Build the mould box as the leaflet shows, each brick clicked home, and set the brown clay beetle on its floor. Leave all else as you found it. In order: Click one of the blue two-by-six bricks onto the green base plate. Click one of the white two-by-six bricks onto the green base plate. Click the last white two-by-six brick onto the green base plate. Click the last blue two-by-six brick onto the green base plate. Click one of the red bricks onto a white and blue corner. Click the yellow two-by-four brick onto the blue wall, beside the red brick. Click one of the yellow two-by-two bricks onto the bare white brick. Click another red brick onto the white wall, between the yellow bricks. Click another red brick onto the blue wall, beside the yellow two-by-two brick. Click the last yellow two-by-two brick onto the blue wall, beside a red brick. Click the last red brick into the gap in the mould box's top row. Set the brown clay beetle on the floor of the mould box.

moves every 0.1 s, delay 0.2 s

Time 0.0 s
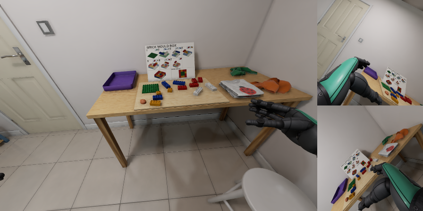C537 R568556311424515563564504577096t515488623i521606624m504606625r487607622l472604602e573606200 L401553280565510575567540437096t515512623i521394624m504394625r487393622l472396602e426549157 E511520

hold
R500497500 L500497500
R500491499e502492498 L500492499e495489498
R500484499501500500500e502482496 L500485499501500500500e491480495
R499477498e501475494 L500479498e489477494
R499475498e502473497 L499476498e491480494
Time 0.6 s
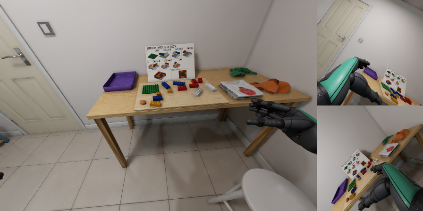C536 R568556312424514563564503577096t515488623i521606624m504606625r487607622l472604602e574606201 L402553282566509575566540437096t515512623i521394624m504394625r487393622l472396602e425549158 E511520

R500472499e503473499 L499473499e492482494
R501476500e501474498 L500476500e492483495
R500477501e501474498 L501477501e492484495
R500479500e500475497 L500479500e492484496
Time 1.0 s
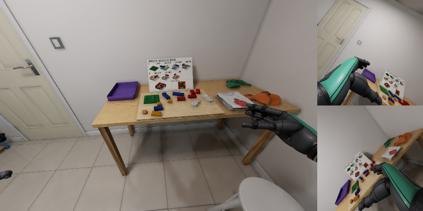C533 R570557318424514563564503576096t515488623i521606624m504606625r487607622l472604602e576608206 L403555288566509575566540437096t515512623i521394624m504394625r487393622l472396602e422554162 E511520

R500481500e499476496 L500480500e493485496
R500481500e499476496 L500481500e493485497
R500480500e500476497 L500480500e493485497
R500480500e500476497 L500480500e493484497
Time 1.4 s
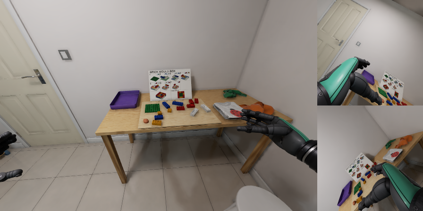C530 R571560323424514564565503576096t515488623i521606624m504606625r487607622l472604602e577609210 L404558293566509575566540437096t515512623i521394624m504394625r487393622l472396602e420559166 E511520

R500480501e500476498 L500479500e493484497
R500479501e500476498 L500478501e493483497
R500479500e500476498 L500479501e493483498
R500481500e500477497 L500480501e494483498
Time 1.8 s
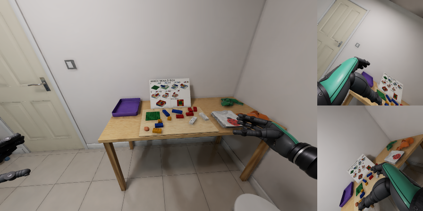C527 R572563328424514564565503576096t515488623i521606624m504606625r487607622l472604602e578610214 L405560299566509575566540437096t515512623i521394624m504394625r487393622l472396602e418563170 E511520

R500483501e500477497 L500482500499500500500e495484498
R501487501499500500500e499478495 L500486500e496485498
R501493501e499483495 L500491501e497490499
L500497501
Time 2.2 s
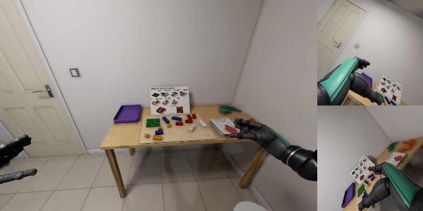C525 R573566333424514564565504576096t515488623i521606624m504606625r487607622l472604602e578611217 L406563303566509574566540436096t515512623i521394624m504394625r487393622l472396602e416567173 E511520

hold
hold
hold
hold
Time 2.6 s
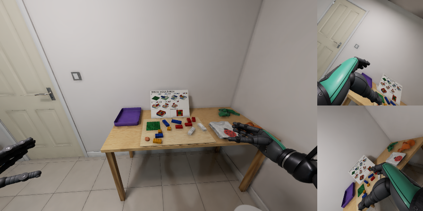C525 R573568334424514564565504576096t515488623i521606624m504606625r487607622l472604602e578611217 L406565304566510574566540436096t515512623i521394624m504394625r487393622l472396602e416568174 E511520

E500505
E498526
E497554
E495575
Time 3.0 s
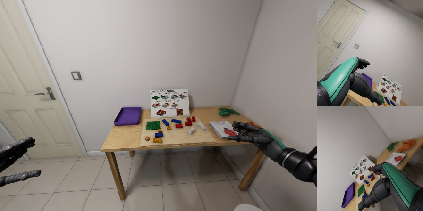C526 R573567334424514564565504576096t515488623i521606624m504606625r487607622l472604602e578611217 L406564304566510575566540436096t515512623i521394624m504394625r487393622l472396602e416568174 E511521

E495576
E497555
hold
hold
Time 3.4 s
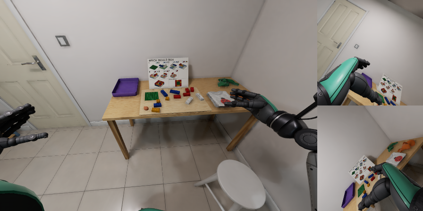C543 R571561337423514562563504578096t515488623i521606624m504606625r487607622l472604602e579604221 L404558304565510576567540438096t515512623i521394624m504394625r487393622l472396602e417561174 E510538

hold
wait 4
Lr500501500
Li501500500m501500500r500518501l500505503
Li502500500r501547490l503533506
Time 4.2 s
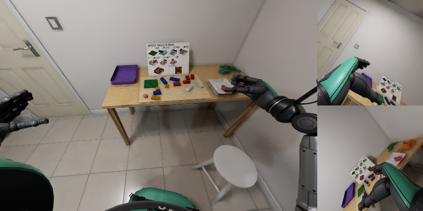C546 R571560338423514562563504578096t515488623i521606624m504606625r487607622l472604602e579603222 L404557305564510576567540438096t515512623i521394624m504394625r487393622l472396602e417560175 E510541

Li502500500m502500500r502562461l507560489
Lr502544450l507557460
Lr502517458l502529455
Lr501502480l501505470
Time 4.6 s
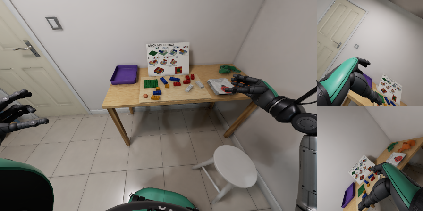C546 R571560338423514562563504578096t515488623i521606624m504606625r487607622l472604602e579603222 L404557305564510576567540438096t515512623i523395624m506394625r489458587l478456591e417560175 E510541

Ll500499489
Ll501500498
L499500501r500500499l501500498
L497502503501498501500
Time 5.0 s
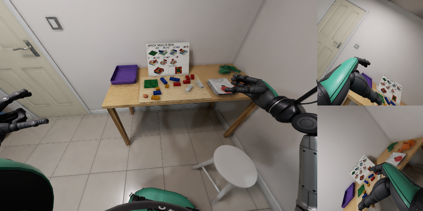C546 R571560338423514562563504578096t515488623i521606624m504606625r487607622l472604602e579603222 L404557305564510576567540438096t515512623i523394624m506394625r490460567l478461561e417560175 E510541

L495506507501495502500
L492510511502493504500e498514508
L490514516502492505500e495518512
L488518521501490506500e496524515
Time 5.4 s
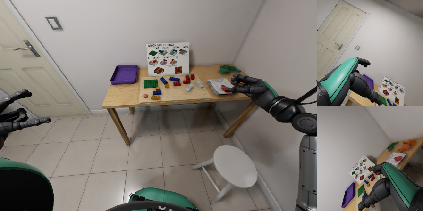C546 R571560338423514562563504578096t515488623i521606624m504606625r487607622l472604602e579603222 L402559308560510580570543443096t515512623i523394624m506394625r490460566l479461560e417564177 E510541

L489523526499489508500e497528519
L492528530497489509500e497530523
L497532535495489510500e497532527
L503536540492490512500e497532532
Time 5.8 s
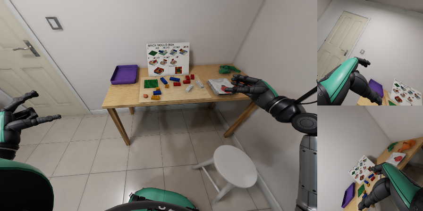C546 R571560338423514562563504578096t515488623i521606624m504606625r487607622l472604602e579603222 L397569319546516587572551453096t515512623i523394624m506394625r490460566l479461560e415576185 E510541

L510538544489493514500
L518539546487497516500
L526538547485500518500e498528543
L533535547484503520500e500525545
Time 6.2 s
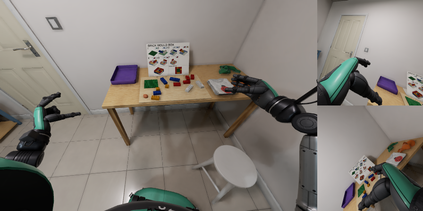C546 R571560338423514562563504578096t515488623i521606624m504606625r487607622l472604602e579603222 L400586337532535588567558453096t515512623i523394624m506394625r490460566l479461560e414589200 E510541

L540532545484507522500e500521546
L543528542485511524500e499515546
L544524537486514526500e499512546
L543518532487515526500e499508544
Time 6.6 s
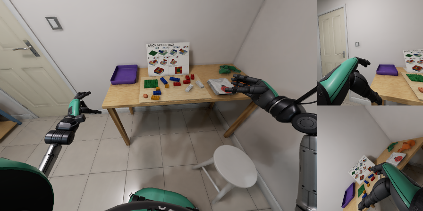C546 R571560338423514562563504577096t515488623i521606624m504606625r487607622l472604602e579603222 L415601355524562575543562434096t515512623i523394624m506394625r490460566l479461560e414598220 E510541

L541514527489516526500e499505541
L537510522491516524500e499501537
L532508517492516523500e499499533
L526506513494515520500e499498528
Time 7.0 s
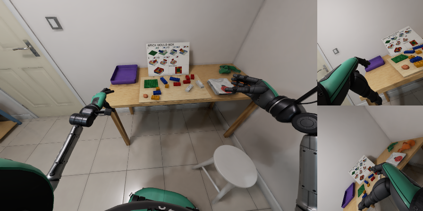C546 R571560338423514562563504578096t515488623i521606624m504606625r487607622l472604602e579603222 L432608367512580558503559419096t515512623i523394624m506394625r490460566l479461560e414601237 E510541

L520503510496513517500e499498523
L515502508497510513500e500498518
L511501505498507509500e500498512
L506500502499504505500
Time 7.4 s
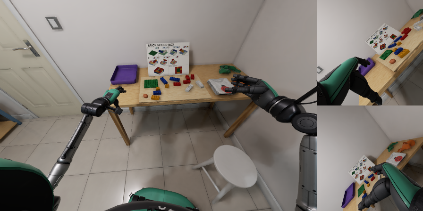C546 R571560338423514562563504578096t515488623i521606624m504606625r487607622l472604602e579603222 L440610371501586551474549417096t515512623i523394624m506394625r490460566l479461560e414600247 E510541

hold
hold
hold
Rr500498500
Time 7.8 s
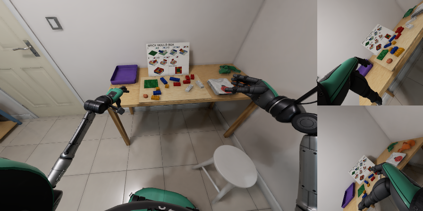C546 R571560338423514562563504578096t515488623i521606624m504606625r487607622l472604602e579603222 L442610372499587550469547418096t515512623i523394624m506394625r490460566l479461560e413599249 E510541

Ri501500500m501500500r500475500l501490505
Ri502500500m502500500r501445484l504460505
Ri502500500r502441459l507438483
Rr502462446l506448456
Rr501488462l503476456
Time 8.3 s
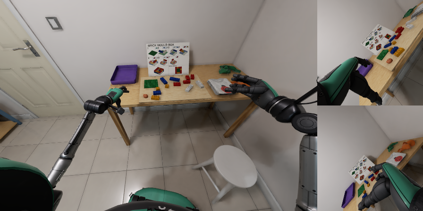C546 R571560338423514562563504578096t515488623i523605624m506606625r488552605l476562606e579603222 L442610372499587550469547418096t515512623i523394624m506394625r490460566l479461560e413599249 E510541

Rr501499484l500498475
Rr500501497l500501492
Rr500500499l500501497
R499503500499500499500r500500499l501500498
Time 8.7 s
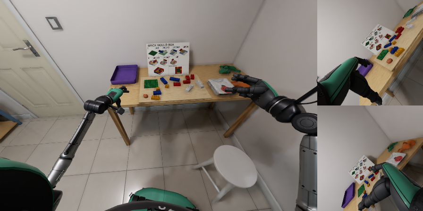C546 R571560338423514562563504578096t515488623i523606624m506606625r490540567l478539562e579603222 L442610372499587550469547418096t515512623i523394624m506394625r490460566l479461560e413599249 E510541

R496510502497501496500
R493520504494502492500
R490530505492502488500
R488538505490502485500e503499495
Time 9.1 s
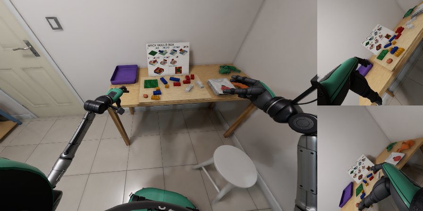C546 R569564339425521562564504577096t515488623i523606624m506606625r490540566l479539560e579603221 L442610372499587550469547418096t515512623i523394624m506394625r490460566l479461560e413599249 E510541

R487544503488503482500e504499494
R487548500488504479500e503499493
R487550497488504476500e502499493
R488549494488504474500e502499493
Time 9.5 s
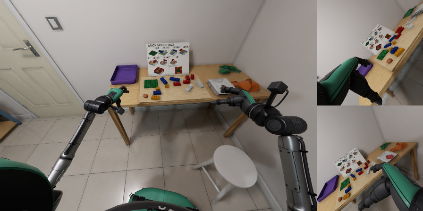C546 R564584340436549559568499574096t515488623i523606624m506606625r490540566l479539560e580603219 L442610372499587550469547418096t515512623i523394624m506394625r490460566l479461560e413599249 E510541

R491545490490504473500e503499492
R493539488492503473500e503499492
R493533486494503474500e502498492
R494525486495503476500e502498493
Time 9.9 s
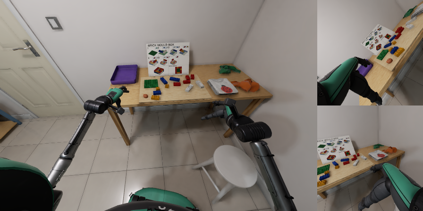C546 R561604336464577553568483571096t515488623i523606624m506606625r490540566l479539560e581602215 L442610372499587550469547418096t515512623i523394624m506394625r490460566l479461560e413599249 E510541

R494519486497502478500e502498493
R494514487499501481500e502499494
R495509489500500485500e502499495
R496506492500500489500e501500496
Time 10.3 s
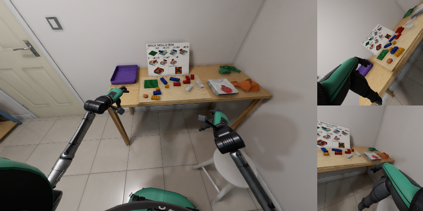C546 R560613330492586550562465570096t515488623i523606624m506606625r490540566l479539560e581602212 L442611372499586550469547418096t515512623i523394624m506394625r490460566l479461560e413599249 E510541

R497503495500500493500e500499498
hold
R500500499500500499500
hold
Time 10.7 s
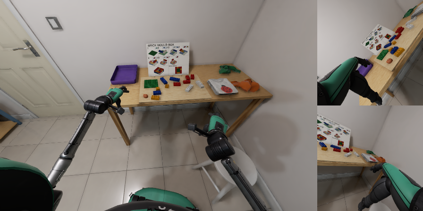C546 R559615328502587550558458570096t515488623i523606624m506606625r490540566l479539560e582602211 L442610372499586550469547418096t515512623i523394624m506394625r490460566l479461560e413599249 E510541

hold
R500499500
B502500500
B506500502
B513501503
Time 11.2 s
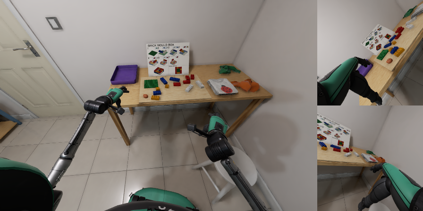C546 R559615328502587550557458570096t515488623i523606624m506606625r490540566l479539560e582602211 L442611372499586550469547418096t515512623i523394624m506394625r490460566l479461560e413599249 E510541

B520501505
B526501506
B531501508
B535502509
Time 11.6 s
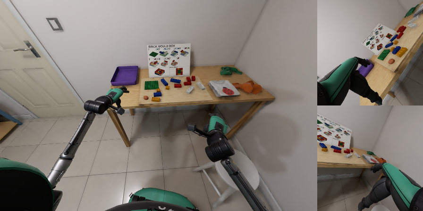C545 R559615328502586550557458570096t515488623i523606624m506606625r490540566l479539560e582602211 L442610372499586550469548418096t515512623i523394624m506394625r490460566l479461560e413599249 E510541

B539502510
B542502511
B544502511
B545502512
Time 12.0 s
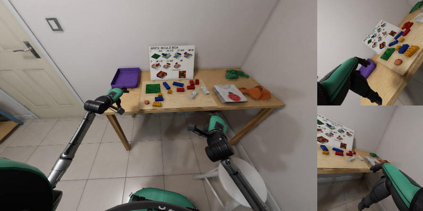C545 R559615328502587550557458570096t515488623i523606624m506606625r490540566l479539560e582602211 L442610372499586550469548418096t515512623i523394624m506394625r490460566l479461560e413599249 E510541

B545502512
B544502511
B542502510
B540502510
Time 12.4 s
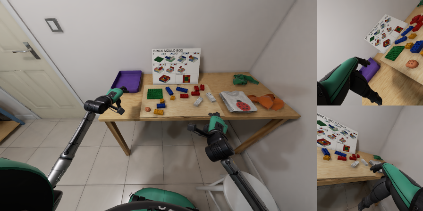C546 R559615328502587550557458570096t515488623i523606624m506606625r490540566l479539560e582602211 L442611372499587550469547418096t515512623i523394624m506394625r490460566l479461560e413599249 E510541

B536502509
B531501508
B526501507
B520501505
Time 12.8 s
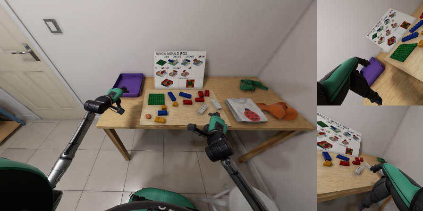C546 R559615327502587550557458570096t515488623i523606624m506606625r490540566l479539560e582602210 L442611372499587550469547417096t515512623i523394624m506394625r490460566l479461560e413599248 E510541

B513501503
B507500502
B504500501
B506499502
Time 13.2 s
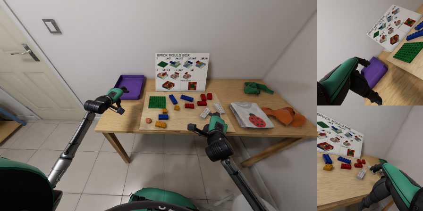C546 R559615327502587550557458570096t515488623i523606624m506606625r490540566l479539560e582602210 L442611372499587550469547417096t515512623i523394624m506394625r490460566l479461560e413599248 E510541

B512499503
B520498505
B526498507
B531498508
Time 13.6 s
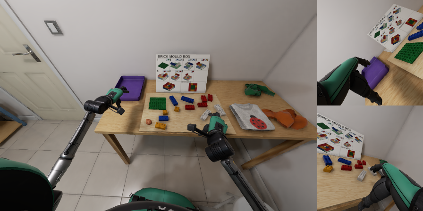C545 R559615328502586550557458570096t515488623i523606624m506606625r490540566l479539560e582602212 L442610372499586551469548418096t515512623i523394624m506394625r490460566l479461560e413600250 E510541

B535498509
B539497510
B542496511
B544496512
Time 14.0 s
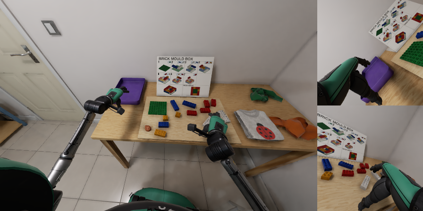C545 R559615328502587550557458570096t515488623i523606624m506606625r490540566l479539560e582602211 L442610372499586550469548418096t515512623i523394624m506394625r490460566l479461560e414599249 E510541

B545497512
B545497512
B544497511
B542497511
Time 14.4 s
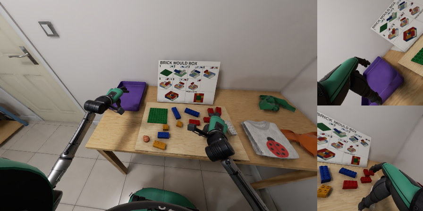C546 R559615328502587550557458570096t515488623i523606624m506606625r490540566l479539560e582602211 L442611372499587550469547418096t515512623i523394624m506394625r490460566l479461560e413599249 E510541

B539497510
B535497510
B530498508
B525498507
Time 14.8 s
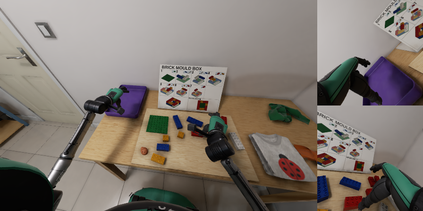C546 R559615327502587550557458570096t515488623i523606624m506606625r490540566l479539560e582602210 L442611372499587550469547418096t515512623i523394624m506394625r490460566l479461560e413599248 E510541

B520499505
B513499503
B506500501
hold
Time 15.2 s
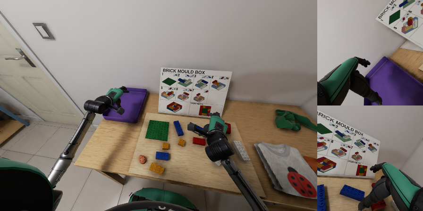C546 R559615327502587550557458570096t515488623i523606624m506606625r490540566l479539560e582602210 L442611372499587550469547417096t515512623i523394624m506394625r490460566l479461560e413599248 E510541

hold
hold
hold
hold
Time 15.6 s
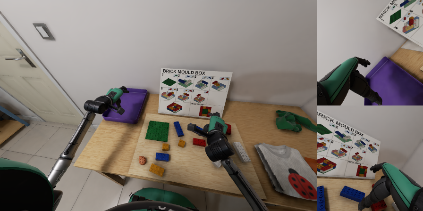C545 R559615328502587550557458570096t515488623i523606624m506606625r490540566l479539560e582602211 L442610372499586550469547418096t515512623i523394624m506394625r490460566l479461560e413599249 E510541

hold
hold
hold
E496505
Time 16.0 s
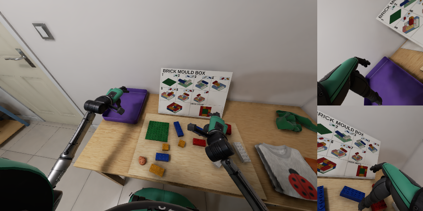C546 R559615328502587550557458570096t515488623i523606624m506606625r490540566l479539560e582602211 L442611372499587550469547418096t515512623i523394624m506394625r490460566l479461560e413599249 E510541

E490514
E486519
hold
hold
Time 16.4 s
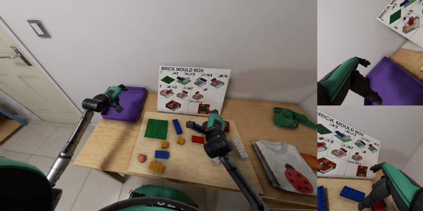C548 R556614330501587550555458572096t515488623i523606624m506606625r490540566l479539560e582601214 L438610371497587550471547417096t515512623i523394624m506394625r490460566l479461560e413599247 E508543

hold
hold
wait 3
R499499502496500500500t500504501i500493501m500496500
R498500505492500500500t500509501i500487501m500491500
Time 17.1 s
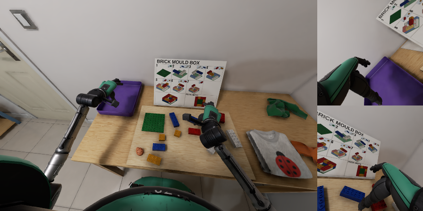C550 R554614331500587550554458573096t515488623i523606624m506606625r490540566l479539560e583600216 L435609370496587550473547416096t515512623i523394624m506394625r490460566l479461560e412598245 E507545

R496502509488499500500t500511501i501486501m500488500
R496506510485499500500t500513500i501488500m500488500
R496508511484499500500t500512500i500490500m500488500
R495509511484499500500t500506500i500496500m500489500
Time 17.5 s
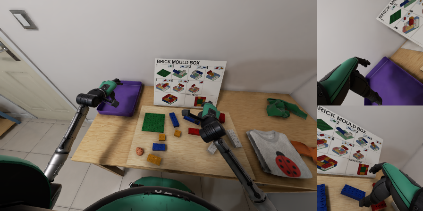C550 R553615334499592538553468578080t515498624i524591626m506596625r490540566l479539560e580602225 L435609370496586550473547416096t515512623i523394624m506394625r490460566l479461560e412598245 E507545

R495511511484499499500t500506500i500497500m500495500
R495515510484499499500t500505500i500498500
R495519509485499499500t501519499i499491500m500494499r500500498l500500498
R496521508487500500500t500503500i500499500m500498500r501500500l500500499
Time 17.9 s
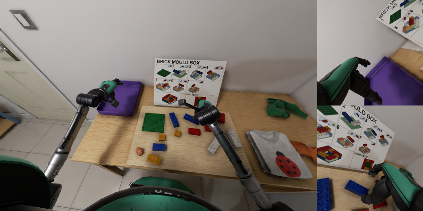C550 R551620337500599516552487584061t515508624i524584626m506585625r490540566l479539560e575602237 L435609370496586550473547416096t515512623i523394624m506394625r490460566l479461560e412598245 E507545

R498519505492500500500t500497500i500502500r500500501
R500515502t499492500r500500501l500500501
R500508500
R500503500
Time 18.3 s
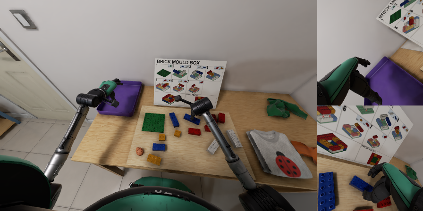C550 R549628339500600500551500586054t515513624i524582626m506582625r490540566l479539559e572602242 L435609370496587550473547416096t515512623i523394624m506394625r490460566l479461560e413598245 E507545

hold
hold
hold
R500501500
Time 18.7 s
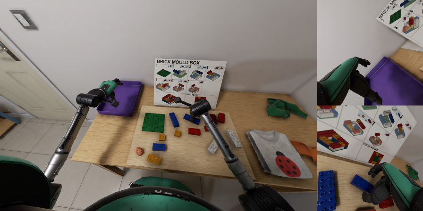C550 R549629339500600500551500586057t515511624i524583626m506583625r490540566l479539560e571602242 L435609370496587550473547416096t515512623i523394624m506394625r490460566l479461560e412598245 E507545

R499503499
R499505499e503499500
R500505499
R500505500
R500506500
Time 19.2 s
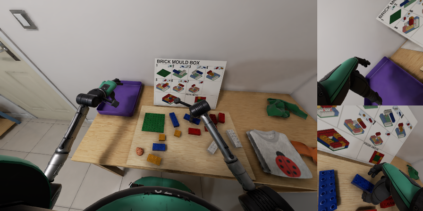C550 R549631339500600500552500586057t515511624i524583626m506583625r490540566l479539560e572601242 L435609370496586550473547416096t515512623i523394624m506394625r490460566l479461560e412598245 E507545

R500506500
R500506499
R500506499
R500505500
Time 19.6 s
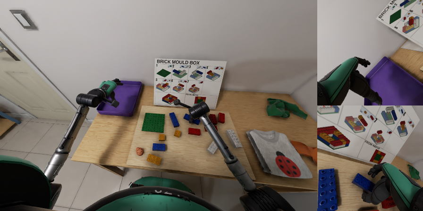C550 R549633339500600500552500586057t515511624i524583626m506583625r490540566l479539560e572602241 L435609370496587550473547416096t515512623i523394624m506394625r490460566l479461560e412598245 E507545

R500505500
R500505500
R500506500
R500506500
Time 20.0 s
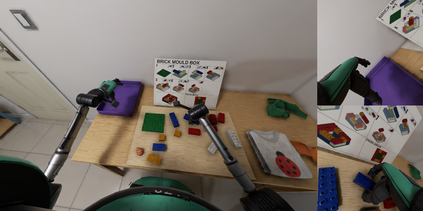C550 R549636339500600500551500586057t515511624i524583626m506583625r490540566l479539560e572602241 L435609370496587550473547416096t515512623i523394624m506394625r490460566l479461560e412598245 E507545

R500505500
R500500500m501501500
hold
Rm501501500
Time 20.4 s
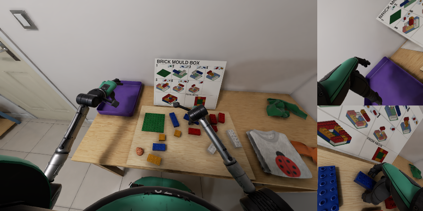C549 R549637340500600501551499586057t515510624i524583626m506583625r490540566l479539560e572602241 L435609370496586550473547416096t515512623i523394624m506394625r490460566l479461560e413598246 E507545

hold
hold
hold
R500496500499500500500t500504500i500497499m500497500
R499494499t500510500i500491500m500491500
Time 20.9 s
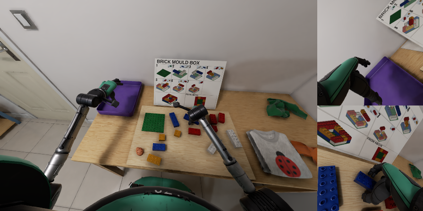C550 R549637339500600500551500586058t515510624i523583626m507583625r490540566l479539560e572602241 L435609370496586550473547416096t515512623i523394624m506394625r490460566l479461560e412598245 E507545

R499494500t500512500i500488500m500488500
Rt500511500i500488500m500488500
R500499500500501500500t500510500i500489500m500489500
Rt500507500i500495500m500495500
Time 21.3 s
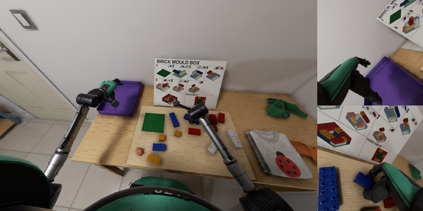C550 R549635339500600500551500586035t515522624i523571625m507572625r490540566l479539560e572602241 L435609370496587550473547416096t515512623i523394624m506394625r490460566l479461560e412598245 E507545

Rt500498500i501500500m499500500
Rt502514496i499493498m499493497r500500498l500500499
Rt503531489i498485495m499485494r500500497l501500497
Rt505541481i497479492m499480491r500500497
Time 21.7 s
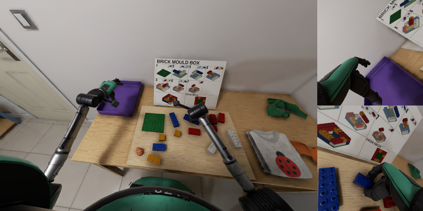C550 R549635339500600500552500585028t515524624i524568625m506568625r490540566l479539560e571602241 L435609370496587550473547416096t515512623i523394624m506394625r490460566l479461560e412598245 E507545

Rr500500497l501501497
R500498500t505540481i497477492m499478490r500500497l501501497
R496489499500499500500r500500497
R489479497500497500500t504538483i497478492m499479491r500500497l500500498
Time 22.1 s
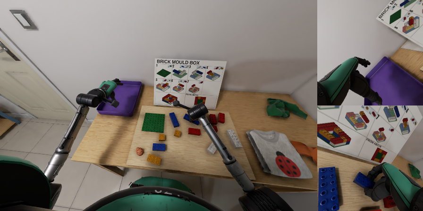C550 R549635339500600500552500585025t515527624i523567625m506567625r490540562l479540556e571602241 L435609370496587550473547416096t515512623i523394624m506394625r490460566l479461560e412598245 E507545

R475477493500495500500t503534486i498480494m500481493r500500497l500500498
R461479490500492500500t503529489i499483495m500484494l500500498e491500507
R453484489500490500500t502526491i499485496m500486495r500501498l500501498e497497512
R450488488500490500500t501522493i498487496m499488495e497496514
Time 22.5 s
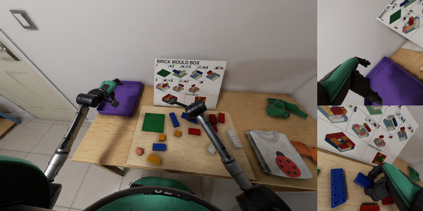C550 R539627336500600500546500589025t515527624i524567626m507567625r491540558l479540553e569602243 L435609370496587550473547416096t515512623i523394624m506394625r490460566l479461560e412598245 E507545

R450492487499490500500t501518495i498489497m500490496l500501499e497495516
R449494486499489500500t501515496i499491498m500491497r499501499l500501499e491497514
R449497487500489500500t501516496e484499510
R449499487500489501500t502521494i499489497m499489496r499501499
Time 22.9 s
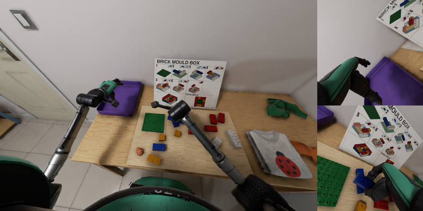C550 R518623331501600500532500595026t515525624i524567625m507567625r490541557l479541551e567600249 L435609370496587550473547416096t515512623i523394624m506394625r490460566l479461560e412598245 E507545

R449502487500490501500t502528490i498485495m499486494r500502499
R451505487500490500500t503531489i498484495m499485494
R455510488500491500500t503533487i498483494m499483493
R462514490500492501500t504535487i498482494
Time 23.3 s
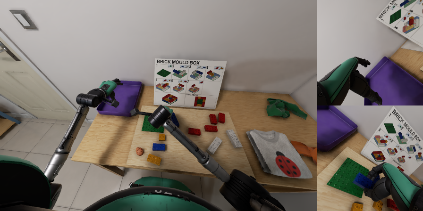C550 R496624326501600500517500598026t514525624i524566625m506566625r490543556l478542551e557600251 L435609370496587550473547416096t515512623i523394624m506394625r490460566l479461560e412598245 E507545

R477515494500495501500t504534487
R490512497t503532488i497483494
R498508499t503529490i497485495m500486494
Rt503525492i498487496m500488496
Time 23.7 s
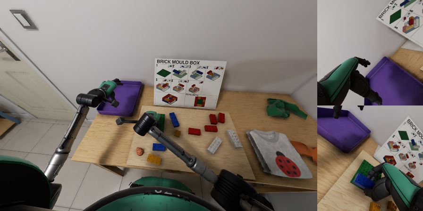C550 R485629323500600500510500600025t514525624i524566625m506566625r490543556l478542551e552601251 L435609370496587550473547416096t515512623i523394624m506394625r490460566l479461560e413598245 E507545

Rt502523493i499488497m500489496
R500500500500499500500t502522494i499489497
Rt502520494m500490496
Rt502519495i498490497m500490497
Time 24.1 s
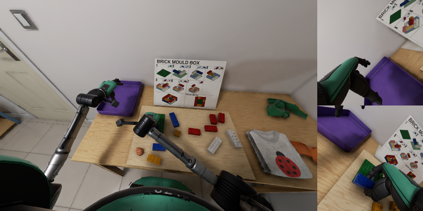C550 R485630323500600500509500600026t514525624i524566626m506566625r490543556l478542551e552601251 L435609370496587550473547416096t515512623i523394624m506394625r490460566l479461560e412598245 E507545

R501499501500501500500t502518495m500491497
R501500503500502500500t503524493i498488496m499488496
R501501504500503500500t503526492i498487496m499487495
R500502503t503528491i498486496
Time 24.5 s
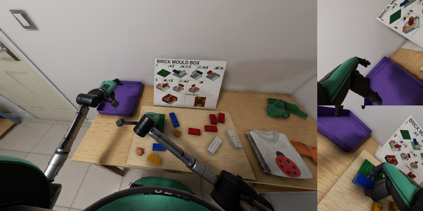C550 R485631323500600500510500599026t514525624i524566625m507566626r490543556l478542551e552601251 L435609370496587550473547416096t515512623i523394624m506394625r490460566l479461560e412598245 E507545

R500503502m499487495
R500504501
R500504500
R500503501t503526492
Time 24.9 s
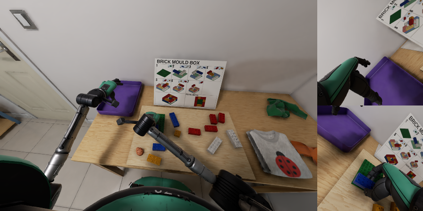C550 R485632324500600500512500599026t515525624i524566626m506566626r490543556l478542551e551601251 L435609370496587550473547416096t515512623i523394624m506394625r490460566l479461560e412598245 E507545

R500502501
Rt503524492i498488496m500489495
R499501499t502523493m500489496
R499501498m500490496e502499502
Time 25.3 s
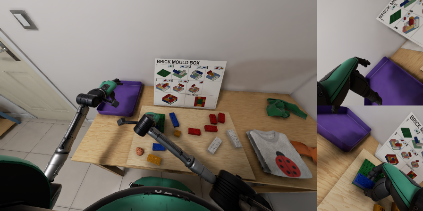C550 R485633325500600500512500599026t515525624i523565626m506566625r490543556l478542551e551601251 L435609370496586550473547416096t515512623i523394624m506394625r490460566l479461560e412598245 E507545

R500501498t503525493m499489496
R501501499t503526492i499487496
R502501500t503527491m499487495
hold
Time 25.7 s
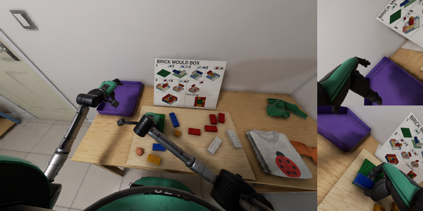C550 R485633324500600500512500599026t515525624i523566625m506566625r490543556l478542551e552600251 L435609370496587550473547416096t515512623i523394624m506394625r490460566l479461560e412598245 E507545

R500502501t502526492
R500504500m499488495
R500506500
R500507500
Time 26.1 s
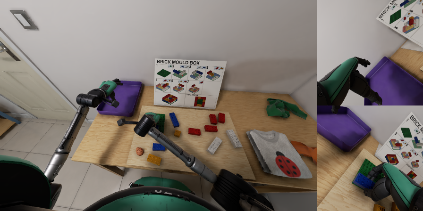C550 R485633325500600500512500599026t515525624i524566625m506566625r490543556l478542551e552600252 L435609370496586550473547416096t515512623i523394624m506394625r490460566l479461560e412598245 E507545

hold
hold
R501503500t501514497i499493498m500494498
R501500500t501500500i500500501m500499500
R501498500t500499500i500501500m500501500
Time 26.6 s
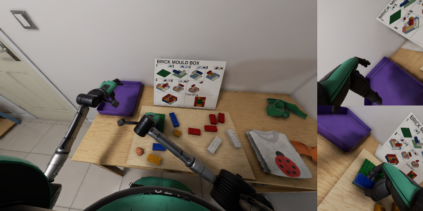C549 R485633325500600500512500599026t514525624i523566625m506566625r490543556l478542551e552601252 L435609370496586550473547416096t515512623i523394624m506394625r490460566l479461560e412598245 E507545

R501495499501500500500t500499500i500501500m500501500
R500486497507500501500t500499500i500502500m500502500
R500478495511499502500t500498500i500503500m500502500
R500484495509499501500t500496500i500504500m500504500
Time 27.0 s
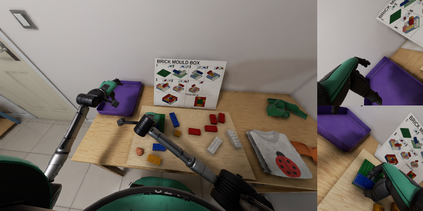C550 R485630324500600503512497599031t515522625i524568626m506568625r490543556l478542551e553601251 L435609370496587550473547416096t515512623i523394624m506394625r490460566l479461560e413598245 E507545

R500494498t500498500r500499502l501498502
Rt501500500r500498506l500498505
Rt500501500r500498504l501498505
Rt500505500i500496500m500497500r500498508l500499507
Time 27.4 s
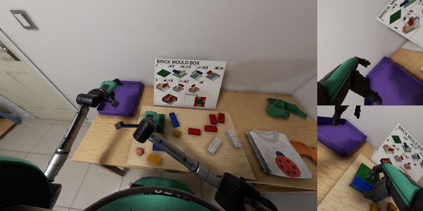C550 R485626323499599511511489599037t515520625i524572626m506572625r490542558l479540553e555601249 L435609370496586550473547416096t515512623i523394624m506394625r490460566l479461560e412598245 E507545

Rt500506500i500493500m500495500
R500501499t500506500m500495500l500500503
R500502500t500505500i500493500m500495500
R500503500t500505500i500493500m500495500
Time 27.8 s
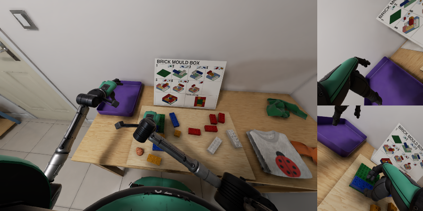C550 R485626323499599511511489599026t515526625i524566626m506568626r490540566l478539560e555601249 L435609370496586550473547416096t515512623i523394624m506394625r490460566l479461560e412598245 E507545

Rt500505500i500493500m500495500
R500502500t500505500i500494500m500494500
R500503500t500505500m500494500
R500505499t500505500m500494500
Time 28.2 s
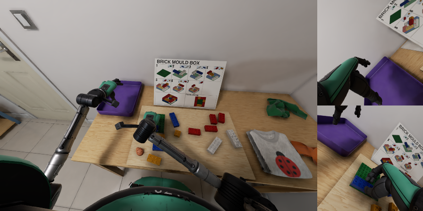C550 R485628323499599511511489599013t515531625i524558626m506561626r490540566l479539560e555601249 L435609370496587550473547416096t515512623i523394624m506394625r490460566l479461560e412598245 E507545

R500505499m500499500
R500505500t501508497i499496498m500496498r500501499l500500499
R500506500t500502500i500500499m500499500r500501500l501500500
R500508499t500501500
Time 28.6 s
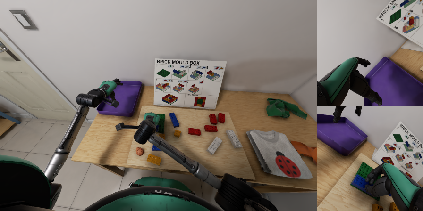C550 R485629323499599512511489599004t515537624i524555626m506556625r490540566l478539560e555602249 L435609370496586550473547416096t515512623i523394624m506394625r490460566l479461560e412598245 E507545

R501510499t501505499i500498500m500499500
R501512498t502512495i499494498m500496498r500500497l500500498
R501514498t502518493i498491497m500493497
R501516498t502514495i498491497m500495498l501500497
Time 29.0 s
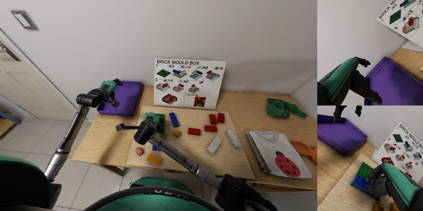C549 R485630324498599513511488599001t515539624i524555625m506554624r490541565l479539559e555602249 L435609370496586550473547416096t515512623i523394624m506394625r490460566l479461560e412598246 E507545

R501517498r500500497l501501497
R501519498t502511496i499492497m499500500
R501522498t502508497i499493498m500501500r500500497l500500498
R501524498t502506498i499495498m500502501r500500497l500500498
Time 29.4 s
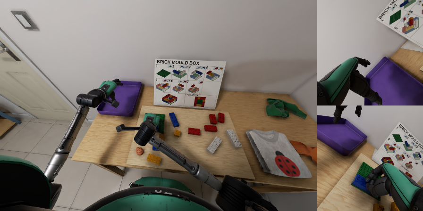C549 R485630324497599514511486598000t514541623i523555625m506551623r490541561l479540555e555602249 L435609370496586550473548416096t515512623i523394624m506394625r490460566l479461560e412598246 E507545

R500501502498500499500t501504499l500500498
Rr499501497l500501498
R500501503m500501500l500501498
Ri500499500 L500499500
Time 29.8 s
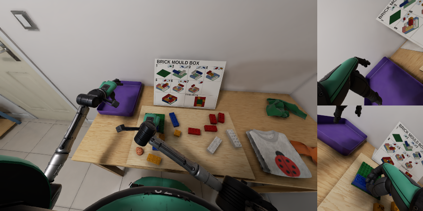C550 R485630323498599513511487599000t515542623i523552624m506553624r490541558l479540553e555602248 L435609370496587550473547416096t515512623i523394624m506394625r490460566l479461560e413598245 E507545

Rr500501499l500501499
hold
R500498500498500499500t500494502i501503501m500502502r500499507l500499506
R501494500t499493503
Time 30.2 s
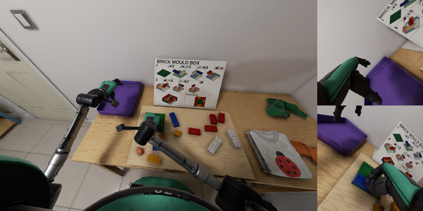C550 R485630323498599513511488599000t515543622i523553625m506553623r490542557l478541551e555602248 L435609370496586550473547416096t515512623i523394624m506394625r490460566l479461560e412598245 E507545

R501492500t500495502
Rt500499500m500501500
Rr500500502l500500502
Rr500500502
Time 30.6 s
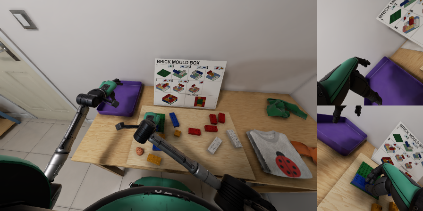C550 R486628323499599511511489599003t515537625i524555626m506555625r490540564l478540558e554602248 L435609370496586550473547416096t515512623i523394624m506394625r490460566l479461560e412598245 E507545

Rr500500502
R499501500l501499501
R499504500500499501500
R499509500
R500513499
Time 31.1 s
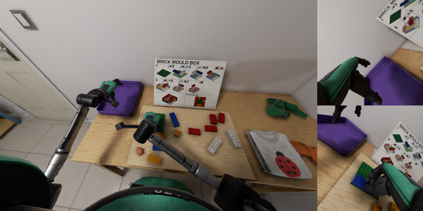C550 R485629323498599511511489599003t515538624i524555626m506556625r490540566l479539560e554602248 L435609370496587550473547416096t515512623i523394624m506394625r490460566l479461560e412598245 E507545

R499514497
R500518496i500502500
R500519495502500498500
R500520494508500497500
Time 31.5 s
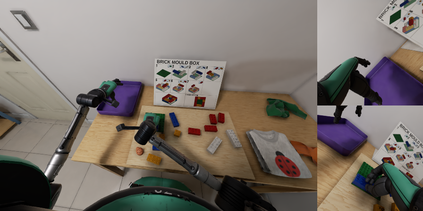C549 R485630324497599513511487599003t515537624i524555625m506556625r490540566l479539560e554602248 L434609370496586550473548416096t515512623i523394624m506394625r490460566l479461560e412598246 E507545

R500519494509500499500t501501500i500501501
R502518496505499503500m501501501
R502517499497499505500
R502517502487499503500e501498505
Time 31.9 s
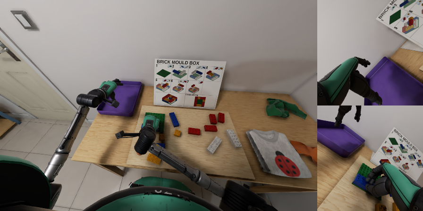C549 R485631323496596527511474596003t514539624i523557625m506556625r490540566l479539560e558603245 L435609370496586550473548416096t515512623i523394624m506394625r490460566l479461560e412598246 E507545

R501516504481499499500t501499501i501499501
R500517504478500496500m500501501
R499518502481500493500m499502501
R498519499487500491500t501501500m499503501
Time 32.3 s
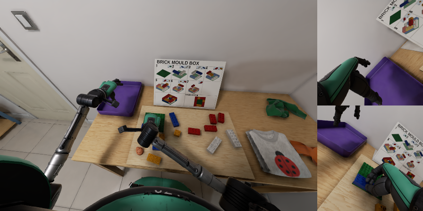C549 R485630324493599509511492599001t515537625i523553625m507554624r490540566l479539560e555602249 L434609370496586550473548416096t515512623i523394624m506394625r490460566l479461560e412598246 E507545

R499519496496500491500i502505502m500504502
R500520493505500494500t501502500i502507502m500504502
R500517492509499498500i502508503
R501513494505499502500i502508503m500504502
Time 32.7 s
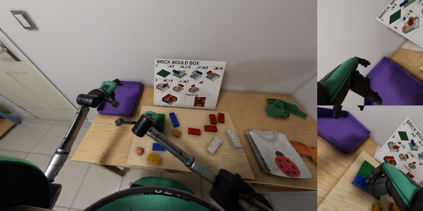C549 R484630325502600507511493599001t515537625i523551624m506555625r490540566l479539560e552601252 L435610370496586550473547416096t515512623i523394624m506394625r490460566l479461560e412598246 E507545

R502506498500499504500t501500499i502507502
R501497500i502507502m501502501
R501491502
R500491502t499499500i500502500
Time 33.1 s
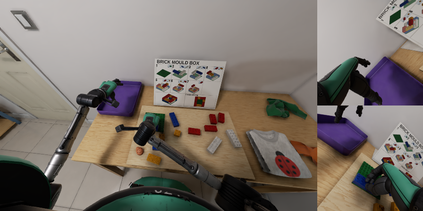C550 R485630323499599512510488599003t516539624i525558626m506557626r490540566l479539560e555602248 L435609370496586550473547416096t515512623i523394624m506394625r490460566l479461560e412598245 E507545

Ri499497498m500498499
Ri499496499
Ri499497499
R503496500497498500500t500494501i499504500m500505500e504498505
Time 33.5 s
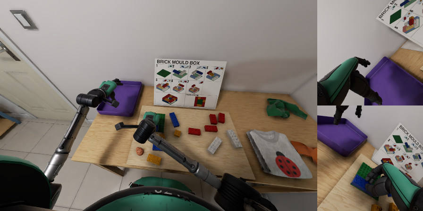C549 R485628323499599511510489599004t515538624i524558626m507557626r490540566l479539560e554602249 L435609370496586550473547416096t515512623i523394624m506394625r490460566l479461560e412598245 E507545

R511486500491495499500t500488501i500510500m500511500
R522481499489490498500t500484500i500515500m500516500
R533483497493485499500t500482500i500517500m500517500
R541489496498482500500t500482500i500517500m500517500
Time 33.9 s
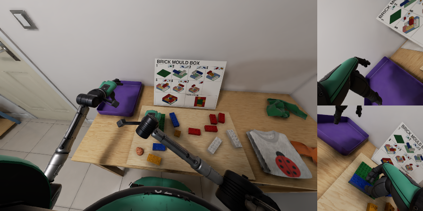C550 R490623323500600502503498600023t515528625i524566626m507567626r490540566l479539560e558600252 L435610370496586550473547416096t515512623i523394624m506394625r490460566l479461560e413598245 E507545

R544493495500481500500t500488500
R544494494500481500500
R543496494499481500500
R543497495499481500500e550481487
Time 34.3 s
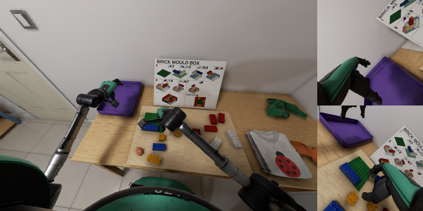C550 R507619321500600500476499597057t515511625i524583626m507583626r490540566l479539560e577598247 L435609370496586550473547416096t515512623i523394624m506394625r490460566l479461560e412598245 E507545

R543498495500481500500
R543499495500481500500
R543500495499481500500
R544500495499481500500
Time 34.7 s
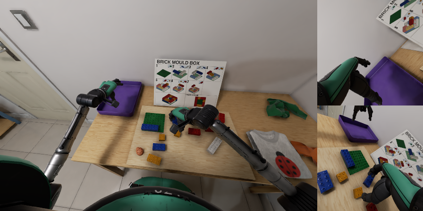C550 R525618319500600501450499587057t515511625i524583626m507583626r490540566l479539560e598589241 L435610370496586550473547416096t515512623i523394624m506394625r490460566l479461560e412598245 E507545

R544500495499481500500
R543501495500481500500
R543501494500481500500
R543502494499481500500
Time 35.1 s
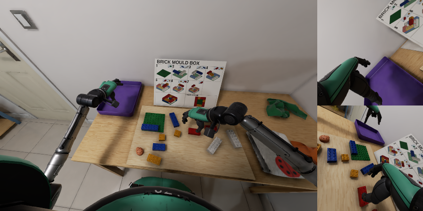C550 R544618317500600500428500569057t515511625i524583626m507584626r490540566l479539560e613576234 L435610370496586550473547416096t515512623i523394624m506394625r490460566l479461560e412598245 E507545

R543502495499480501500
R543503495499480501500
R543503495500481500500
R542504495500481500500
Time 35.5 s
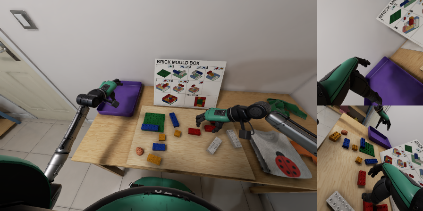C550 R562619315500600500412500547057t515511625i524583626m507584626r490540566l479539560e620566230 L435610370496586550473547416096t515512623i523394624m506394625r490460566l479461560e412598245 E507545

R542505494500480500500
R543506495500480500500
R544508495500480500500
R542510495499481499500
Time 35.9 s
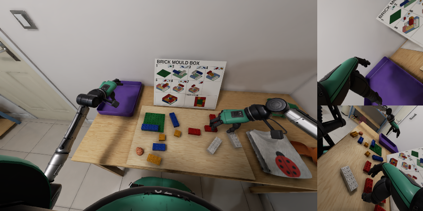C550 R580621313499600501402499520057t515511625i524583626m507584626r490540566l479539560e621563230 L435610370496586550473547416096t515512623i523394624m506394625r490460566l479461560e412598245 E507545

R539513495499482499500
R530514497500486499500
R518514498500492499500
R507512499500496499500
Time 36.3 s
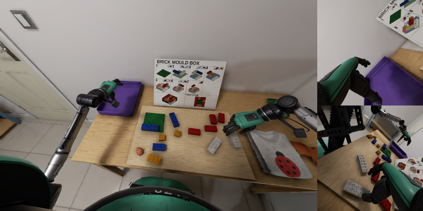C550 R596626311499600500400499496057t515511625i524583626m507584626r490540566l479539560e619565234 L435610370496587550473547416096t515512623i523394624m506394625r490460566l479461560e412598245 E507545

R502507500
hold
R500500500
hold
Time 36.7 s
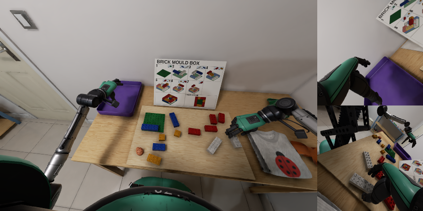C550 R598629311500600500400500492057t515511625i524583626m507584626r490540566l479539560e618567235 L435610370496587550473547416096t515512623i523394624m506394625r490460566l479461560e412598245 E507545

hold
R500508498500501500500t500504500i500498500m500497500
R500515496t500509500i500493500m500492500
R500515497499501500500t500513500i500488500m500488500
R500511499t500512500i500488500m500487500
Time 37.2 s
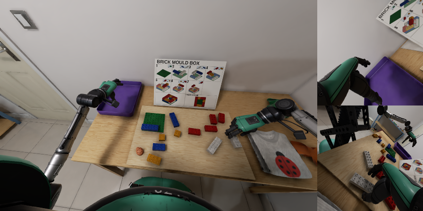C550 R598633310500600500400500493051t515514625i524581626m507580626r490540566l479539560e618568235 L435610370496587550473547416096t515512623i523394624m506394625r490460566l479461560e412598245 E507545

R500506500t500511500i500488500m500488500
Rt500505499i500496499m500497499l500500499
Rt501518494i499490497m499491496r500500498l500500498
Rt503534486i498483494m499484492r500500497l501500497
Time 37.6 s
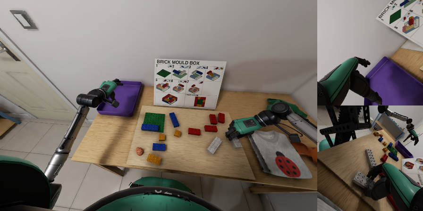C550 R598635310500600499400500493028t515525625i524568626m507568626r490540566l479539560e617569235 L435610370496587550473547416096t515512623i523394624m506394625r490460566l479461560e413598245 E507545

Rt505541481i497479493m499480491r500500497
R499498500r500500497l501501497
R494488501t505540481i497477492m499479491r500500497
R485478503500501500500i497477492r500500497l500500498
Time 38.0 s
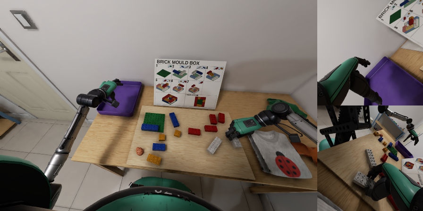C550 R598635310500600499400500494025t515528624i524568625m507568625r490540563l479539556e617569235 L435610370496587550473547416096t515512623i523394624m506394625r490460566l479461560e412598245 E507545

R470475507500502500500r500500497l500500498
R455479510500503500500t505538483i496479493m498480492l500500498
R446483512500503500500t505536484i497480493m498481492r500501497l500501498
R445486513500503500500t505535485i497481494l500501498
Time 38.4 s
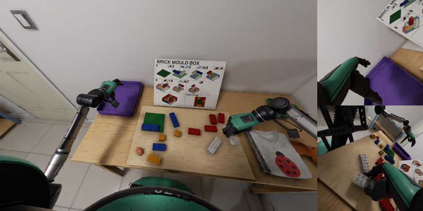C549 R586627312500600499400500496025t514528624i524567625m507568625r490540559l479540554e618568236 L435610370496586550473547416096t515512623i523394624m506394625r490460566l479461560e412598245 E507545

R444489513500503500500t505534486m499482493
R444491512501503501500t505533486i497482494m499483493r500501499l500501499
R443493512501502501500t505532487i498482494l500501499
R443494512500503500500r500501499
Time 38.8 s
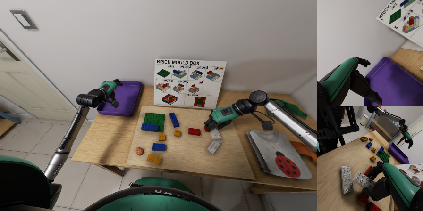C550 R563622317500600499400500500025t515527624i523568625m507568625r490541557l478541552e612574242 L435610370496587550473547416096t515512623i523394624m506394625r490460566l479461560e412598245 E507545

R443495513500503500500t504531487r499501499e479512526
R444496513501503500500
R444498513501503501500
R443499512500503501500t503531488i497483495m499484494r500501499
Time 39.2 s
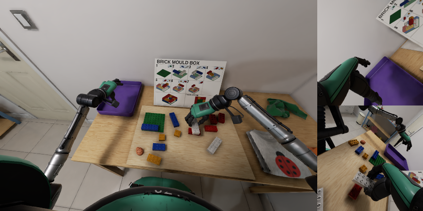C550 R539619323501600499400501504025t516527624i524567625m507568625r490542556l478542551e603579253 L435609370496587550473547416096t515512623i523394624m506394625r490460566l479461560e412598245 E507545

R443501512500503500500
R444503513501503500500
R448508512
R455512510501502500500t503530489m498485494
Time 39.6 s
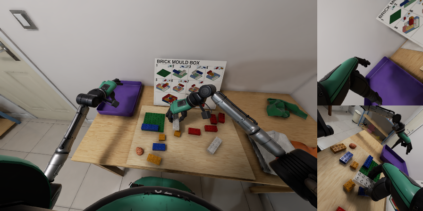C550 R515620328500600499400500509025t515527624i523568625m507568625r490543556l478542551e589583264 L435609370496586550473547416096t515512623i523394624m506394625r490460566l479461560e412598245 E507545

R471514506i498484495
R486514502t503529489m499485494
R497510501
R500504500t503530488i499483494
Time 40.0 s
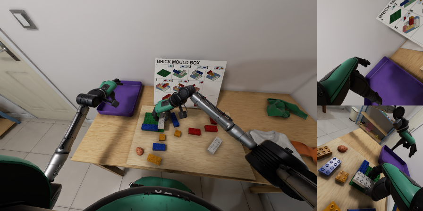C550 R502625331501600500401501510025t515527624i523568625m505567625r490543556l478542551e579585268 L435609370496587550473547416096t515512623i523394624m506394625r490460566l479461560e413598245 E507545

R501501500500501501500t503532487i499482494m500484494
Rt503533487
Rt504534486m499483493
Rt504533487
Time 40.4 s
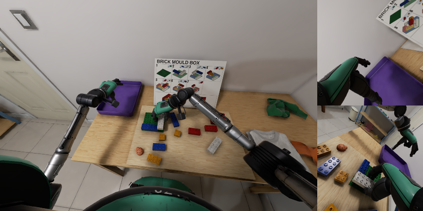C550 R501627331500600500401500511025t515527624i524567625m507568625r490543556l478542551e579586268 L435609370496587550473547416096t515512623i523394624m506394625r490460566l479461560e412598245 E507545

Rt504532487m499484493
R502501500
R504503501
R504508501
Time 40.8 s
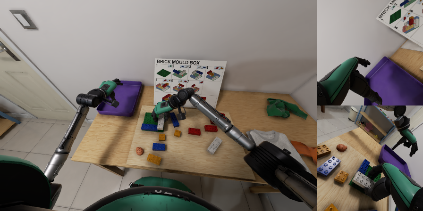C550 R502627331500600500401500511025t515527624i524567625m507567625r490543556l478542551e579586268 L435609370496587550473547416096t515512623i523394624m506394625r490460566l479461560e412598245 E507545

R501512501
R499511500
R498507500
R499505500
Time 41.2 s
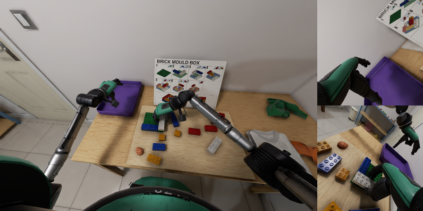C550 R502631331500600499401500511025t515527624i524567625m507567625r490543556l478542551e578587267 L435609370496587550473547416096t515512623i523394624m506394625r490460566l479461560e412598245 E507545

R499504500
R500503500t504531488i497483495m499484494
R500501501
R500501499
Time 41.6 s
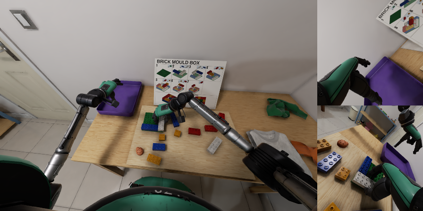C550 R502633332500600500401500511025t515527624i524567625m507567625r490543556l478542551e578587267 L435609370496587550473547416096t515512623i523394624m506394625r490460566l479461560e412598245 E507545

R500500498
hold
R500501500t504530489i498484495m498485494
R501503501t504529489
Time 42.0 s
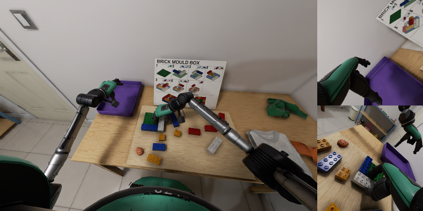C550 R502633331500600500401500511025t515527624i524567625m507567625r490543556l478542551e578587266 L435609370496587550473547416096t515512623i523394624m506394625r490460566l479461560e412598245 E507545

R501506500m499486494
Rt503529489
Rt503531488m500485494
Rt504534487i497482494m499484494
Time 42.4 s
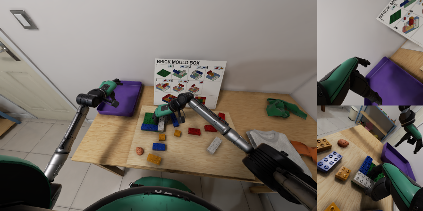C549 R502633332499600500401499511025t515527624i524567625m506567625r490543556l478542551e578587267 L435609370496586550473547416096t515512623i523394624m506394625r490460566l479461560e412598245 E507545

Rt504535486
Rt503527491i498486496m499488496
R500503500500500499500t501509498i500495499m500496499
R500500500t500499500i501500500m501500500
R500499500t500499500i501501500m501501500
R501496500500500501500t500499500i500502500m500502500
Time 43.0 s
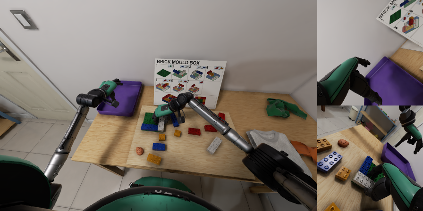C550 R502633331500600500401500511028t515525624i524568625m506568625r490543556l478542551e578587267 L435609370496587550473547416096t515512623i523394624m506394625r490460566l479461560e412598245 E507545

R503485498500500506500t500499500i500503500m500502500
R504476496499500511500t500497500i500504500m500504500
R503482497499500509500t500496500i500503500r500499501l500499501
R501493499t500497500i500501500m500501500r500499502
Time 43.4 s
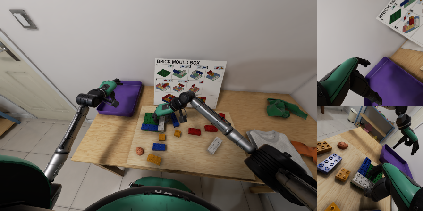C550 R502628330492600499401492511033t515523624i524571626m506571625r490543556l478542551e580587265 L435609370496586550473547416096t515512623i523394624m506394625r490460566l479461560e412598245 E507545

Rt500499500r500498506l501498505
Rr500499504l501499504
Rt500503500i500497500m500497500r500499508l501499507
R500501500t500505500i500494500m500495500
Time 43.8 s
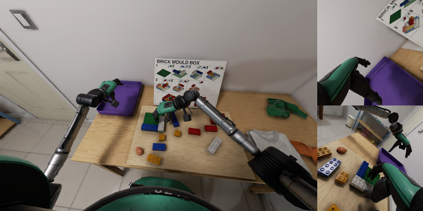C550 R503626330489599499401489511036t515520624i524572626m506572625r490541560l478540555e581587264 L435609370496587550473547416096t515512623i523394624m506394625r490460566l479461560e412598245 E507545

R500502500t500505500m500495500
R500502500t500504500i500494500m500495500
R500502500t500504500i500494500m500495500
R500502500t500504500i500494500m500495500
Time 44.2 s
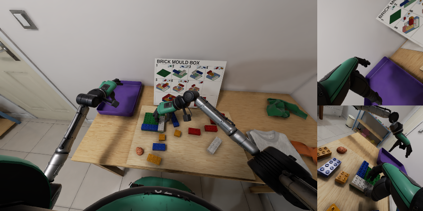C550 R502627330489599499401489511025t515526624i524566626m506566625r490540566l479539560e581587264 L435609370496587550473547416096t515512623i523394624m506394625r490460566l479461560e412598245 E507545

R500502499t500504500i500494500m500495500
R500503499t500504500i500494500m500495500
R500504500t500504500m500495500
R500505500t500504500m500496500
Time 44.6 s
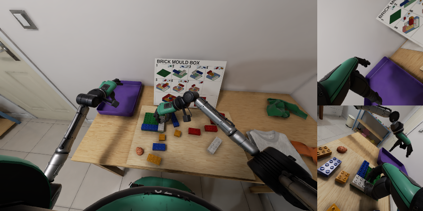C550 R502628330489599499401489511014t515530624i524559626m506560625r490540566l479539560e581588264 L435609370496587550473547416096t515512623i523394624m506394625r490460566l479461560e412598245 E507545

R500506500t500504500
R501506500t500505500
R502508500t500503499i499498499m500499499
R503510500t501514495i498493497m499493497r500500498l500500498
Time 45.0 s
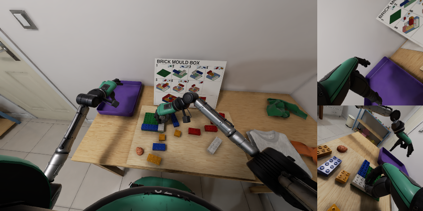C550 R502629331488599499401489511006t515535624i524556625m506556625r490540566l479539560e580588264 L435609370496586550473547416096t515512623i523394624m506394625r490460566l479461560e413598245 E507545

R503512500t503523490i497488495m499489495r500500497
R504514500t503525489i497485495m499488495l501500497
R504516500i497485495m500493497r500500497
R503518500t502521491i498489496m500497499r500500497l501501497
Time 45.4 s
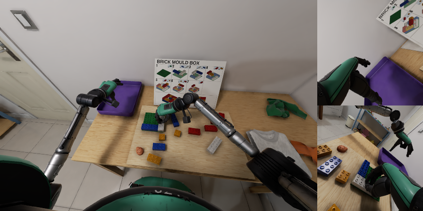C549 R502629331487599500401488511000t516539623i523552624m505546621r490540564l479539557e580588264 L435609370496586550473548416096t515512623i523394624m506394625r490460566l479461560e412598246 E507545

R504521499t501516494i498492497m500501501
R504522500t500511496i499495498m500504502r500500497l500500498
R505523499t500507497i499498499m500505502l500500498
R505525499t500505498m500505502r500501497l500500498
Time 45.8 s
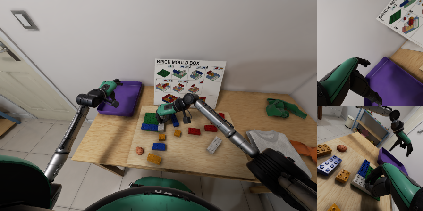C549 R502630331487599500401487511000t516538623i523551624m506546621r490540560l479540555e580589264 L435609370496586550473548416096t515512623i523394624m506394625r490460566l479461560e412598246 E507545

R500501502500500500500t499503499i500500501m500504502l500501498 L500502503
Rl500501499
Rt500502500r500501500l500501500
Rt499502500
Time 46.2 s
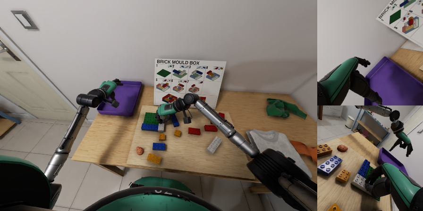C550 R502629331486599500402486511000t516539623i523551625m506552624r490541558l478541552e580589263 L435610370496587550473547416096t515512623i523394624m506394625r490460566l479461560e412598245 E507545

Rr500501501l500500501
hold
R500501501t499500500
R500497501t499499500i500501500r500499502l501499501
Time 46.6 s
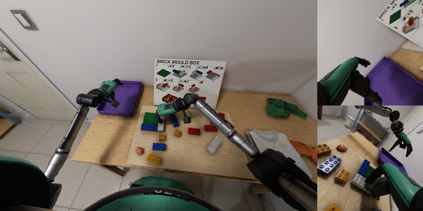C550 R502630331486599500402487511000t516539623i523551625m506552624r490542558l478541553e580589263 L435609370496586550473547416096t515512623i523394624m506394625r490460566l479461560e412598246 E507545

R500494501m501501501l501499502
R500494501i500502500m501503501r500499503l501499503
Rt500499501i501504501m500504501r500498504l500498503
Rl500498503
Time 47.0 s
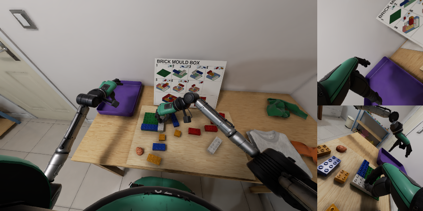C550 R502628331487599500401487511000t515538623i523552625m506553625r490541561l479540555e581588263 L435609370496587550473547416096t515512623i523394624m506394625r490460566l479461560e412598245 E507545

Rm500501500r500499503l500499502
Ri500501500
R500499500t500499500i500502500m500501500l500501501 L501499500t500498500i500505501m500502500
R505490497500502494500t500493500i500508500m500507500r500501501 L510497496498503501500t500493501i500510501m500507500
R512480493500504487500t500488500i500513500m500513500l500501501 L522493492496508501500t500488501i501514501m500512500
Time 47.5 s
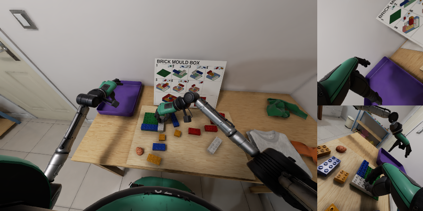C550 R502628331487599500401487511004t515537624i524556626m506556625r490539565l479538558e581588264 L435609370496587550473547416096t515512623i523396625m506394625r490460566l479461560e413598245 E507545

R526477487500509488500t500484500i500516500m500516500 L534493488494512502500t500486501i501512500m500512500
R541482481499513495500t500482500i500517500m500517500 L543496485493515503500t500488500i500511500m500512500
R550488477499515499500t500484500i500516500m500515500 L548500483492516503500t500489500i500504500m500511500
R553493476500515500500m500510500 L549502483492517503500t500494500i500505500m500505500
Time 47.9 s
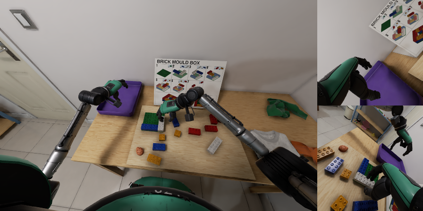C550 R513620326500600500403500523037t515521625i524573626m506573625r491540566l478539559e591585260 L448608365501590543459540418071t515496624i524412625m506408625r490460566l479461560e410596248 E507545

R552496476500515500500 L549503483492517502500t500499500i500499500m500501500
R552499476499515500500 L549504484492517502500t500491500i500505500m500503500r500500499l500500499
R552501476499516500500 L549505484491517503500t500499500i500501500m500501500r500501500
R552503476499516500500 L549506483492518503500t500494500i500504500m500504500r500500499e516500522
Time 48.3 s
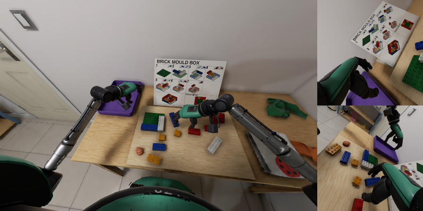C550 R535618316500600501410500544057t515511625i524583626m506583625r491540566l478539559e608580241 L469609358506595532439528426060t515490624i524415626m506414625r490460566l479461560e411595256 E507545

R552506477499516500500 L549507483492518503500t500503500i500499500m500501500r500500501
R552509477499515500500 L549509483492517504500
R548514478500514500500 L549510484493517504500i500499500l500500501
R542518480500513500500 L549511484493517504500
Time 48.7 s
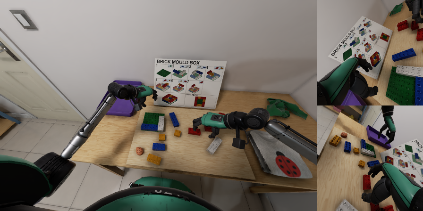C550 R557620307500600500423500564058t515510625i524583626m506583625r491540566l478539559e622561223 L489613350507598518420516442056t515488625i524417626m506417625r490460566l479461559e418594265 E507545

R528518487499508499500 L549514483493517504500
R513516494499504499500 L549516483493517504500
R504511498 L545521485493516504500
R502505499 L540524487494514503500r500500499
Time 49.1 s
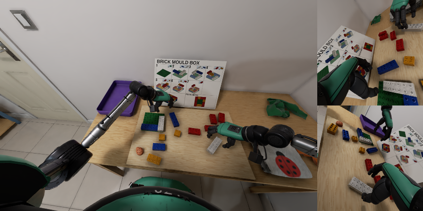C550 R570627301500600500432500573058t515510625i524583626m506583625r491540566l478539559e627544219 L510619343503600506408505462058t515489624i524417626m506417625r490460567l479461560e430593274 E507545

L527523490497509502500
L513518495499504501500e504497505
L503510499e496496505
R499500500 L499504500
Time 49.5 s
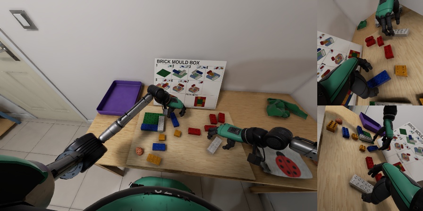C550 R570628301500600500432500573058t515510625i524583626m506583625r491540566l478539559e626545219 L522628339499600500403500476058t515490624i524417626m506417625r490460566l479461560e438592278 E507545

hold
hold
hold
hold
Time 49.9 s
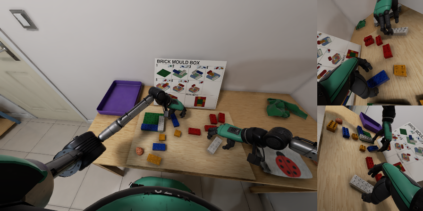C550 R570628301500600500432500573058t515510625i524583626m506583625r491540566l478539559e627545219 L522630339500600500403500476058t515490624i524417626m506417625r490460566l479461560e437592279 E507545

R500503497501500500500t500503500i500499500m500498500 L491488503501497499500
R499507495t500509500i500493500m500493500 L481477505502494498500
R499514496t500513500i500488500m500488500 L467473509504490497500
R500518499t500511500i500488500m500488500 L456475511506486496500
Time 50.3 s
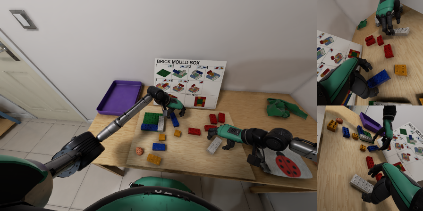C550 R570630300500600500432500573052t515514625i524582626m506581625r491540566l478539559e627545218 L518625340501600502404502471058t515490624i524417626m506417625r490460566l479461560e434592278 E507545

R499513500t500510500i500487500m500488500 L449479513507483495500
Rt500503499i500497499m500498499 L448483514506483495500
R500500499t501517495i499491497m500493497r500500498l501500499 L448486514506483496500
Rt503533488i498485495m499486494r500500497l501500497 L449488514507483497500
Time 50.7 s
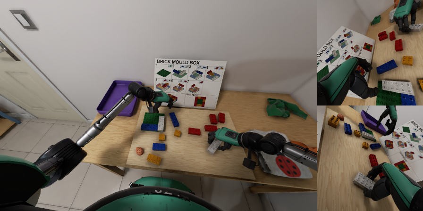C550 R570635300500600501432500573029t515524625i524568626m506568625r491540566l478539559e625551217 L499616345506599512413511451058t515490624i524417626m506417625r490460566l479461560e419592270 E507545

Rt505541482i497479493m499480492 L449490513508483497500
R499498501t505539482r500500497l501500497 L449491513508483497500
R494488503500499500500t505540481i497477492m499479491r499500497 L448492514508483497500e481498473
R486478506500497500500l500500498 L449493514508483497500
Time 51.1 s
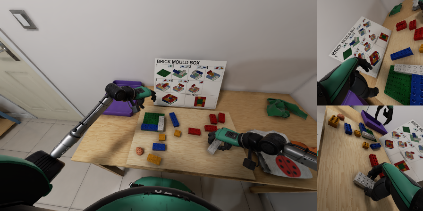C550 R570635299500600500432500573025t515528624i523568625m506568624r491540562l479539556e625551217 L477611351507597525429522434058t515490624i524417626m506417625r490460566l479461560e406591260 E507545

R472476513500493500500r500500497l500500498 L449495513508483497500
R458479520500490500500 L449496513508483498500
R449482524500489500500t505539481i498478492r500501497l500501498 L449497514508483498500
R447485525500489500500 L450498514508483498500
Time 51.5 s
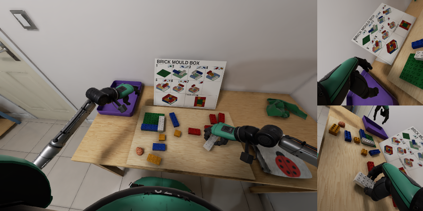C550 R559626305500600500426500567025t515527624i523568625m505567624r490540559l479539554e622562220 L455608357504593537448534422058t515490624i524417626m506417625r490460566l479461560e401590249 E507545

R447489525500488500500t504538482i497479493m500481492l500501498 L452500513507484498500
R447490524500488500500 L457502511507486499500
R447492524501488500500t504537483r500501499l500501499 L470505508505490499500
R447493524501489500500 L482506505503494500500
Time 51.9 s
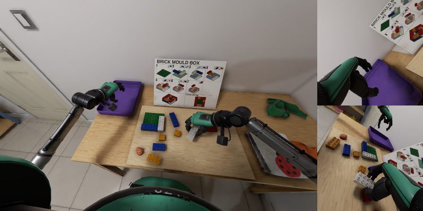C550 R537621315500600500415500553025t515528624i523568625m505568625r490541557l479541552e608581237 L435608363497588547467544416058t515490624i524417626m506417625r490460566l479461560e401592242 E507545

R448495524500489500500 L492504502502497500500
R448496524500488501500r499501499 L497501501
R447497525501488501500 L500500500500499500500
R447498524501488500500
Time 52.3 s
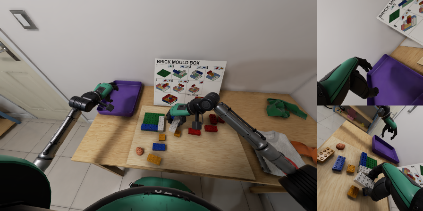C550 R514619325500600500407500538025t515528624i523568625m505567625r490542556l478541551e591587257 L430609364495586550473547416058t515490624i524417626m506417625r490460566l479461560e403593240 E507545

R447501524501489500500
R448504524501489501500
R451508523500489501500
R457511521500491501500
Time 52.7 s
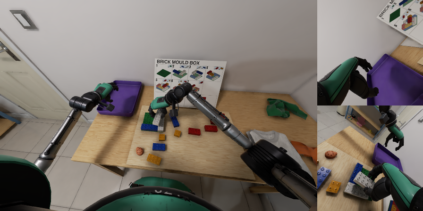C550 R492620335500600500402500521025t515528624i523568625m505567625r490542556l478541551e572585272 L430609364494587550473547416058t515490624i524417626m506417625r490460566l479461560e404593240 E507545

R473514514501494500500
R488514506
R497509502501500501500
R500504501
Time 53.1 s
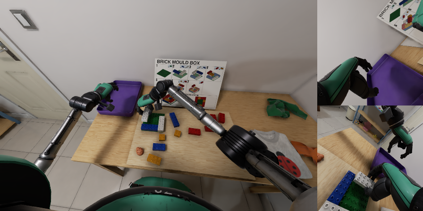C550 R479625341501600500401501511025t515528624i523568625m505567625r489542556l478541551e558581278 L430609364494587550473547416058t515490624i524417626m506417625r490460566l479461560e404593240 E507545

hold
Rt503537483m501481492r500501500
hold
hold
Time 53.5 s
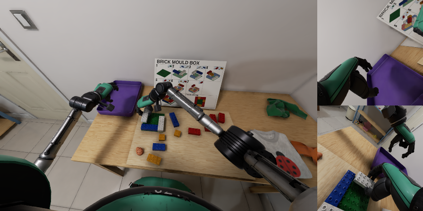C550 R479626341500600500401500511025t515528624i523568625m505568625r490542556l478541551e557581278 L430609364494587550473547416058t515490624i524417626m506417625r490460566l479461560e403593240 E507545

R500503500500498500500
R500506500500496500500t503536484
R500510500500496500500i498480493
R500513500t503535485
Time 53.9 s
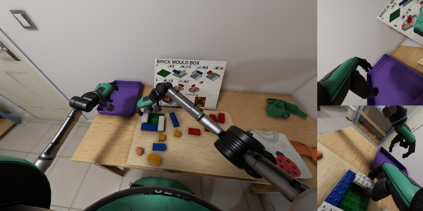C550 R479627341500600500400500509025t514528624i523567625m507568625r490543556l478541551e557581278 L430609364494587550473547416058t515490624i524417626m506417625r490460566l479461560e403593240 E507545

R500511498t504535485m499481492
R500508498
R500505499
R500504499t504534486i498481494
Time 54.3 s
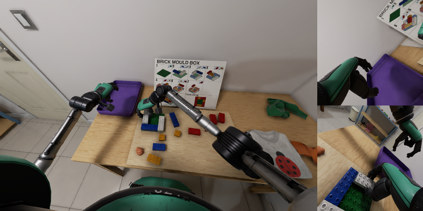C550 R479632341500600500400500507025t514527624i523567625m507568625r490543556l478541551e556582278 L430609364494587550473547416058t515490624i524417626m506417625r490460566l479461560e403593240 E507545

R499502500
R499502500
R501502499t505534486i497483494m498482493
R503502499t505533486m498483493
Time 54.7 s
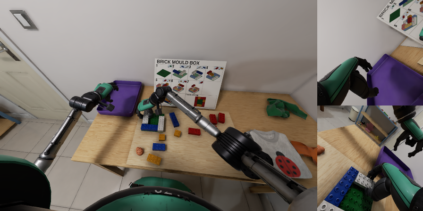C550 R478633341500600500400500507025t513527624i524566625m508568625r490543556l478541551e555582278 L430609364494587550473547416058t515490624i524417626m506417625r490460566l479461560e403593240 E507545

R502502500t505533487i497484495
R500502500
R500505500t506533487i498483495
R501508500
R501508500
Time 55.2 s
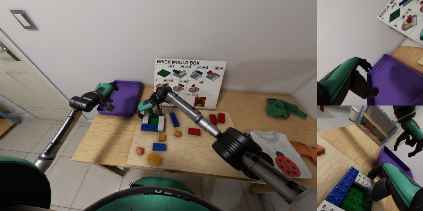C550 R478633341500600501400500507025t514527624i523567625m507568625r490543556l478541551e555582278 L430609364494587550473547416058t515490624i524417626m506417625r490460566l479461560e403593240 E507545

hold
hold
R501503500499504499500
R500500499499507499500
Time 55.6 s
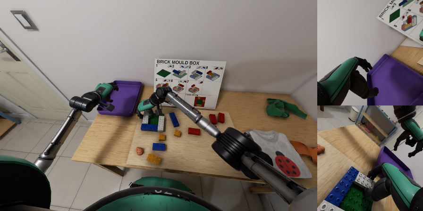C549 R478633341499600501400499507025t514527624i524567625m507567624r490543556l478541551e555582278 L430609365494587550473547416058t515490624i524417626m506417625r490460566l479461560e403593240 E507545

R500499499
R500500498500502500500
R500501498 L500499500
Rt505532488m498484494
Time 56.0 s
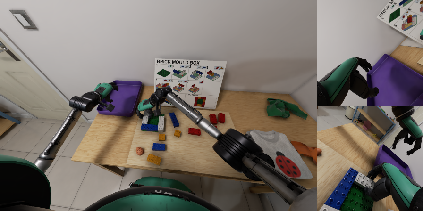C550 R478633340500600500401500513025t515527624i524567625m507567625r490543556l478541551e557583276 L430609364494587550473547416058t515490624i524417626m506417625r490460566l479461560e404593240 E507545

R499502499
hold
R500502500
R502502500t507532488i498485495m500485494
hold
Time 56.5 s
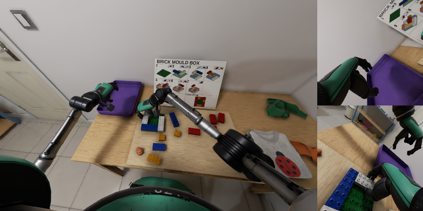C550 R478633340500600500401500513025t514527624i523567625m505567625r490543556l478541551e556583277 L430609364494587550473547416058t515490624i524417626m506417625r490460566l479461560e404593240 E507545

R500503500
R500505500t506533487i498484495m500484494
R500508500
R501508500t507534486i498483495
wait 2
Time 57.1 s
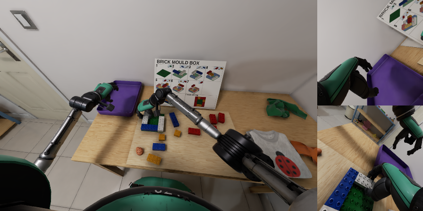C549 R478633341500600501401500513025t514526624i523566625m506567625r490543556l478541551e556583277 L430609365494587550473547416058t515490624i524417626m506417625r490460566l479461560e403593241 E507545

R501504500t503518495i499491498m500491497
R501501500t499500500i499500500m500499500
R501499500t500499500i500501500m500501500
R501496500500500501500t500499500i500502500m500502500
R503487500499498506500t500499500i500502500m500502500
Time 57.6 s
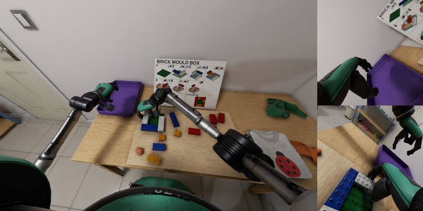C550 R478633340500600500401500513029t514524624i523568626m506568625r490543556l478541551e556583277 L430609364494587550473547416058t515490624i524417626m506417625r490460566l479461560e404593240 E507545

R504478500499497511500t500498500i500502500m500502500
R503483500499498509500t501496500i500503500m500503500r500498503l500500502
Rt501497500m500502500r500497504l500499503
Rr500498506l501498506
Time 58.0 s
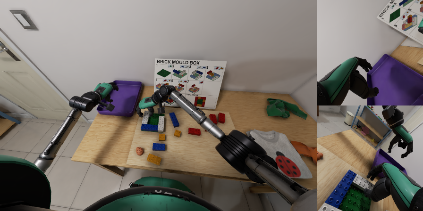C550 R479627340489599499401489510033t514522624i524571626m506571625r490542557l478541551e559584276 L430609364494587550473547416058t515490624i524417626m506417625r490460566l479461560e403593240 E507545

hold
Rt500503500i500496500m500498500r500500506l501499505
R501500500t500505500i500494500m500495500
R501501500t500505500i500494500
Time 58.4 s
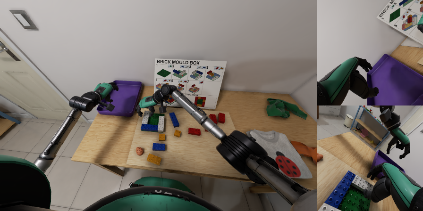C550 R479627340489599499401489510035t515521624i524571626m506572625r490540563l479539558e559584276 L430609364494587550473547416058t515490624i524417626m506417625r490460566l479461560e404593240 E507545

R500502500t500504500i500494500m500495500
R500502500t500504500i500494500m500495500
R500502500t500504500i500494500m500495500
R500502500t500504500i500494500m500495500
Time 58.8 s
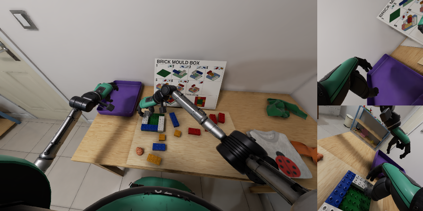C550 R479627340489599499401489510022t515527624i524563626m506565625r490540566l479539559e559584276 L430609364494587550473547416058t515490624i524417626m506417625r490460566l479461560e403593240 E507545

R500503500t500504500i500494500m500495500
R500504499t500504500m500495500
R500505499t500504500m500495500
R500506500t500504500
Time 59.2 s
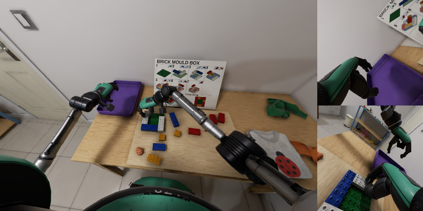C550 R479629340489599499401489510011t515532624i524556626m506559625r490540566l479539559e559584275 L430609364494587550473547416058t515490624i524417626m506417625r490460566l479461560e403593240 E507545

R501507500t500504500
R502509500t500503499i500499499
R503512500t501513495i499495497m499494497r500500498l500500498
R504514500t502522491i498490496m499489495r500500497
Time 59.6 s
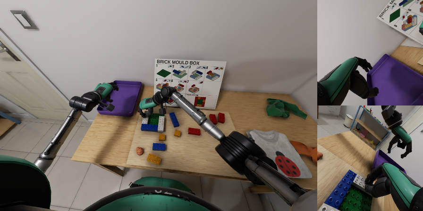C549 R478629341488599499401488510004t515536624i524554625m506556625r490540566l479539559e558584276 L430609365494587550473547416058t515490624i524417626m506417625r490460566l479461560e403593241 E507545

R505515500t503525489i497486495m499488495l501500497
R504516500t503526488i496484494m499491496r500500497
R504519499t502523489i496485494m500496498r500500497l501501497
R504521500t502518492i498488495m500500499
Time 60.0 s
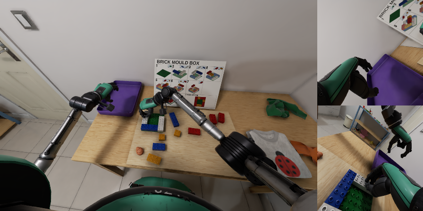C549 R478630341487599499401487510000t516540623i523554625m505546621r490540563l479539557e558585276 L430609365494586550473547416058t515490624i524417626m506417625r490460566l479461560e403593241 E507545

R505523501t502511495i500492497m501503501r500500497l500500498
R505526500t501507497i500494498m501504502l500500498
R506528498t499504499i499496499m501505503r500501497l500500498
R500501502500500500500t499502500i499498500m500505503l500501498
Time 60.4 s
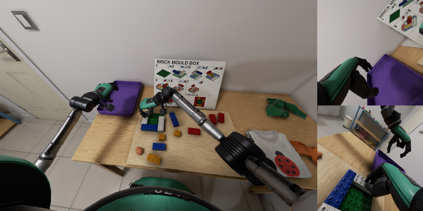C549 R478630342486599499402486510000t517540623i523552625m506548621r490540560l479540554e558585276 L430609365494586550473547416058t515490624i524417626m506417625r490460566l479461560e403594241 E507545

hold
R498501503500500500500m500501500r500502499l500501499
Rt499504499i500497499m500499500l500501500 L500499500
hold
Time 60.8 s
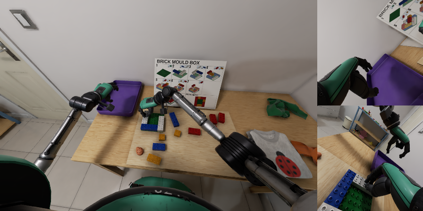C550 R478629341485599499402486511000t517539623i523551625m506553624r490541557l478541552e558585275 L430609364494587550473547416058t515490624i524417626m506417625r490460566l479461560e403593240 E507545

Rt499503499
R500501501t498498501i500505500m500504501r500498505l500498505
R500497501t498497501
R500494501t498497502i500505501l500499503
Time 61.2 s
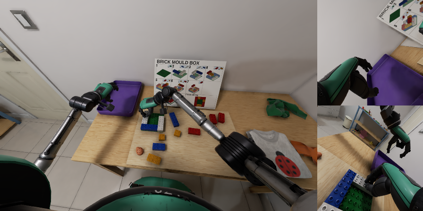C550 R478629341486599499402486511000t516540623i523551625m506553624r490542558l478541553e558585275 L430609365494587550473547416058t515490624i524417626m506417625r490460566l479461560e403593240 E507545

Rr500500502l501500502
Rt500501500r500500502
Rr500500502
Rr500500502l500500502
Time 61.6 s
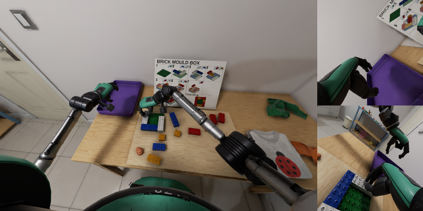C550 R479628341486599499402486511003t515538625i523556626m506556625r490541564l479540557e558584275 L430609364494587550473547416058t515490624i524417626m506417625r490460566l479461560e403593240 E507545

R500501499500500499500r500500502
R501505497500500498500r500500502
R501509497500499497500
R502513498
R502514499
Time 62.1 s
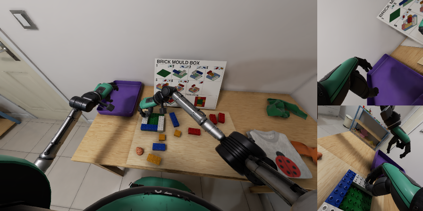C550 R479630341488599499401488510002t515538624i523556625m506556625r490541566l478539559e558585275 L430609364494587550473547416058t515490624i524417626m506417625r490460566l479461560e403593240 E507545

R504517499i501501500
R505520499499500501500
R506520498499500507500t501499500m501501501
R506520498499500510500m501501501
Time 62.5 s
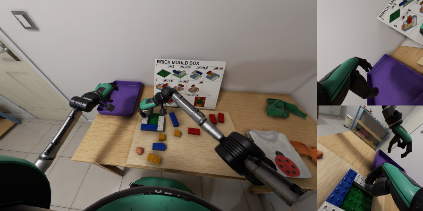C549 R479630342486599500401486510002t515538624i524555625m506555625r490541566l478540559e558585276 L430609365494586550473547416058t515490624i524417626m506417625r490460566l479461560e403594241 E507545

R505519499496500507500
R501518500493499499500t500497501i500499500
R498517499494499490500i499497500
R496517498498499483500t499495502
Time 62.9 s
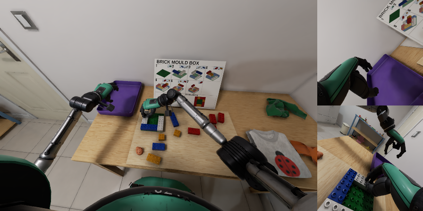C549 R480631342475597496404476510001t516541623i524558626m507556625r490541566l478540559e558586274 L430609365494586550473547416058t515490624i524417626m506417625r490460566l479461560e403594241 E507545

R497518498502500479500t499496502
R500519497505500481500t500497501m500503502
R503519497506500487500t500499500m500505502
R506520497505500496500t501501500i501504502m500505503
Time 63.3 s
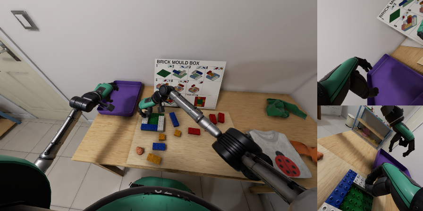C549 R478630342497600498401497510002t514535625i523552624m506553624r490541566l478540559e555582279 L430609365494586550473547416058t515490624i524417626m506417625r490460566l479461560e404594241 E507545

R509520498503500506500i502506503m500505503
R510518499500500510500t501503500i502507503m500505503
R508514500496500506500t501503499i502508502
R504508500494500501500i502508502m500504502
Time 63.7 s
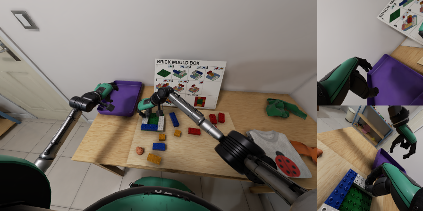C549 R478630341490599504401489509003t515536625i523552625m506556626r490541566l478540559e559585275 L430609365494586550473547416058t515490624i524417626m506417625r490460566l479461560e403593241 E507545

R501499500495500498500
R500493500m500501501
Ri499498500
R500496499i499496499m500498499
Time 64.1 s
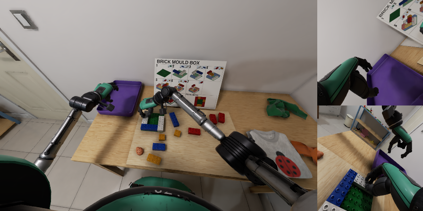C550 R479629340489599499401489510006t515538624i525560627m506559627r490541566l478540559e559584275 L430609364494587550473547416058t515490624i524417626m506417625r490460566l479461560e404593240 E507545

Rm500497499
Rm500497499
R503496501500500498500t500495500i500504499m500502499 L505499499499502500500
R510487500501501492500t500490500i500509499m500509499 L517496495497505501500
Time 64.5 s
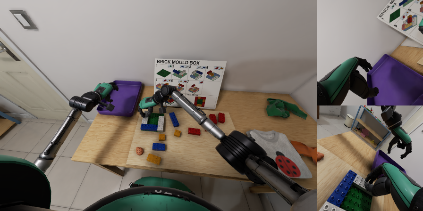C550 R479628340489599499401490510003t515538624i524556626m506557626r490541566l478540559e559584276 L430609364494587550473547416058t515490624i524417626m506417625r490460566l479461560e403593240 E507545

R522481500501502489500t500485500i500515500m500515500e517490507 L530493492495510501500
R537482501501502493500t500486500i500513500m500514500e528493501 L542495489493514502500
R549487502500503498500t500491500 L549499487492516502500
R554491502500504500500 L551501486492517502500
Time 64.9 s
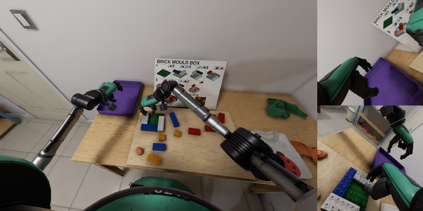C550 R488622341500600500401500512030t515524624i524570625m506570625r490541566l478540559e566581277 L442607361499590544462541417058t515490624i524417626m506417625r490460566l479461560e401591244 E507545

R555494502499504500500 L551503486492517502500
R554496502499503500500i500501500 L551504486492517503500
R554497503500503500500 L552505487491517503500
R555498503500504500500 L552506487491517502500
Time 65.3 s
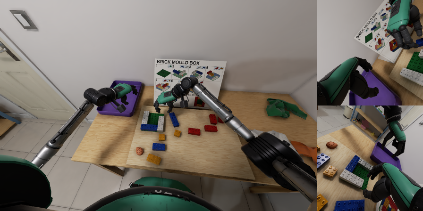C550 R511619342500600500402500517038t515520624i524573625m506574625r490541566l478540559e580581272 L463609355504594533441529425058t515490624i524417626m506417625r490460566l479461560e402590253 E507545

R555499502499504500500 L552507486492518502500
R554499502499503500500 L552508486493518503500
R554500502500503499500 L552509486493517503500e530504525
R555501503500504499500 L552511486492517504500e533504524
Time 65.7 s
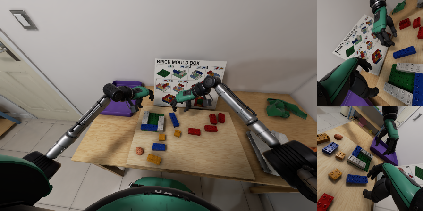C550 R534618343500600500403500522038t515520624i524573625m506574625r490541566l478540559e592580265 L485612349507598520422518440058t515490624i524417626m506417625r490460566l479461560e410590265 E507545

R555502503500504500500 L552513486492517504500
R555503502499504500500 L552515487493517504500
R554503502499504500500 L550518487494517504500
R554504502500504500500 L545523488494515503500
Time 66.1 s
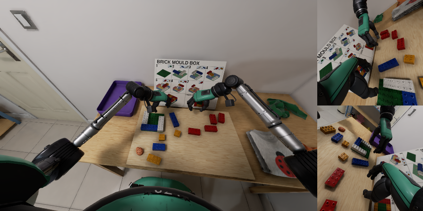C550 R557619344500600500404500528038t515520624i524573625m506574625r490541566l478540559e600577260 L507618343504600507409506459058t515490624i524417626m506417625r490460566l479461560e424591275 E507545

R554506502500503500500 L535524490495511503500
R554508502500503499500 L520521494498506501500
R552509503500504499500 L507514498500503500500
R547513502 L501508499
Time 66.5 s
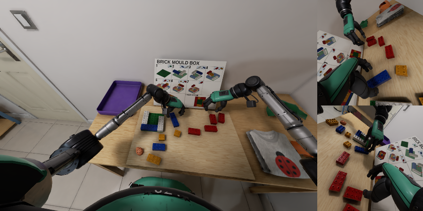C550 R580621345500600500406500533038t515520624i524573625m506574625r490541566l478540559e604574258 L521628339500600500403500475058t515490624i524417626m506417625r490460566l479461560e436590280 E507545

R537515502500503500500
R522514501
R509512500
hold
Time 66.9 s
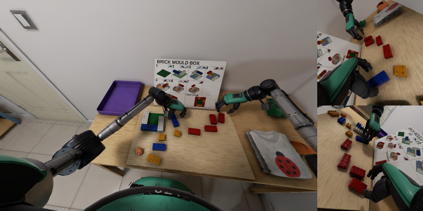C550 R596627346499600500407499537038t515520624i524573625m506574625r490541566l478540559e605572260 L522630339500600500403500476058t515490624i524417626m506417625r490460566l479461560e437591280 E507545

R500502500 L499500500
R500500500500500499500
hold
hold
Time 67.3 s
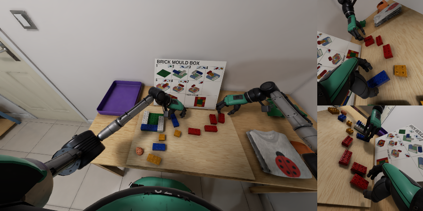C550 R597629346500600500407500537038t515520624i524573625m506574625r490541566l478540559e604572260 L522630339500600500403500476058t515490624i524417626m506417625r490460566l479461560e437591280 E507545

hold
L498500500
L496502501
L495503501499499500500
L496504500
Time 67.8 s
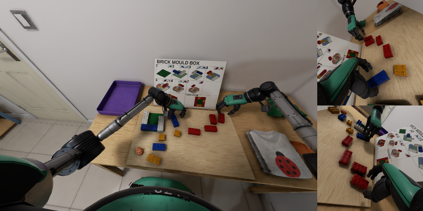C550 R597629346500600500407500537038t515520624i524573625m506574625r490541566l478540559e604572260 L521630339500600500403500476058t515490624i524417626m506417625r490460566l479461560e436591280 E507545

L498504500
L500505500
L500506500
L500506500
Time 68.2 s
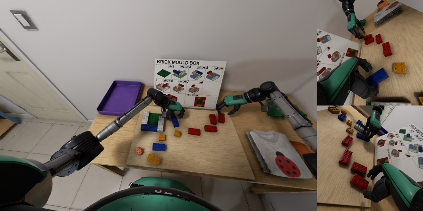C550 R597629346500600500407500537038t515520624i524573625m506574625r490541566l478540559e604572260 L520632339500600499403500475058t515490624i524417626m506417625r490460566l479461560e436591279 E507545

L500505500
L500505499
L500506499
L500506500
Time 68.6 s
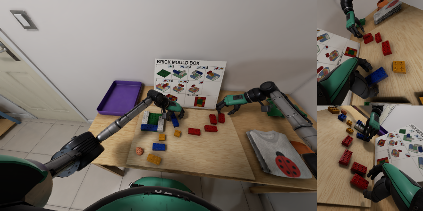C550 R597629346500600500407500537038t515520624i524573625m506574625r490541566l478540559e604572260 L520635339500600499403500475058t515490624i524417626m506417625r490460566l479461560e436592279 E507545

L500505500
L500505500
L500506500
L500506500
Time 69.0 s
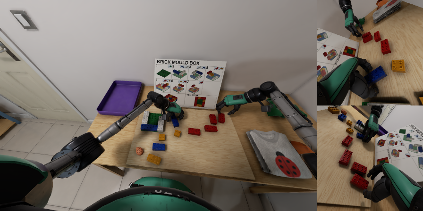C550 R597629346500600500407500537038t515520624i524573625m506574625r490541566l478540559e604572260 L520637339500600499403500475058t515490624i524417626m506417625r490460566l479461560e436592278 E507545

L500500500
hold
hold
hold
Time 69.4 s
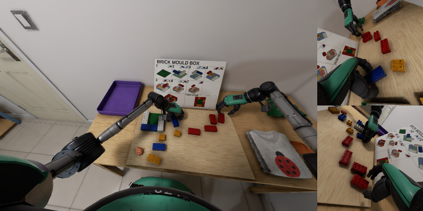C550 R597629346500600500407500537038t515520624i524573625m506574625r490541566l478540559e604572260 L520637339500600499403500475058t515490624i524417626m506417625r490460566l479461560e437592278 E507545

L499500499
hold
L500499500t500497500i500503500m500503500
L499496499501500500500t500491500i500509500m500509500
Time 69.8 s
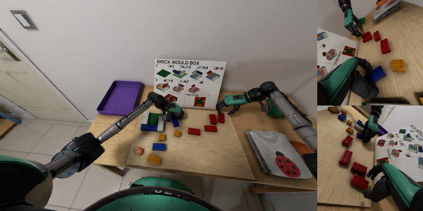C550 R597629346500600500407500537038t515520624i524573625m506574625r490541566l478540559e604572260 L520637339500600499403500475058t515489624i524417626m506417625r490460566l479461560e436592278 E507545

L499494498t500488500i500512500m500512500
L499495498t500489500i500512500m500512500
Lt500490500i500508500m500511500
Lt500495500i500506500m500505500
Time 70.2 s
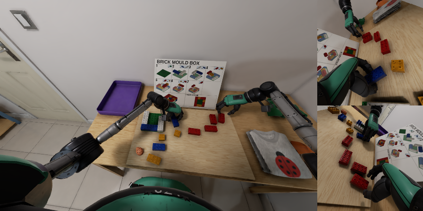C550 R597629346500600500407500537038t515520624i524573625m506574625r490541566l478540559e604572260 L520636339500600500403500475035t515479625i524429626m506428625r490460566l479461560e436592278 E507545

Lt500501500i500502500m500501500
Lt501484495i499509497m500508496r500500499l500500498
Lt503467487i498517494m500516493r500500497l501500497
Lt505458480i497521492m499520490
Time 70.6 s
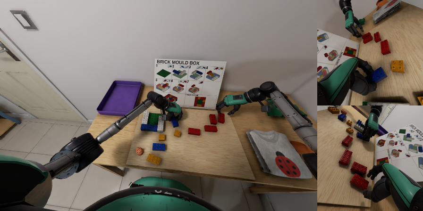C550 R597629346500600500407500537038t515520624i524573625m506574625r490541566l478540559e604572260 L520636339500600500403500475028t515476624i524433626m506433625r490460566l479461560e436592278 E507545

Lt505459481m499520491r500500497l501499497
Lt505459481i497523492m499522491r500500497
L499497500500499501500t505460481l500500498
L497489501500497500500t504463484i497520493m498520492r500500497l500500498
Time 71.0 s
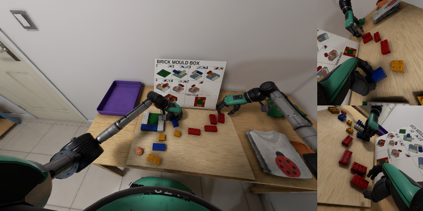C550 R597629346500600500407500537038t515520624i524573625m506574625r490541566l478540559e604572260 L520636339500600500403500475025t515473624i524433625m507433625r490460562l479460556e436592278 E507545

L495481502500493500500t504470489i496516495m497516494l500500498
L490481502500487500500t503477492i497512496m498513495r500499497l500499498
L486484504500482500500t503481494i498510497m500510496l500499498
L485488504500481500500t502484496i499509498m500509497l500499498
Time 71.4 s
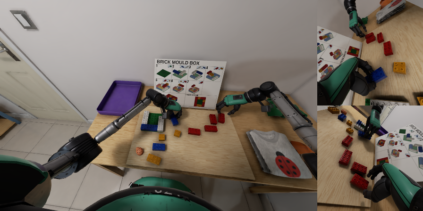C550 R597629346500600500407500537038t515520624i524573625m506574625r490541566l478540559e604572260 L518630339500600501406500465026t515474624i524434625m506433625r491460559l479460553e433592277 E507545

L485491505500481500500t502485496i499508498m500508497r499499498
L486493504500480500500t502480494i499510497m499510496l500499499
L486493504500480500500t503473491i498513496m499513495r499499499
L485494504500480500500t504467487i498517494m499516493r500498499
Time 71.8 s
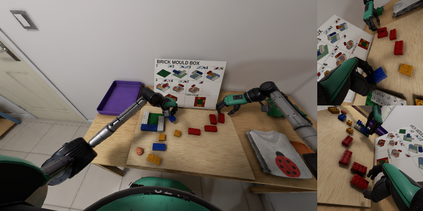C550 R597629346500600500407500537038t515520624i524573625m506574625r490541566l478540559e604572260 L511625341500600501420501440026t515475624i524434625m506434625r490459556l478459551e430594273 E507545

L485495505500481501500t504463485i497519493m500518492
L485496505500481501500t504462484i497520493
L485496505500481500500m499518492
L485497504499480500500t504464486i498519494
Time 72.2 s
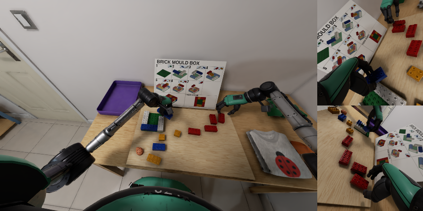C550 R597629346500600500407500537038t515520624i524573625m506574625r490541566l478540559e604572260 L505623343500600501441501420025t516474624i523434625m507434625r490457556l478458551e429596270 E507545

L486498504500480500500t503468488i499517494m499515493
L486500504500480501500t502472490i499515495m500513494
L486501504500481501500t502476492i499513496m500512495
L486503504500482500500t502478494i498511497m499510496
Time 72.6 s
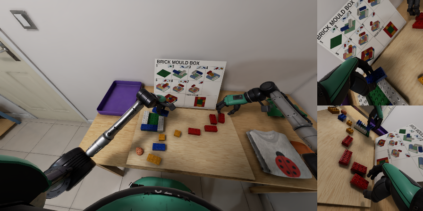C550 R597629346500600500407500537038t515520624i524573625m506574625r490541566l478540559e604572260 L499623345500600501466500406026t515475624i524434625m506434625r490457556l478458551e431598266 E507545

L488506504500484500500t501480494i499510497
L492509503500489500500t501481495m500509497
L496510501500495501500t502479494
L498507500500498501500t503471490i498514496m500513495
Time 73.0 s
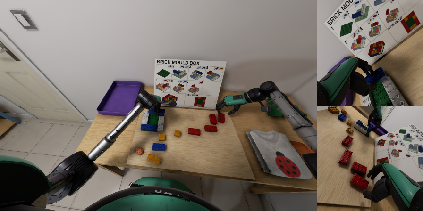C550 R597629346500600500407500537038t515520624i524573625m506574625r490541566l478540559e604572260 L494625347500600500488501401026t515475624i524434625m506434625r490457556l478458551e433599264 E507545

Lt503467488i497516495m499515494
Lt504465487m499516493
Lt504464486i497518494m499517493
Lt504465487
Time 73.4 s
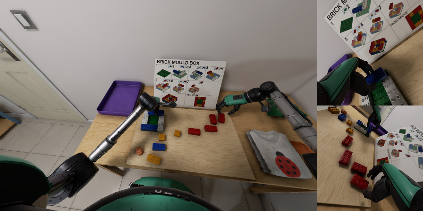C550 R597629346500600500407500537038t515520624i524573625m506574625r490541566l478540559e604572260 L493627347500600500490500400026t515474624i524434625m506434625r490457556l478458551e433600263 E507545

Lt503468488i498517494m499516493
L501500501t502473491i499514496m499513495
L502501503t502476493i499513497m499512496
L504501504t502478494i499511497m500511496
L503502503t502480494m500510496
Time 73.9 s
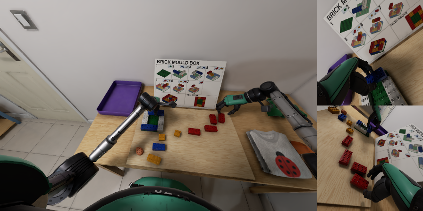C550 R597629346500600500407500537038t515520624i524573625m506574625r490541566l478540559e604572260 L494627347499600500490500400026t515475624i524434626m506434625r490457556l478458551e433600264 E507545

L501504502t501483495i499509497m500509497
L500509500t501484496i499508498m500508497
L500512499t502480494i498510497m500510496
L499511499t503472491i498514496m499513495
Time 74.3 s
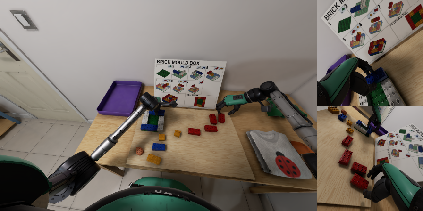C550 R597629346500600500407500537038t515520624i524573625m506574625r490541566l478540559e604572260 L495629348499600500490500400027t515475624i524434625m506434625r490457556l478458551e434600264 E507545

L498508499t503470489i498515495m499514494
L498505499t503468489i498516495m499515494
L499503499
L500502499
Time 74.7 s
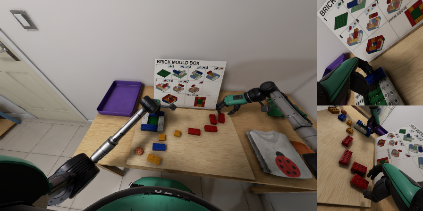C550 R597629346500600500407500537038t515520624i524573625m506574625r490541566l478540559e604572260 L494633348499600500490500400026t515475624i524434625m506434625r490457556l478458551e434600263 E507545

L500502499t503471490i497515495m499514494
L500505500t502475492i498513496m499512495
L500508500t502477493i498512497m499511496
Lt502479494i499511497
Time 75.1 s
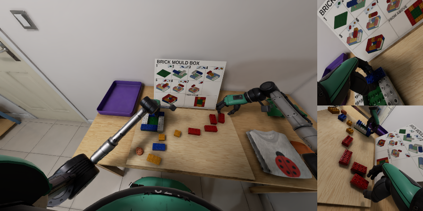C549 R597629346500600500407500537038t515520624i524573625m506574625r490541566l478540559e604572260 L494633348500600501490501400026t515475624i524434625m506434625r490457556l478458551e434600263 E507545

Lm500510497
Lt502475492i498513496m500512496
Lt503472491i498514496m500513495
Lt502478494i499510497m500510497
L500503500499500500500t500494499i500503499m500503499
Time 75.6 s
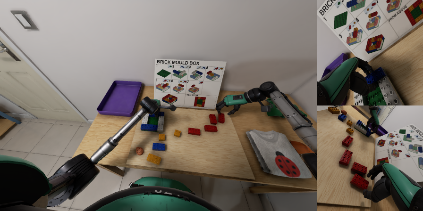C549 R597629346500600500407500537038t515520624i524573625m506574625r490541566l478540559e604572260 L494634349500600501490501400026t515475624i524434625m506434625r490457556l478458551e434600263 E507545

L500500500t500501500i500499500m500499500
L501499500t500502500i500499500m499499500
L500495499501500499500t500502500i500498500m500498500
L499485497506500497500t500502500i500498500m500498500
L498478496511500496500t500503500i500497500m500496500
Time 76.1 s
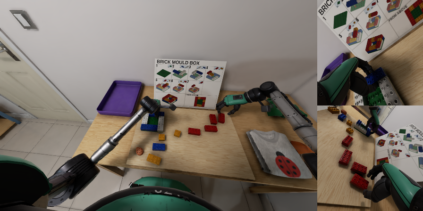C550 R597629346500600500407500537038t515520624i524573625m506574625r490541566l478540559e604572260 L494633348500600501490501400031t515478624i524432625m506432625r490457556l478458551e434600262 E507545

L499484496t500502500i500496500r500501502l500501501
L500494499503500499500t501500500r500503503l500500503
Lt500499500m500499500r500501505l500501503
Lr500501503l501502506
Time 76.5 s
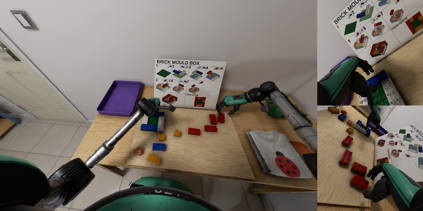C549 R597629346500600500407500537038t515520624i524573625m506574625r490541566l478540559e604572260 L494627347504599511490511401037t515480624i524428625m506429625r490458557l478459552e431601259 E507545

Lt500496500i499504500m500503500r500501507l501502506
L500500499t500495500i499505500m500505500r500501506
L500501499t500495500i500505500m500505500
L500502500t500496500i500505500m500505500
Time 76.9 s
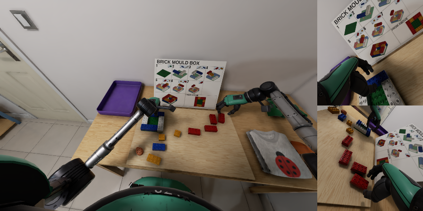C550 R597629346500600500407500537038t515520624i524573625m506574625r490541566l478540559e604572260 L494627347504599511490511401031t515476624i523431625m506431625r490460565l479461559e431601259 E507545

L500502500t500496500i500505500m500505500
L500502500t500496500i500505500m500505500
L500502500t500496500i500506500m500505500
L499503500t500496500i500505500m500505500
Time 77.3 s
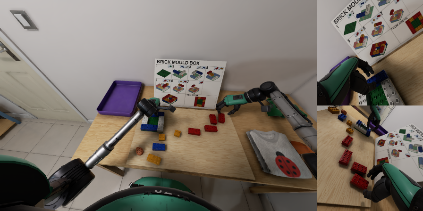C550 R597629346500600500407500537038t515520624i524573625m506574625r490541566l478540559e604572260 L494628347504599511490511401020t515472624i524437626m506437625r490460566l479461559e431601259 E507545

L499505499t500496500i500506500m500505500
L500506499t499496500m500504500
L500505500t499496500
L500507499t500495500
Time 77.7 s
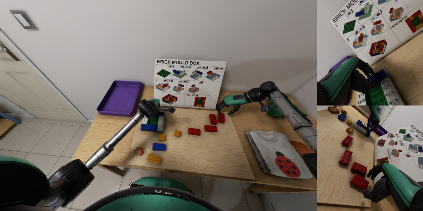C550 R597629346500600500407500537038t515520624i524573625m506574625r490541566l478540559e604572260 L494629347504599511490512401009t515467624i524443626m506443625r490460566l479461559e431601258 E507545

L500509498t501490497i499505498m500505498r500500499l500500499
L500511497t502479491i498512495m500510495r500500497l500500497
L500513497t503475488i497514494m499512494l501500497
L499514498t503481492i498510496m500506497r500500497
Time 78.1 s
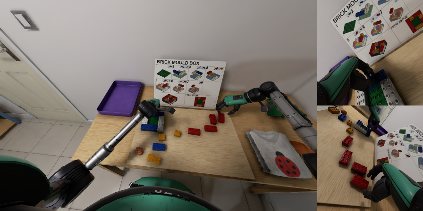C549 R597629346500600500407500537038t515520624i524573625m506574625r490541566l478540559e604572260 L494630348504599512490513401000t515461623i523447625m506448623r490460565l478461558e431601258 E507545

L499515499t502488496i499503499m500503500r500500497l501499498
L499517499t502494498i500501500m500501501l500500498
L499519499t501497499i500499501m500500501r500500497l500500498
L498520499498499501500t501498500m500499501r500499498l500499498
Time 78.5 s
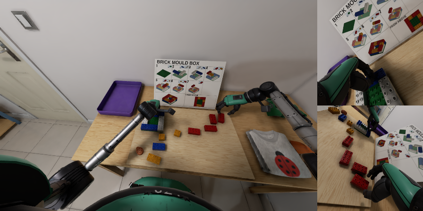C549 R597629346500600500407500537038t515520624i524573625m506574625r490541566l478540559e604572261 L495631348505599512490513401000t514459622i523451623m506449622r490460561l479460555e431602258 E507545

L498522499t501500500i500498501m500498502l500499499
L498524499r500499501l500500501
L498525499
R500502503 L500502503500500500500
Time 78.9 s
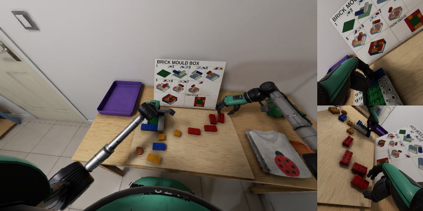C549 R597629346500600500407500537038t515520624i524573625m506574625r490541566l478540559e604572261 L495631348505599513491513401000t514459622i523450624m506449622r490459560l479460554e431602258 E507545

L499502503498500501500r500500501l500500501
hold
Lt502497500m500499501
Lt502495499i501500500
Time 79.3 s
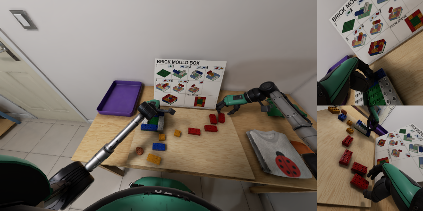C550 R597629346500600500407500537038t515520624i524573625m506574625r490541566l478540559e604572260 L494631347504599511491512401000t514461622i522451624m506449623r490459561l478460555e431602257 E507545

Lt502494499i500499500m501500500
hold
L499500501499500501500t501496499i500501500
L499496501t501495499i500502500m499500500r499500499l501500499
L500495502i500500499m499500500r499499498
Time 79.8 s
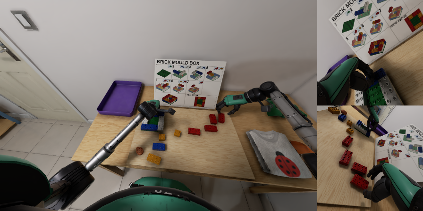C549 R597629346500600500407500537038t515520624i524573625m506574625r490541566l478540559e604572260 L494631347504599511491512401000t515459623i523449624m507449623r490459561l478460556e431602258 E507545

Lt500503502i500495501m500496502r500500502l500500502
hold
hold
Lt500502500r500500502l500500502
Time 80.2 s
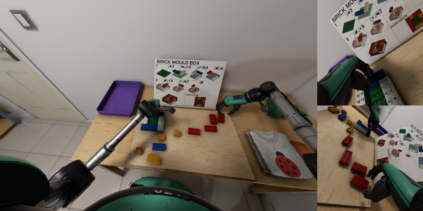C550 R597629346500600500407500537038t515520624i524573625m506574625r490541566l478540559e604572260 L494630347503599511491511401000t515459624i523446625m506446624r490459562l478460556e431601258 E507545

Lr500500502
Lr500500502
L499501500
L499504500r500501501l501501501
L499512499
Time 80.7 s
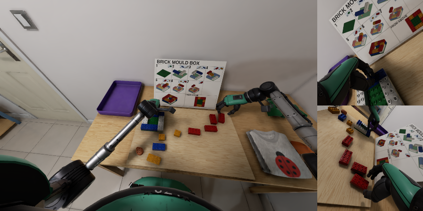C550 R597629346500600500407500537038t515520624i524573625m506574625r490541566l478540559e604572260 L494630347504599511491511401003t515462624i523444625m506445625r490459565l478460559e431601258 E507545

L500517497
L499521495m500497501
L499523495500500501500
L499523494505499501500i501499501m500497502
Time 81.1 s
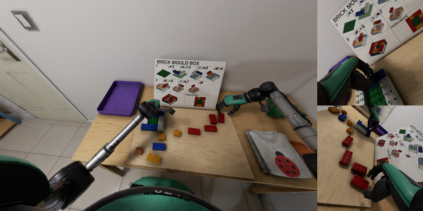C549 R597629346500600500407500537038t515520624i524573625m506574625r490541566l478540559e604572261 L494631348505599514491514401002t515462624i523445625m506446624r490460566l479461560e431602258 E507545

L499523493508499502500m500496502
L500523495505500505500t500501501
L501522498497500507500t500503502i501501500
L501522501488500506500t499505502m500498501
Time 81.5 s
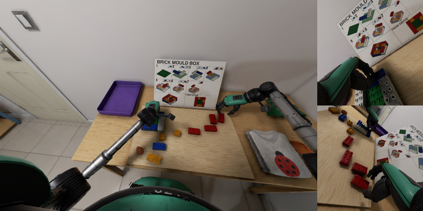C549 R597629346500600500407500537038t515520624i524573625m506574625r490541566l478540559e604573261 L494631347503596527491527404001t516459623i524442626m506444625r490460566l479461560e430603253 E507545

L501522503481500504500t499506502i501503500
L500522503477501500500i500502500m500499501
L499523501479501497500t499504501
L498524497486501495500m501497502
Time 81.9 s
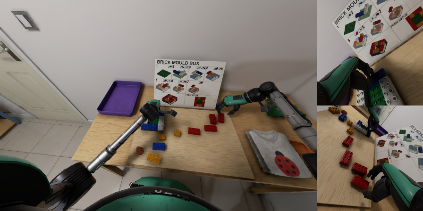C549 R597629346500600500407500537038t515520624i524573625m506574625r490541566l478540559e604572261 L494630349501600510491510401002t515463625i523446625m506445625r490460566l479461560e434602260 E507545

L498524494494501495500t500501500i501497501
L498524491504500497500i502495502m501494504
L499522490508500500500t501499500
L501517492504500505500i502494502m501492505
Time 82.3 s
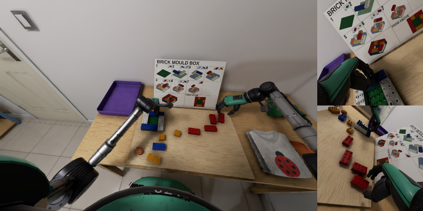C549 R597629346500600500407500537038t515520624i524573625m506574625r490541566l478540559e604572261 L494630349510599507491507401002t515464625i523448624m506448623r490460566l479461560e433602259 E507545

L502510497499500507500m501492504
L502499500t500500499
L502492501t500499499i500498501m500493503
L501491501
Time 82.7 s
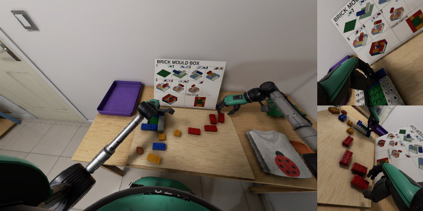C549 R597629346500600500407500537038t515520624i524573625m506574625r490541566l478540559e604572260 L494630347504599512491512401005t515463625i525443626m507444626r490460566l479461560e433602256 E507545

L500495500i499502499m500501499
Lm500504498
Lm500505498
R499502500
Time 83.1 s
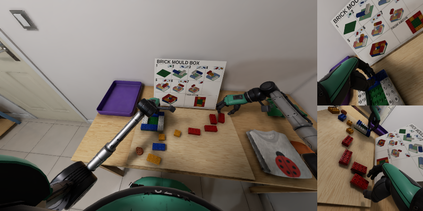C549 R597629346500600500407500537038t515520624i524573625m506574625r490541566l478540559e604572260 L494628347504599511491511401005t515462624i524444626m507441627r490460566l479461560e433602257 E507545

R498505498
R497509497
R498511497
R499512499
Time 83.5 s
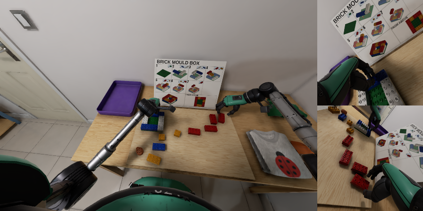C550 R596631345500600500407500537038t515520624i524573625m506574625r490541566l478540559e604573259 L494628347504599510491511401004t515462624i524444625m507444626r490460566l479461560e433602257 E507545

R500511500
R501508500
hold
hold
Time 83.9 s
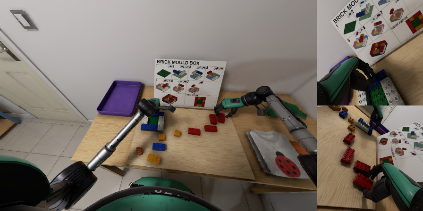C550 R596635345500600500407500537038t515520624i524573625m506574625r490541566l478540559e603574260 L494628347504599510491511401004t515462624i524444625m507444626r490460566l479461560e433602257 E507545

hold
Rt500505500i500496500m500496500 L495488502495500502500t500505500i500495500m500495499
Ri500491500m500495500 L489476505492501503500t500510500i500490500m500489499
Rt500505500i500496500m500495500 L476471508497502501500t500515500i500485500m500485500
Rt500504500i500496500m500495500 L463474510505503499500t500517500i500483500m500483500e470494500
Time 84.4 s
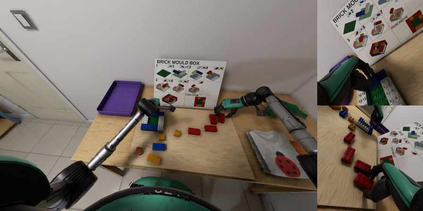C549 R596635345500600500407500537034t515522624i524571625m506572625r490541566l478540559e603574260 L493625348502600506491506401008t515465624i524441625m507442625r490460566l479461560e434601261 E507545

R499500500t500499500i500501500m500495500 L454478510509503498500t500518500i500482500m500483500
R499498500t501515496i499492498m500493497r500500499 L451482511511503498500
R497488500t503532488i498484495m499487494r500500497l501500498 L451486511512503500500
R493476499500499500500t505544480i497478493m499481491 L451488512512503501500
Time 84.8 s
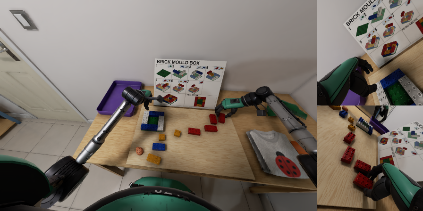C550 R596635345500600500407500537029t515523625i524568625m506567626r490541566l478540559e603574260 L477614352503599513486513402050t515485624i524420625m507421625r490460566l479461560e420598258 E507545

R480468497501498500500r500500497l501500497 L450490512512503502500
R466467496500497500500i497478492m500480491r500500497 L450492512512503503500
R455472495500497500500i497477492l500500498 L450494511512503504500
R450477495500497501500t504539483i497479493m499481492r500500497l500500498 L450496512512502505500
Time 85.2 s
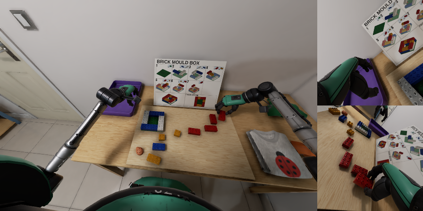C550 R590625344500600501406500535025t515527624i524567625m506567625r490540563l479540556e605574257 L456609357503595530481530406058t515489624i524417625m507417625r490460566l479461560e405593250 E507545

R448483494500497501500t504535486i496482494m498483493l500500498 L453499511511502506500
R448485495499496501500t504531488i496484495m498485494r500500497l500501498 L460502510509502506500
R448488495499496500500t504528490i497486496m499487495l500501498 L472504507507501505500
R447489495500496500500t504527491r500501498l500501498 L484506504
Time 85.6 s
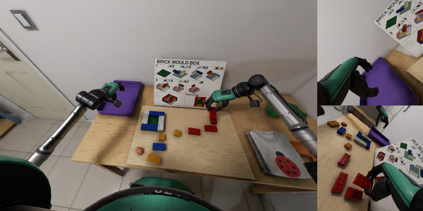C550 R569616342500600500405500531025t514526624i524567625m507567625r490540559l479540554e604576257 L436607363497589545475543413058t515490624i524417625m507417625r490460566l479461560e395586243 E507545

R446492494500497501500t503526492i499486496m499488496l500501498e488504510 L493505501501500501500
R446493494500497501500t503525492r499501499
R446494495500496500500t503525492i499487496m500489496r499501499l500501499 L500500500
R446495495500496500500
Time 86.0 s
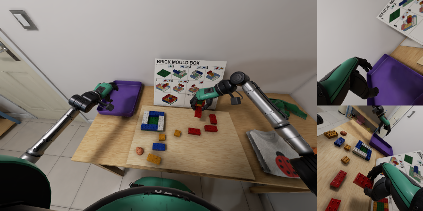C550 R547612340500600500403500526026t515526624i524567626m506567625r491541557l478541551e598578261 L430609364495587549472546416058t515490624i524417625m507417625r490460566l479461560e394585242 E507545

R446497495500496500500t503527491i498486496m500488495r500502499
R446499494501496501500t503529489i498485495m499487494
R446501494501496501500
R446502494500497500500
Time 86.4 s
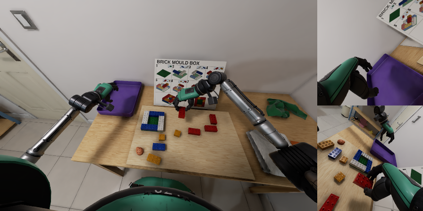C550 R524610338501600500402501520026t515526624i524567626m507567625r490543556l478542551e589580267 L430609364494587549473546416058t515490624i524417625m507417625r490460566l479461560e394585242 E507545

R446504494500497500500t504532488i497484495m499485495
R446507494500496500500t504534487i497483494m499485494
R447511495500496501500i497482494m499484494
R450515495501497501500t504533487i498483494m500485494
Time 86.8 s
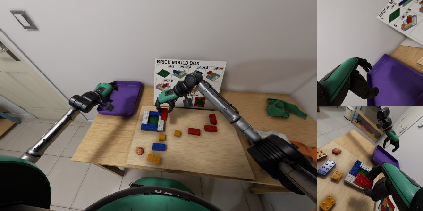C550 R501612335500600500401501515025t515526624i524567625m506567625r490543556l478542551e575582273 L430609364494587549473546416058t515490624i524417625m507417625r490460566l479461560e394585242 E507545

R457522495501497500500t504532488
R467526496
R481524498t504531488i498485495m499486494
R493517499t504530489
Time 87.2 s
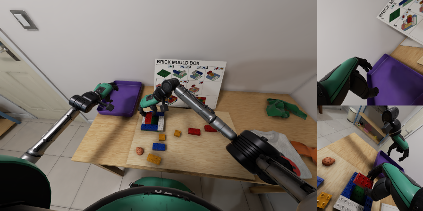C550 R481619333501600500400501510025t515526624i524566625m507567625r490543556l478542551e563583276 L430609364494587549473546416058t515490624i524417625m507417625r490460566l479461560e394585242 E507545

R499509500m499487495
R500503500500499501500t503529490
R500501500
hold
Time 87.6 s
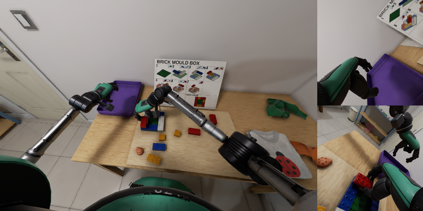C550 R477626333500600500400500510025t515526624i524567625m506567625r490543556l478542551e561584275 L430609364494587549473546416058t515490624i524417625m507417625r490460566l479461560e394585242 E507545

hold
hold
R500502501500502500500
R499505502500503500500
R499506501
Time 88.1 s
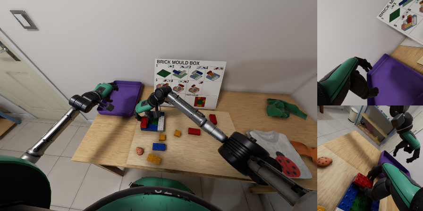C550 R477626333500600500400500509025t515526624i524566625m506567625r490543556l478542551e561585275 L430609364495587549473546416058t515490624i524417625m507417625r490460566l479461560e394585242 E507545

R500504500
R500503501
hold
R500501501
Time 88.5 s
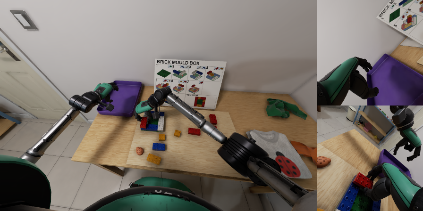C550 R477628333500600500401500511025t515526624i524566625m506567625r490543556l478542551e560585274 L430609364495587549473546416058t515490624i524417625m507417625r490460566l479461560e394585242 E507545

R499501500
R499501499
R500501498
R502501499
R502501500t504530489
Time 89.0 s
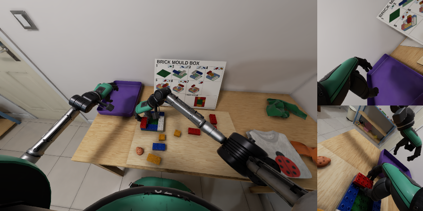C549 R477628333500600500401500512025t515526624i524566625m506567625r490543556l478542551e560585274 L430609364494587549473546416058t515490624i524417625m507417625r490460566l479461560e394585242 E507545

hold
R500502501
R500505501t505531488i497484495m499486494
R500507500
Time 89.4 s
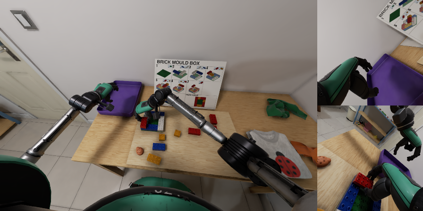C549 R477628333500600500401500512025t515526624i524566625m506567625r490543556l478542551e560585274 L430609364495587549473546416058t515490624i524417625m507417625r490460566l479461560e394585242 E507545

hold
Rt505534487i498483495m500485494
Rt505535486i498482494m500484493
hold
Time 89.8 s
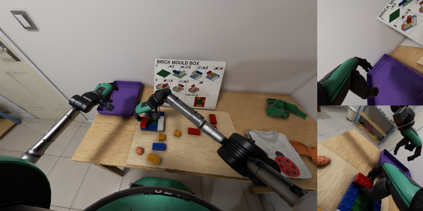C549 R477629334499600500401499511025t515526624i523566625m506567625r490543556l478542551e560585275 L430609365494587549473546416058t515490624i524417625m507417625r490460566l479461560e394585242 E507545

Rt504527491i498486496m499488495
R501503500t501510498i499495499m500496499
R501500500t500499500i500501500m500501500
R501498500t500499500i500501500m500501500
R501496499500500501500t500498500i500502500m500501500
R502486493500499506500t500498500i500502500m500502500
R502478487499499511500t500496500i500504500m500504500
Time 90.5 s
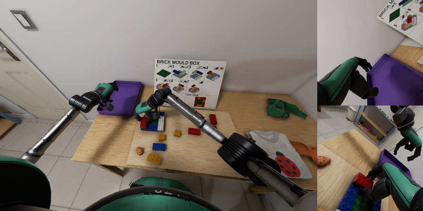C550 R477628333500600500401500511030t515524624i523569625m506569625r490543556l478542551e560585274 L430609364495587549473546416058t515490624i524417625m507417625r490460566l479461560e394585242 E507545

R502483489499499509500i500502500m500503500r500499502l500499501
Rt501498500r500498504l500498504
R500499500t501500500r500497505l501497504
Ri500501500r500499506l501499505
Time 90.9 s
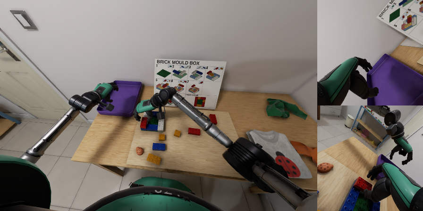C549 R477622330489599499401489510036t514520624i523572625m506572625r490542557l478541551e564587271 L430609364494587549473546416058t515490624i524417625m507417625r490460566l479461560e394585242 E507545

Rt500501500r500499504
Rr500500504l500500503
R500500499t500505500i500495500m500495500r500500503l500499503
R500501499
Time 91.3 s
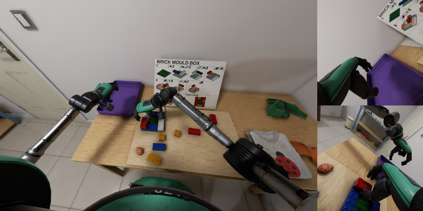C550 R478622330489599499401489510036t515521624i523572625m506572625r490540563l479540557e565587271 L430609364495587549473546416058t515490624i524417625m507417625r490460566l479461560e394585242 E507545

R500502500t500504500i500495500m500495500
R500502500t500504500i500495500m500495500
R500502500t500504500i500495500m500495500
R500502500t500504500i500495500m500495500
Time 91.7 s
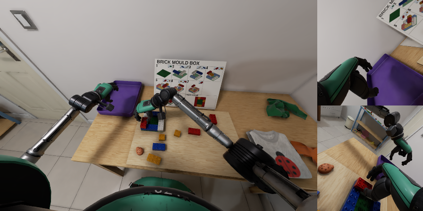C550 R478622330489599499401489510026t515526624i523567625m506567625r490540566l478539559e565587271 L430609364495587549473546416058t515490624i524417625m507417625r490460566l479461560e394585242 E507545

R500503500t500504500i500495500m500495500
R500504500t500504500i500495500m500495500
R500505500t500504500i500495500m500495500
R500505500t500504500i500496500m500496500
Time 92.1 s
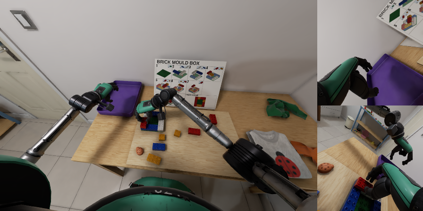C550 R477623330489599499401489510015t515530624i523561626m506561626r490540566l478539559e564588271 L430609364495587549473546416058t515490624i524417625m507417625r490460566l479461560e394585242 E507545

R501505499t499504500
R502507499t499504500
R503509499t501513496i499493498m500493497r500500499l501501499
R503511500t503526489i497486494m499486493r500500497l501501497
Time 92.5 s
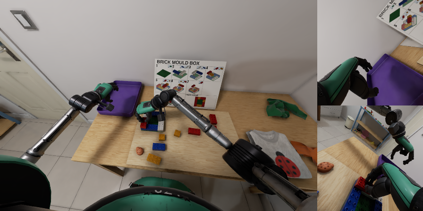C549 R477625330488599499401488510006t515535624i523557626m506556625r490540566l478539559e564588271 L430609364495587549473546416058t515490624i524417625m507417625r490460566l479461560e394585242 E507545

R503513500t503527487i497484493m499486493
R503514500t502519491i498488495m500494497r500500497l501500497
R501513500t501512495i499494498m500500501r500500497l500500498
R500514500t500509496i499496498m500501501l500500498
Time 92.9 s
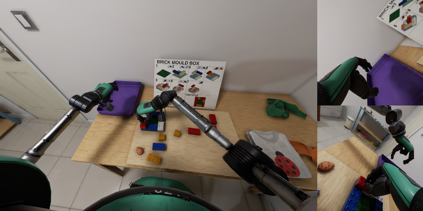C549 R478626330488599499401488510000t516543622i523551624m505546620r490540563l479540557e564589270 L430609365494587549473546416058t515490624i524417625m507417625r490460566l479461560e394585243 E507545

R501516500t500507497i499497499m500503502r500500497l500500498
R502519500t500504499i500498500m500504503l500501498
R502521500t500506498i499497499r500501497l500501498 L499501502500500500500
R502523500t499500501i500499500m501505504
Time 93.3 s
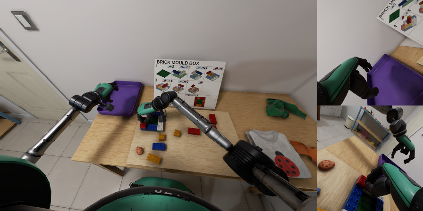C549 R478627330488599500401488510000t517542622i523551624m506546620r490540560l479540554e564589271 L430609365494587549473546416058t515490624i524417625m507417625r490460566l479461560e394586243 E507545

R502525500t499499501i499500500m501506504r499501500
R498501501499500499500r500500502l500500502 L499502503
hold
Rr500500502
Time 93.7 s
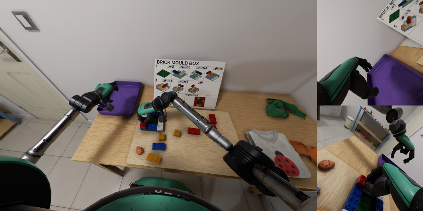C549 R478627331487599500401487510000t517542622i523552624m506547620r490541558l478541553e564589271 L430609365494587550472546416058t515490624i524417625m507417625r490460566l479461560e393586243 E507545

Rt499503499i501499500m500502502l501500501
R501503500t499505499m500501502
Rt499506498i500498499m500500501
R500501500500500499500t500507498r500500499l500500499
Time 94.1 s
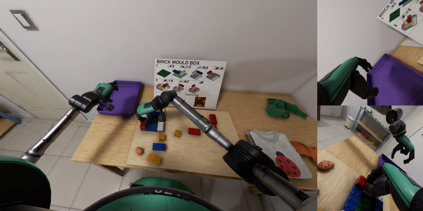C549 R478626330488599499401488510000t517540623i523551624m506550622r490541561l479540555e564588270 L430609364494587549473546416058t515490624i524417625m507417625r490460566l479461560e394585242 E507545

R500497499t500508497i499497499r500501498l500500498
R500495499t499505498i500498500r500501497
Rt499501499i500499500m500502501l500501498
Rt499496502i501504501m500506502r500499506l500499505
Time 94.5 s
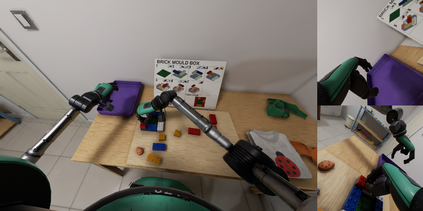C550 R478625329489599499401489510000t516542623i523552624m506550623r490542559l479540554e565588270 L430609364494587549473546416058t515490624i524417625m507417625r490460566l479461560e394585242 E507545

hold
Rl500499504
Rr500499503l500500502
Rt500499500i500501500m500501501
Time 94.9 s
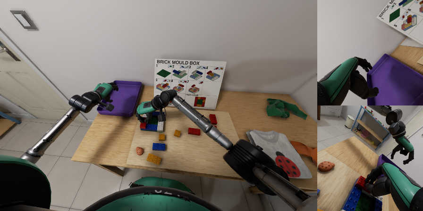C549 R478625329489599499401489510002t515538624i524555625m506555625r490541564l478539558e565588270 L430609364494587549473546416058t515490624i524417625m507417625r490460566l479461560e394585242 E507545

R504491501501503496500t500493500i500507500m500507501 L507500493498500499500
R510480502502506491500t500488500i500512500m500512500l501500501 L517501485496501498500
R521476505503511492500t500484500i500516500m500516500 L528502475493502497500
R531480506504515498500t500482500i500518500m500517500 L534504469491502497500
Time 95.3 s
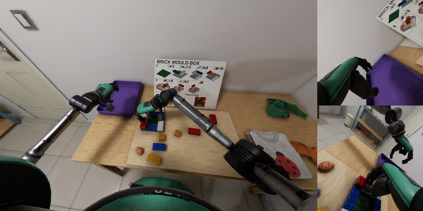C550 R480621330495600501401495514014t515532625i524562625m506562626r490540566l478539559e566587271 L433609361496588547473544415058t515490624i524417625m507417625r490460566l479461560e394586241 E507545

R537485507505517503500t500483500i500517500m500516500 L538505465490502497500
R538488508506518504500 L539507464490502497500
R537490508506519504500 L538507464490502497500
R536491508505518504500 L537508464490502498500
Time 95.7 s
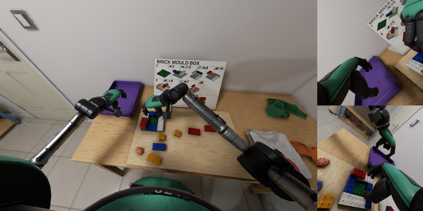C549 R494614334495599509407492537055t515512625i524582626m506582625r490540566l479539559e578588266 L448612347501594535472534410058t515490624i524417625m507417625r490460566l479461560e397589237 E507545

R536493508505518504500 L536508464490502498500
R537494508505518504500 L536509463490501499500
R537494508506518504500 L536510462489501500500
R537495508506518504500 L535510462489502501500
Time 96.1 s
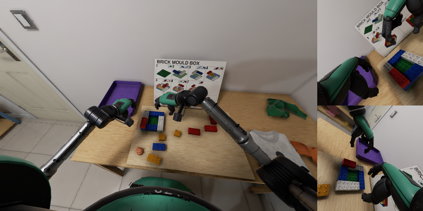C550 R510610337493598519421483559058t515510625i524584626m506583625r490540566l479539559e588590256 L464616331504598521471522407058t515490624i524417625m507417625r490460566l479461560e403593234 E507545

R536496508506518504500 L534510462490502501500
R536496508506518504500 L533510461490502502500
R536496508506518504500 L532510459491501503500
R537497509506518504500 L531511458493501503500
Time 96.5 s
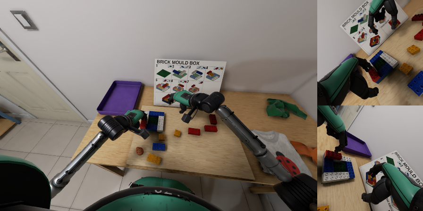C550 R525608341493595529441472576058t515510625i524584626m506583625r490540566l479539559e594591245 L478620314503600507469507405058t515490624i524417625m507417625r490460566l479461560e410597232 E507545

R537498509506518504500 L528511456495501502500
R536498508506517504500 L525511454498502501500
R535499508506517504500 L520511455
R535500508507518504500 L516509457500501499500
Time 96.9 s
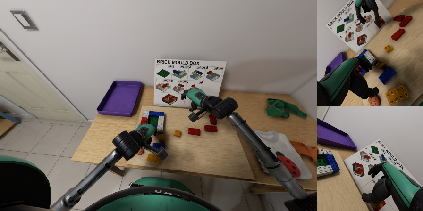C550 R541607345495592539464462585058t515510625i524584626m506583625r490540566l479539559e595593236 L490625296499600500467500405058t515490624i524417625m507417625r490460566l479461560e416599224 E507545

R534502508507517504500 L510507467
R532503508506516504500 L504505479
R525505506505512503500 L501502490
R516506504503508501500 L500501496
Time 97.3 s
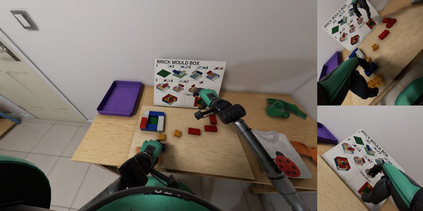C549 R556607349500588547488453587058t515510625i524584626m506583625r490540566l479539559e591596229 L495628282500600500467500406058t515490624i524417625m507417625r490460566l479461560e415597215 E507545

R508505502501504500500
R503502501501502500500
hold
R500500500
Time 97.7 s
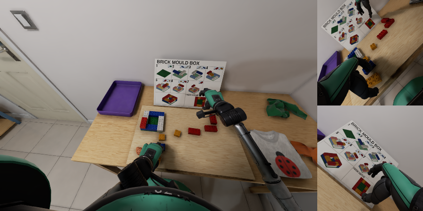C550 R561609350502587550495450587058t515510625i524584626m506583625r490540566l479539559e588598227 L495629281500600500466500406058t515490624i524417625m507417625r490460566l479461560e415596214 E507545

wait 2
L501504501t500498500i500501500m500501500e500501504
L503508502500499501500m499500500e502502504
L502511501t500487499i499506500m499505499r500500499l500500499
L501512500t500498500i500502500m500502500r500499500l500499500
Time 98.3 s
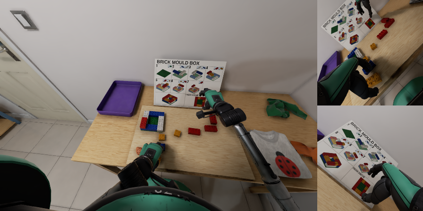C550 R561609350502586550495450586058t515510625i524584626m506583625r490540566l479539559e588598227 L495630281500600500467500406057t515489624i524417625m507417625r490460566l479461560e415597215 E507545

L500512499t500493500i500504500m500504500l500499500
L500509500t500503501i500501500m500501501r500500501l500500501
L500505500t500502500
hold
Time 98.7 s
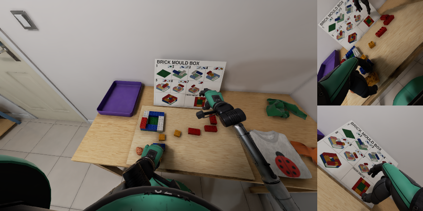C549 R561609350502586550495450586058t515510625i524584626m506583625r490540566l479539559e588598227 L496635281499600500467500405046t515482624i524421625m506421625r490459566l479460559e415597215 E507545

hold
hold
Lt500497500i500503500m500503500
Lt500492500i500508500m500509500
Lt500488500i500512500m500512500
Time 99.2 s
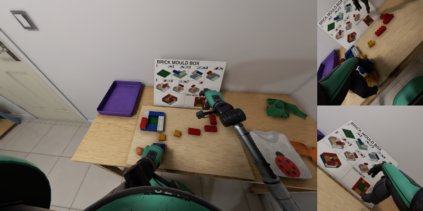C549 R561609350502586550495450586058t515510625i524584626m506583625r490540566l479539559e588598227 L496635281499600500467500405048t515485624i524422625m506421625r490460566l479461560e415597215 E507545

Lt500489500i500511500m500511500
Lt500495500i500505500m500505500
Lt500495499i500503499m500504498r500500499
Lt502478493i499511497m500511495r500500497l500500498
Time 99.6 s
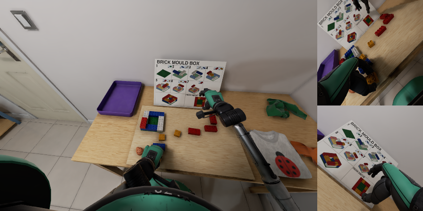C549 R561609350502586550495450586058t515510625i524584626m506583625r490540566l479539559e588598227 L496635281499600500467500406029t515476625i524432626m506432626r490460566l479461560e415597215 E507545

Lt504463484i498519493m499518491l501500497
Lt505458480i497521492m499520490r500500497
Li496523491m499522490r500500497l501499497
Lr500500497
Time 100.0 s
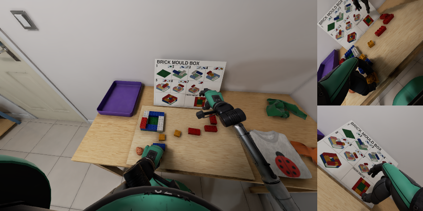C549 R561609350502586550495450586058t515510625i524584626m506583625r490540566l479539559e588598227 L496635281499600500467500406025t515473624i524433625m506433625r490460564l479461558e415597215 E507545

Lr500500497l500500498
Lt504462482i499522492m499520491r500500497l500500498
Lt503464484i499521493m499519492l500500498
Lt503465486i498520494m500518493r500499497l500499498
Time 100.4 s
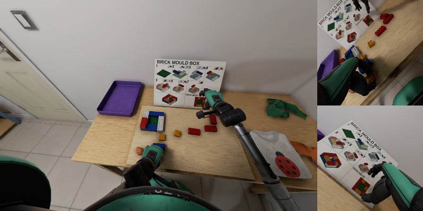C549 R561609350502586550495450586058t515510625i524584626m506583625r490540566l479539559e588598227 L496635281499600500467500406025t516473624i522433625m506433625r491460560l479460555e415597215 E507545

Lt503467487i497518494l500499498
L500498501t503469488i498517494m500517493
L500488504t502471489i498516495m499516494r499499499l500499499
L499477510500499500500t502473490i498515495m498515494l500499499
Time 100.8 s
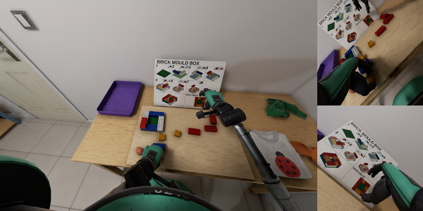C549 R561609350502586550495450586058t515510625i524584626m506583625r490540566l479539559e588598227 L496635281499600500467500406025t516474624i524433625m507433625r491459557l479459552e415597215 E507545

L498472524500496500500t502474491i498514496m498514495r499499499
L497472538500494500500t502475492r500498499
L496476547500493500500t502473491
L495481550500493500500t502472490
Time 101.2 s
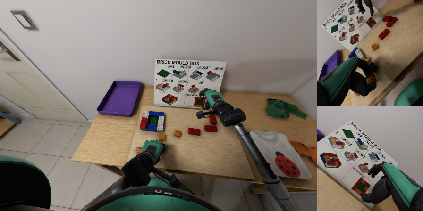C549 R561609350502586550495450586058t515510625i524584626m506583625r490540566l479539559e588598227 L495626288500600500471500404026t515474624i524434625m506433625r490458556l478458551e421601221 E507545

L495486552500492500500
L495489552500492500500t503469489i498516495m500515494e522507538
L496496549501493500500t503467487i498517494m500516493e514503538
L496503543501494500500e507500532
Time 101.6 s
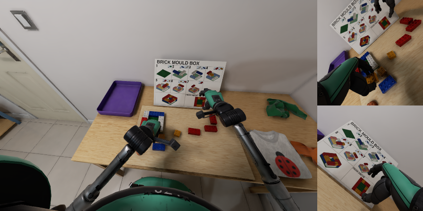C549 R561609350502586550495450586058t515510625i524584626m506583625r490540566l479539559e588598227 L493619310500600499482499402026t515474624i524434625m506433625r490457556l478458551e432605236 E507545

L497508528501495500500e502499518
L498509512i497516495
L499507502
L500504500500500500500t504468488
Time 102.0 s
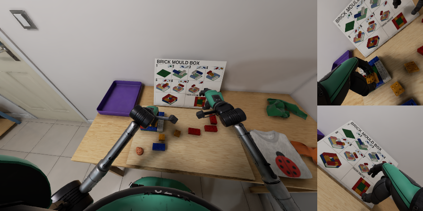C550 R560609350502586550495450586058t515510625i524584626m506583625r490540566l479539559e588598226 L492620324500600500489500401025t515474624i525434625m507433625r490457556l478458551e434605244 E507545

hold
L500500500
Lt503470489i498516495m499515494
hold
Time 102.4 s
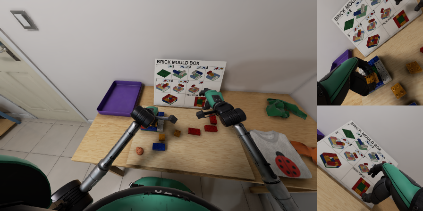C550 R561609350502586550495450586058t515510625i524584626m506583625r490540566l479539559e588598227 L492622325500600500490500401026t515474624i524434625m506433625r490457556l478458551e434605244 E507545

L500500499
L501501498500499500500
L502503497
L501508498
L500512499i498515495
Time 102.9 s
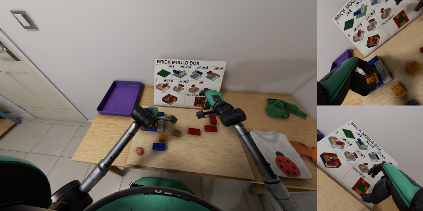C550 R561609350502586550495450586058t515510625i524584626m506583625r490540566l479539559e588598227 L492622324500600500490500400026t515474624i524434625m506433625r490457556l478458551e434605244 E507545

L499511500
L499508500
L499505500i497515495
L499504500
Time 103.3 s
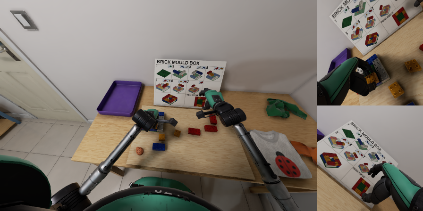C550 R561609350502586550495450586058t515510625i524584626m506583625r490540566l479539559e588598227 L492627324499600500490500400026t515474624i524434625m506433625r490457556l478458551e433605242 E507545

L500503501
hold
L500500500
L499500498t504468488i498516495
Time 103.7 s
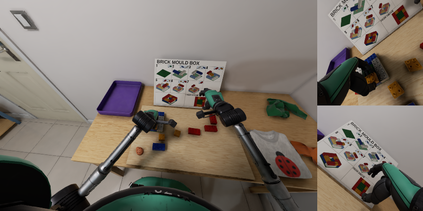C549 R561609350502586550495450586058t515510625i524584626m506583625r490540566l479539559e588598227 L492628324499600500490500400026t515474624i523434625m506434625r490457556l478458551e433605242 E507545

L499501499
L500501500
L500504501
L500506500
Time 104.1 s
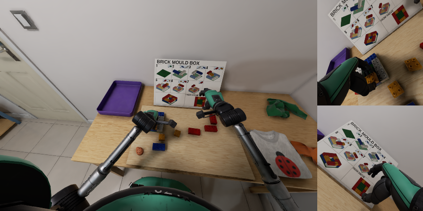C550 R561609350502586550495450586058t515510625i524584626m506583625r490540566l479539559e588598227 L491628324500600500490500400026t515474624i523434625m506434625r490457556l478458551e432605241 E507545

L500506500
hold
hold
hold
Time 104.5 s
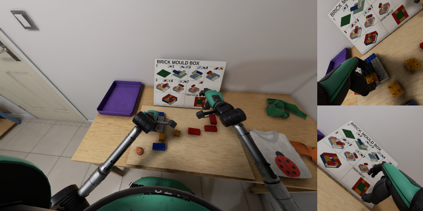C549 R561609350502586550495450586058t515510625i524584626m506583625r490540566l479539559e588598227 L492629324500600500490500400025t515474624i523434625m506434625r490457556l478458551e432605242 E507545

L500502500t501483496i499508498m500508498
L500500499500500499500t500501500i500501500m500501500
L500499499i500499500m500499500
L498496499501500499500t500501500i500499500m500499500
L491486498506500498500t500501500i500498500m500498500
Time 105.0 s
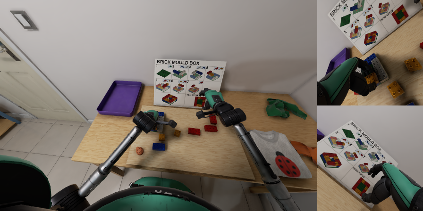C550 R560609350502586550495450586058t515510625i524584626m506583625r490540566l479539559e588598227 L492628324500600500490500400028t515476624i523433626m506433626r490457556l478458551e432605241 E507545

L485477498511501497500t500502500i500497500m500498500
L488483498508501497500t500503500i500496500m500496500r500502504l501502502
L495493499t500502500r500501503l501502503
Lr500502507l501502506
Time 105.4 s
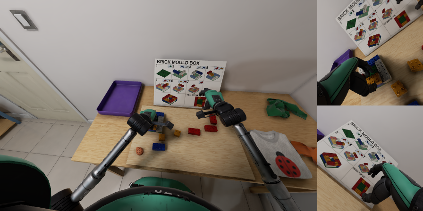C549 R561609350502586550495450586058t515510625i524584626m506583625r490540566l479539559e588598227 L488622324503599510489510401033t515478624i523430626m506430626r490457556l478458551e426604237 E507545

Ll500501505
Lt500497500i500504500m500504500r500501506l500501505
L500501500t500495500i500506500m500506500l500500503
L500502500i500506500
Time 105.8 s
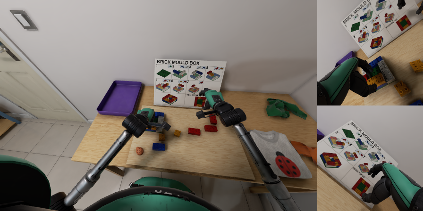C550 R560609350502586550495450586058t515510625i524584626m506583625r490540566l479539559e588598227 L487622324504599510489511401036t515479624i523428626m506428626r490459563l479461557e426604236 E507545

L500502500t500496500i500506500m500506500
L500502500t500496500i500506500m500506500
L500502500t500496500i500506500m500506500
L500502500t500496500i500506500m500506500
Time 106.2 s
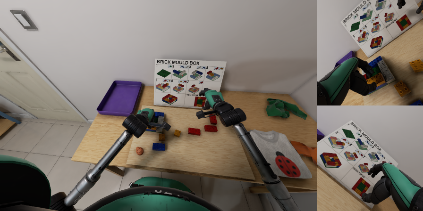C550 R561609350502586550495450586058t515510625i524584626m506583625r490540566l479539559e588598227 L488622324504599510489511401023t515474624i523436626m506435626r490460566l479461560e426604236 E507545

L500503499t500496500i500506500m500506500
L500505499t500496500
L500506500t500496500
L500505500t500496500
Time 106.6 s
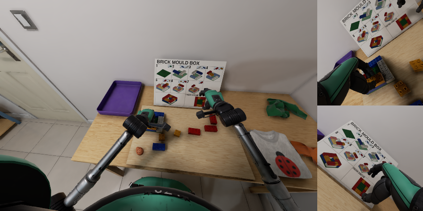C550 R561609350502586550495450586058t515510625i524584626m506583625r490540566l479539559e588598227 L488624323504599510489511401011t515469624i523443626m506443626r490459566l479461560e426604236 E507545

L499507499t500495500
L499509498t500495498i500503498m500502499
L500510498t501485495i499507497m500507497r500500498l500500498
L500512498t502478490i498510495m499511495r500500497l501500497
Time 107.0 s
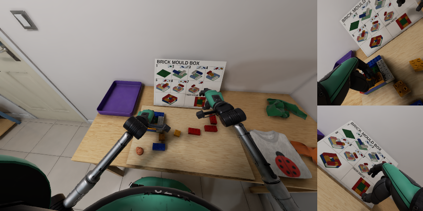C549 R561609350502586550495450586058t515510625i524584626m506583625r490540566l479539559e588598227 L487625324504599511489512401005t515465625i523445626m506444625r490459566l479461560e426604235 E507545

L500513499t503477490i497512496m499511495
L499514501t504478491m499509496r500500497l501499497
L499515501t504479491r500500497
L499517501t504483493i499507497m500508496l500500498
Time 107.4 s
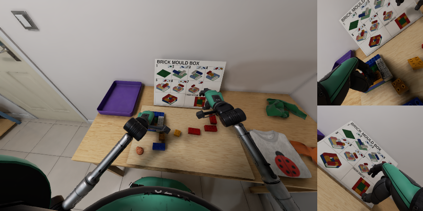C549 R561609351502586551495450586058t515510625i524584626m506583625r490540566l479539559e588598228 L488626324505599511489512401000t514459622i522452623m506449623r490460563l479461557e425604235 E507545

L499519501499499501500t503488495i500504498m500505497r500500497l500500498
L499521500t503493498i501501499m500503499l500500498
L500523500t502497499i501500500m500501499r500499497l500499498
R500502503 L500501503499500500500t502498500m500502500l500499498
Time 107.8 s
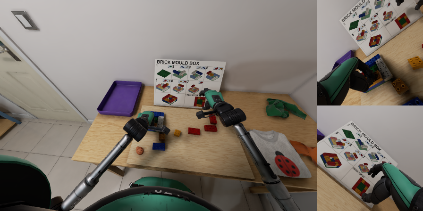C549 R561609351502586551495450586058t515510625i524584626m506583625r490540566l479539559e588598228 L488626324505599512489513401000t514459622i522452623m506449623r490460559l479460554e425604235 E507545

L500501504t502496500
Lt502499501i499500500m500502500r499499499l500499499
Lt502496499i499501500m500501500
Lt502494498m500501499r499499499
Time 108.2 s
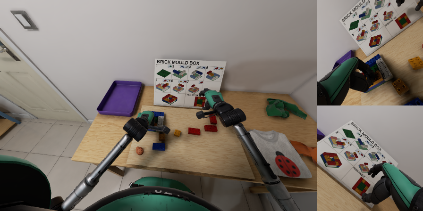C550 R560609350502586550495450586058t515510625i524584626m506583625r490540566l479539559e588598226 L488626323505599512489512401000t514461623i523451624m506449624r490459557l478459552e425604234 E507545

Lr500499499
L500503502499500501500t502498499i500501499
L500500502t502500500i500499500m500499501
L500496501t501501500r500500501l500500501
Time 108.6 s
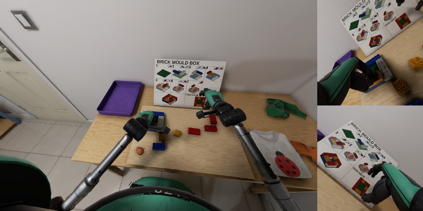C549 R560609350502586550495450586058t515510625i524584626m506583625r490540566l479539559e588598227 L488626323505599512489512401000t514459622i523450624m506449623r490458556l478458551e426604235 E507545

L500495501t501503502i501494501m500495502r500502509l501502508
L500496501r500502509
L500498500t500501502
Ll500500502
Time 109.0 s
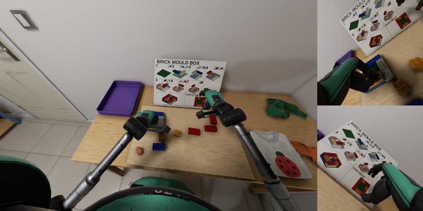C550 R560609350502586550495450586058t515510625i524584626m506583625r490540566l479539559e588598226 L487625323504599511489511401000t515462624i523447625m506446625r490459561l479460556e426604235 E507545

Lt500499500r500500501
L500499500499501500500t500502500i500497501m500497500
L502494500494504502500t500508500i500492501m500492500
L503489499490508504500t500514500i500487500m500487500
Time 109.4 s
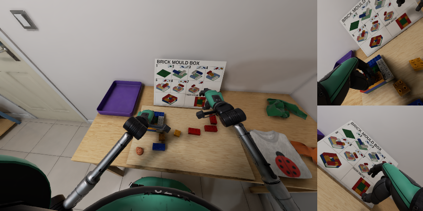C550 R560609350502586550495450586058t515510625i524584626m506583625r490540566l479539559e588598227 L487624323504599511489511401003t515462625i524444625m506444625r490459565l479460559e426604235 E507545

L505490497492513504500t500517500i500484500m500484500
L506494495496517502500t500518500i500482500m500482500
L506497494499519500500t500515500i500485500m500485500
L506498494500519500500
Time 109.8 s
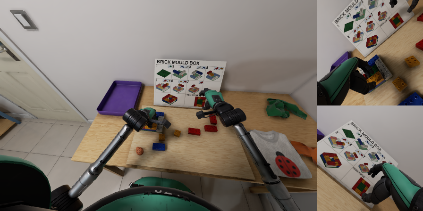C550 R560609350502586550495450586058t515510625i524584626m506583625r490540566l479539559e588598226 L489621322500600500475500403034t515478625i524429626m506429625r490460566l479460559e426604242 E507545

L506500494500519500500
L507501494500519499500
L506501494500519499500
L506501494500519500500
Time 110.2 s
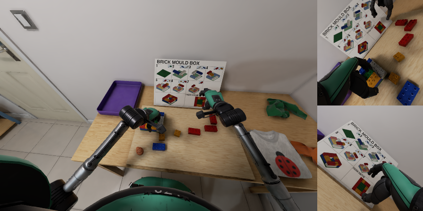C549 R560609350502586550495450586058t515510625i524584626m506583625r490540566l479539559e588598227 L492621320499600500449500414058t515489625i524417626m506417625r490460566l479460559e421602245 E507545

L506501493500519500500
L506501494500519499500
L507501494500519499500
L507502494500519500500
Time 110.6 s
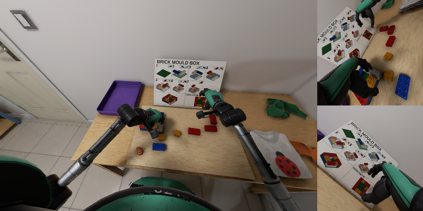C550 R560609350502586550495450586058t515510625i524584626m506583625r490540566l479539559e588598227 L494621317500600500427500431058t515490625i524417626m506417625r490460566l479460559e416599249 E507545

L506502494500519500500
L506503494500519500500
L506504494500519499500
L506504494500519499500
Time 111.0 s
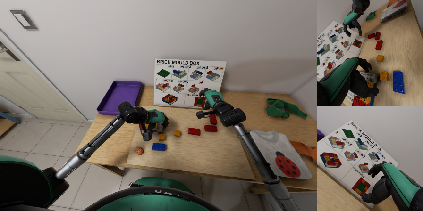C550 R560609350502586550495450586058t515510625i524584626m506583625r490540566l479539559e588598227 L497622314499600500411500454058t515490625i524417626m506416625r490460566l479460559e414597254 E507545

L506505493500519500500
L507505494500519500500
L506506495499518500500
L506507495499516500500
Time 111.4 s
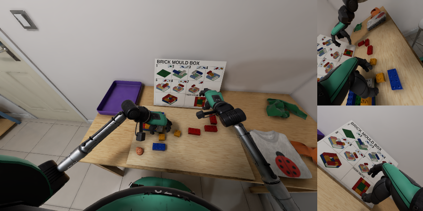C550 R560609350502586550495450586058t515510625i524584626m506583625r490540566l479539559e588598227 L500624312500600501402500481058t515490625i524417626m506416625r490460566l479460559e414595258 E507545

L504508496500510500500
L502509498500505500500
L500506499
L500503500500501500500
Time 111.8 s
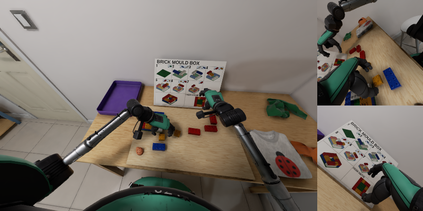C550 R560609350502586550495450586058t515510625i524584626m506583625r490540566l479539559e588598227 L502627310500600500400500500058t515490625i524417626m506416625r490460566l479460559e415595261 E507545

hold
hold
hold
L498508500t500494500i500505500m500506500
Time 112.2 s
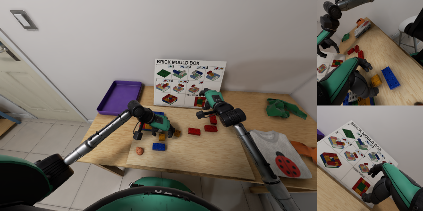C550 R560609350502586550495450586058t515510625i524584626m506583625r490540566l479539559e588598227 L502629310500600500400500502058t515490625i524417626m506416625r490460566l479460559e415595261 E507545

L497517501500501499500t500489500i500511500m500511500
L497518501t500488500i500512500m500512500
L499514500t500489500i500512500m500512500
Lt500490500i500506500m500505500
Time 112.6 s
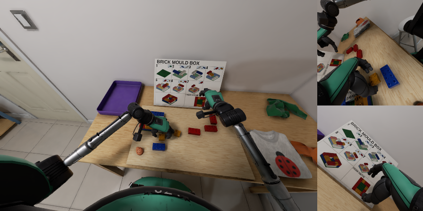C550 R560609350502586550495450586058t515510625i524584626m506583625r490540566l479539559e588598227 L501634310500600500400500503039t515481625i524426626m506426625r490460566l479460559e415595260 E507545

L500502500t500496500i500506500m500506500
Lt501493498i499505499m500504499
Lt502476492i498513496m500512495r500500498l500500498
Lt504461483i497519493m499518491r500500497
L500498500t505458480i497521492m499520490l501500497
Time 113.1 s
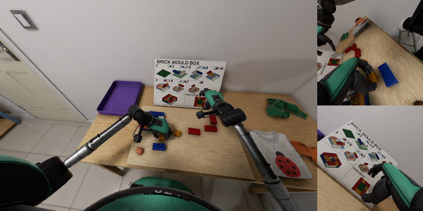C549 R560609350502586550495450586058t515510625i524584626m506583625r490540566l479539559e588598227 L501636310500600500400500503028t515475625i524433626m506433626r490460566l479460559e415596259 E507545

L500486501t505457479i497523491m499521490r500500497
L500473506501501500500r500500497l501499498e503498508
L501464518500502500500t505459481i498523492m500521491l500500498
L502461530500503500500t504462483i499522493m500520492r500500497l500500498
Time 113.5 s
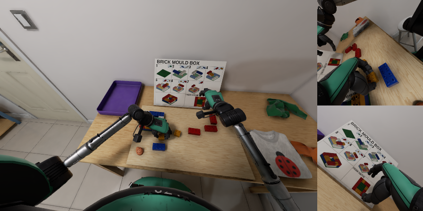C550 R560609350502586550495450586058t515510625i524584626m506583625r490540566l479539559e588598227 L501632311500600500400500503025t515473624i522433625m506433625r490460562l479460556e415595261 E507545

L502468542500503500500t504465485i499520494m499518493l500500498
L502480549500504500500t503469488i498517495m498516494r500499497l500499498
L502499546500504500500t503473490i497514495m498514494l500499498
L502515538500503500500t502477492i498513496m499512495r500499498l500499498
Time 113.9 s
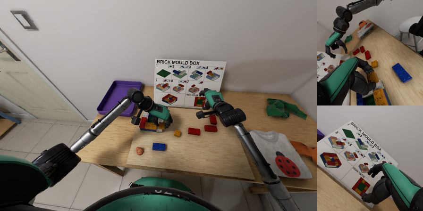C549 R560609350502586550495450586058t515510625i524584626m506583625r490540566l479539559e588598227 L501618325501600500400501507025t515473624i525433626m507433625r490460559l479460554e422591275 E507545

L501521522t502479494i499512497m500511496r500499498
L500517508t502476492i499513496m500512495l500499499
L500510500t503472491i498514496m500513495r499499499
L500505499t503471490m499514495r499499500
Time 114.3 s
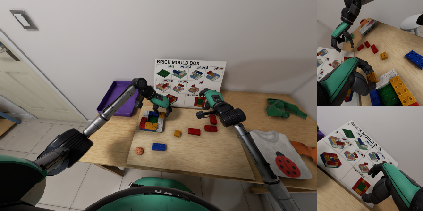C550 R560609350502586550495450586058t515510625i524584626m506583625r490540566l479539559e588598226 L502623338501600499401501510026t515475624i524434626m506433625r490458556l478459551e427589280 E507545

Lt504466487i497517494m499516493
Lt504465486r500499500
hold
Li498518494m499517493
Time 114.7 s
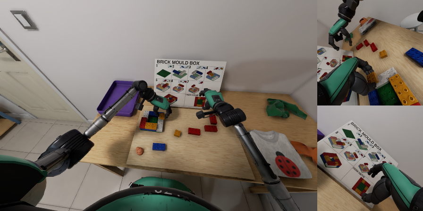C549 R560609350502586550495450586058t515510625i524584626m506583625r490540566l479539559e588598227 L502625338501600500401501510026t515474624i524434625m506434625r490458556l478458551e427589280 E507545

hold
L497500501
L495501501t504466487i498517495m500516494
L496504501t504467488i498516495m500515494
L498507500t504469488
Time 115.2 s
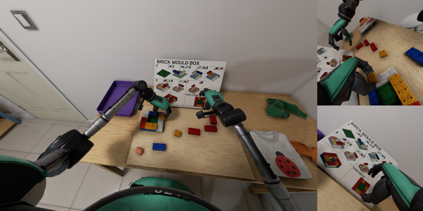C550 R560609350502586550495450586058t515510625i524584626m506583625r490540566l479539559e588598227 L501626338500600500401500510025t515474624i524434625m505434625r490457556l478458551e427589279 E507545

L500507500t503470489i498515495m500514494
L500505500t503472491i498514496m500513495
L500503501
Lt503473491i498513496
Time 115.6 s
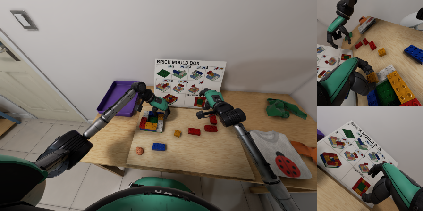C550 R560609350502586550495450586058t515510625i524584626m506583625r490540566l479539559e588598227 L500628339501600500401501510026t515474624i524434626m507434625r490457556l478458551e427589279 E507545

L499501500t503474491m499512495
L498501499
L499501498t503471490i498514495m499513495
L501501498t504468488i498516495m499515494
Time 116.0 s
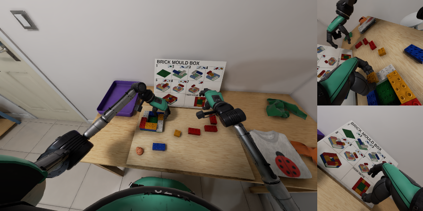C549 R560609350502586550495450586058t515510625i524584626m506583625r490540566l479539559e588598227 L500629339501600500401501510026t515474624i524434626m506434625r490457556l478458551e427589279 E507545

L502501499t504467488
L503501500t504465486i498517494m499516493
L501501501
L499501501t505466487
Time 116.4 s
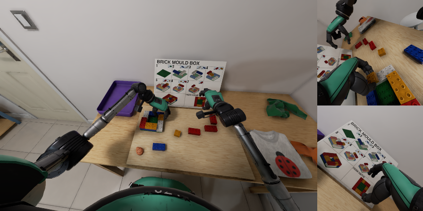C549 R561609350502586550495450586058t515510625i524584626m506583625r490540566l479539559e588598227 L501629338501600500401501510026t514474624i524434625m506434625r490457556l478458551e427589279 E507545

L499503501
L499506500
L499509500t504467488i498516495m500515494
L499512500
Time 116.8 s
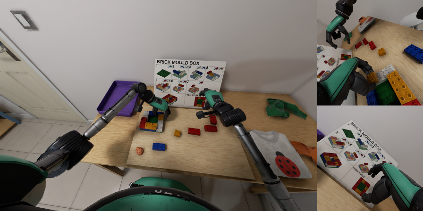C549 R560609350502586550495450586058t515510625i524584626m506583625r490540566l479539559e588598227 L501629339501600500401501511025t514474624i524434625m505434625r490457556l478458551e427590279 E507545

L499512501
L499512500
hold
L499511500
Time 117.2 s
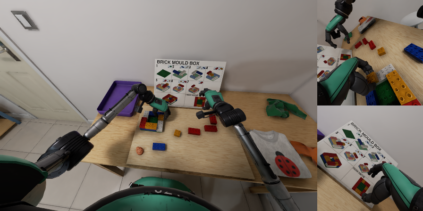C549 R561609351502586550495450586058t515510625i524584626m506583625r490540566l479539559e588598227 L501630339501600501401501510025t514474624i524434625m506434625r490457556l478458551e427590279 E507545

L499507500
L499502500
L499502500
hold
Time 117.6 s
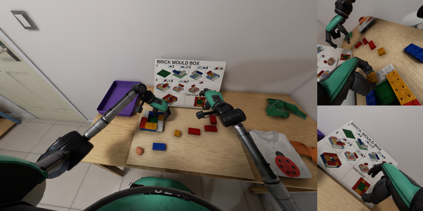C549 R560609350502586550495450586058t515510625i524584626m506583625r490540566l479539559e588598227 L501630339501600500401501510025t514474624i524434625m506434625r490457556l478458551e427590279 E507545

hold
Lt504469488
Lt503476493i498512497m500511496
R502499499498496498500 L500501500500500501500t501492498i499504499m500504499
R505498497496492495500 L500500500t500501500i500499500m500499500
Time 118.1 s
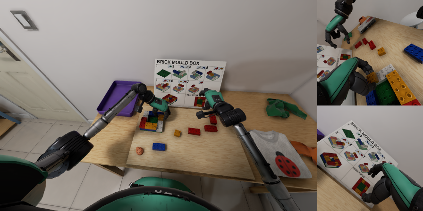C549 R560609350502586550495450586058t515510625i524584626m506583625r490540566l479539559e588598227 L501630339501600500401501510026t514474624i524434625m506434625r490457556l478458551e427590279 E507545

R508499496494488493500 L500499500t500501500i500499500
R509501495493485492500 L500496500t500501500i500498500m500498500
R509502495493484492500 L502487499500498500500t500502500i500498500m500498500
R509502495492484492500 L505478498500495500500t500505500i500495500m500495500r500501501l500501501
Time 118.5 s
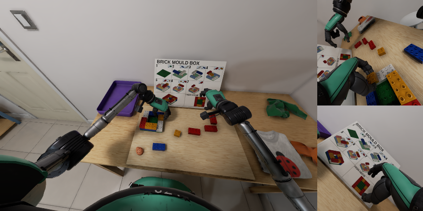C550 R563609349503589545480456588058t515510625i524584626m506583625r490540566l479539559e600590229 L501629338500600500401500510030t514477625i524432626m506432625r490457556l478458551e427589279 E507545

R510503495492484493500 L511479495500489500500t501510500i500490500m500490500r500500503l500500503
R510504495492483494500 L517486492500483500500t501512500i500487500m500486500r500501504l500501504
R510505494492483495500 L520492490500480500500m500490500r500502507l501502506
R510504494493483495500 L520495491500480500500t500504500
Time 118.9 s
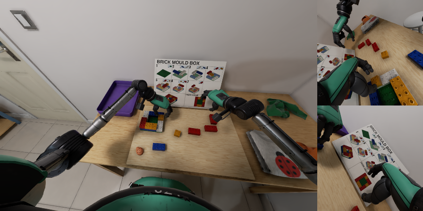C550 R567610346504593536456469584058t515510625i524584626m506583625r490540566l479539559e612577233 L504622337500600500400500499045t515484625i524424626m506424625r490458558l478458553e427590278 E507545

R509505495493483495500 L519497491500480500500r500501504l500500502
R509506495492483496500 L519497491500480500500r500500502l500500502
R509506495492483496500 L520498491500481500500r500500502
R509506495492483497500 L520499491500481500500
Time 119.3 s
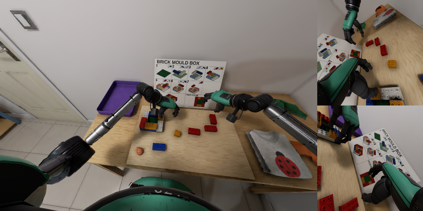C549 R571613344504596527434482573058t515510625i524584626m506583625r490540566l479539559e617569237 L512620333499600500405500470058t515490625i524417626m506417625r490460564l478460558e430594274 E507545

R509507495493482497500 L520500491500480500500l501501501
R509508495493482498500 L519500491500480500500
R509509495493482498500 L519501491500480500500e515505494
R509509495493483498500 L519502491500480500500e510500502
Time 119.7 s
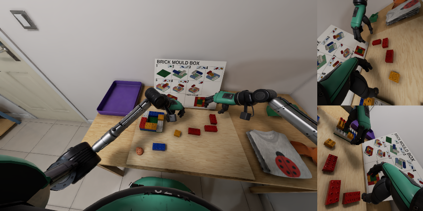C550 R575616341503598518417493555058t515510625i524584626m506583625r490540566l479539559e615569242 L521620330500600500417500444058t515490625i524417626m506417625r490460566l479461560e437597270 E507545

R509511496493483499500 L519502491500480500500e508496509
R510513496492482499500 L519503491500480500500e510495510
R509516496493483500500 L520503491500481500500e518499504
R508517496494485500500 L520504491500481500500e525503496
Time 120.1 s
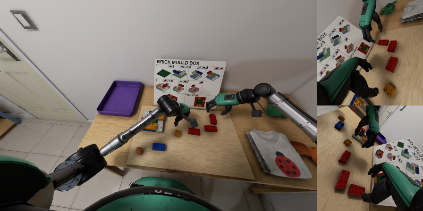C549 R578620339501600508406499533058t515510625i524584626m506583625r490540566l479539559e612570250 L529621326500600500437500422058t515490625i524417626m506417625r490460566l479461560e441597272 E507545

R505517497496490500500 L520506490500480500500e529504491
R503514498498495500500 L519506491500480500500
R501509499 L518508491500481500500
R500504500 L517511492500483500500e523498497
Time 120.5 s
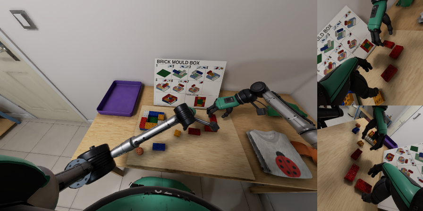C550 R581627337500600501401500515058t515510625i524584626m506583625r490540566l479539559e608571255 L537623322500600500462500408058t515490625i524417626m506417625r490460566l479461560e452598269 E507545

R500501500 L512512494500489500500e513496502
L505512498500494500500e504497504
L501508499e499497505
Le498497506
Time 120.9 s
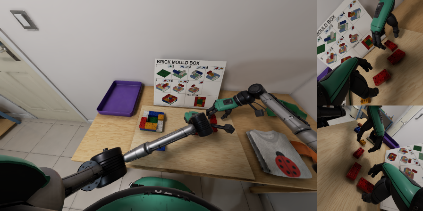C549 R581629337500600500401500514058t515510625i524584626m506583625r490540566l479539559e607572255 L543627320500600500482500402058t515490625i524417626m506416625r490460566l479461560e459597269 E507545

L500500500
hold
hold
hold
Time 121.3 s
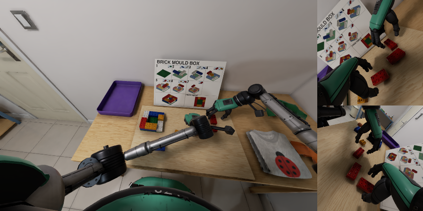C549 R581629337500600500401500514058t515510625i524584626m506583625r490540566l479539559e608572255 L543629320500600500483500402058t515490625i524417626m506416625r490460566l479461560e458596270 E507545

L502508499t500495500i500506500m500506500e499498505
L504517499500499500500t500489500i500511500m500511500e499496508
L503518500t500489500i500512500m500512500e500497506
L502512500t500489500i500513500m500512500
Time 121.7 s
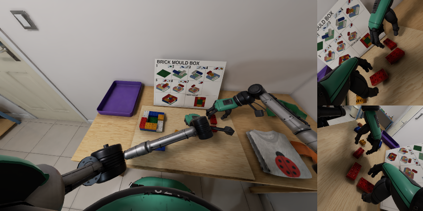C549 R581629337500600500401500514058t515510625i524584626m506583625r490540566l479539559e608572255 L544633320500600500483500401048t515486625i524423626m506422625r490460566l479461560e458595272 E507545

L500507499t500490500i500506500m500505500
Lt500494500i500506500m500506500
Lt501494499i499505499m500504499
Lt502478493i498514496m499512495r500500498l500500498
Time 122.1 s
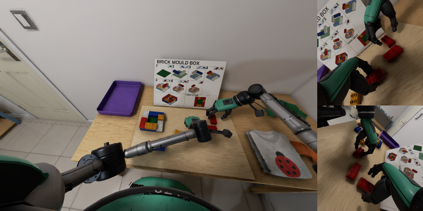C549 R581629337500600500401500514058t515510625i524584626m506583625r490540566l479539559e608572255 L544636320500600500484500401029t515476625i524432626m506432626r490460566l479461560e458595272 E507545

Lt504463484i497521492m499519491r500500497l501500497
L499498500t505460481i497523491m499520490
L497488501500503500500t505458480i496525490m499522490r500500497l501499497
L493479502500507500500i496525491r500500497
L487477503500512500500t505459481i496524491l500500498
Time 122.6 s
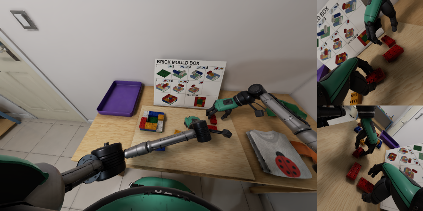C550 R581629337500600500401500514058t515510625i524584626m506583625r490540566l479539559e608572255 L544634320500600500482500402025t515474624i524434625m506434625r490460563l479461557e457595273 E507545

L482481504500517500500t504463484i498522492m501519492r500500497l500500498
L480485505500520500500t503466486i498520493m501516493l500500498
L479487505500520500500t503470489i498518495m500515495r500499497l500499498
L479489505500520500500t503473491i497516495m499513495l500499498
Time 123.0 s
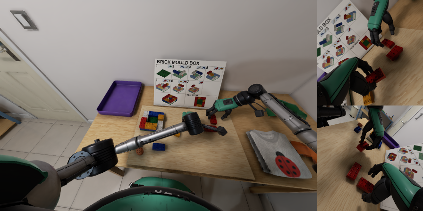C550 R581629337500600500401500514058t515510625i524584626m506583625r490540566l479539559e608572255 L537626321500600500460500408025t515474624i525434626m507434625r490460559l479460554e447594276 E507545

L480491505500520500500t503476493i498514496m499512496r500499498
L480492505500520500500t502479494i498513496m500511496r500499498l500499499
L479492505500520500500t502481495i498511497m500509497l500499499
L479493505499520500500t502483495i498510497m500508497r499499499
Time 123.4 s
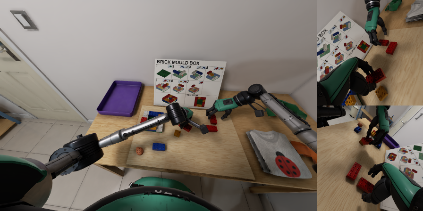C550 R581629337500600500401500514058t515510625i524584626m506583625r490540566l479539559e608572255 L529622323500600501435500424026t514475625i524434626m506434625r490459557l478459552e433591279 E507545

L480494505499520500500t502480495i499511497m500509497r499498499
L480494505500520499500t503474492i498514496m499512496
L480495505500520499500t504468488i498517494m499515494
L479495505500520500500t504467488i497518494
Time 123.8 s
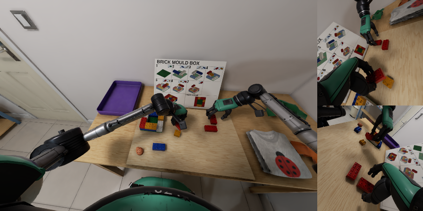C550 R581629337500600500401500514058t515510625i524584626m506583625r490540566l479539559e608572255 L520620325500600500416500446026t514476624i524435626m507434625r490457556l478458551e422586281 E507545

L479496505500520500500i497517494
L479497505500520500500t504468489i497517494
L480498505499520500500t504470489i498516494m499514494
L480499505499520500500t503473491i498515495m499513495
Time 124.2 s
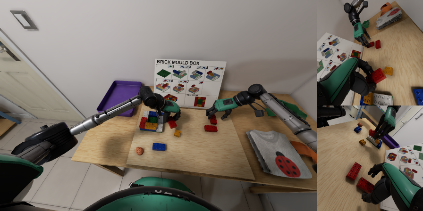C550 R581629337500600500401500514058t515510625i524584626m506583625r490540566l479539559e608572255 L511618327500600501404500472026t514475624i523435626m506434625r490457556l478458551e415580283 E507545

L480501505500519500500t503475492i498514496m500511496
L480503504500519500500i498513496
L483505503500517500500t503476493i499513496
L488508503500512500500t503477493m499511496
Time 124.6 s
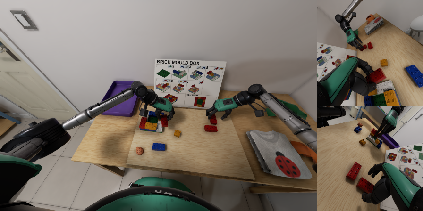C550 R581629337500600500401500514058t515510625i524584626m506583625r490540566l479539559e608572255 L503618329500600500400500500026t515475624i523434626m506434626r490457556l478458551e411577284 E507545

L494510502500506500500m499510496
L498508500500503501500t502478494i498512496
Lt502477493i498513496
L500500500500500500500t503476493m500511496
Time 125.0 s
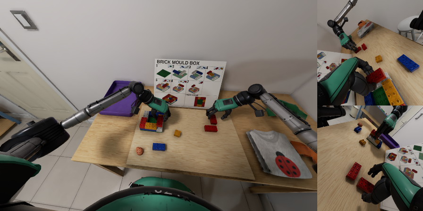C550 R581629337500600500401500514058t515510625i524584626m506583625r490540566l479539559e608572255 L500622330500600500401500512026t515475624i524435626m506434626r490457556l478458551e411577284 E507545

L500500500t503474492i498514496
Lt503470490i498516495m500513494
Lm499514494
Lt503471490
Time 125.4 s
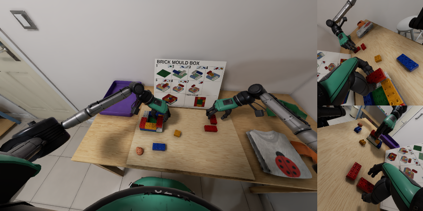C550 R581629337500600500401500514058t515510625i524584626m506583625r490540566l479539559e608572255 L500622330500600500401500512026t515475624i524435626m507434625r490457556l478458551e411577284 E507545

L500502498i497515495m499513495
L501505496500499500500
L500509497t503472491
L500512499
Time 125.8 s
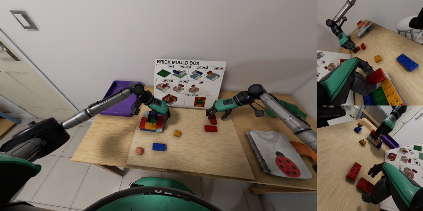C550 R581629337500600500401500514058t515510625i524584626m506583625r490540566l479539559e608572255 L500623329500600500401500512026t515475624i524435626m506434625r490457556l478458551e411577284 E507545

R500500500 L499512501t503473491i498514495m499512495
L499508502t503475492
L499505501i498513496m499511496
L499504500i498514496
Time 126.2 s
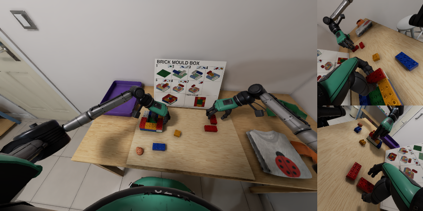C550 R581629337500600500401500514058t515510625i524584626m506583625r490540566l479539559e608572255 L500627329500600500401500512026t515475624i524435626m506434625r490457556l478458551e412578283 E507545

L499503500t503473491m500512495
L499502500i498515495
L500505500t503473491i498516495m500513495
L500508500t503472490m499514494
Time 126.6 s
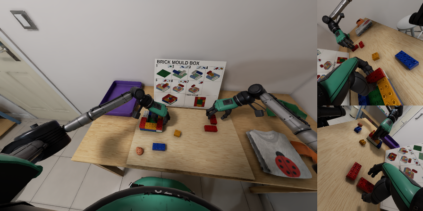C549 R581629337500600500401500514058t515510625i524584626m506583625r490540566l479539559e608572256 L499628330500600500401500511026t515475624i524434626m506434626r490457556l478458551e412579283 E507545

Lt503471490
L499506499t504469489i497516494
Lt504467488i497517494m500515494
hold
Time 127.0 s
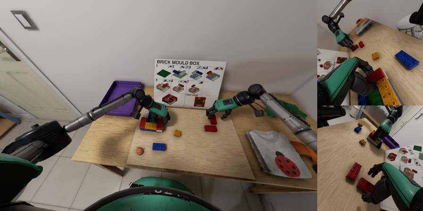C549 R581629338500600500401500514058t515510625i524584626m506583625r490540566l479539559e608572256 L500629330500600500401500512025t515475624i524435625m506435625r490457556l478458551e412579283 E507545

Lt503473492i498514496m500512496
L499503500t501491498i499505499m499504499
L500500500t500501500i500499500m499500500
L500498500t500501500i500499500m499499500
L499495499500500499500t500501500i500498500m500498500
L496485495498500494500t500501500i500498500m500498500
L494477491497501490500t500503500i500494500m500495500r500501501l500501501
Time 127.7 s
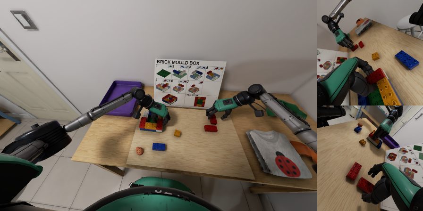C550 R581629337500600500401500514058t515510625i524584626m506583625r490540566l479539559e608572255 L500628329500600500401500512030t515478624i524433626m506433626r490457556l478458551e412579282 E507545

L494483493497501492500t500502500i500495500r500501502l500500503
Lt500501500r500502506l500501503
L500499500t501499500r500501504l501502506
Lr500501507
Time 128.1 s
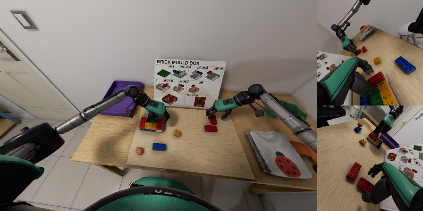C549 R581629338500600500401500514058t515510625i524584626m506583625r490540566l479539559e608572256 L498622327510599497401511512037t514480624i524428626m506428626r490458557l478459553e408578280 E507545

Ll500500503
Lr500501503l500500502
L500501500t500495500i500506500m500506500r500500502
hold
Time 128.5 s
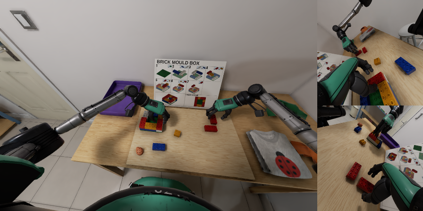C550 R581629337500600500401500514058t515510625i524584626m506583625r490540566l479539559e608572255 L498622327510599496401511512037t515479624i524427626m506428626r490460565l478460558e408578280 E507545

L500502500t500495500i500507500m500506500l501500501
L500502499t500496500i500507500m500506500
L500502499t500496500i500506500m500506500
L500502500t500496500i500507500m500506500
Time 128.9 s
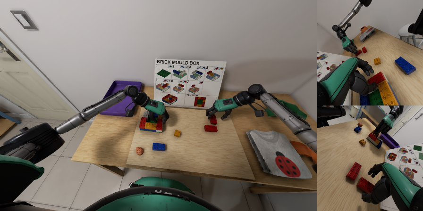C550 R581629337500600500401500514058t515510625i524584626m506583625r490540566l479539559e608572255 L498622327510599496401511512025t515474624i524434626m506434626r490460566l479461559e408578280 E507545

L500503500t500496500i499507500m500506500
L500504500t500496500m500505500
L500505500t500495500
L500505500t499495500
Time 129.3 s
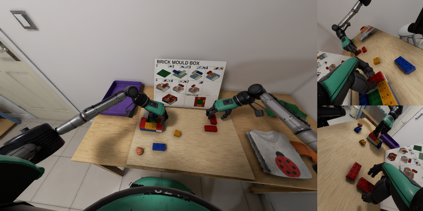C550 R581629337500600500401500514058t515510625i524584626m506583625r490540566l479539559e608572255 L498624327510599496401511512012t515469624i524443626m506442626r490460566l479461560e408579280 E507545

L499505500t499495500
L498507500t500494498i500503498m500503498r500500499l500500499
L498509500t500498500i501499500m501500500r500501500l500501500
L497511500l500501500
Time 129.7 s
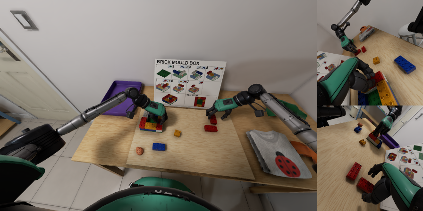C549 R581629338500600500401500514058t515510625i524584626m506583625r490540566l479539559e608572256 L498625327511599497401511512004t515464625i523445626m506444625r490460566l479461560e408579280 E507545

L497512500l500500501
L497514500i500502499m500498501l500499500
L497516500r500499500
L497518499i499503499
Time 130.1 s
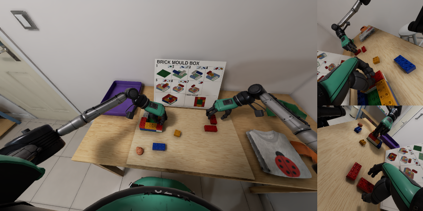C549 R581629338500600500401500514058t515510625i524584626m506583625r490540566l479539559e608572256 L498626328511599497401512512002t516461624i524442626m507445625r490460566l478461560e408580280 E507545

L497520499t498501500
L496522500m500497502
L496524500i499502500m500496502
L500501502500500501500t498499500
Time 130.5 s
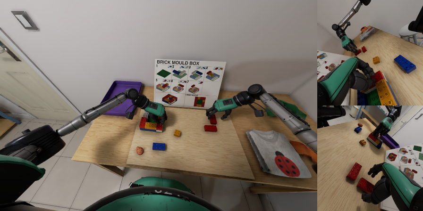C549 R581629338500600501401500514058t515510625i524584626m506583625r490540566l479539559e608572256 L498626328513599497402513512003t516463625i524444625m506446624r490460566l478461560e409580280 E507545

L500501501i499502500m500495502
L501502501500500501500
R500499500 Li500499500m500498501
hold
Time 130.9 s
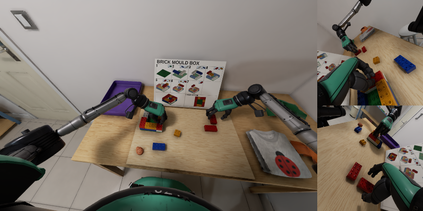C550 R581629337500600500401500514058t515510625i524584626m506583625r490540566l479539559e608572255 L498625327512599496402513512004t515463625i523445625m506444625r490460566l478461560e408580278 E507545

L500502500
L500500499t500499499
L500497499499500501500t500498499m501499501
L500494499
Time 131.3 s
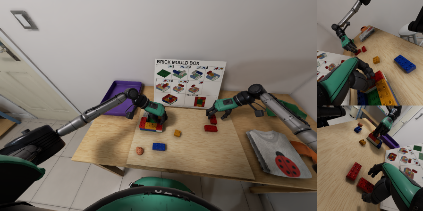C549 R581629338500600500401500514058t515510625i524584626m506583625r490540566l479539559e608572256 L498625327512599497401512512004t514463625i523444625m506443625r490460566l478461560e408580279 E507545

L500494500m500501500
Lt501500500
hold
Lt500501500
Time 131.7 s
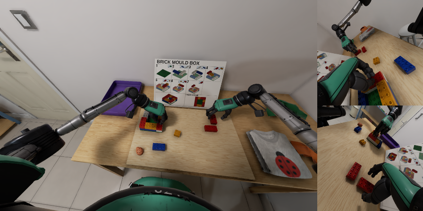C550 R581629337500600500401500514058t515510625i524584626m506583625r490540566l479539559e608572255 L498624327511599496401511512003t514461624i523444625m507443626r490460566l478461560e408579279 E507545

R500502499t500505500i500496500m500496500 L498496501501499502500t500505500i501496500m500496499
R499509497t500511500i500491500m500490500 L494486503504496507500t500511500i501490500m500490499
R499515496t500513500i500488500m500488500 L488478506507492509500t500515500i500485500m500485500
R499515497t500511500i500488500m500488500 L479478511507487505500t500517500i500483500m500483500
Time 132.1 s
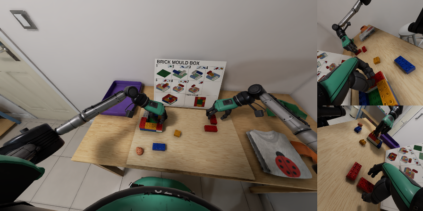C550 R581631337500600500401500514050t515515625i524580626m506579625r490540566l479539559e608572255 L497621328506600499401507510011t515466624i524440625m506440625r490460566l478461560e407578280 E507545

R499511499t500511500i500488500m500489500 L472483515506483499500t500518500i500482500m500483500
Rt500506499i499496499m500496499r500500499 L468487516505482497500t500513500m500488500
Rt502521493i498491497m500491496r500500498l500500498 L468489516505482497500i500493500
Rt504537484i497484494m499484492r500500497 L469491516506482496500
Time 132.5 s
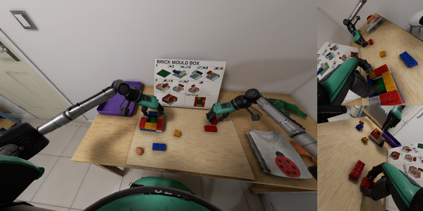C549 R581635336500600500401500514028t515524625i524567626m506567626r490540566l479539559e607574255 L486614334503600509401504488052t515486624i524419625m506419625r490460566l478461560e397572275 E507545

Rt505541481i498480493m499480491r500500497l500500497 L469493516506482496500
Rt505541481i498478493m499479491r500500497 L469494516506482497500
R499497500500501500500r500500497l501501498 L469494516506482497500
R494487500500503500500r500500497l501501498 L469495516506481497500
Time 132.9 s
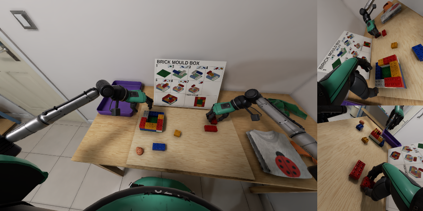C549 R581636336500600500401500514025t515527624i524567625m506568625r490540562l479540556e606574255 L473610341505598518408511463057t515489624i524417625m506417625r490460566l478461560e388567267 E507545

R487478501500507500500t504539482i497479493r500500497l500501498 L469496516506481496500
R477477503500512500500t504536484i497481493m500481492l500500498 L469496516507482496500
R469480504500516500500t503534486i497482494m500482493r500501497l500500498 L469496516507483496500
R464484505500518500500t503532487i497483494m499483493l500501498 L469497516506482497500
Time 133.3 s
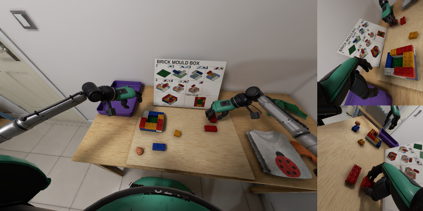C549 R576629337500600500403500524025t515527624i524567625m506567625r490540559l479541554e608573253 L460608348504596529422521441057t515489624i524417625m506417625r490460566l478461560e381561260 E507545

R464487505500519500500t503531488i497484495l500501498 L469498516506482497500
R464489505500519501500m499484493r499501499 L469499516506482496500e495497488
R464490504500519501500t503530488i498484495 L469500516507482496500
R464491504500519500500r499502499 L469500516507482496500
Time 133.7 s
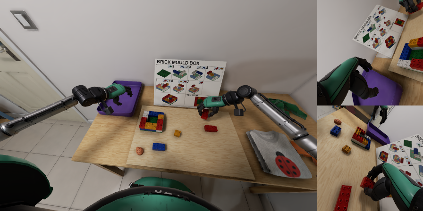C550 R561623339500600500413500549025t515527624i523567625m506568625r490541557l478542552e609574251 L447607355501593538440531426057t515489624i524417625m506417625r490460566l478461560e379559254 E507545

R464492504500519500500 L470501516507483496500
R464492505501519500500 L472502515507484496500
R464493504501519500500 L475504513506486496500
R464494504500519500500 L482506509504490497500
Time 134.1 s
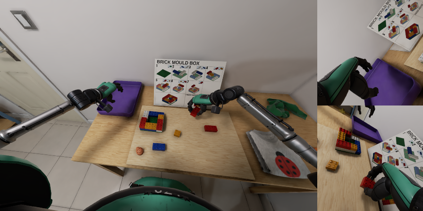C549 R545619341500600500429500571025t515527624i524567625m507567625r490542556l478542551e605577253 L434607362496588547462542418057t515489624i524417625m506417625r490460566l478461560e380565249 E507545

R464495504500519501500t503531488 L490506505502494499500
R464495505500519500500 L496504502501497500500
R464496505500519500500
R464496505501519500500
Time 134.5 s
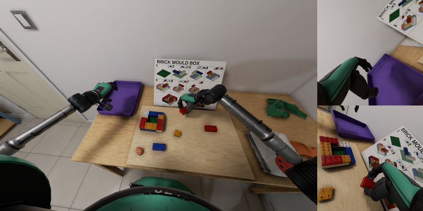C549 R530617343500600499451500587025t515527624i524567625m507567625r490542556l478542551e596583258 L429609365494587550472546416057t515489624i524417625m506417625r490460566l478461560e383571247 E507545

R464497504501519500500e468509516
R464498504500519500500
R464499505500519500500
R464501505500519500500
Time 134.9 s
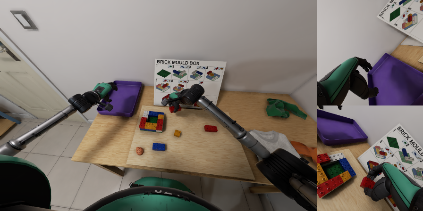C549 R515616345500600500477500597025t515527624i524567625m507567625r490542556l478542551e582587264 L429609365494587550472546416057t515489624i524417625m506417625r490460566l478461560e383571247 E507545

R465503504501519499500
R467507503501517499500
R472510503500514500500
R483512502500509500500
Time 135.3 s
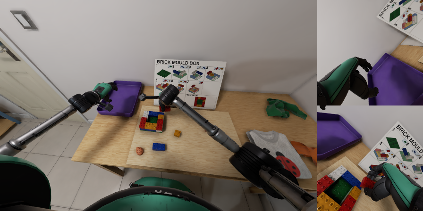C549 R500618346500600500504500600025t515527624i524567625m507567625r490542556l478542551e565589269 L429609365494587550472546416057t515489624i524417625m506417625r490460566l478461560e383571247 E507545

R492511501500504500500
R498507500
R500503500
hold
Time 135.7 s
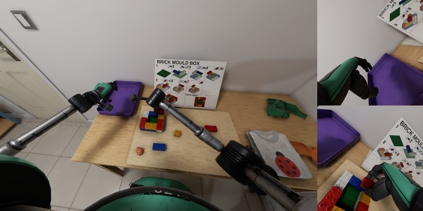C549 R495622347500600499513501599025t515527624i524567625m507567625r490542556l478542551e559589270 L429609365494587550472546416057t515489624i524417625m506417625r490460566l478461560e383571247 E507545

hold
hold
R500502501500502500500
R500505502501503500500
R499509502
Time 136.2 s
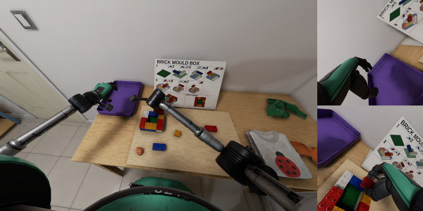C549 R495623347500600500513500599025t515527624i524567625m507567625r490542556l478542551e558589270 L429609365494587550472546416057t515489624i524417625m506417625r490460566l478461560e383571247 E507545

R499511500500501500500
R500511499
R500508498
R500505499
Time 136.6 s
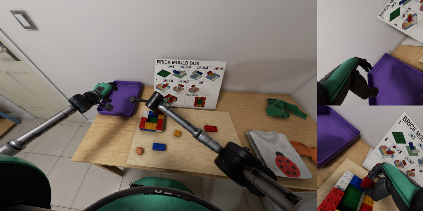C549 R495627347500600500516500599025t515527624i524567625m507567625r490542556l478542551e557590269 L429609365494587550472546416057t515489624i524417625m506417625r490460566l478461560e383571247 E507545

R500504500
R499503500
hold
R500502499
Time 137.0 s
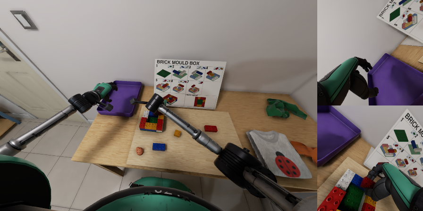C549 R495629348500600500516500599025t515527624i524567625m507567625r490542556l478542551e557591269 L429609365494587550472546416057t515489624i524417625m506417625r490460566l478461560e383571247 E507545

R502502499
R501502499t504532488m498483494
R500502500
R500505500e502499502
R501508500
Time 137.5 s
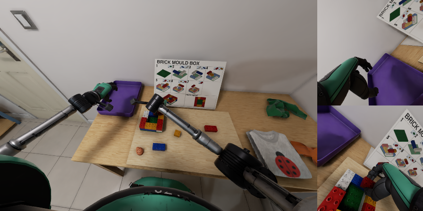C549 R495629347500600500515500599025t515527624i524567625m506567625r490542556l478542551e557591268 L429609365494587550472546416057t515489624i524417625m506417625r490460566l478461560e383571247 E507545

L500500501
hold
hold
hold
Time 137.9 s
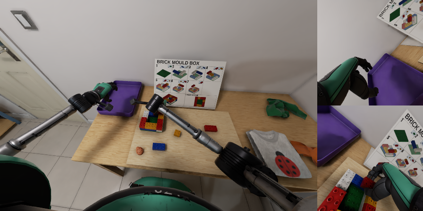C549 R495629348500600501515499599025t515527624i523567625m505567625r490542556l478542551e558590269 L429609365494587550472546416057t515489624i524417625m506417625r490460566l478461560e383571247 E507545

R501503500t503525491i499488496m500487495
R500500500t501509498i500496499m500496499
R500499500t500499500i500501500m500501500
R501496499501500500500t500499500i500501500
R506486496507499501500t500499500i500502500m500502500
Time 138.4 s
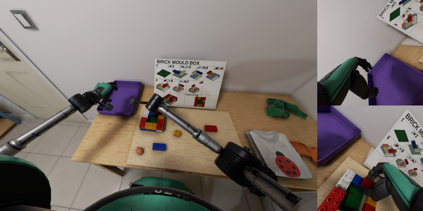C550 R495628347500600500515500599028t514525624i524568625m505568625r490542556l478542551e558590269 L429609365494587550472546416057t515489624i524417625m506417625r490460566l478461560e383571247 E507545

R511478494511499501500t500499500i500502500m500502500
R509483495509499501500t500495500i500504500m500504500r500499501l500499501
Rt500496500i500502500m501502500r500497503l500498504
Rt500498500i500501500m501501500r500498506l500499503
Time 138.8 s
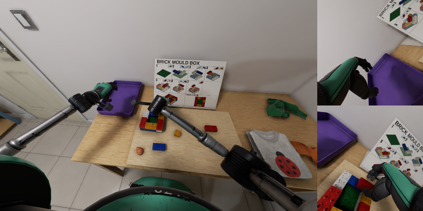C549 R498622346499599511514489598033t514523624i524571625m505571625r490542556l478541551e564591266 L429609365494587550472546416057t515489624i524417625m506417625r490460566l478461560e383571247 E507545

Rl501499506
R500499500
Rr500500502l501499504
Rt501505500i500495500m500495500r500500504
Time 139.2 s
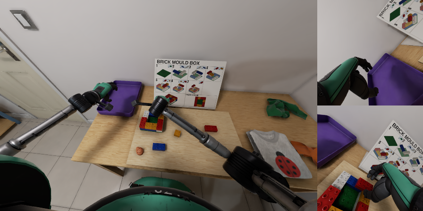C550 R498622346499599512514489598036t514521624i524572625m506572625r490540562l479539557e564592266 L429609365494587550472546416057t515489624i524417625m506417625r490460566l478461560e383571247 E507545

R500501500
R500502501i500495500m500495500
R500503500t500504500i500495500m500495500
R500502500i500495500m500495500
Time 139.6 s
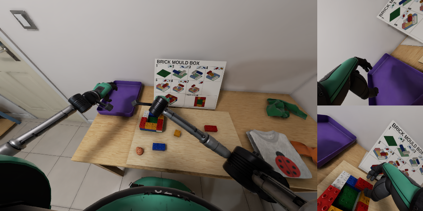C550 R498622346499599512514489598027t515525624i524567625m506567625r490540566l479539559e564592266 L429609365494587550472546416057t515489624i524417625m506417625r490460566l478461560e383571247 E507545

R500502500t500504500i500495500m500495500
R500502500t500504500i500495500m500495500
R500504499t500504500i500495500m500495500
R500505499t500504500i500495500m500495500
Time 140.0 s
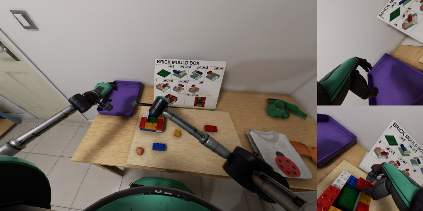C550 R498623346499599512514489598017t515529624i524561625m506561626r490540566l479539559e564592266 L429609365494587550472546416057t515489624i524417625m506417625r490460566l478461560e383571247 E507545

R501506500t500504500
R500506500t500504500
R500508498t500504500
R500509497t500506498i499496499m500497499
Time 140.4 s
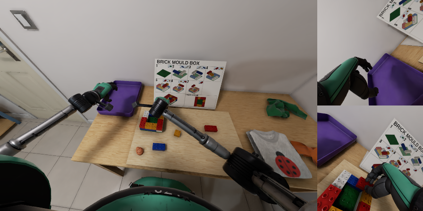C549 R498625347499599512514488598007t515534624i524556625m506556625r490540566l479539559e564592266 L429609365494587550472546416057t515489624i524417625m506417625r490460566l478461560e383571247 E507545

R500511497t502520492i498489496m500490496r500501498l500501498
R500514497t504531485i497484493m499484492r500500497l501500497
R500515498i497485493l501500497
R501516499t504522489i498490495m499493497r500500497l501501497
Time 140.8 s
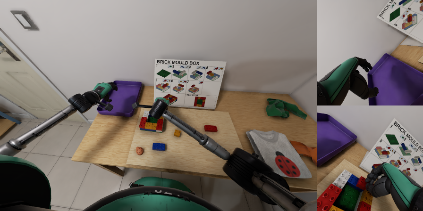C549 R498626347498599513514487598000t515541622i523551624m506549621r490540564l479539558e564593265 L429609365494586550472546416057t515489624i524417625m506417625r490460566l478461560e383571247 E507545

R501516500t504519491i498494497m500496499r500500497l501500498
R501518499t503516493i498495498m501497500l500500498
R501520499t503513495i499496499m501499500r500500497l500500498
R501522499t503510496i499497499m501500501l500500498
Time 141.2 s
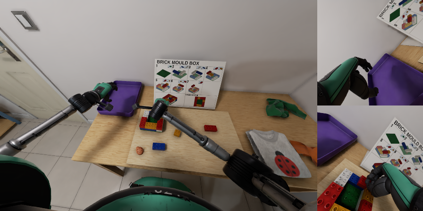C549 R497626346498599513514487598000t514543622i522549623m505548620r490540561l479540555e564593265 L429609365494586550472546416057t515489624i524417625m506417625r490460566l478461560e383571248 E507545

R501524499t503508497i500498499m500501501r500501497l500501498
R500502503500500500500t502507498i500499500m500501502l500501498
R501501503498500499500t503508497r500501498
Rt502508497m500500501r500501499l500501499
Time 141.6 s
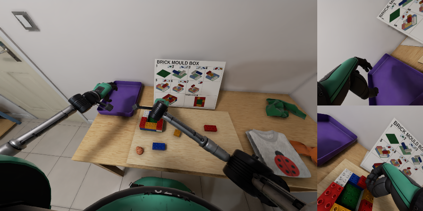C549 R498626346498599514514487598000t515543622i523550623m505549621r490541558l478540552e564593265 L429609365494586550472546416057t515489624i524417625m506417625r490460566l478461560e383571248 E507545

R500503501t502510497i499496499m500499500
Rr500501499
Rr500501499
Rt502508497i499497499m500499500r499501499
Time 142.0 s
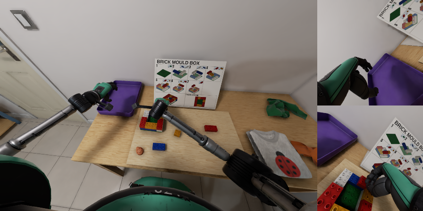C549 R498626346499599513514488598000t515542622i523550624m505549622r490542557l478541551e563593265 L429609365494586550472546416057t515489624i524417625m506417625r490460566l478461560e383571247 E507545

R501500501499500500500t501503498i499500499m501502501r499501499
R501496501t501501500i500501500m501503502
R501495501t501498500i500501500m500503502r500500501
R500496500500500500500t500496502i501505501m500505502r501498509l501498508 L500500500
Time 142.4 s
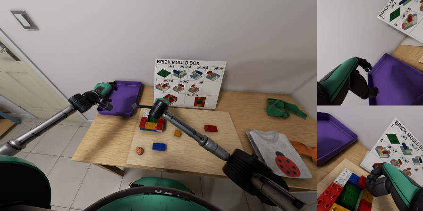C550 R498625346499599512514489598000t515542622i523551624m506550623r490543556l478542551e563593265 L429609365494587550472546416057t515489624i524417625m506417625r490460566l478461560e383571247 E507545

Rm500505502
Rr500499507
Ri500501501
Rr500500502
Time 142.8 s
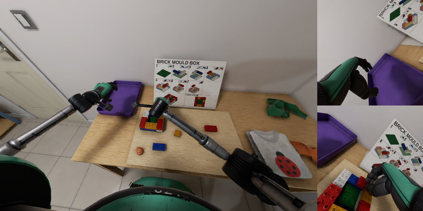C549 R498624346499599512514489598003t515538624i524556625m506556625r490540564l479539559e563592265 L429609365494587550472546416057t515489624i524417625m506417625r490460566l478461560e383571247 E507545

R503496499498500500500t500495500i500505500m500505500 L504498498
R511485498492500499500t500489500i500510500m500511500 L515495492498501499500
R523478495489500499500t500485500i500515500m500515500 L527493486495502497500
R538481489492499499500t500483500i500517500m500517500 L538495480494502496500
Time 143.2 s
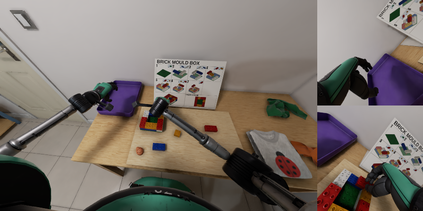C550 R500622345499600507514493599012t515533624i524560625m506561625r490540566l479539559e564592266 L431608363494587549472545416057t515489624i524417625m506417625r490460566l478461560e383571247 E507545

R550488484t500482500i500518500m500517500 L545498477493503496500
R555494482499499500500m500512500 L549500475492503496500
R556498482e548497473 L548502475492503497500
R555501482500498500500 L548504476492503497500
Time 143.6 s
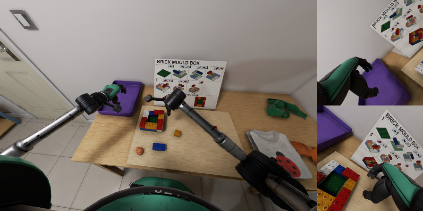C550 R519616340500600500513500599053t515513624i524581626m506581625r490540566l479540559e578592260 L449607354501592540471539412057t515489624i524417625m506417625r490460566l478461560e386575249 E507545

R555503483 L547504477491503497500
R555506483499499500500 L547505476491503498500
R555508482499499500500 L548506475492503499500
R554510482 L548507476492503499500
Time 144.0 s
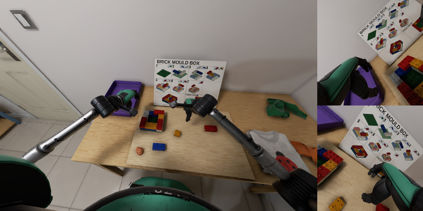C550 R542617332500600500511500599058t515510624i524583626m506583625r490540566l479540559e597588247 L469609344506596528469529409057t515489624i524417625m506417625r490460566l478461560e395584253 E507545

R552513483500499500500 L548507476492502500500e531519514
R547518485 L547508476492502501500
R537521489 L547510476492502501500
R521520493 L547511476492502501500
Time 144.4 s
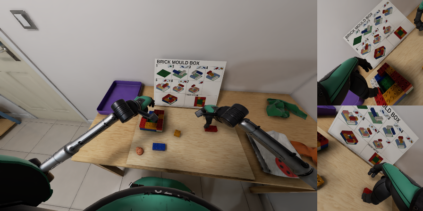C549 R564623325500600500509500600058t515510624i524583626m506583625r490540566l479540559e612578231 L489613333506598517466518408057t515489624i524417625m506417625r490460566l478461560e408592258 E507545

R509514497 L547513477492502502500
R502507500 L546515477493502503500
R500503500 L544517478494502504500
Re502497502 L538521480495502504500
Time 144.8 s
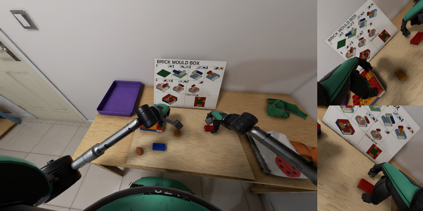C550 R570629324500600500509500600058t515510624i524583626m506583625r490540566l479540559e614576227 L509619323504600506463507407057t515489624i524417625m506417625r490460566l478461560e425599261 E507545

R500500500500499500500 L529522485497502503500
L516519491498501501500
L506513497
L500507500
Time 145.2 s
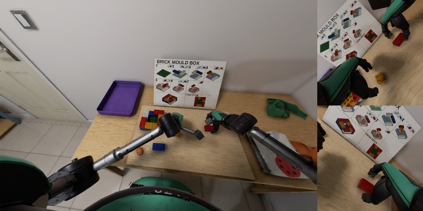C550 R569629324500600500508500600058t515510624i524583626m506583625r490540566l479540559e614575227 L521627316499600500461500408057t515489624i524417625m506417625r490460566l478461560e436601261 E507545

hold
hold
L500500500
hold
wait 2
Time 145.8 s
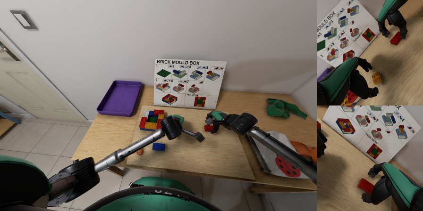C550 R570629324500600500508500600058t515510624i524583626m506583625r490540566l479540559e615575227 L522629316500600500461500408057t515489624i524417625m506417625r490460566l478461560e436601261 E507545

L503503499500499500500t500494500i500505500m500504500
L506507499t500489500i500510500m500510500
L505514499500499500500t500487500i500512500m500512500
L502517499t500489500i500512500m500512500
L500513499t500491500i500511500m500511500
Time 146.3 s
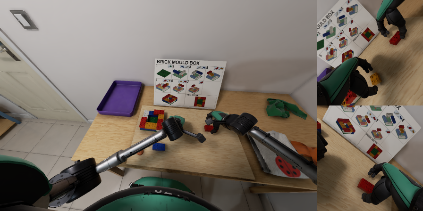C550 R570629324500600500508500600058t515510624i524583626m506583625r490540566l479540559e615575227 L523632316500600500462500407039t515480624i524426625m506426625r490460566l478461560e437602260 E507545

Lt500493500i500505500m500505500
L500501499t501495499i499503499m500503499r500500499
Lt502478493i498510497m499510496r500500497l501500498
Lt504463484i497519493m499518492
L499499500t505460481i497521492m499520490r500500497l501500497
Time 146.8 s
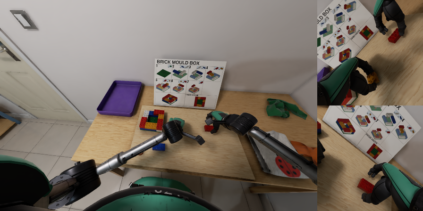C550 R570629324500600500508500600058t515510624i524583626m506583625r490540566l479540559e615575228 L523635316500600500462500407028t515475625i524432625m506432625r490460566l478461559e437602259 E507545

L497489502500499500500t505459481i497523492m499522490r500500497e498498506
L494478506r500500497l501500498
L485472514500497500500i498524492r500500497l500500498
L474471523500495500500t505460481r500500497l500500498
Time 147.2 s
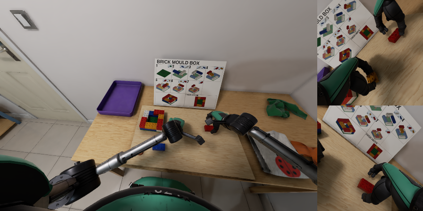C550 R570629324500600500508500600058t515510624i524583626m506583625r490540566l479540559e615575227 L523633316500600500463500407025t515473624i522433625m505433625r490460562l479461556e436601261 E507545

L467475529500494500500
L464479532499494500500t504462483i498521493m500520492r500499497l500499498
L463484533499493500500t504464484i498520493m500519492l500499498
L463487534500493500500t504465485m501518492l500499498
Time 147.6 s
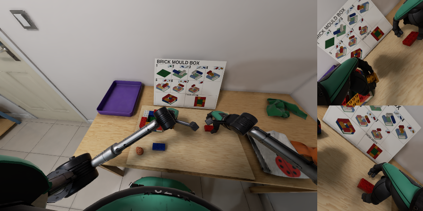C550 R570629324500600500508500600058t515510624i524583626m506583625r490540566l479540559e615575227 L512622326500600500469500405025t515473624i523433626m505433625r490460559l479460554e431599265 E507545

L462491534501493501500t503467486i499519494m501517493r500499499
L462494534500493501500t503468487i499518494l500499499
L465502530500493500500i498517494m499516493r500499499e486492506
L471508526500494500500t503470489i497516495m499516494r499499499
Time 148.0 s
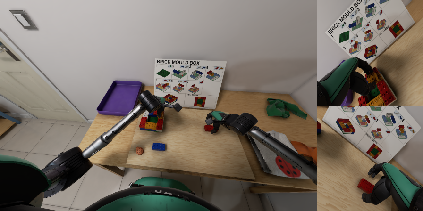C550 R570629324500600500508500600058t515510624i524583626m506583625r490540566l479540559e615575227 L496617340500600500479500402025t515474624i524434626m507433625r490459557l478459552e426596268 E507545

L482512516t503471489i498515495m499515494r499499499
L493512506
L498508501501499500500t503472490
hold
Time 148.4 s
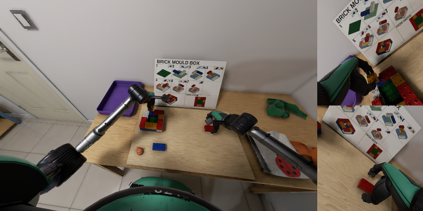C550 R570629324500600500508500600058t515510624i524583626m506583625r490540566l479540559e615575227 L485620349500600499486499401026t514474624i524434625m507433625r490458556l478458551e422594269 E507545

hold
Lt504471489r500499500
hold
hold
L501502499500497500500t505467488i497516495m498516493
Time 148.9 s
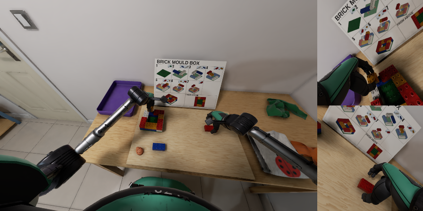C550 R570629324500600500508500600058t515510624i524583626m506583625r490540566l479540559e615575227 L485622350500600500487500401026t514474624i525434625m507433625r490457556l478458551e422595268 E507545

L502505499500495500500
L502510499500496500500
L502512499
L502511499
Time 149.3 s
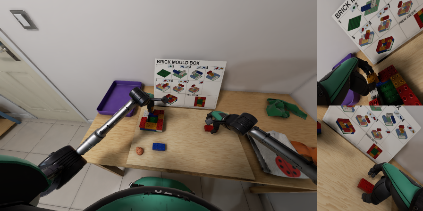C550 R570629324500600500508500600058t515510624i524583626m506583625r490540566l479540559e615575227 L486624349500600500491500400026t515474624i524434625m506433625r490457556l478458551e423595267 E507545

L501508499t504467487i498517494m500516493
L501506500
L501504500
L501503501t504466486m499517493
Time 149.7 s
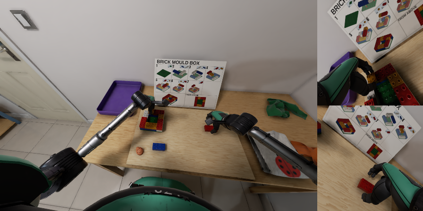C550 R570629324500600500508500600058t515510624i524583626m506583625r490540566l479540559e615575227 L486628349500600500491500400025t515474624i524434625m506433625r490457556l478458551e424596266 E507545

hold
L500501499
R500500500 L499501498t506465486i497517494
L500502499
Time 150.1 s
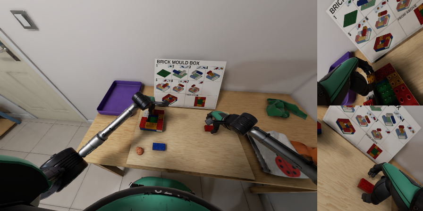C549 R570629324500600500508500600058t515510624i524583626m506583625r490540566l479540559e615575228 L486628349500600500491500400025t514474624i524434625m506433625r490457556l478458551e424596266 E507545

L500502500
L500504500
L499507500
L499510500
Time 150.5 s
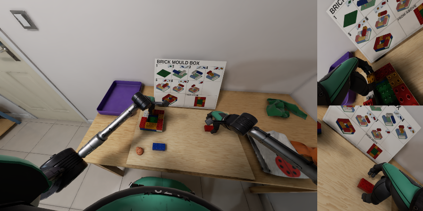C549 R570629324500600500508500600058t515510624i524583626m506583625r490540566l479540559e615575228 L486628349500600501491501400025t514474624i523434625m506433625r490457556l478458551e424596266 E507545

L499514500
L500513500
L499513499t505464485i498518494m499518493
Lt506462483i498519493m499519492
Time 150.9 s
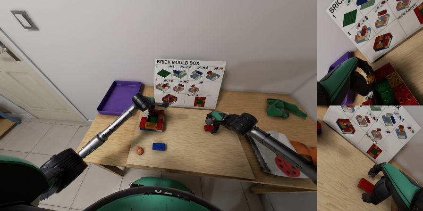C549 R570629324500600500508500600058t515510624i524583626m506583625r490540566l479540559e615575228 L486629350500600501491501400025t514474624i523434625m506434625r490457556l478458551e424597267 E507545

hold
L499508499t506461483i497520493
L499504499t506459482i497520493m500520492
L499503500t506458481i497521492m500521491
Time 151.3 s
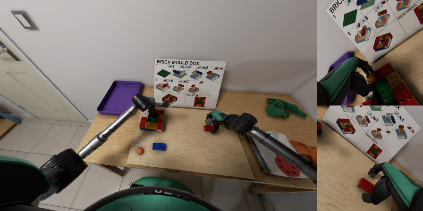C549 R570629324500600500508500600058t515510624i524583626m506583625r490540566l479540559e615575228 L486629350500600501491501400025t514474624i524435625m506434625r490457556l478458551e424597266 E507545

Lt506459481m499520491
Lt506460483i498520493
Lt505462484i498519494m498519492
R500501500t500504500i500497500m500497500 Lt504470490i498514496m499514495
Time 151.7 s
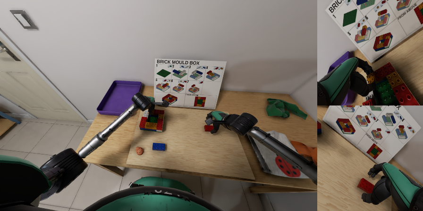C549 R570629324500600500508500600058t515510624i524583626m506583625r490540566l479540559e615575228 L486629350500600501491501400025t514474624i524435625m506434625r490457556l478458551e424596266 E507545

R500508501500501499500t500509500i500492500m500492500 L500502499t501489498i499505499m500505499
R499514501t500513500i500488500m500488500 L500500500t500501500i499500500m500499500
R499515500499501500500t500511500i500488500m500488500 L500500500i500499500
R500511500t500510500i500488500m500488500 L500497499499501500500t500501499i500498499m500499499
R500506500t500508500i500494500m500495500 L499487496499502500500t500501500i500498500m500498500
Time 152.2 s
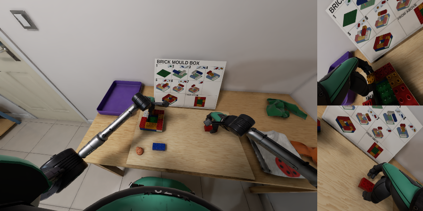C550 R570633324501600500509500600038t515520624i524574626m506574625r490540566l479540559e613577227 L486629349500600500491500400029t514476624i523433625m506432625r490457556l478458551e424596266 E507545

Rt500499500i500499500m500499500 L498476492500505500500t500506500i500495500m500495500r500501501l500501501
Rt502515496i499493498m500493497r500500498l500500499 L495477482500510500500t501510500i500488500m500488500r500500503l500500503
R500502499t504531488i498484494m499485493r500500497l500500497 L493484473500516500500t501512500i500485500m500486500r500501504l500501504
Rt505542481i497478492m499479491 L492491468500519500500i500490500m500491500r500501503e467491485
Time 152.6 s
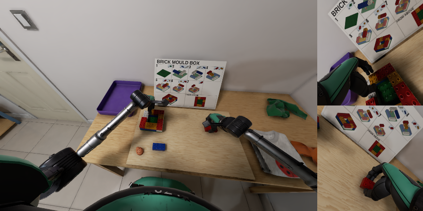C550 R570635324500600500510500600029t515524625i524568626m506568626r490540566l479540559e613577227 L486622347500600500486500401036t514480624i523429625m506428625r490457557l478459552e421595266 E507545

R499499500t505540481m499480491r500500497 L492494467500519500500r500503504l501503504
R494489501500497500500t505541481i497477492m499478491r500500497l501501498 L492496467500519500500r500502504l501501504
R487478503500493500500l501501498 L492498467499520499500l501501503
R475474506500488500500t505539482i496477492m499479491r499500497l501501498 L491500467499520499500r500500502
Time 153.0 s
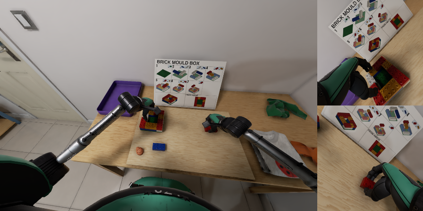C549 R569635324500600499509501600025t515527624i524567625m506567625r491540562l479540556e613577228 L483619333499600500461500408058t514490624i523417625m506417625r490460562l478461557e407592259 E507545

R464478508500483500500t504535485i496480493m500481492l500500498 L491501467500519500500t501499501r500500502l500500501
R459483509500480500500t503531488i497483494m501484493r500500497l500500498 L492502467500519500500r500500502
R458486509500480500500t503528490i499484495m501486494r500501497l500500498 L492503467499519500500
R458488509500480501500t502526491i499485496m500487495 L492504467499519500500
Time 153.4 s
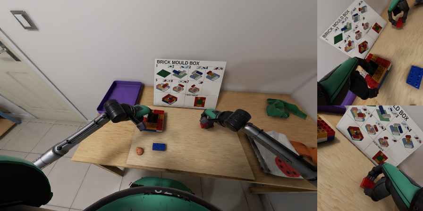C549 R557626326500600500490500599025t515526624i523566626m505566625r490540559l479541553e611579235 L479619319499600501436500423058t515490624i523417625m506417625r490460565l478461559e394584252 E507545

R458490509500480501500t502525492i498486496l500501499 L492506467500519499500l501500500
R459491508500480500500t502523492i498487496m499488495r500501499l500501499 L492508467500519499500
R458492508500480500500t502522493i498488496m499489496 L492509468499519500500
R458492509500480501500r500501499 L492512469499518500500
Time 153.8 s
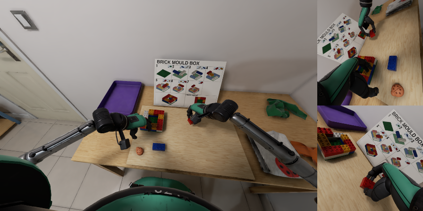C549 R540621330500600500461501592026t515525624i524566626m506566625r490541557l478541552e604582246 L476621305500600500417500444058t515489625i523417625m506417625r490460566l479461559e384572246 E507545

R459493510500480501500t503530489i498485495m500486494r499501499 L493515473500516500500
R459494509500480500500t504536485i498481493m500482492 L496516482500511500500
R459495508500480500500t504538484i498480493m499481492 L498514490499505500500
R459496509500480501500t504539483r500501500 L499509497
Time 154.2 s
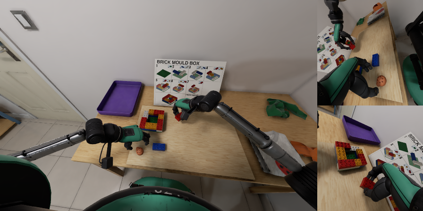C549 R522618334501600499436501577025t515525624i523566625m506566625r490542556l478542551e595583258 L473627293500600500406500466058t515489625i523417625m506417625r490460566l479461559e379564245 E507545

R459497509500480501500t504538484
R459497509500480501500t504535486i497482494m500483493
R459498509500480500500t504532487i497483494m500484493
R459500509501480500500t503529489i497485495m500486494
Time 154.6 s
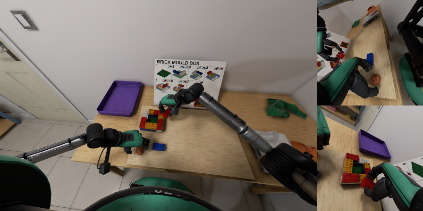C549 R504616337501600499416501554025t515526624i525566625m506566625r490543556l478542551e583582270 L473630292500600499405499468058t515489625i523417625m506417625r490460566l479461559e379565244 E507545

R459502508501480501500t503527491i497486496m499487495
R461506508500481501500t503526492i498487496
R465509508500483500500t503525492
R476512505501489500500m499488495
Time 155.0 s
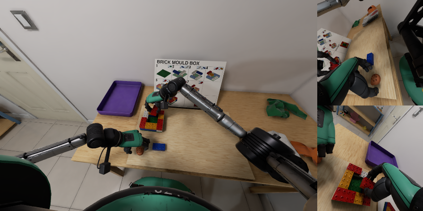C549 R487617341500600499404500528026t515525624i524566625m507566625r490543556l478542551e567578279 L473630292500600499405499468058t515489625i523417625m506417625r490460566l479461559e379565244 E507545

R488512502501495500500
R497508501500498501500t503529490i498485495m499486494
R500503500t504534487i497483494m499484493
R500501500t504536486i497482494m499483493
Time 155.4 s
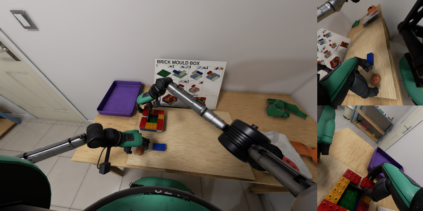C549 R478622343501600500401501514026t515525624i524566625m506566625r490543556l478542551e559577282 L473630292500600499405500468058t515489625i523417625m506417625r490460566l479461559e379565244 E507545

R500500500
Rm499483492
Rt504534487m500483493
R500500500t503532488i498483494m500485493
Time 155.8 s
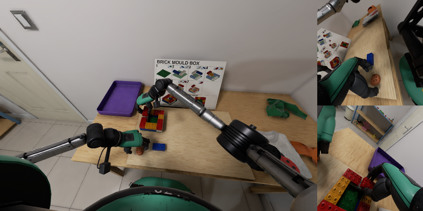C549 R478622343500600499401500513025t515526624i523566625m506566625r490543556l478542551e559577281 L473630292500600499405500468058t515489625i523417625m506417625r490460566l479461559e379565244 E507545

R498500500t503530489i498484495m500485494
R495501500i498485495m499486494
Rt503529490
R498502500
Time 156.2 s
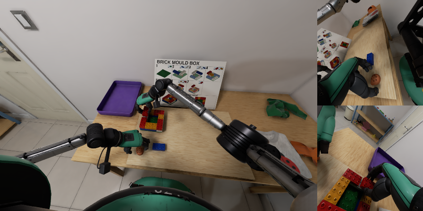C549 R477623343500600499401500513025t515525624i523566625m507566625r490543556l478542551e558577282 L473630292500600499405499468058t515489625i523417625m506417625r490460566l479461559e379565244 E507545

R500506500501501500500
R500511500
R501511499
R501508498
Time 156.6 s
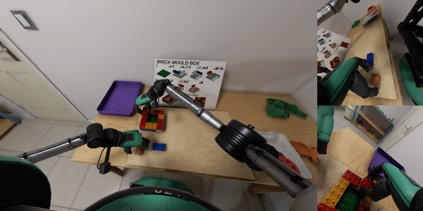C549 R477625343500600500401500514025t515525624i523566625m506566625r490543556l478542551e557578281 L473630292500600499405499468058t515489625i523417625m506417625r490460566l479461559e379565244 E507545

R501505498
R501504499
hold
R500502500
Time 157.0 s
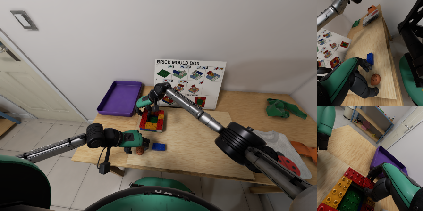C549 R477628342500600500401500514025t515525624i523566625m506566625r490543556l478542551e558579280 L473630292500600499405499468058t515489625i523417625m506417625r490460566l479461559e379565244 E507545

R500505500
R500508500
L500500500
Rt503531488i498485495
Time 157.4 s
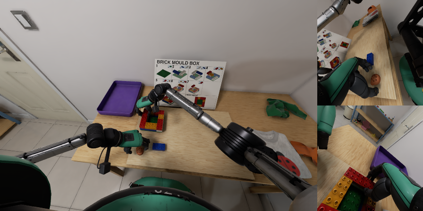C549 R477628343500600501401500514025t515525624i523565625m506566625r490543556l478542551e557579281 L473630292500600500405499468058t515489625i523417625m506417625r490460566l479461559e379565245 E507545

R501507501499500499500t503534487i498484495m499485494
Rt503535486i498483494
Rt504540482i498480493m499482492
Rt503532488i498485495m500486494 L500500501500501500500
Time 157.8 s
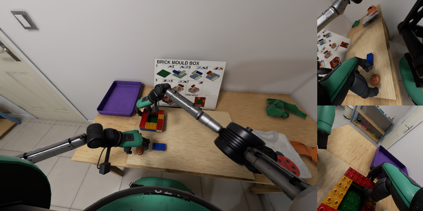C549 R477628343500600500401500514025t515525624i523565625m506566625r490543556l478542551e557579281 L473630292500600500405500468058t515489625i523417625m506417625r490460566l479461559e379565245 E507545

R500503500t501511498i499495499m500495499
R500500500t500499500i499501500m500501500
R501499500500500500500t500499500i500501500
R501496501501500501500t500499500i500502500m500502500
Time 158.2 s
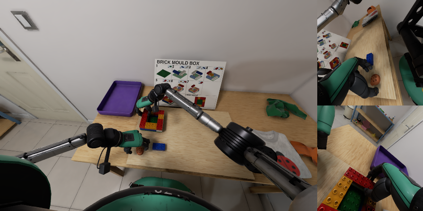C549 R477628343500600500401500514027t515524624i523566625m506566625r490543556l478542551e557579280 L473630292500600500405499469058t515489625i523417625m506417625r490460566l479461559e379565244 E507545

R504487506500500506500t500498500i500502500m500502500
R506479511499499511500t500497500i500504500m500503500
R505484509499499509500m500503500r500499502l500499501
R502493503t500499500r500497503l500498504
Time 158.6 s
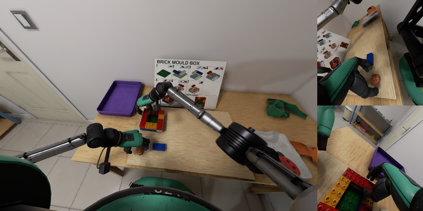C549 R478624345492600500401493514033t515521624i524569625m506569625r490543556l478542551e559579280 L473630292500600500405500469058t515489625i523417625m506417625r490460566l479461559e379565244 E507545

R500499500i500501500m500502500r500497505l500499503
Rt500501500r500499506l501499505
Rt500503500i500497500m500498500r500500507l501499506
R500501500t500505500i500495500m500496500
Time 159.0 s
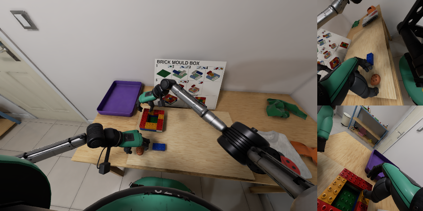C549 R478622346489599499401489513036t515520624i524572625m506572625r490540561l478540555e559578280 L473630292500600500405500469058t515489625i523417625m506417625r490460566l479461559e379565244 E507545

Rt500505500i500495500m500496500
R500502500t500504500i500495500m500496500
R500502500t500504500i500495500m500496500
R500502500t500504500i500495500m500496500
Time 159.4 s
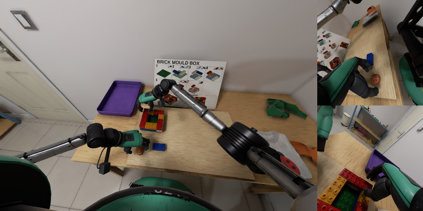C549 R478622346489599499401489513026t515526624i524566626m506568625r490540566l479539560e559579280 L473630292500600500405500469058t515489625i523417625m506417625r490460566l479461559e379565244 E507545

R500502499t500504500i500494500m500496500
R500503499t500504500i500494500m500496500
R500504500t500504500i500495500m500496500
R500505500t500504500m500496500
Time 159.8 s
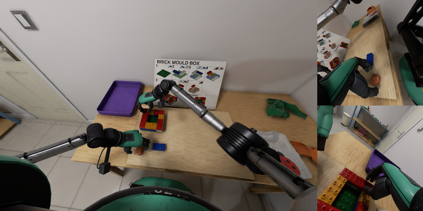C549 R478624346489599499401489513015t515530624i524559626m506563625r490540566l479539560e559579280 L473630292500600500405500469058t515489625i523417625m506417625r490460566l479461559e379565244 E507545

R500506500t500504500i500498500m500495500
R501506500t500504500
R503508499t499500500m500501500
R503511499t501516495i499493497m500493497r500500498l500500498
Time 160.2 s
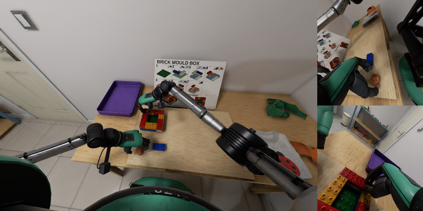C549 R478625346489599500402489513006t515535624i524555625m506558625r490540566l479539560e558579280 L473630292500600500405500469058t515489625i523417625m506417625r490460566l479461559e379565245 E507545

R503513499t503530486i497486493m499486493r500500497l501500497
R504514500t504534482i496480491m499483492
R503516500t504529484i496484493m499491495r500500497l501501497
R502515501t503523488i498488495m500496498r500500497
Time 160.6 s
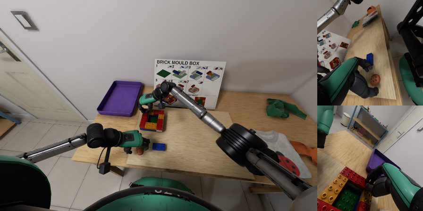C549 R478626346488599500402488513000t515543622i522551623m505548620r490540564l479539557e558580280 L473630292500600500405499469058t515489625i523417625m506417625r490460566l479461559e379565245 E507545

R502517501t503520490i501489496m500498499l500500498
R501518501t503515494i503490497m501500501r500500497l500500498
R502520500l500500498
R502522499t501512496i499493498m500502502r500501497l500501498
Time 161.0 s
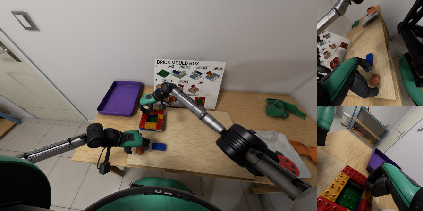C549 R479627347488599500402488513000t516543621i522551624m505547620r490540561l479540555e558580280 L473630292500600500405499469058t515489625i523417625m506417625r490460566l479461559e379565245 E507545

R503525499t500508497i499496498m500504502r500501497l500501498
R499502502500500500500t499503499i499498499m500506503l500501498
Rt499501500i500499500m501506504r500501498
Rl500501499
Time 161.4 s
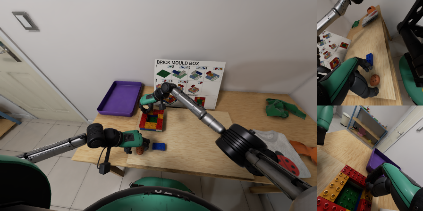C549 R479626347488599500402488513000t516542622i523551624m506550621r490541557l478541552e558580280 L473630292500600500405500469058t515489625i523417625m506417625r490460566l479461559e379565245 E507545

Rr500502499
Rm500503502
hold
R500503501t499502499m500503502
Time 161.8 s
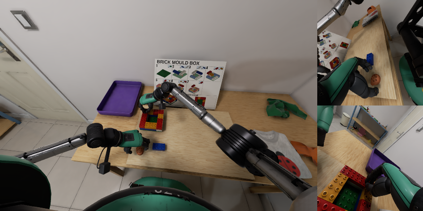C549 R479626347487599501402487514000t517541623i523551625m506551622r490543556l478542551e558580280 L473630292500600500405500469058t515489625i523417625m506417625r490460566l479461559e379565245 E507545

R501500501m500504502r499500501
R501496501t499501500l501500501
R500495501
Rt499497502i500504501m500502502r500498504l501498504
Ri500505501r500497509l501498508
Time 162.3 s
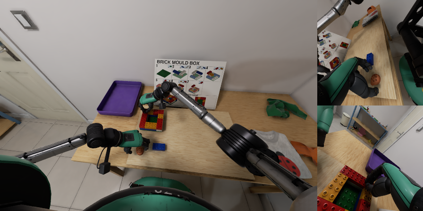C550 R479625347488599500402488514000t515540623i523551625m506554624r490543557l478542552e559580279 L473630292500600500405500469058t515489625i523417625m506417625r490460566l479461559e379565244 E507545

Rt500498501l501498507
Rl500499504
Rr500500502
hold
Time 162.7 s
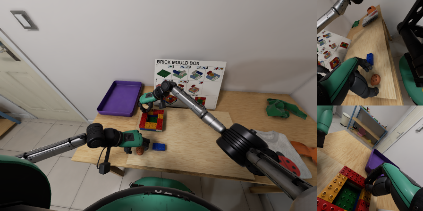C549 R479625347488599500402488513003t515538624i523556626m506556626r490540566l478539559e559579280 L473630292500600500405500469058t515489625i523417625m506417625r490460566l479461559e379565244 E507545

Lt500502500i500497501m500503499
Lt499509500i497490501m499520490
Lt500516500i494483500m499535472
Lt500519499i494483498m500533456
Lt500514498i494489497
Li497495498
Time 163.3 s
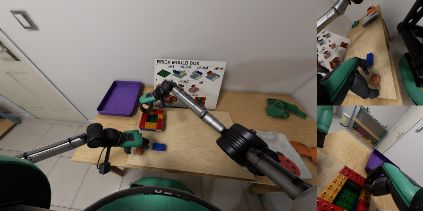C549 R479625347488599500402488513003t515538624i523556626m506556626r490540566l478539559e559580280 L473630292500600500405500469063t515502625i519402626m504446606r490460566l479461559e379565244 E507545

Lt500503499m500502493
Lm500500495
hold
hold
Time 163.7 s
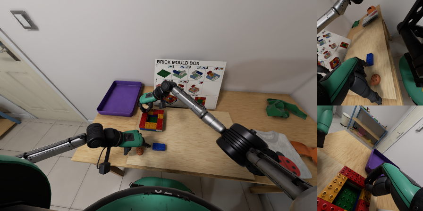C549 R479625347488599500402488513003t515538624i523556626m506556626r490540566l478539559e559580280 L473630292500600500405500469070t515512623i515396624m506457577r490460566l479461559e379565244 E507545

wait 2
Lt500493502i500502501
L500501500t500487501i499508501
L501504501500499500500t500484501i499512501
L501505502t500488500i500513500
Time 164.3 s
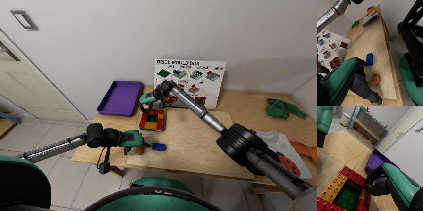C549 R479625347488599500402488513003t515538624i523556626m506556626r490540566l478539559e559580280 L473630292500600500405500469063t515506624i515399625m506456575r490460566l479461559e379565244 E507545

L501505502501498500500t500489500i500511500
L501505502t500494500i500511500
L501505501500499500500t500495500i500505500
L501505501t500496500i500505500
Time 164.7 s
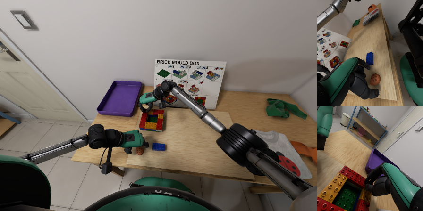C549 R479625347488599500402488513003t515538624i523556626m506556626r490540566l478539559e559580280 L473632292500600500406500467040t515491624i515415625m506456575r490460566l479461559e380567244 E507545

L500505500t500496500
L500505500t501491499i501510499m500500499r500500499
L500505500t500501500i500501500m500500499r500499500
L500505500t500501500m500499500
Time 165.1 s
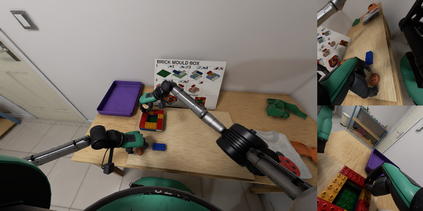C549 R479625347488599500402488513003t515538624i523556626m506556626r490540566l478539559e559580280 L473634293500600500406500467032t515486624i515422625m506456574r490460566l479461559e381568243 E507545

L500505500m500500501r500500501
L500505500
L500505500
L500505500
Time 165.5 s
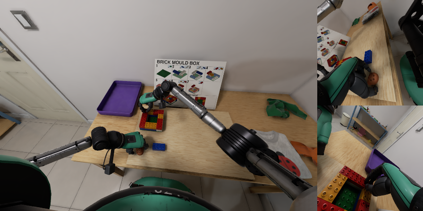C549 R479625347488599500402488513003t515538624i523556626m506556626r490540566l478539559e559580280 L474637293500600500406500467033t515486624i515421625m506456575r490460566l479461559e381569243 E507545

L500505499
L500500500
Lt500499500
L500500500
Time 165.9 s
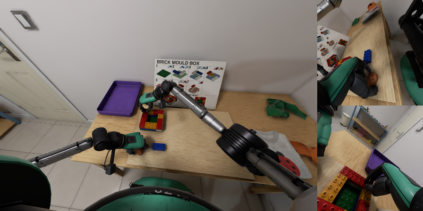C549 R479625347488599500402488513003t515538624i523556626m506556626r490540566l478539559e559580280 L474637293500600500406500467033t515487624i515421625m506456575r490460566l479461559e382570243 E507545

hold
hold
hold
R506488500501503494500t500496500i500504500m500503500 L499499499t500496500i500504500
R513478500501507489500t500491500i500509500m500509500 L499498498500499500500t500490500i500510500
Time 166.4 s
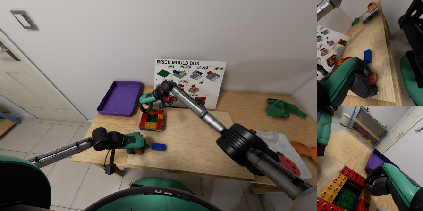C549 R479625347488599500402488513003t515538624i523556626m506556626r490540566l478539559e559580280 L474637293500600500406500467033t515486624i515420625m506456575r490460566l479461559e382570243 E507545

R523476500503512492500t500486500i500514500m500514500 L499498499t500488500i500512500
R532481500504516499500t500483500i500517500m500517500 Lt500489500i500513500
R537486500505518503500t500482500i500518500m500518500 L500499500t500490500i500503500
R538488500505518504500t500486500i500514500m500514500 Lt500499499i501505498m500500499r500500499
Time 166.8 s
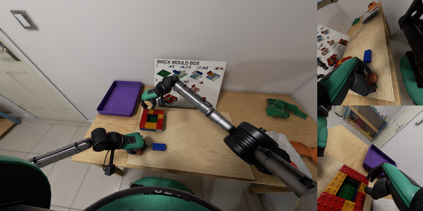C549 R488616347497600505404496529030t515525625i523570626m506570626r490540566l478539559e569579278 L473637292500600500406500466019t515477625i515430626m506457575r490460566l479461559e381569243 E507545

R537490500506518504500 Lt501495498i502509497m500500497r500500497l500500498
R536492501506518504500 Lt501493498i502513497
R536493500505518504500 Lt501490498i501509498m500500497r500500497l501500497
R536494500505517504500 L500498500t501489498i501509498m500500497r500500497
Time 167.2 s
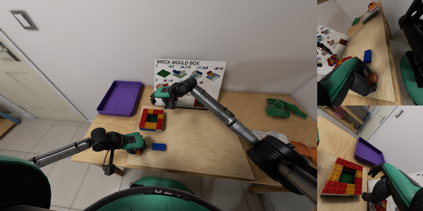C549 R504612348494599515416487552057t515511625i523583626m506583626r490540566l478539559e583583268 L473637292500600500406500466019t515478624i515432625m506456572r490460564l479461558e381569243 E507545

R537494501506517504500 L501490502m500500497r500500497l501499497
R537495501506518504500 L502481506500499500500m500500497r500500497
R536496500506518504500 L506476516500497500500
R536496500506517504500 L509474528500494500500m500500497r500499497l500500498
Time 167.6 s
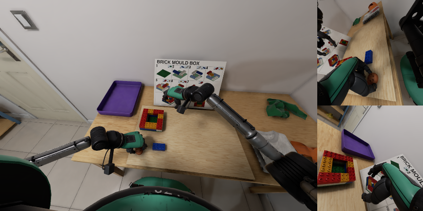C549 R519609348493597525433477571058t515511625i523583626m506584626r490540566l478539559e593585257 L473633294500600500406500465019t515478624i515432625m506456569r490460561l479460555e381568244 E507545

R536497501506517504500 L512476537500493500500
R536498501505517504500 L514480541500492500500m500500497l500500498
R536498501506517504500 L514485542500491500500m500500497r500499498l500499498
R536499500506518504500 L514487543500491500500
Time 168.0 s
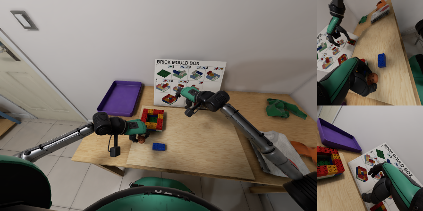C549 R535608349494594534455467583058t515511625i523583626m506584626r490540566l478539559e598587246 L478623308500600500410500456019t515478624i515432625m506456566r490459558l479460553e387576251 E507545

R535499500507518504500 L515490543500491500500
R535501501506517504500 L515494543501491500500m500499499r499499499l500499500
R534502501506516504500 L513500540501492500500
R531504501506514504500 L511505534500493500500
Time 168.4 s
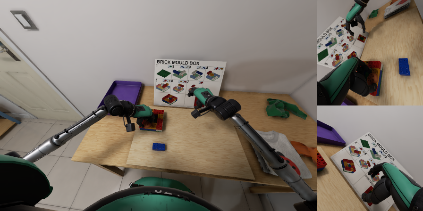C549 R550607350498590544479457588058t515511625i523583626m506584626r490540566l478539559e598591235 L484619326500600500417500445019t515478624i515432625m506456563r490458556l478459551e399584262 E507545

R522505500505510502500 L507509521
R513506500502507501500 L503510509501498500500
R505503500 L500507501
R501501500501501500500
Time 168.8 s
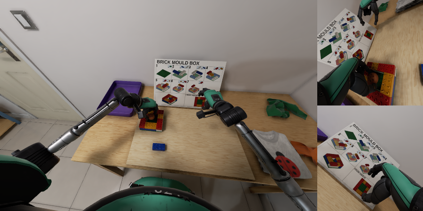C550 R560609350502587549495451587058t515511625i523583626m506584626r490540566l478539559e595594228 L487622336500600499421500439019t515478624i515432625m506455563r490458556l478458551e406587267 E507545

R500500500
L500500500
hold
hold
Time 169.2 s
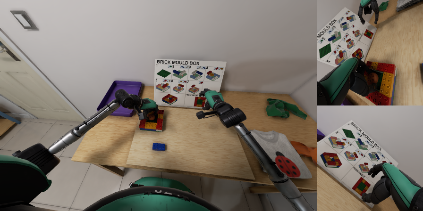C549 R561610350502586550496450586058t515511625i523583626m506584626r490540566l478539559e595594228 L487623336500600500421500439019t515478624i515432625m506455563r490458556l478458551e406587266 E507545

L501504501500499500500
L502509503
L502514503500499499500
L501516502
L500516500
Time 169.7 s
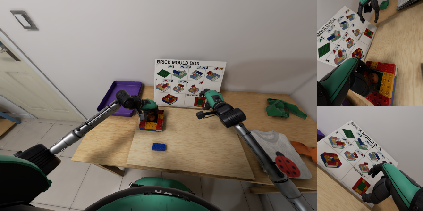C549 R561609350502586550495450586058t515511625i523583626m506584626r490540566l478539559e595594228 L488626337500600500421500438019t515478624i515432625m506455563r490458556l478458551e407588266 E507545

L500515499
L500512499
L500508500
L500505500
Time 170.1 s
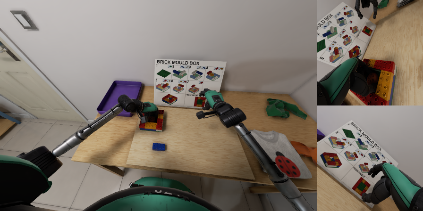C549 R560609350502586550495450586058t515511625i523583626m506584626r490540566l478539559e595594228 L488633337501600500422501438019t515477624i515432625m506455563r490458556l478458551e408589265 E507545

L500503499
hold
hold
L500500500t502493499i501507499r500499500
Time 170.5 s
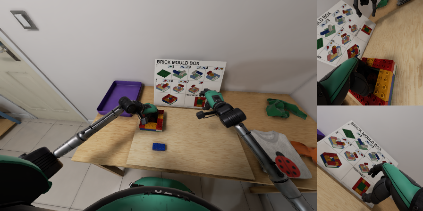C549 R560609350502586550495450586058t515511625i523583626m506584626r490540566l478539559e595594228 L488634337501600500422501438018t515477624i515431625m506455563r490458556l478458551e408589265 E507545

L500498500t500498500i500502500
L500497500t500501500i500499500r500501500
L500494500t499502500r500501500
L500490500i500499500
L500486500t499502500i500498500
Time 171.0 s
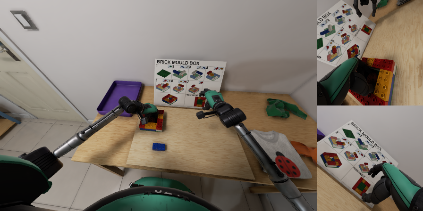C550 R560610350502587550495450586058t515511625i523583626m506584626r490540566l478539559e595594228 L488634337501600500422500438020t516478625i515430626m506455563r490458556l478458551e408589265 E507545

L499476500
L495466502501499500500t500501500m500501504r500501502l500501501
L481464509504494499500m500501506r500501506l500500503
L466468515508489497500m500500507l500501503
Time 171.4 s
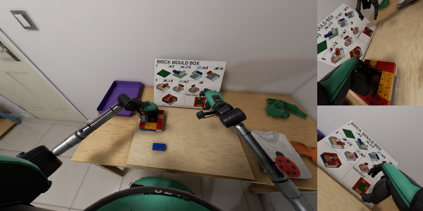C549 R560609350502586550495450586058t515511625i523583626m506584626r490540566l478539559e595594228 L487626337501600500422501438023t515479625i515428625m506455563r490458556l478458551e406587266 E507545

L456476519510487496500i500499500m500500506l501503504
L453482520511486497500m500500505r500500502l501502505
L453487521511485497500m500500502r500500502
L454490521511485498500m500500502r500500502
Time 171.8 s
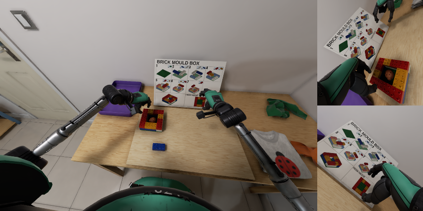C549 R561609350502586550495450586058t515511625i523583626m506584626r490540566l478539559e595594228 L473613344504599512432512427023t515480625i515427625m506456571r490459562l478461556e396582260 E507545

L454492521511486498500m500500502r500500502l500500502
L454494520512486499500r500500502
L453496520512486499500e496502479
L454498520512486499500
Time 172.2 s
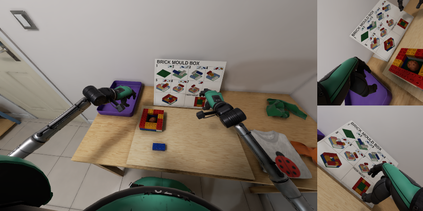C549 R560610350502586550495450586058t515511625i523583626m506584626r490540566l478539559e595594228 L454609353503596529449527418023t515480625i515426626m506457574r490459565l479461559e389578251 E507545

L457500520511486499500
L462502518510487500500
L472505513508491500500
L483507507505494500500
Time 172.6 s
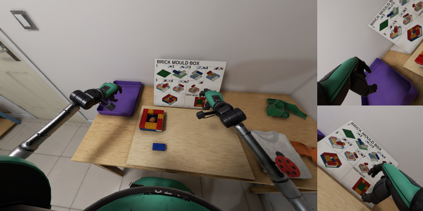C549 R561609350502586550495450586058t515511625i523583626m506584626r490540566l478539559e595594228 L435608362497589545467541415023t515480625i515426626m506457574r490459566l478461560e391582244 E507545

L492505503
hold
hold
L501500500
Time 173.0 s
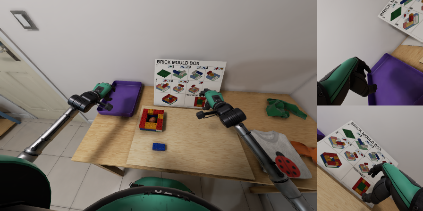C549 R561609350502586550495450586058t515511625i523583626m506584626r490540566l478539559e595594228 L428610365494587550473547416023t515480625i515426626m506457574r490459566l478461560e393584243 E507545

hold
hold
hold
hold
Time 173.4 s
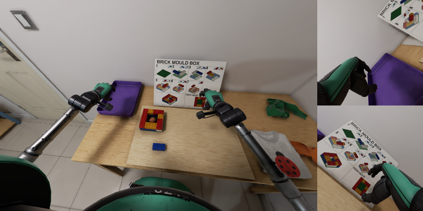C549 R560609350502586550495450586058t515511625i523583626m506584626r490540566l478539559e595594228 L428610365494587550473547416023t515480625i515426626m506457574r490459566l478461560e393584243 E507545

hold
hold
hold
hold
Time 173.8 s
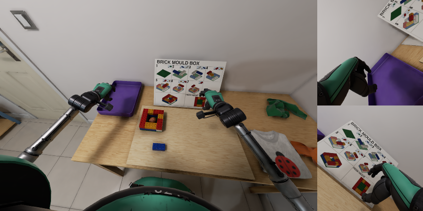C549 R560609350502586550495450586058t515511625i523583626m506584626r490540566l478539559e595594228 L428610365494587550473547416023t515480625i515426626m506457574r490459566l478461560e393584243 E507545

done
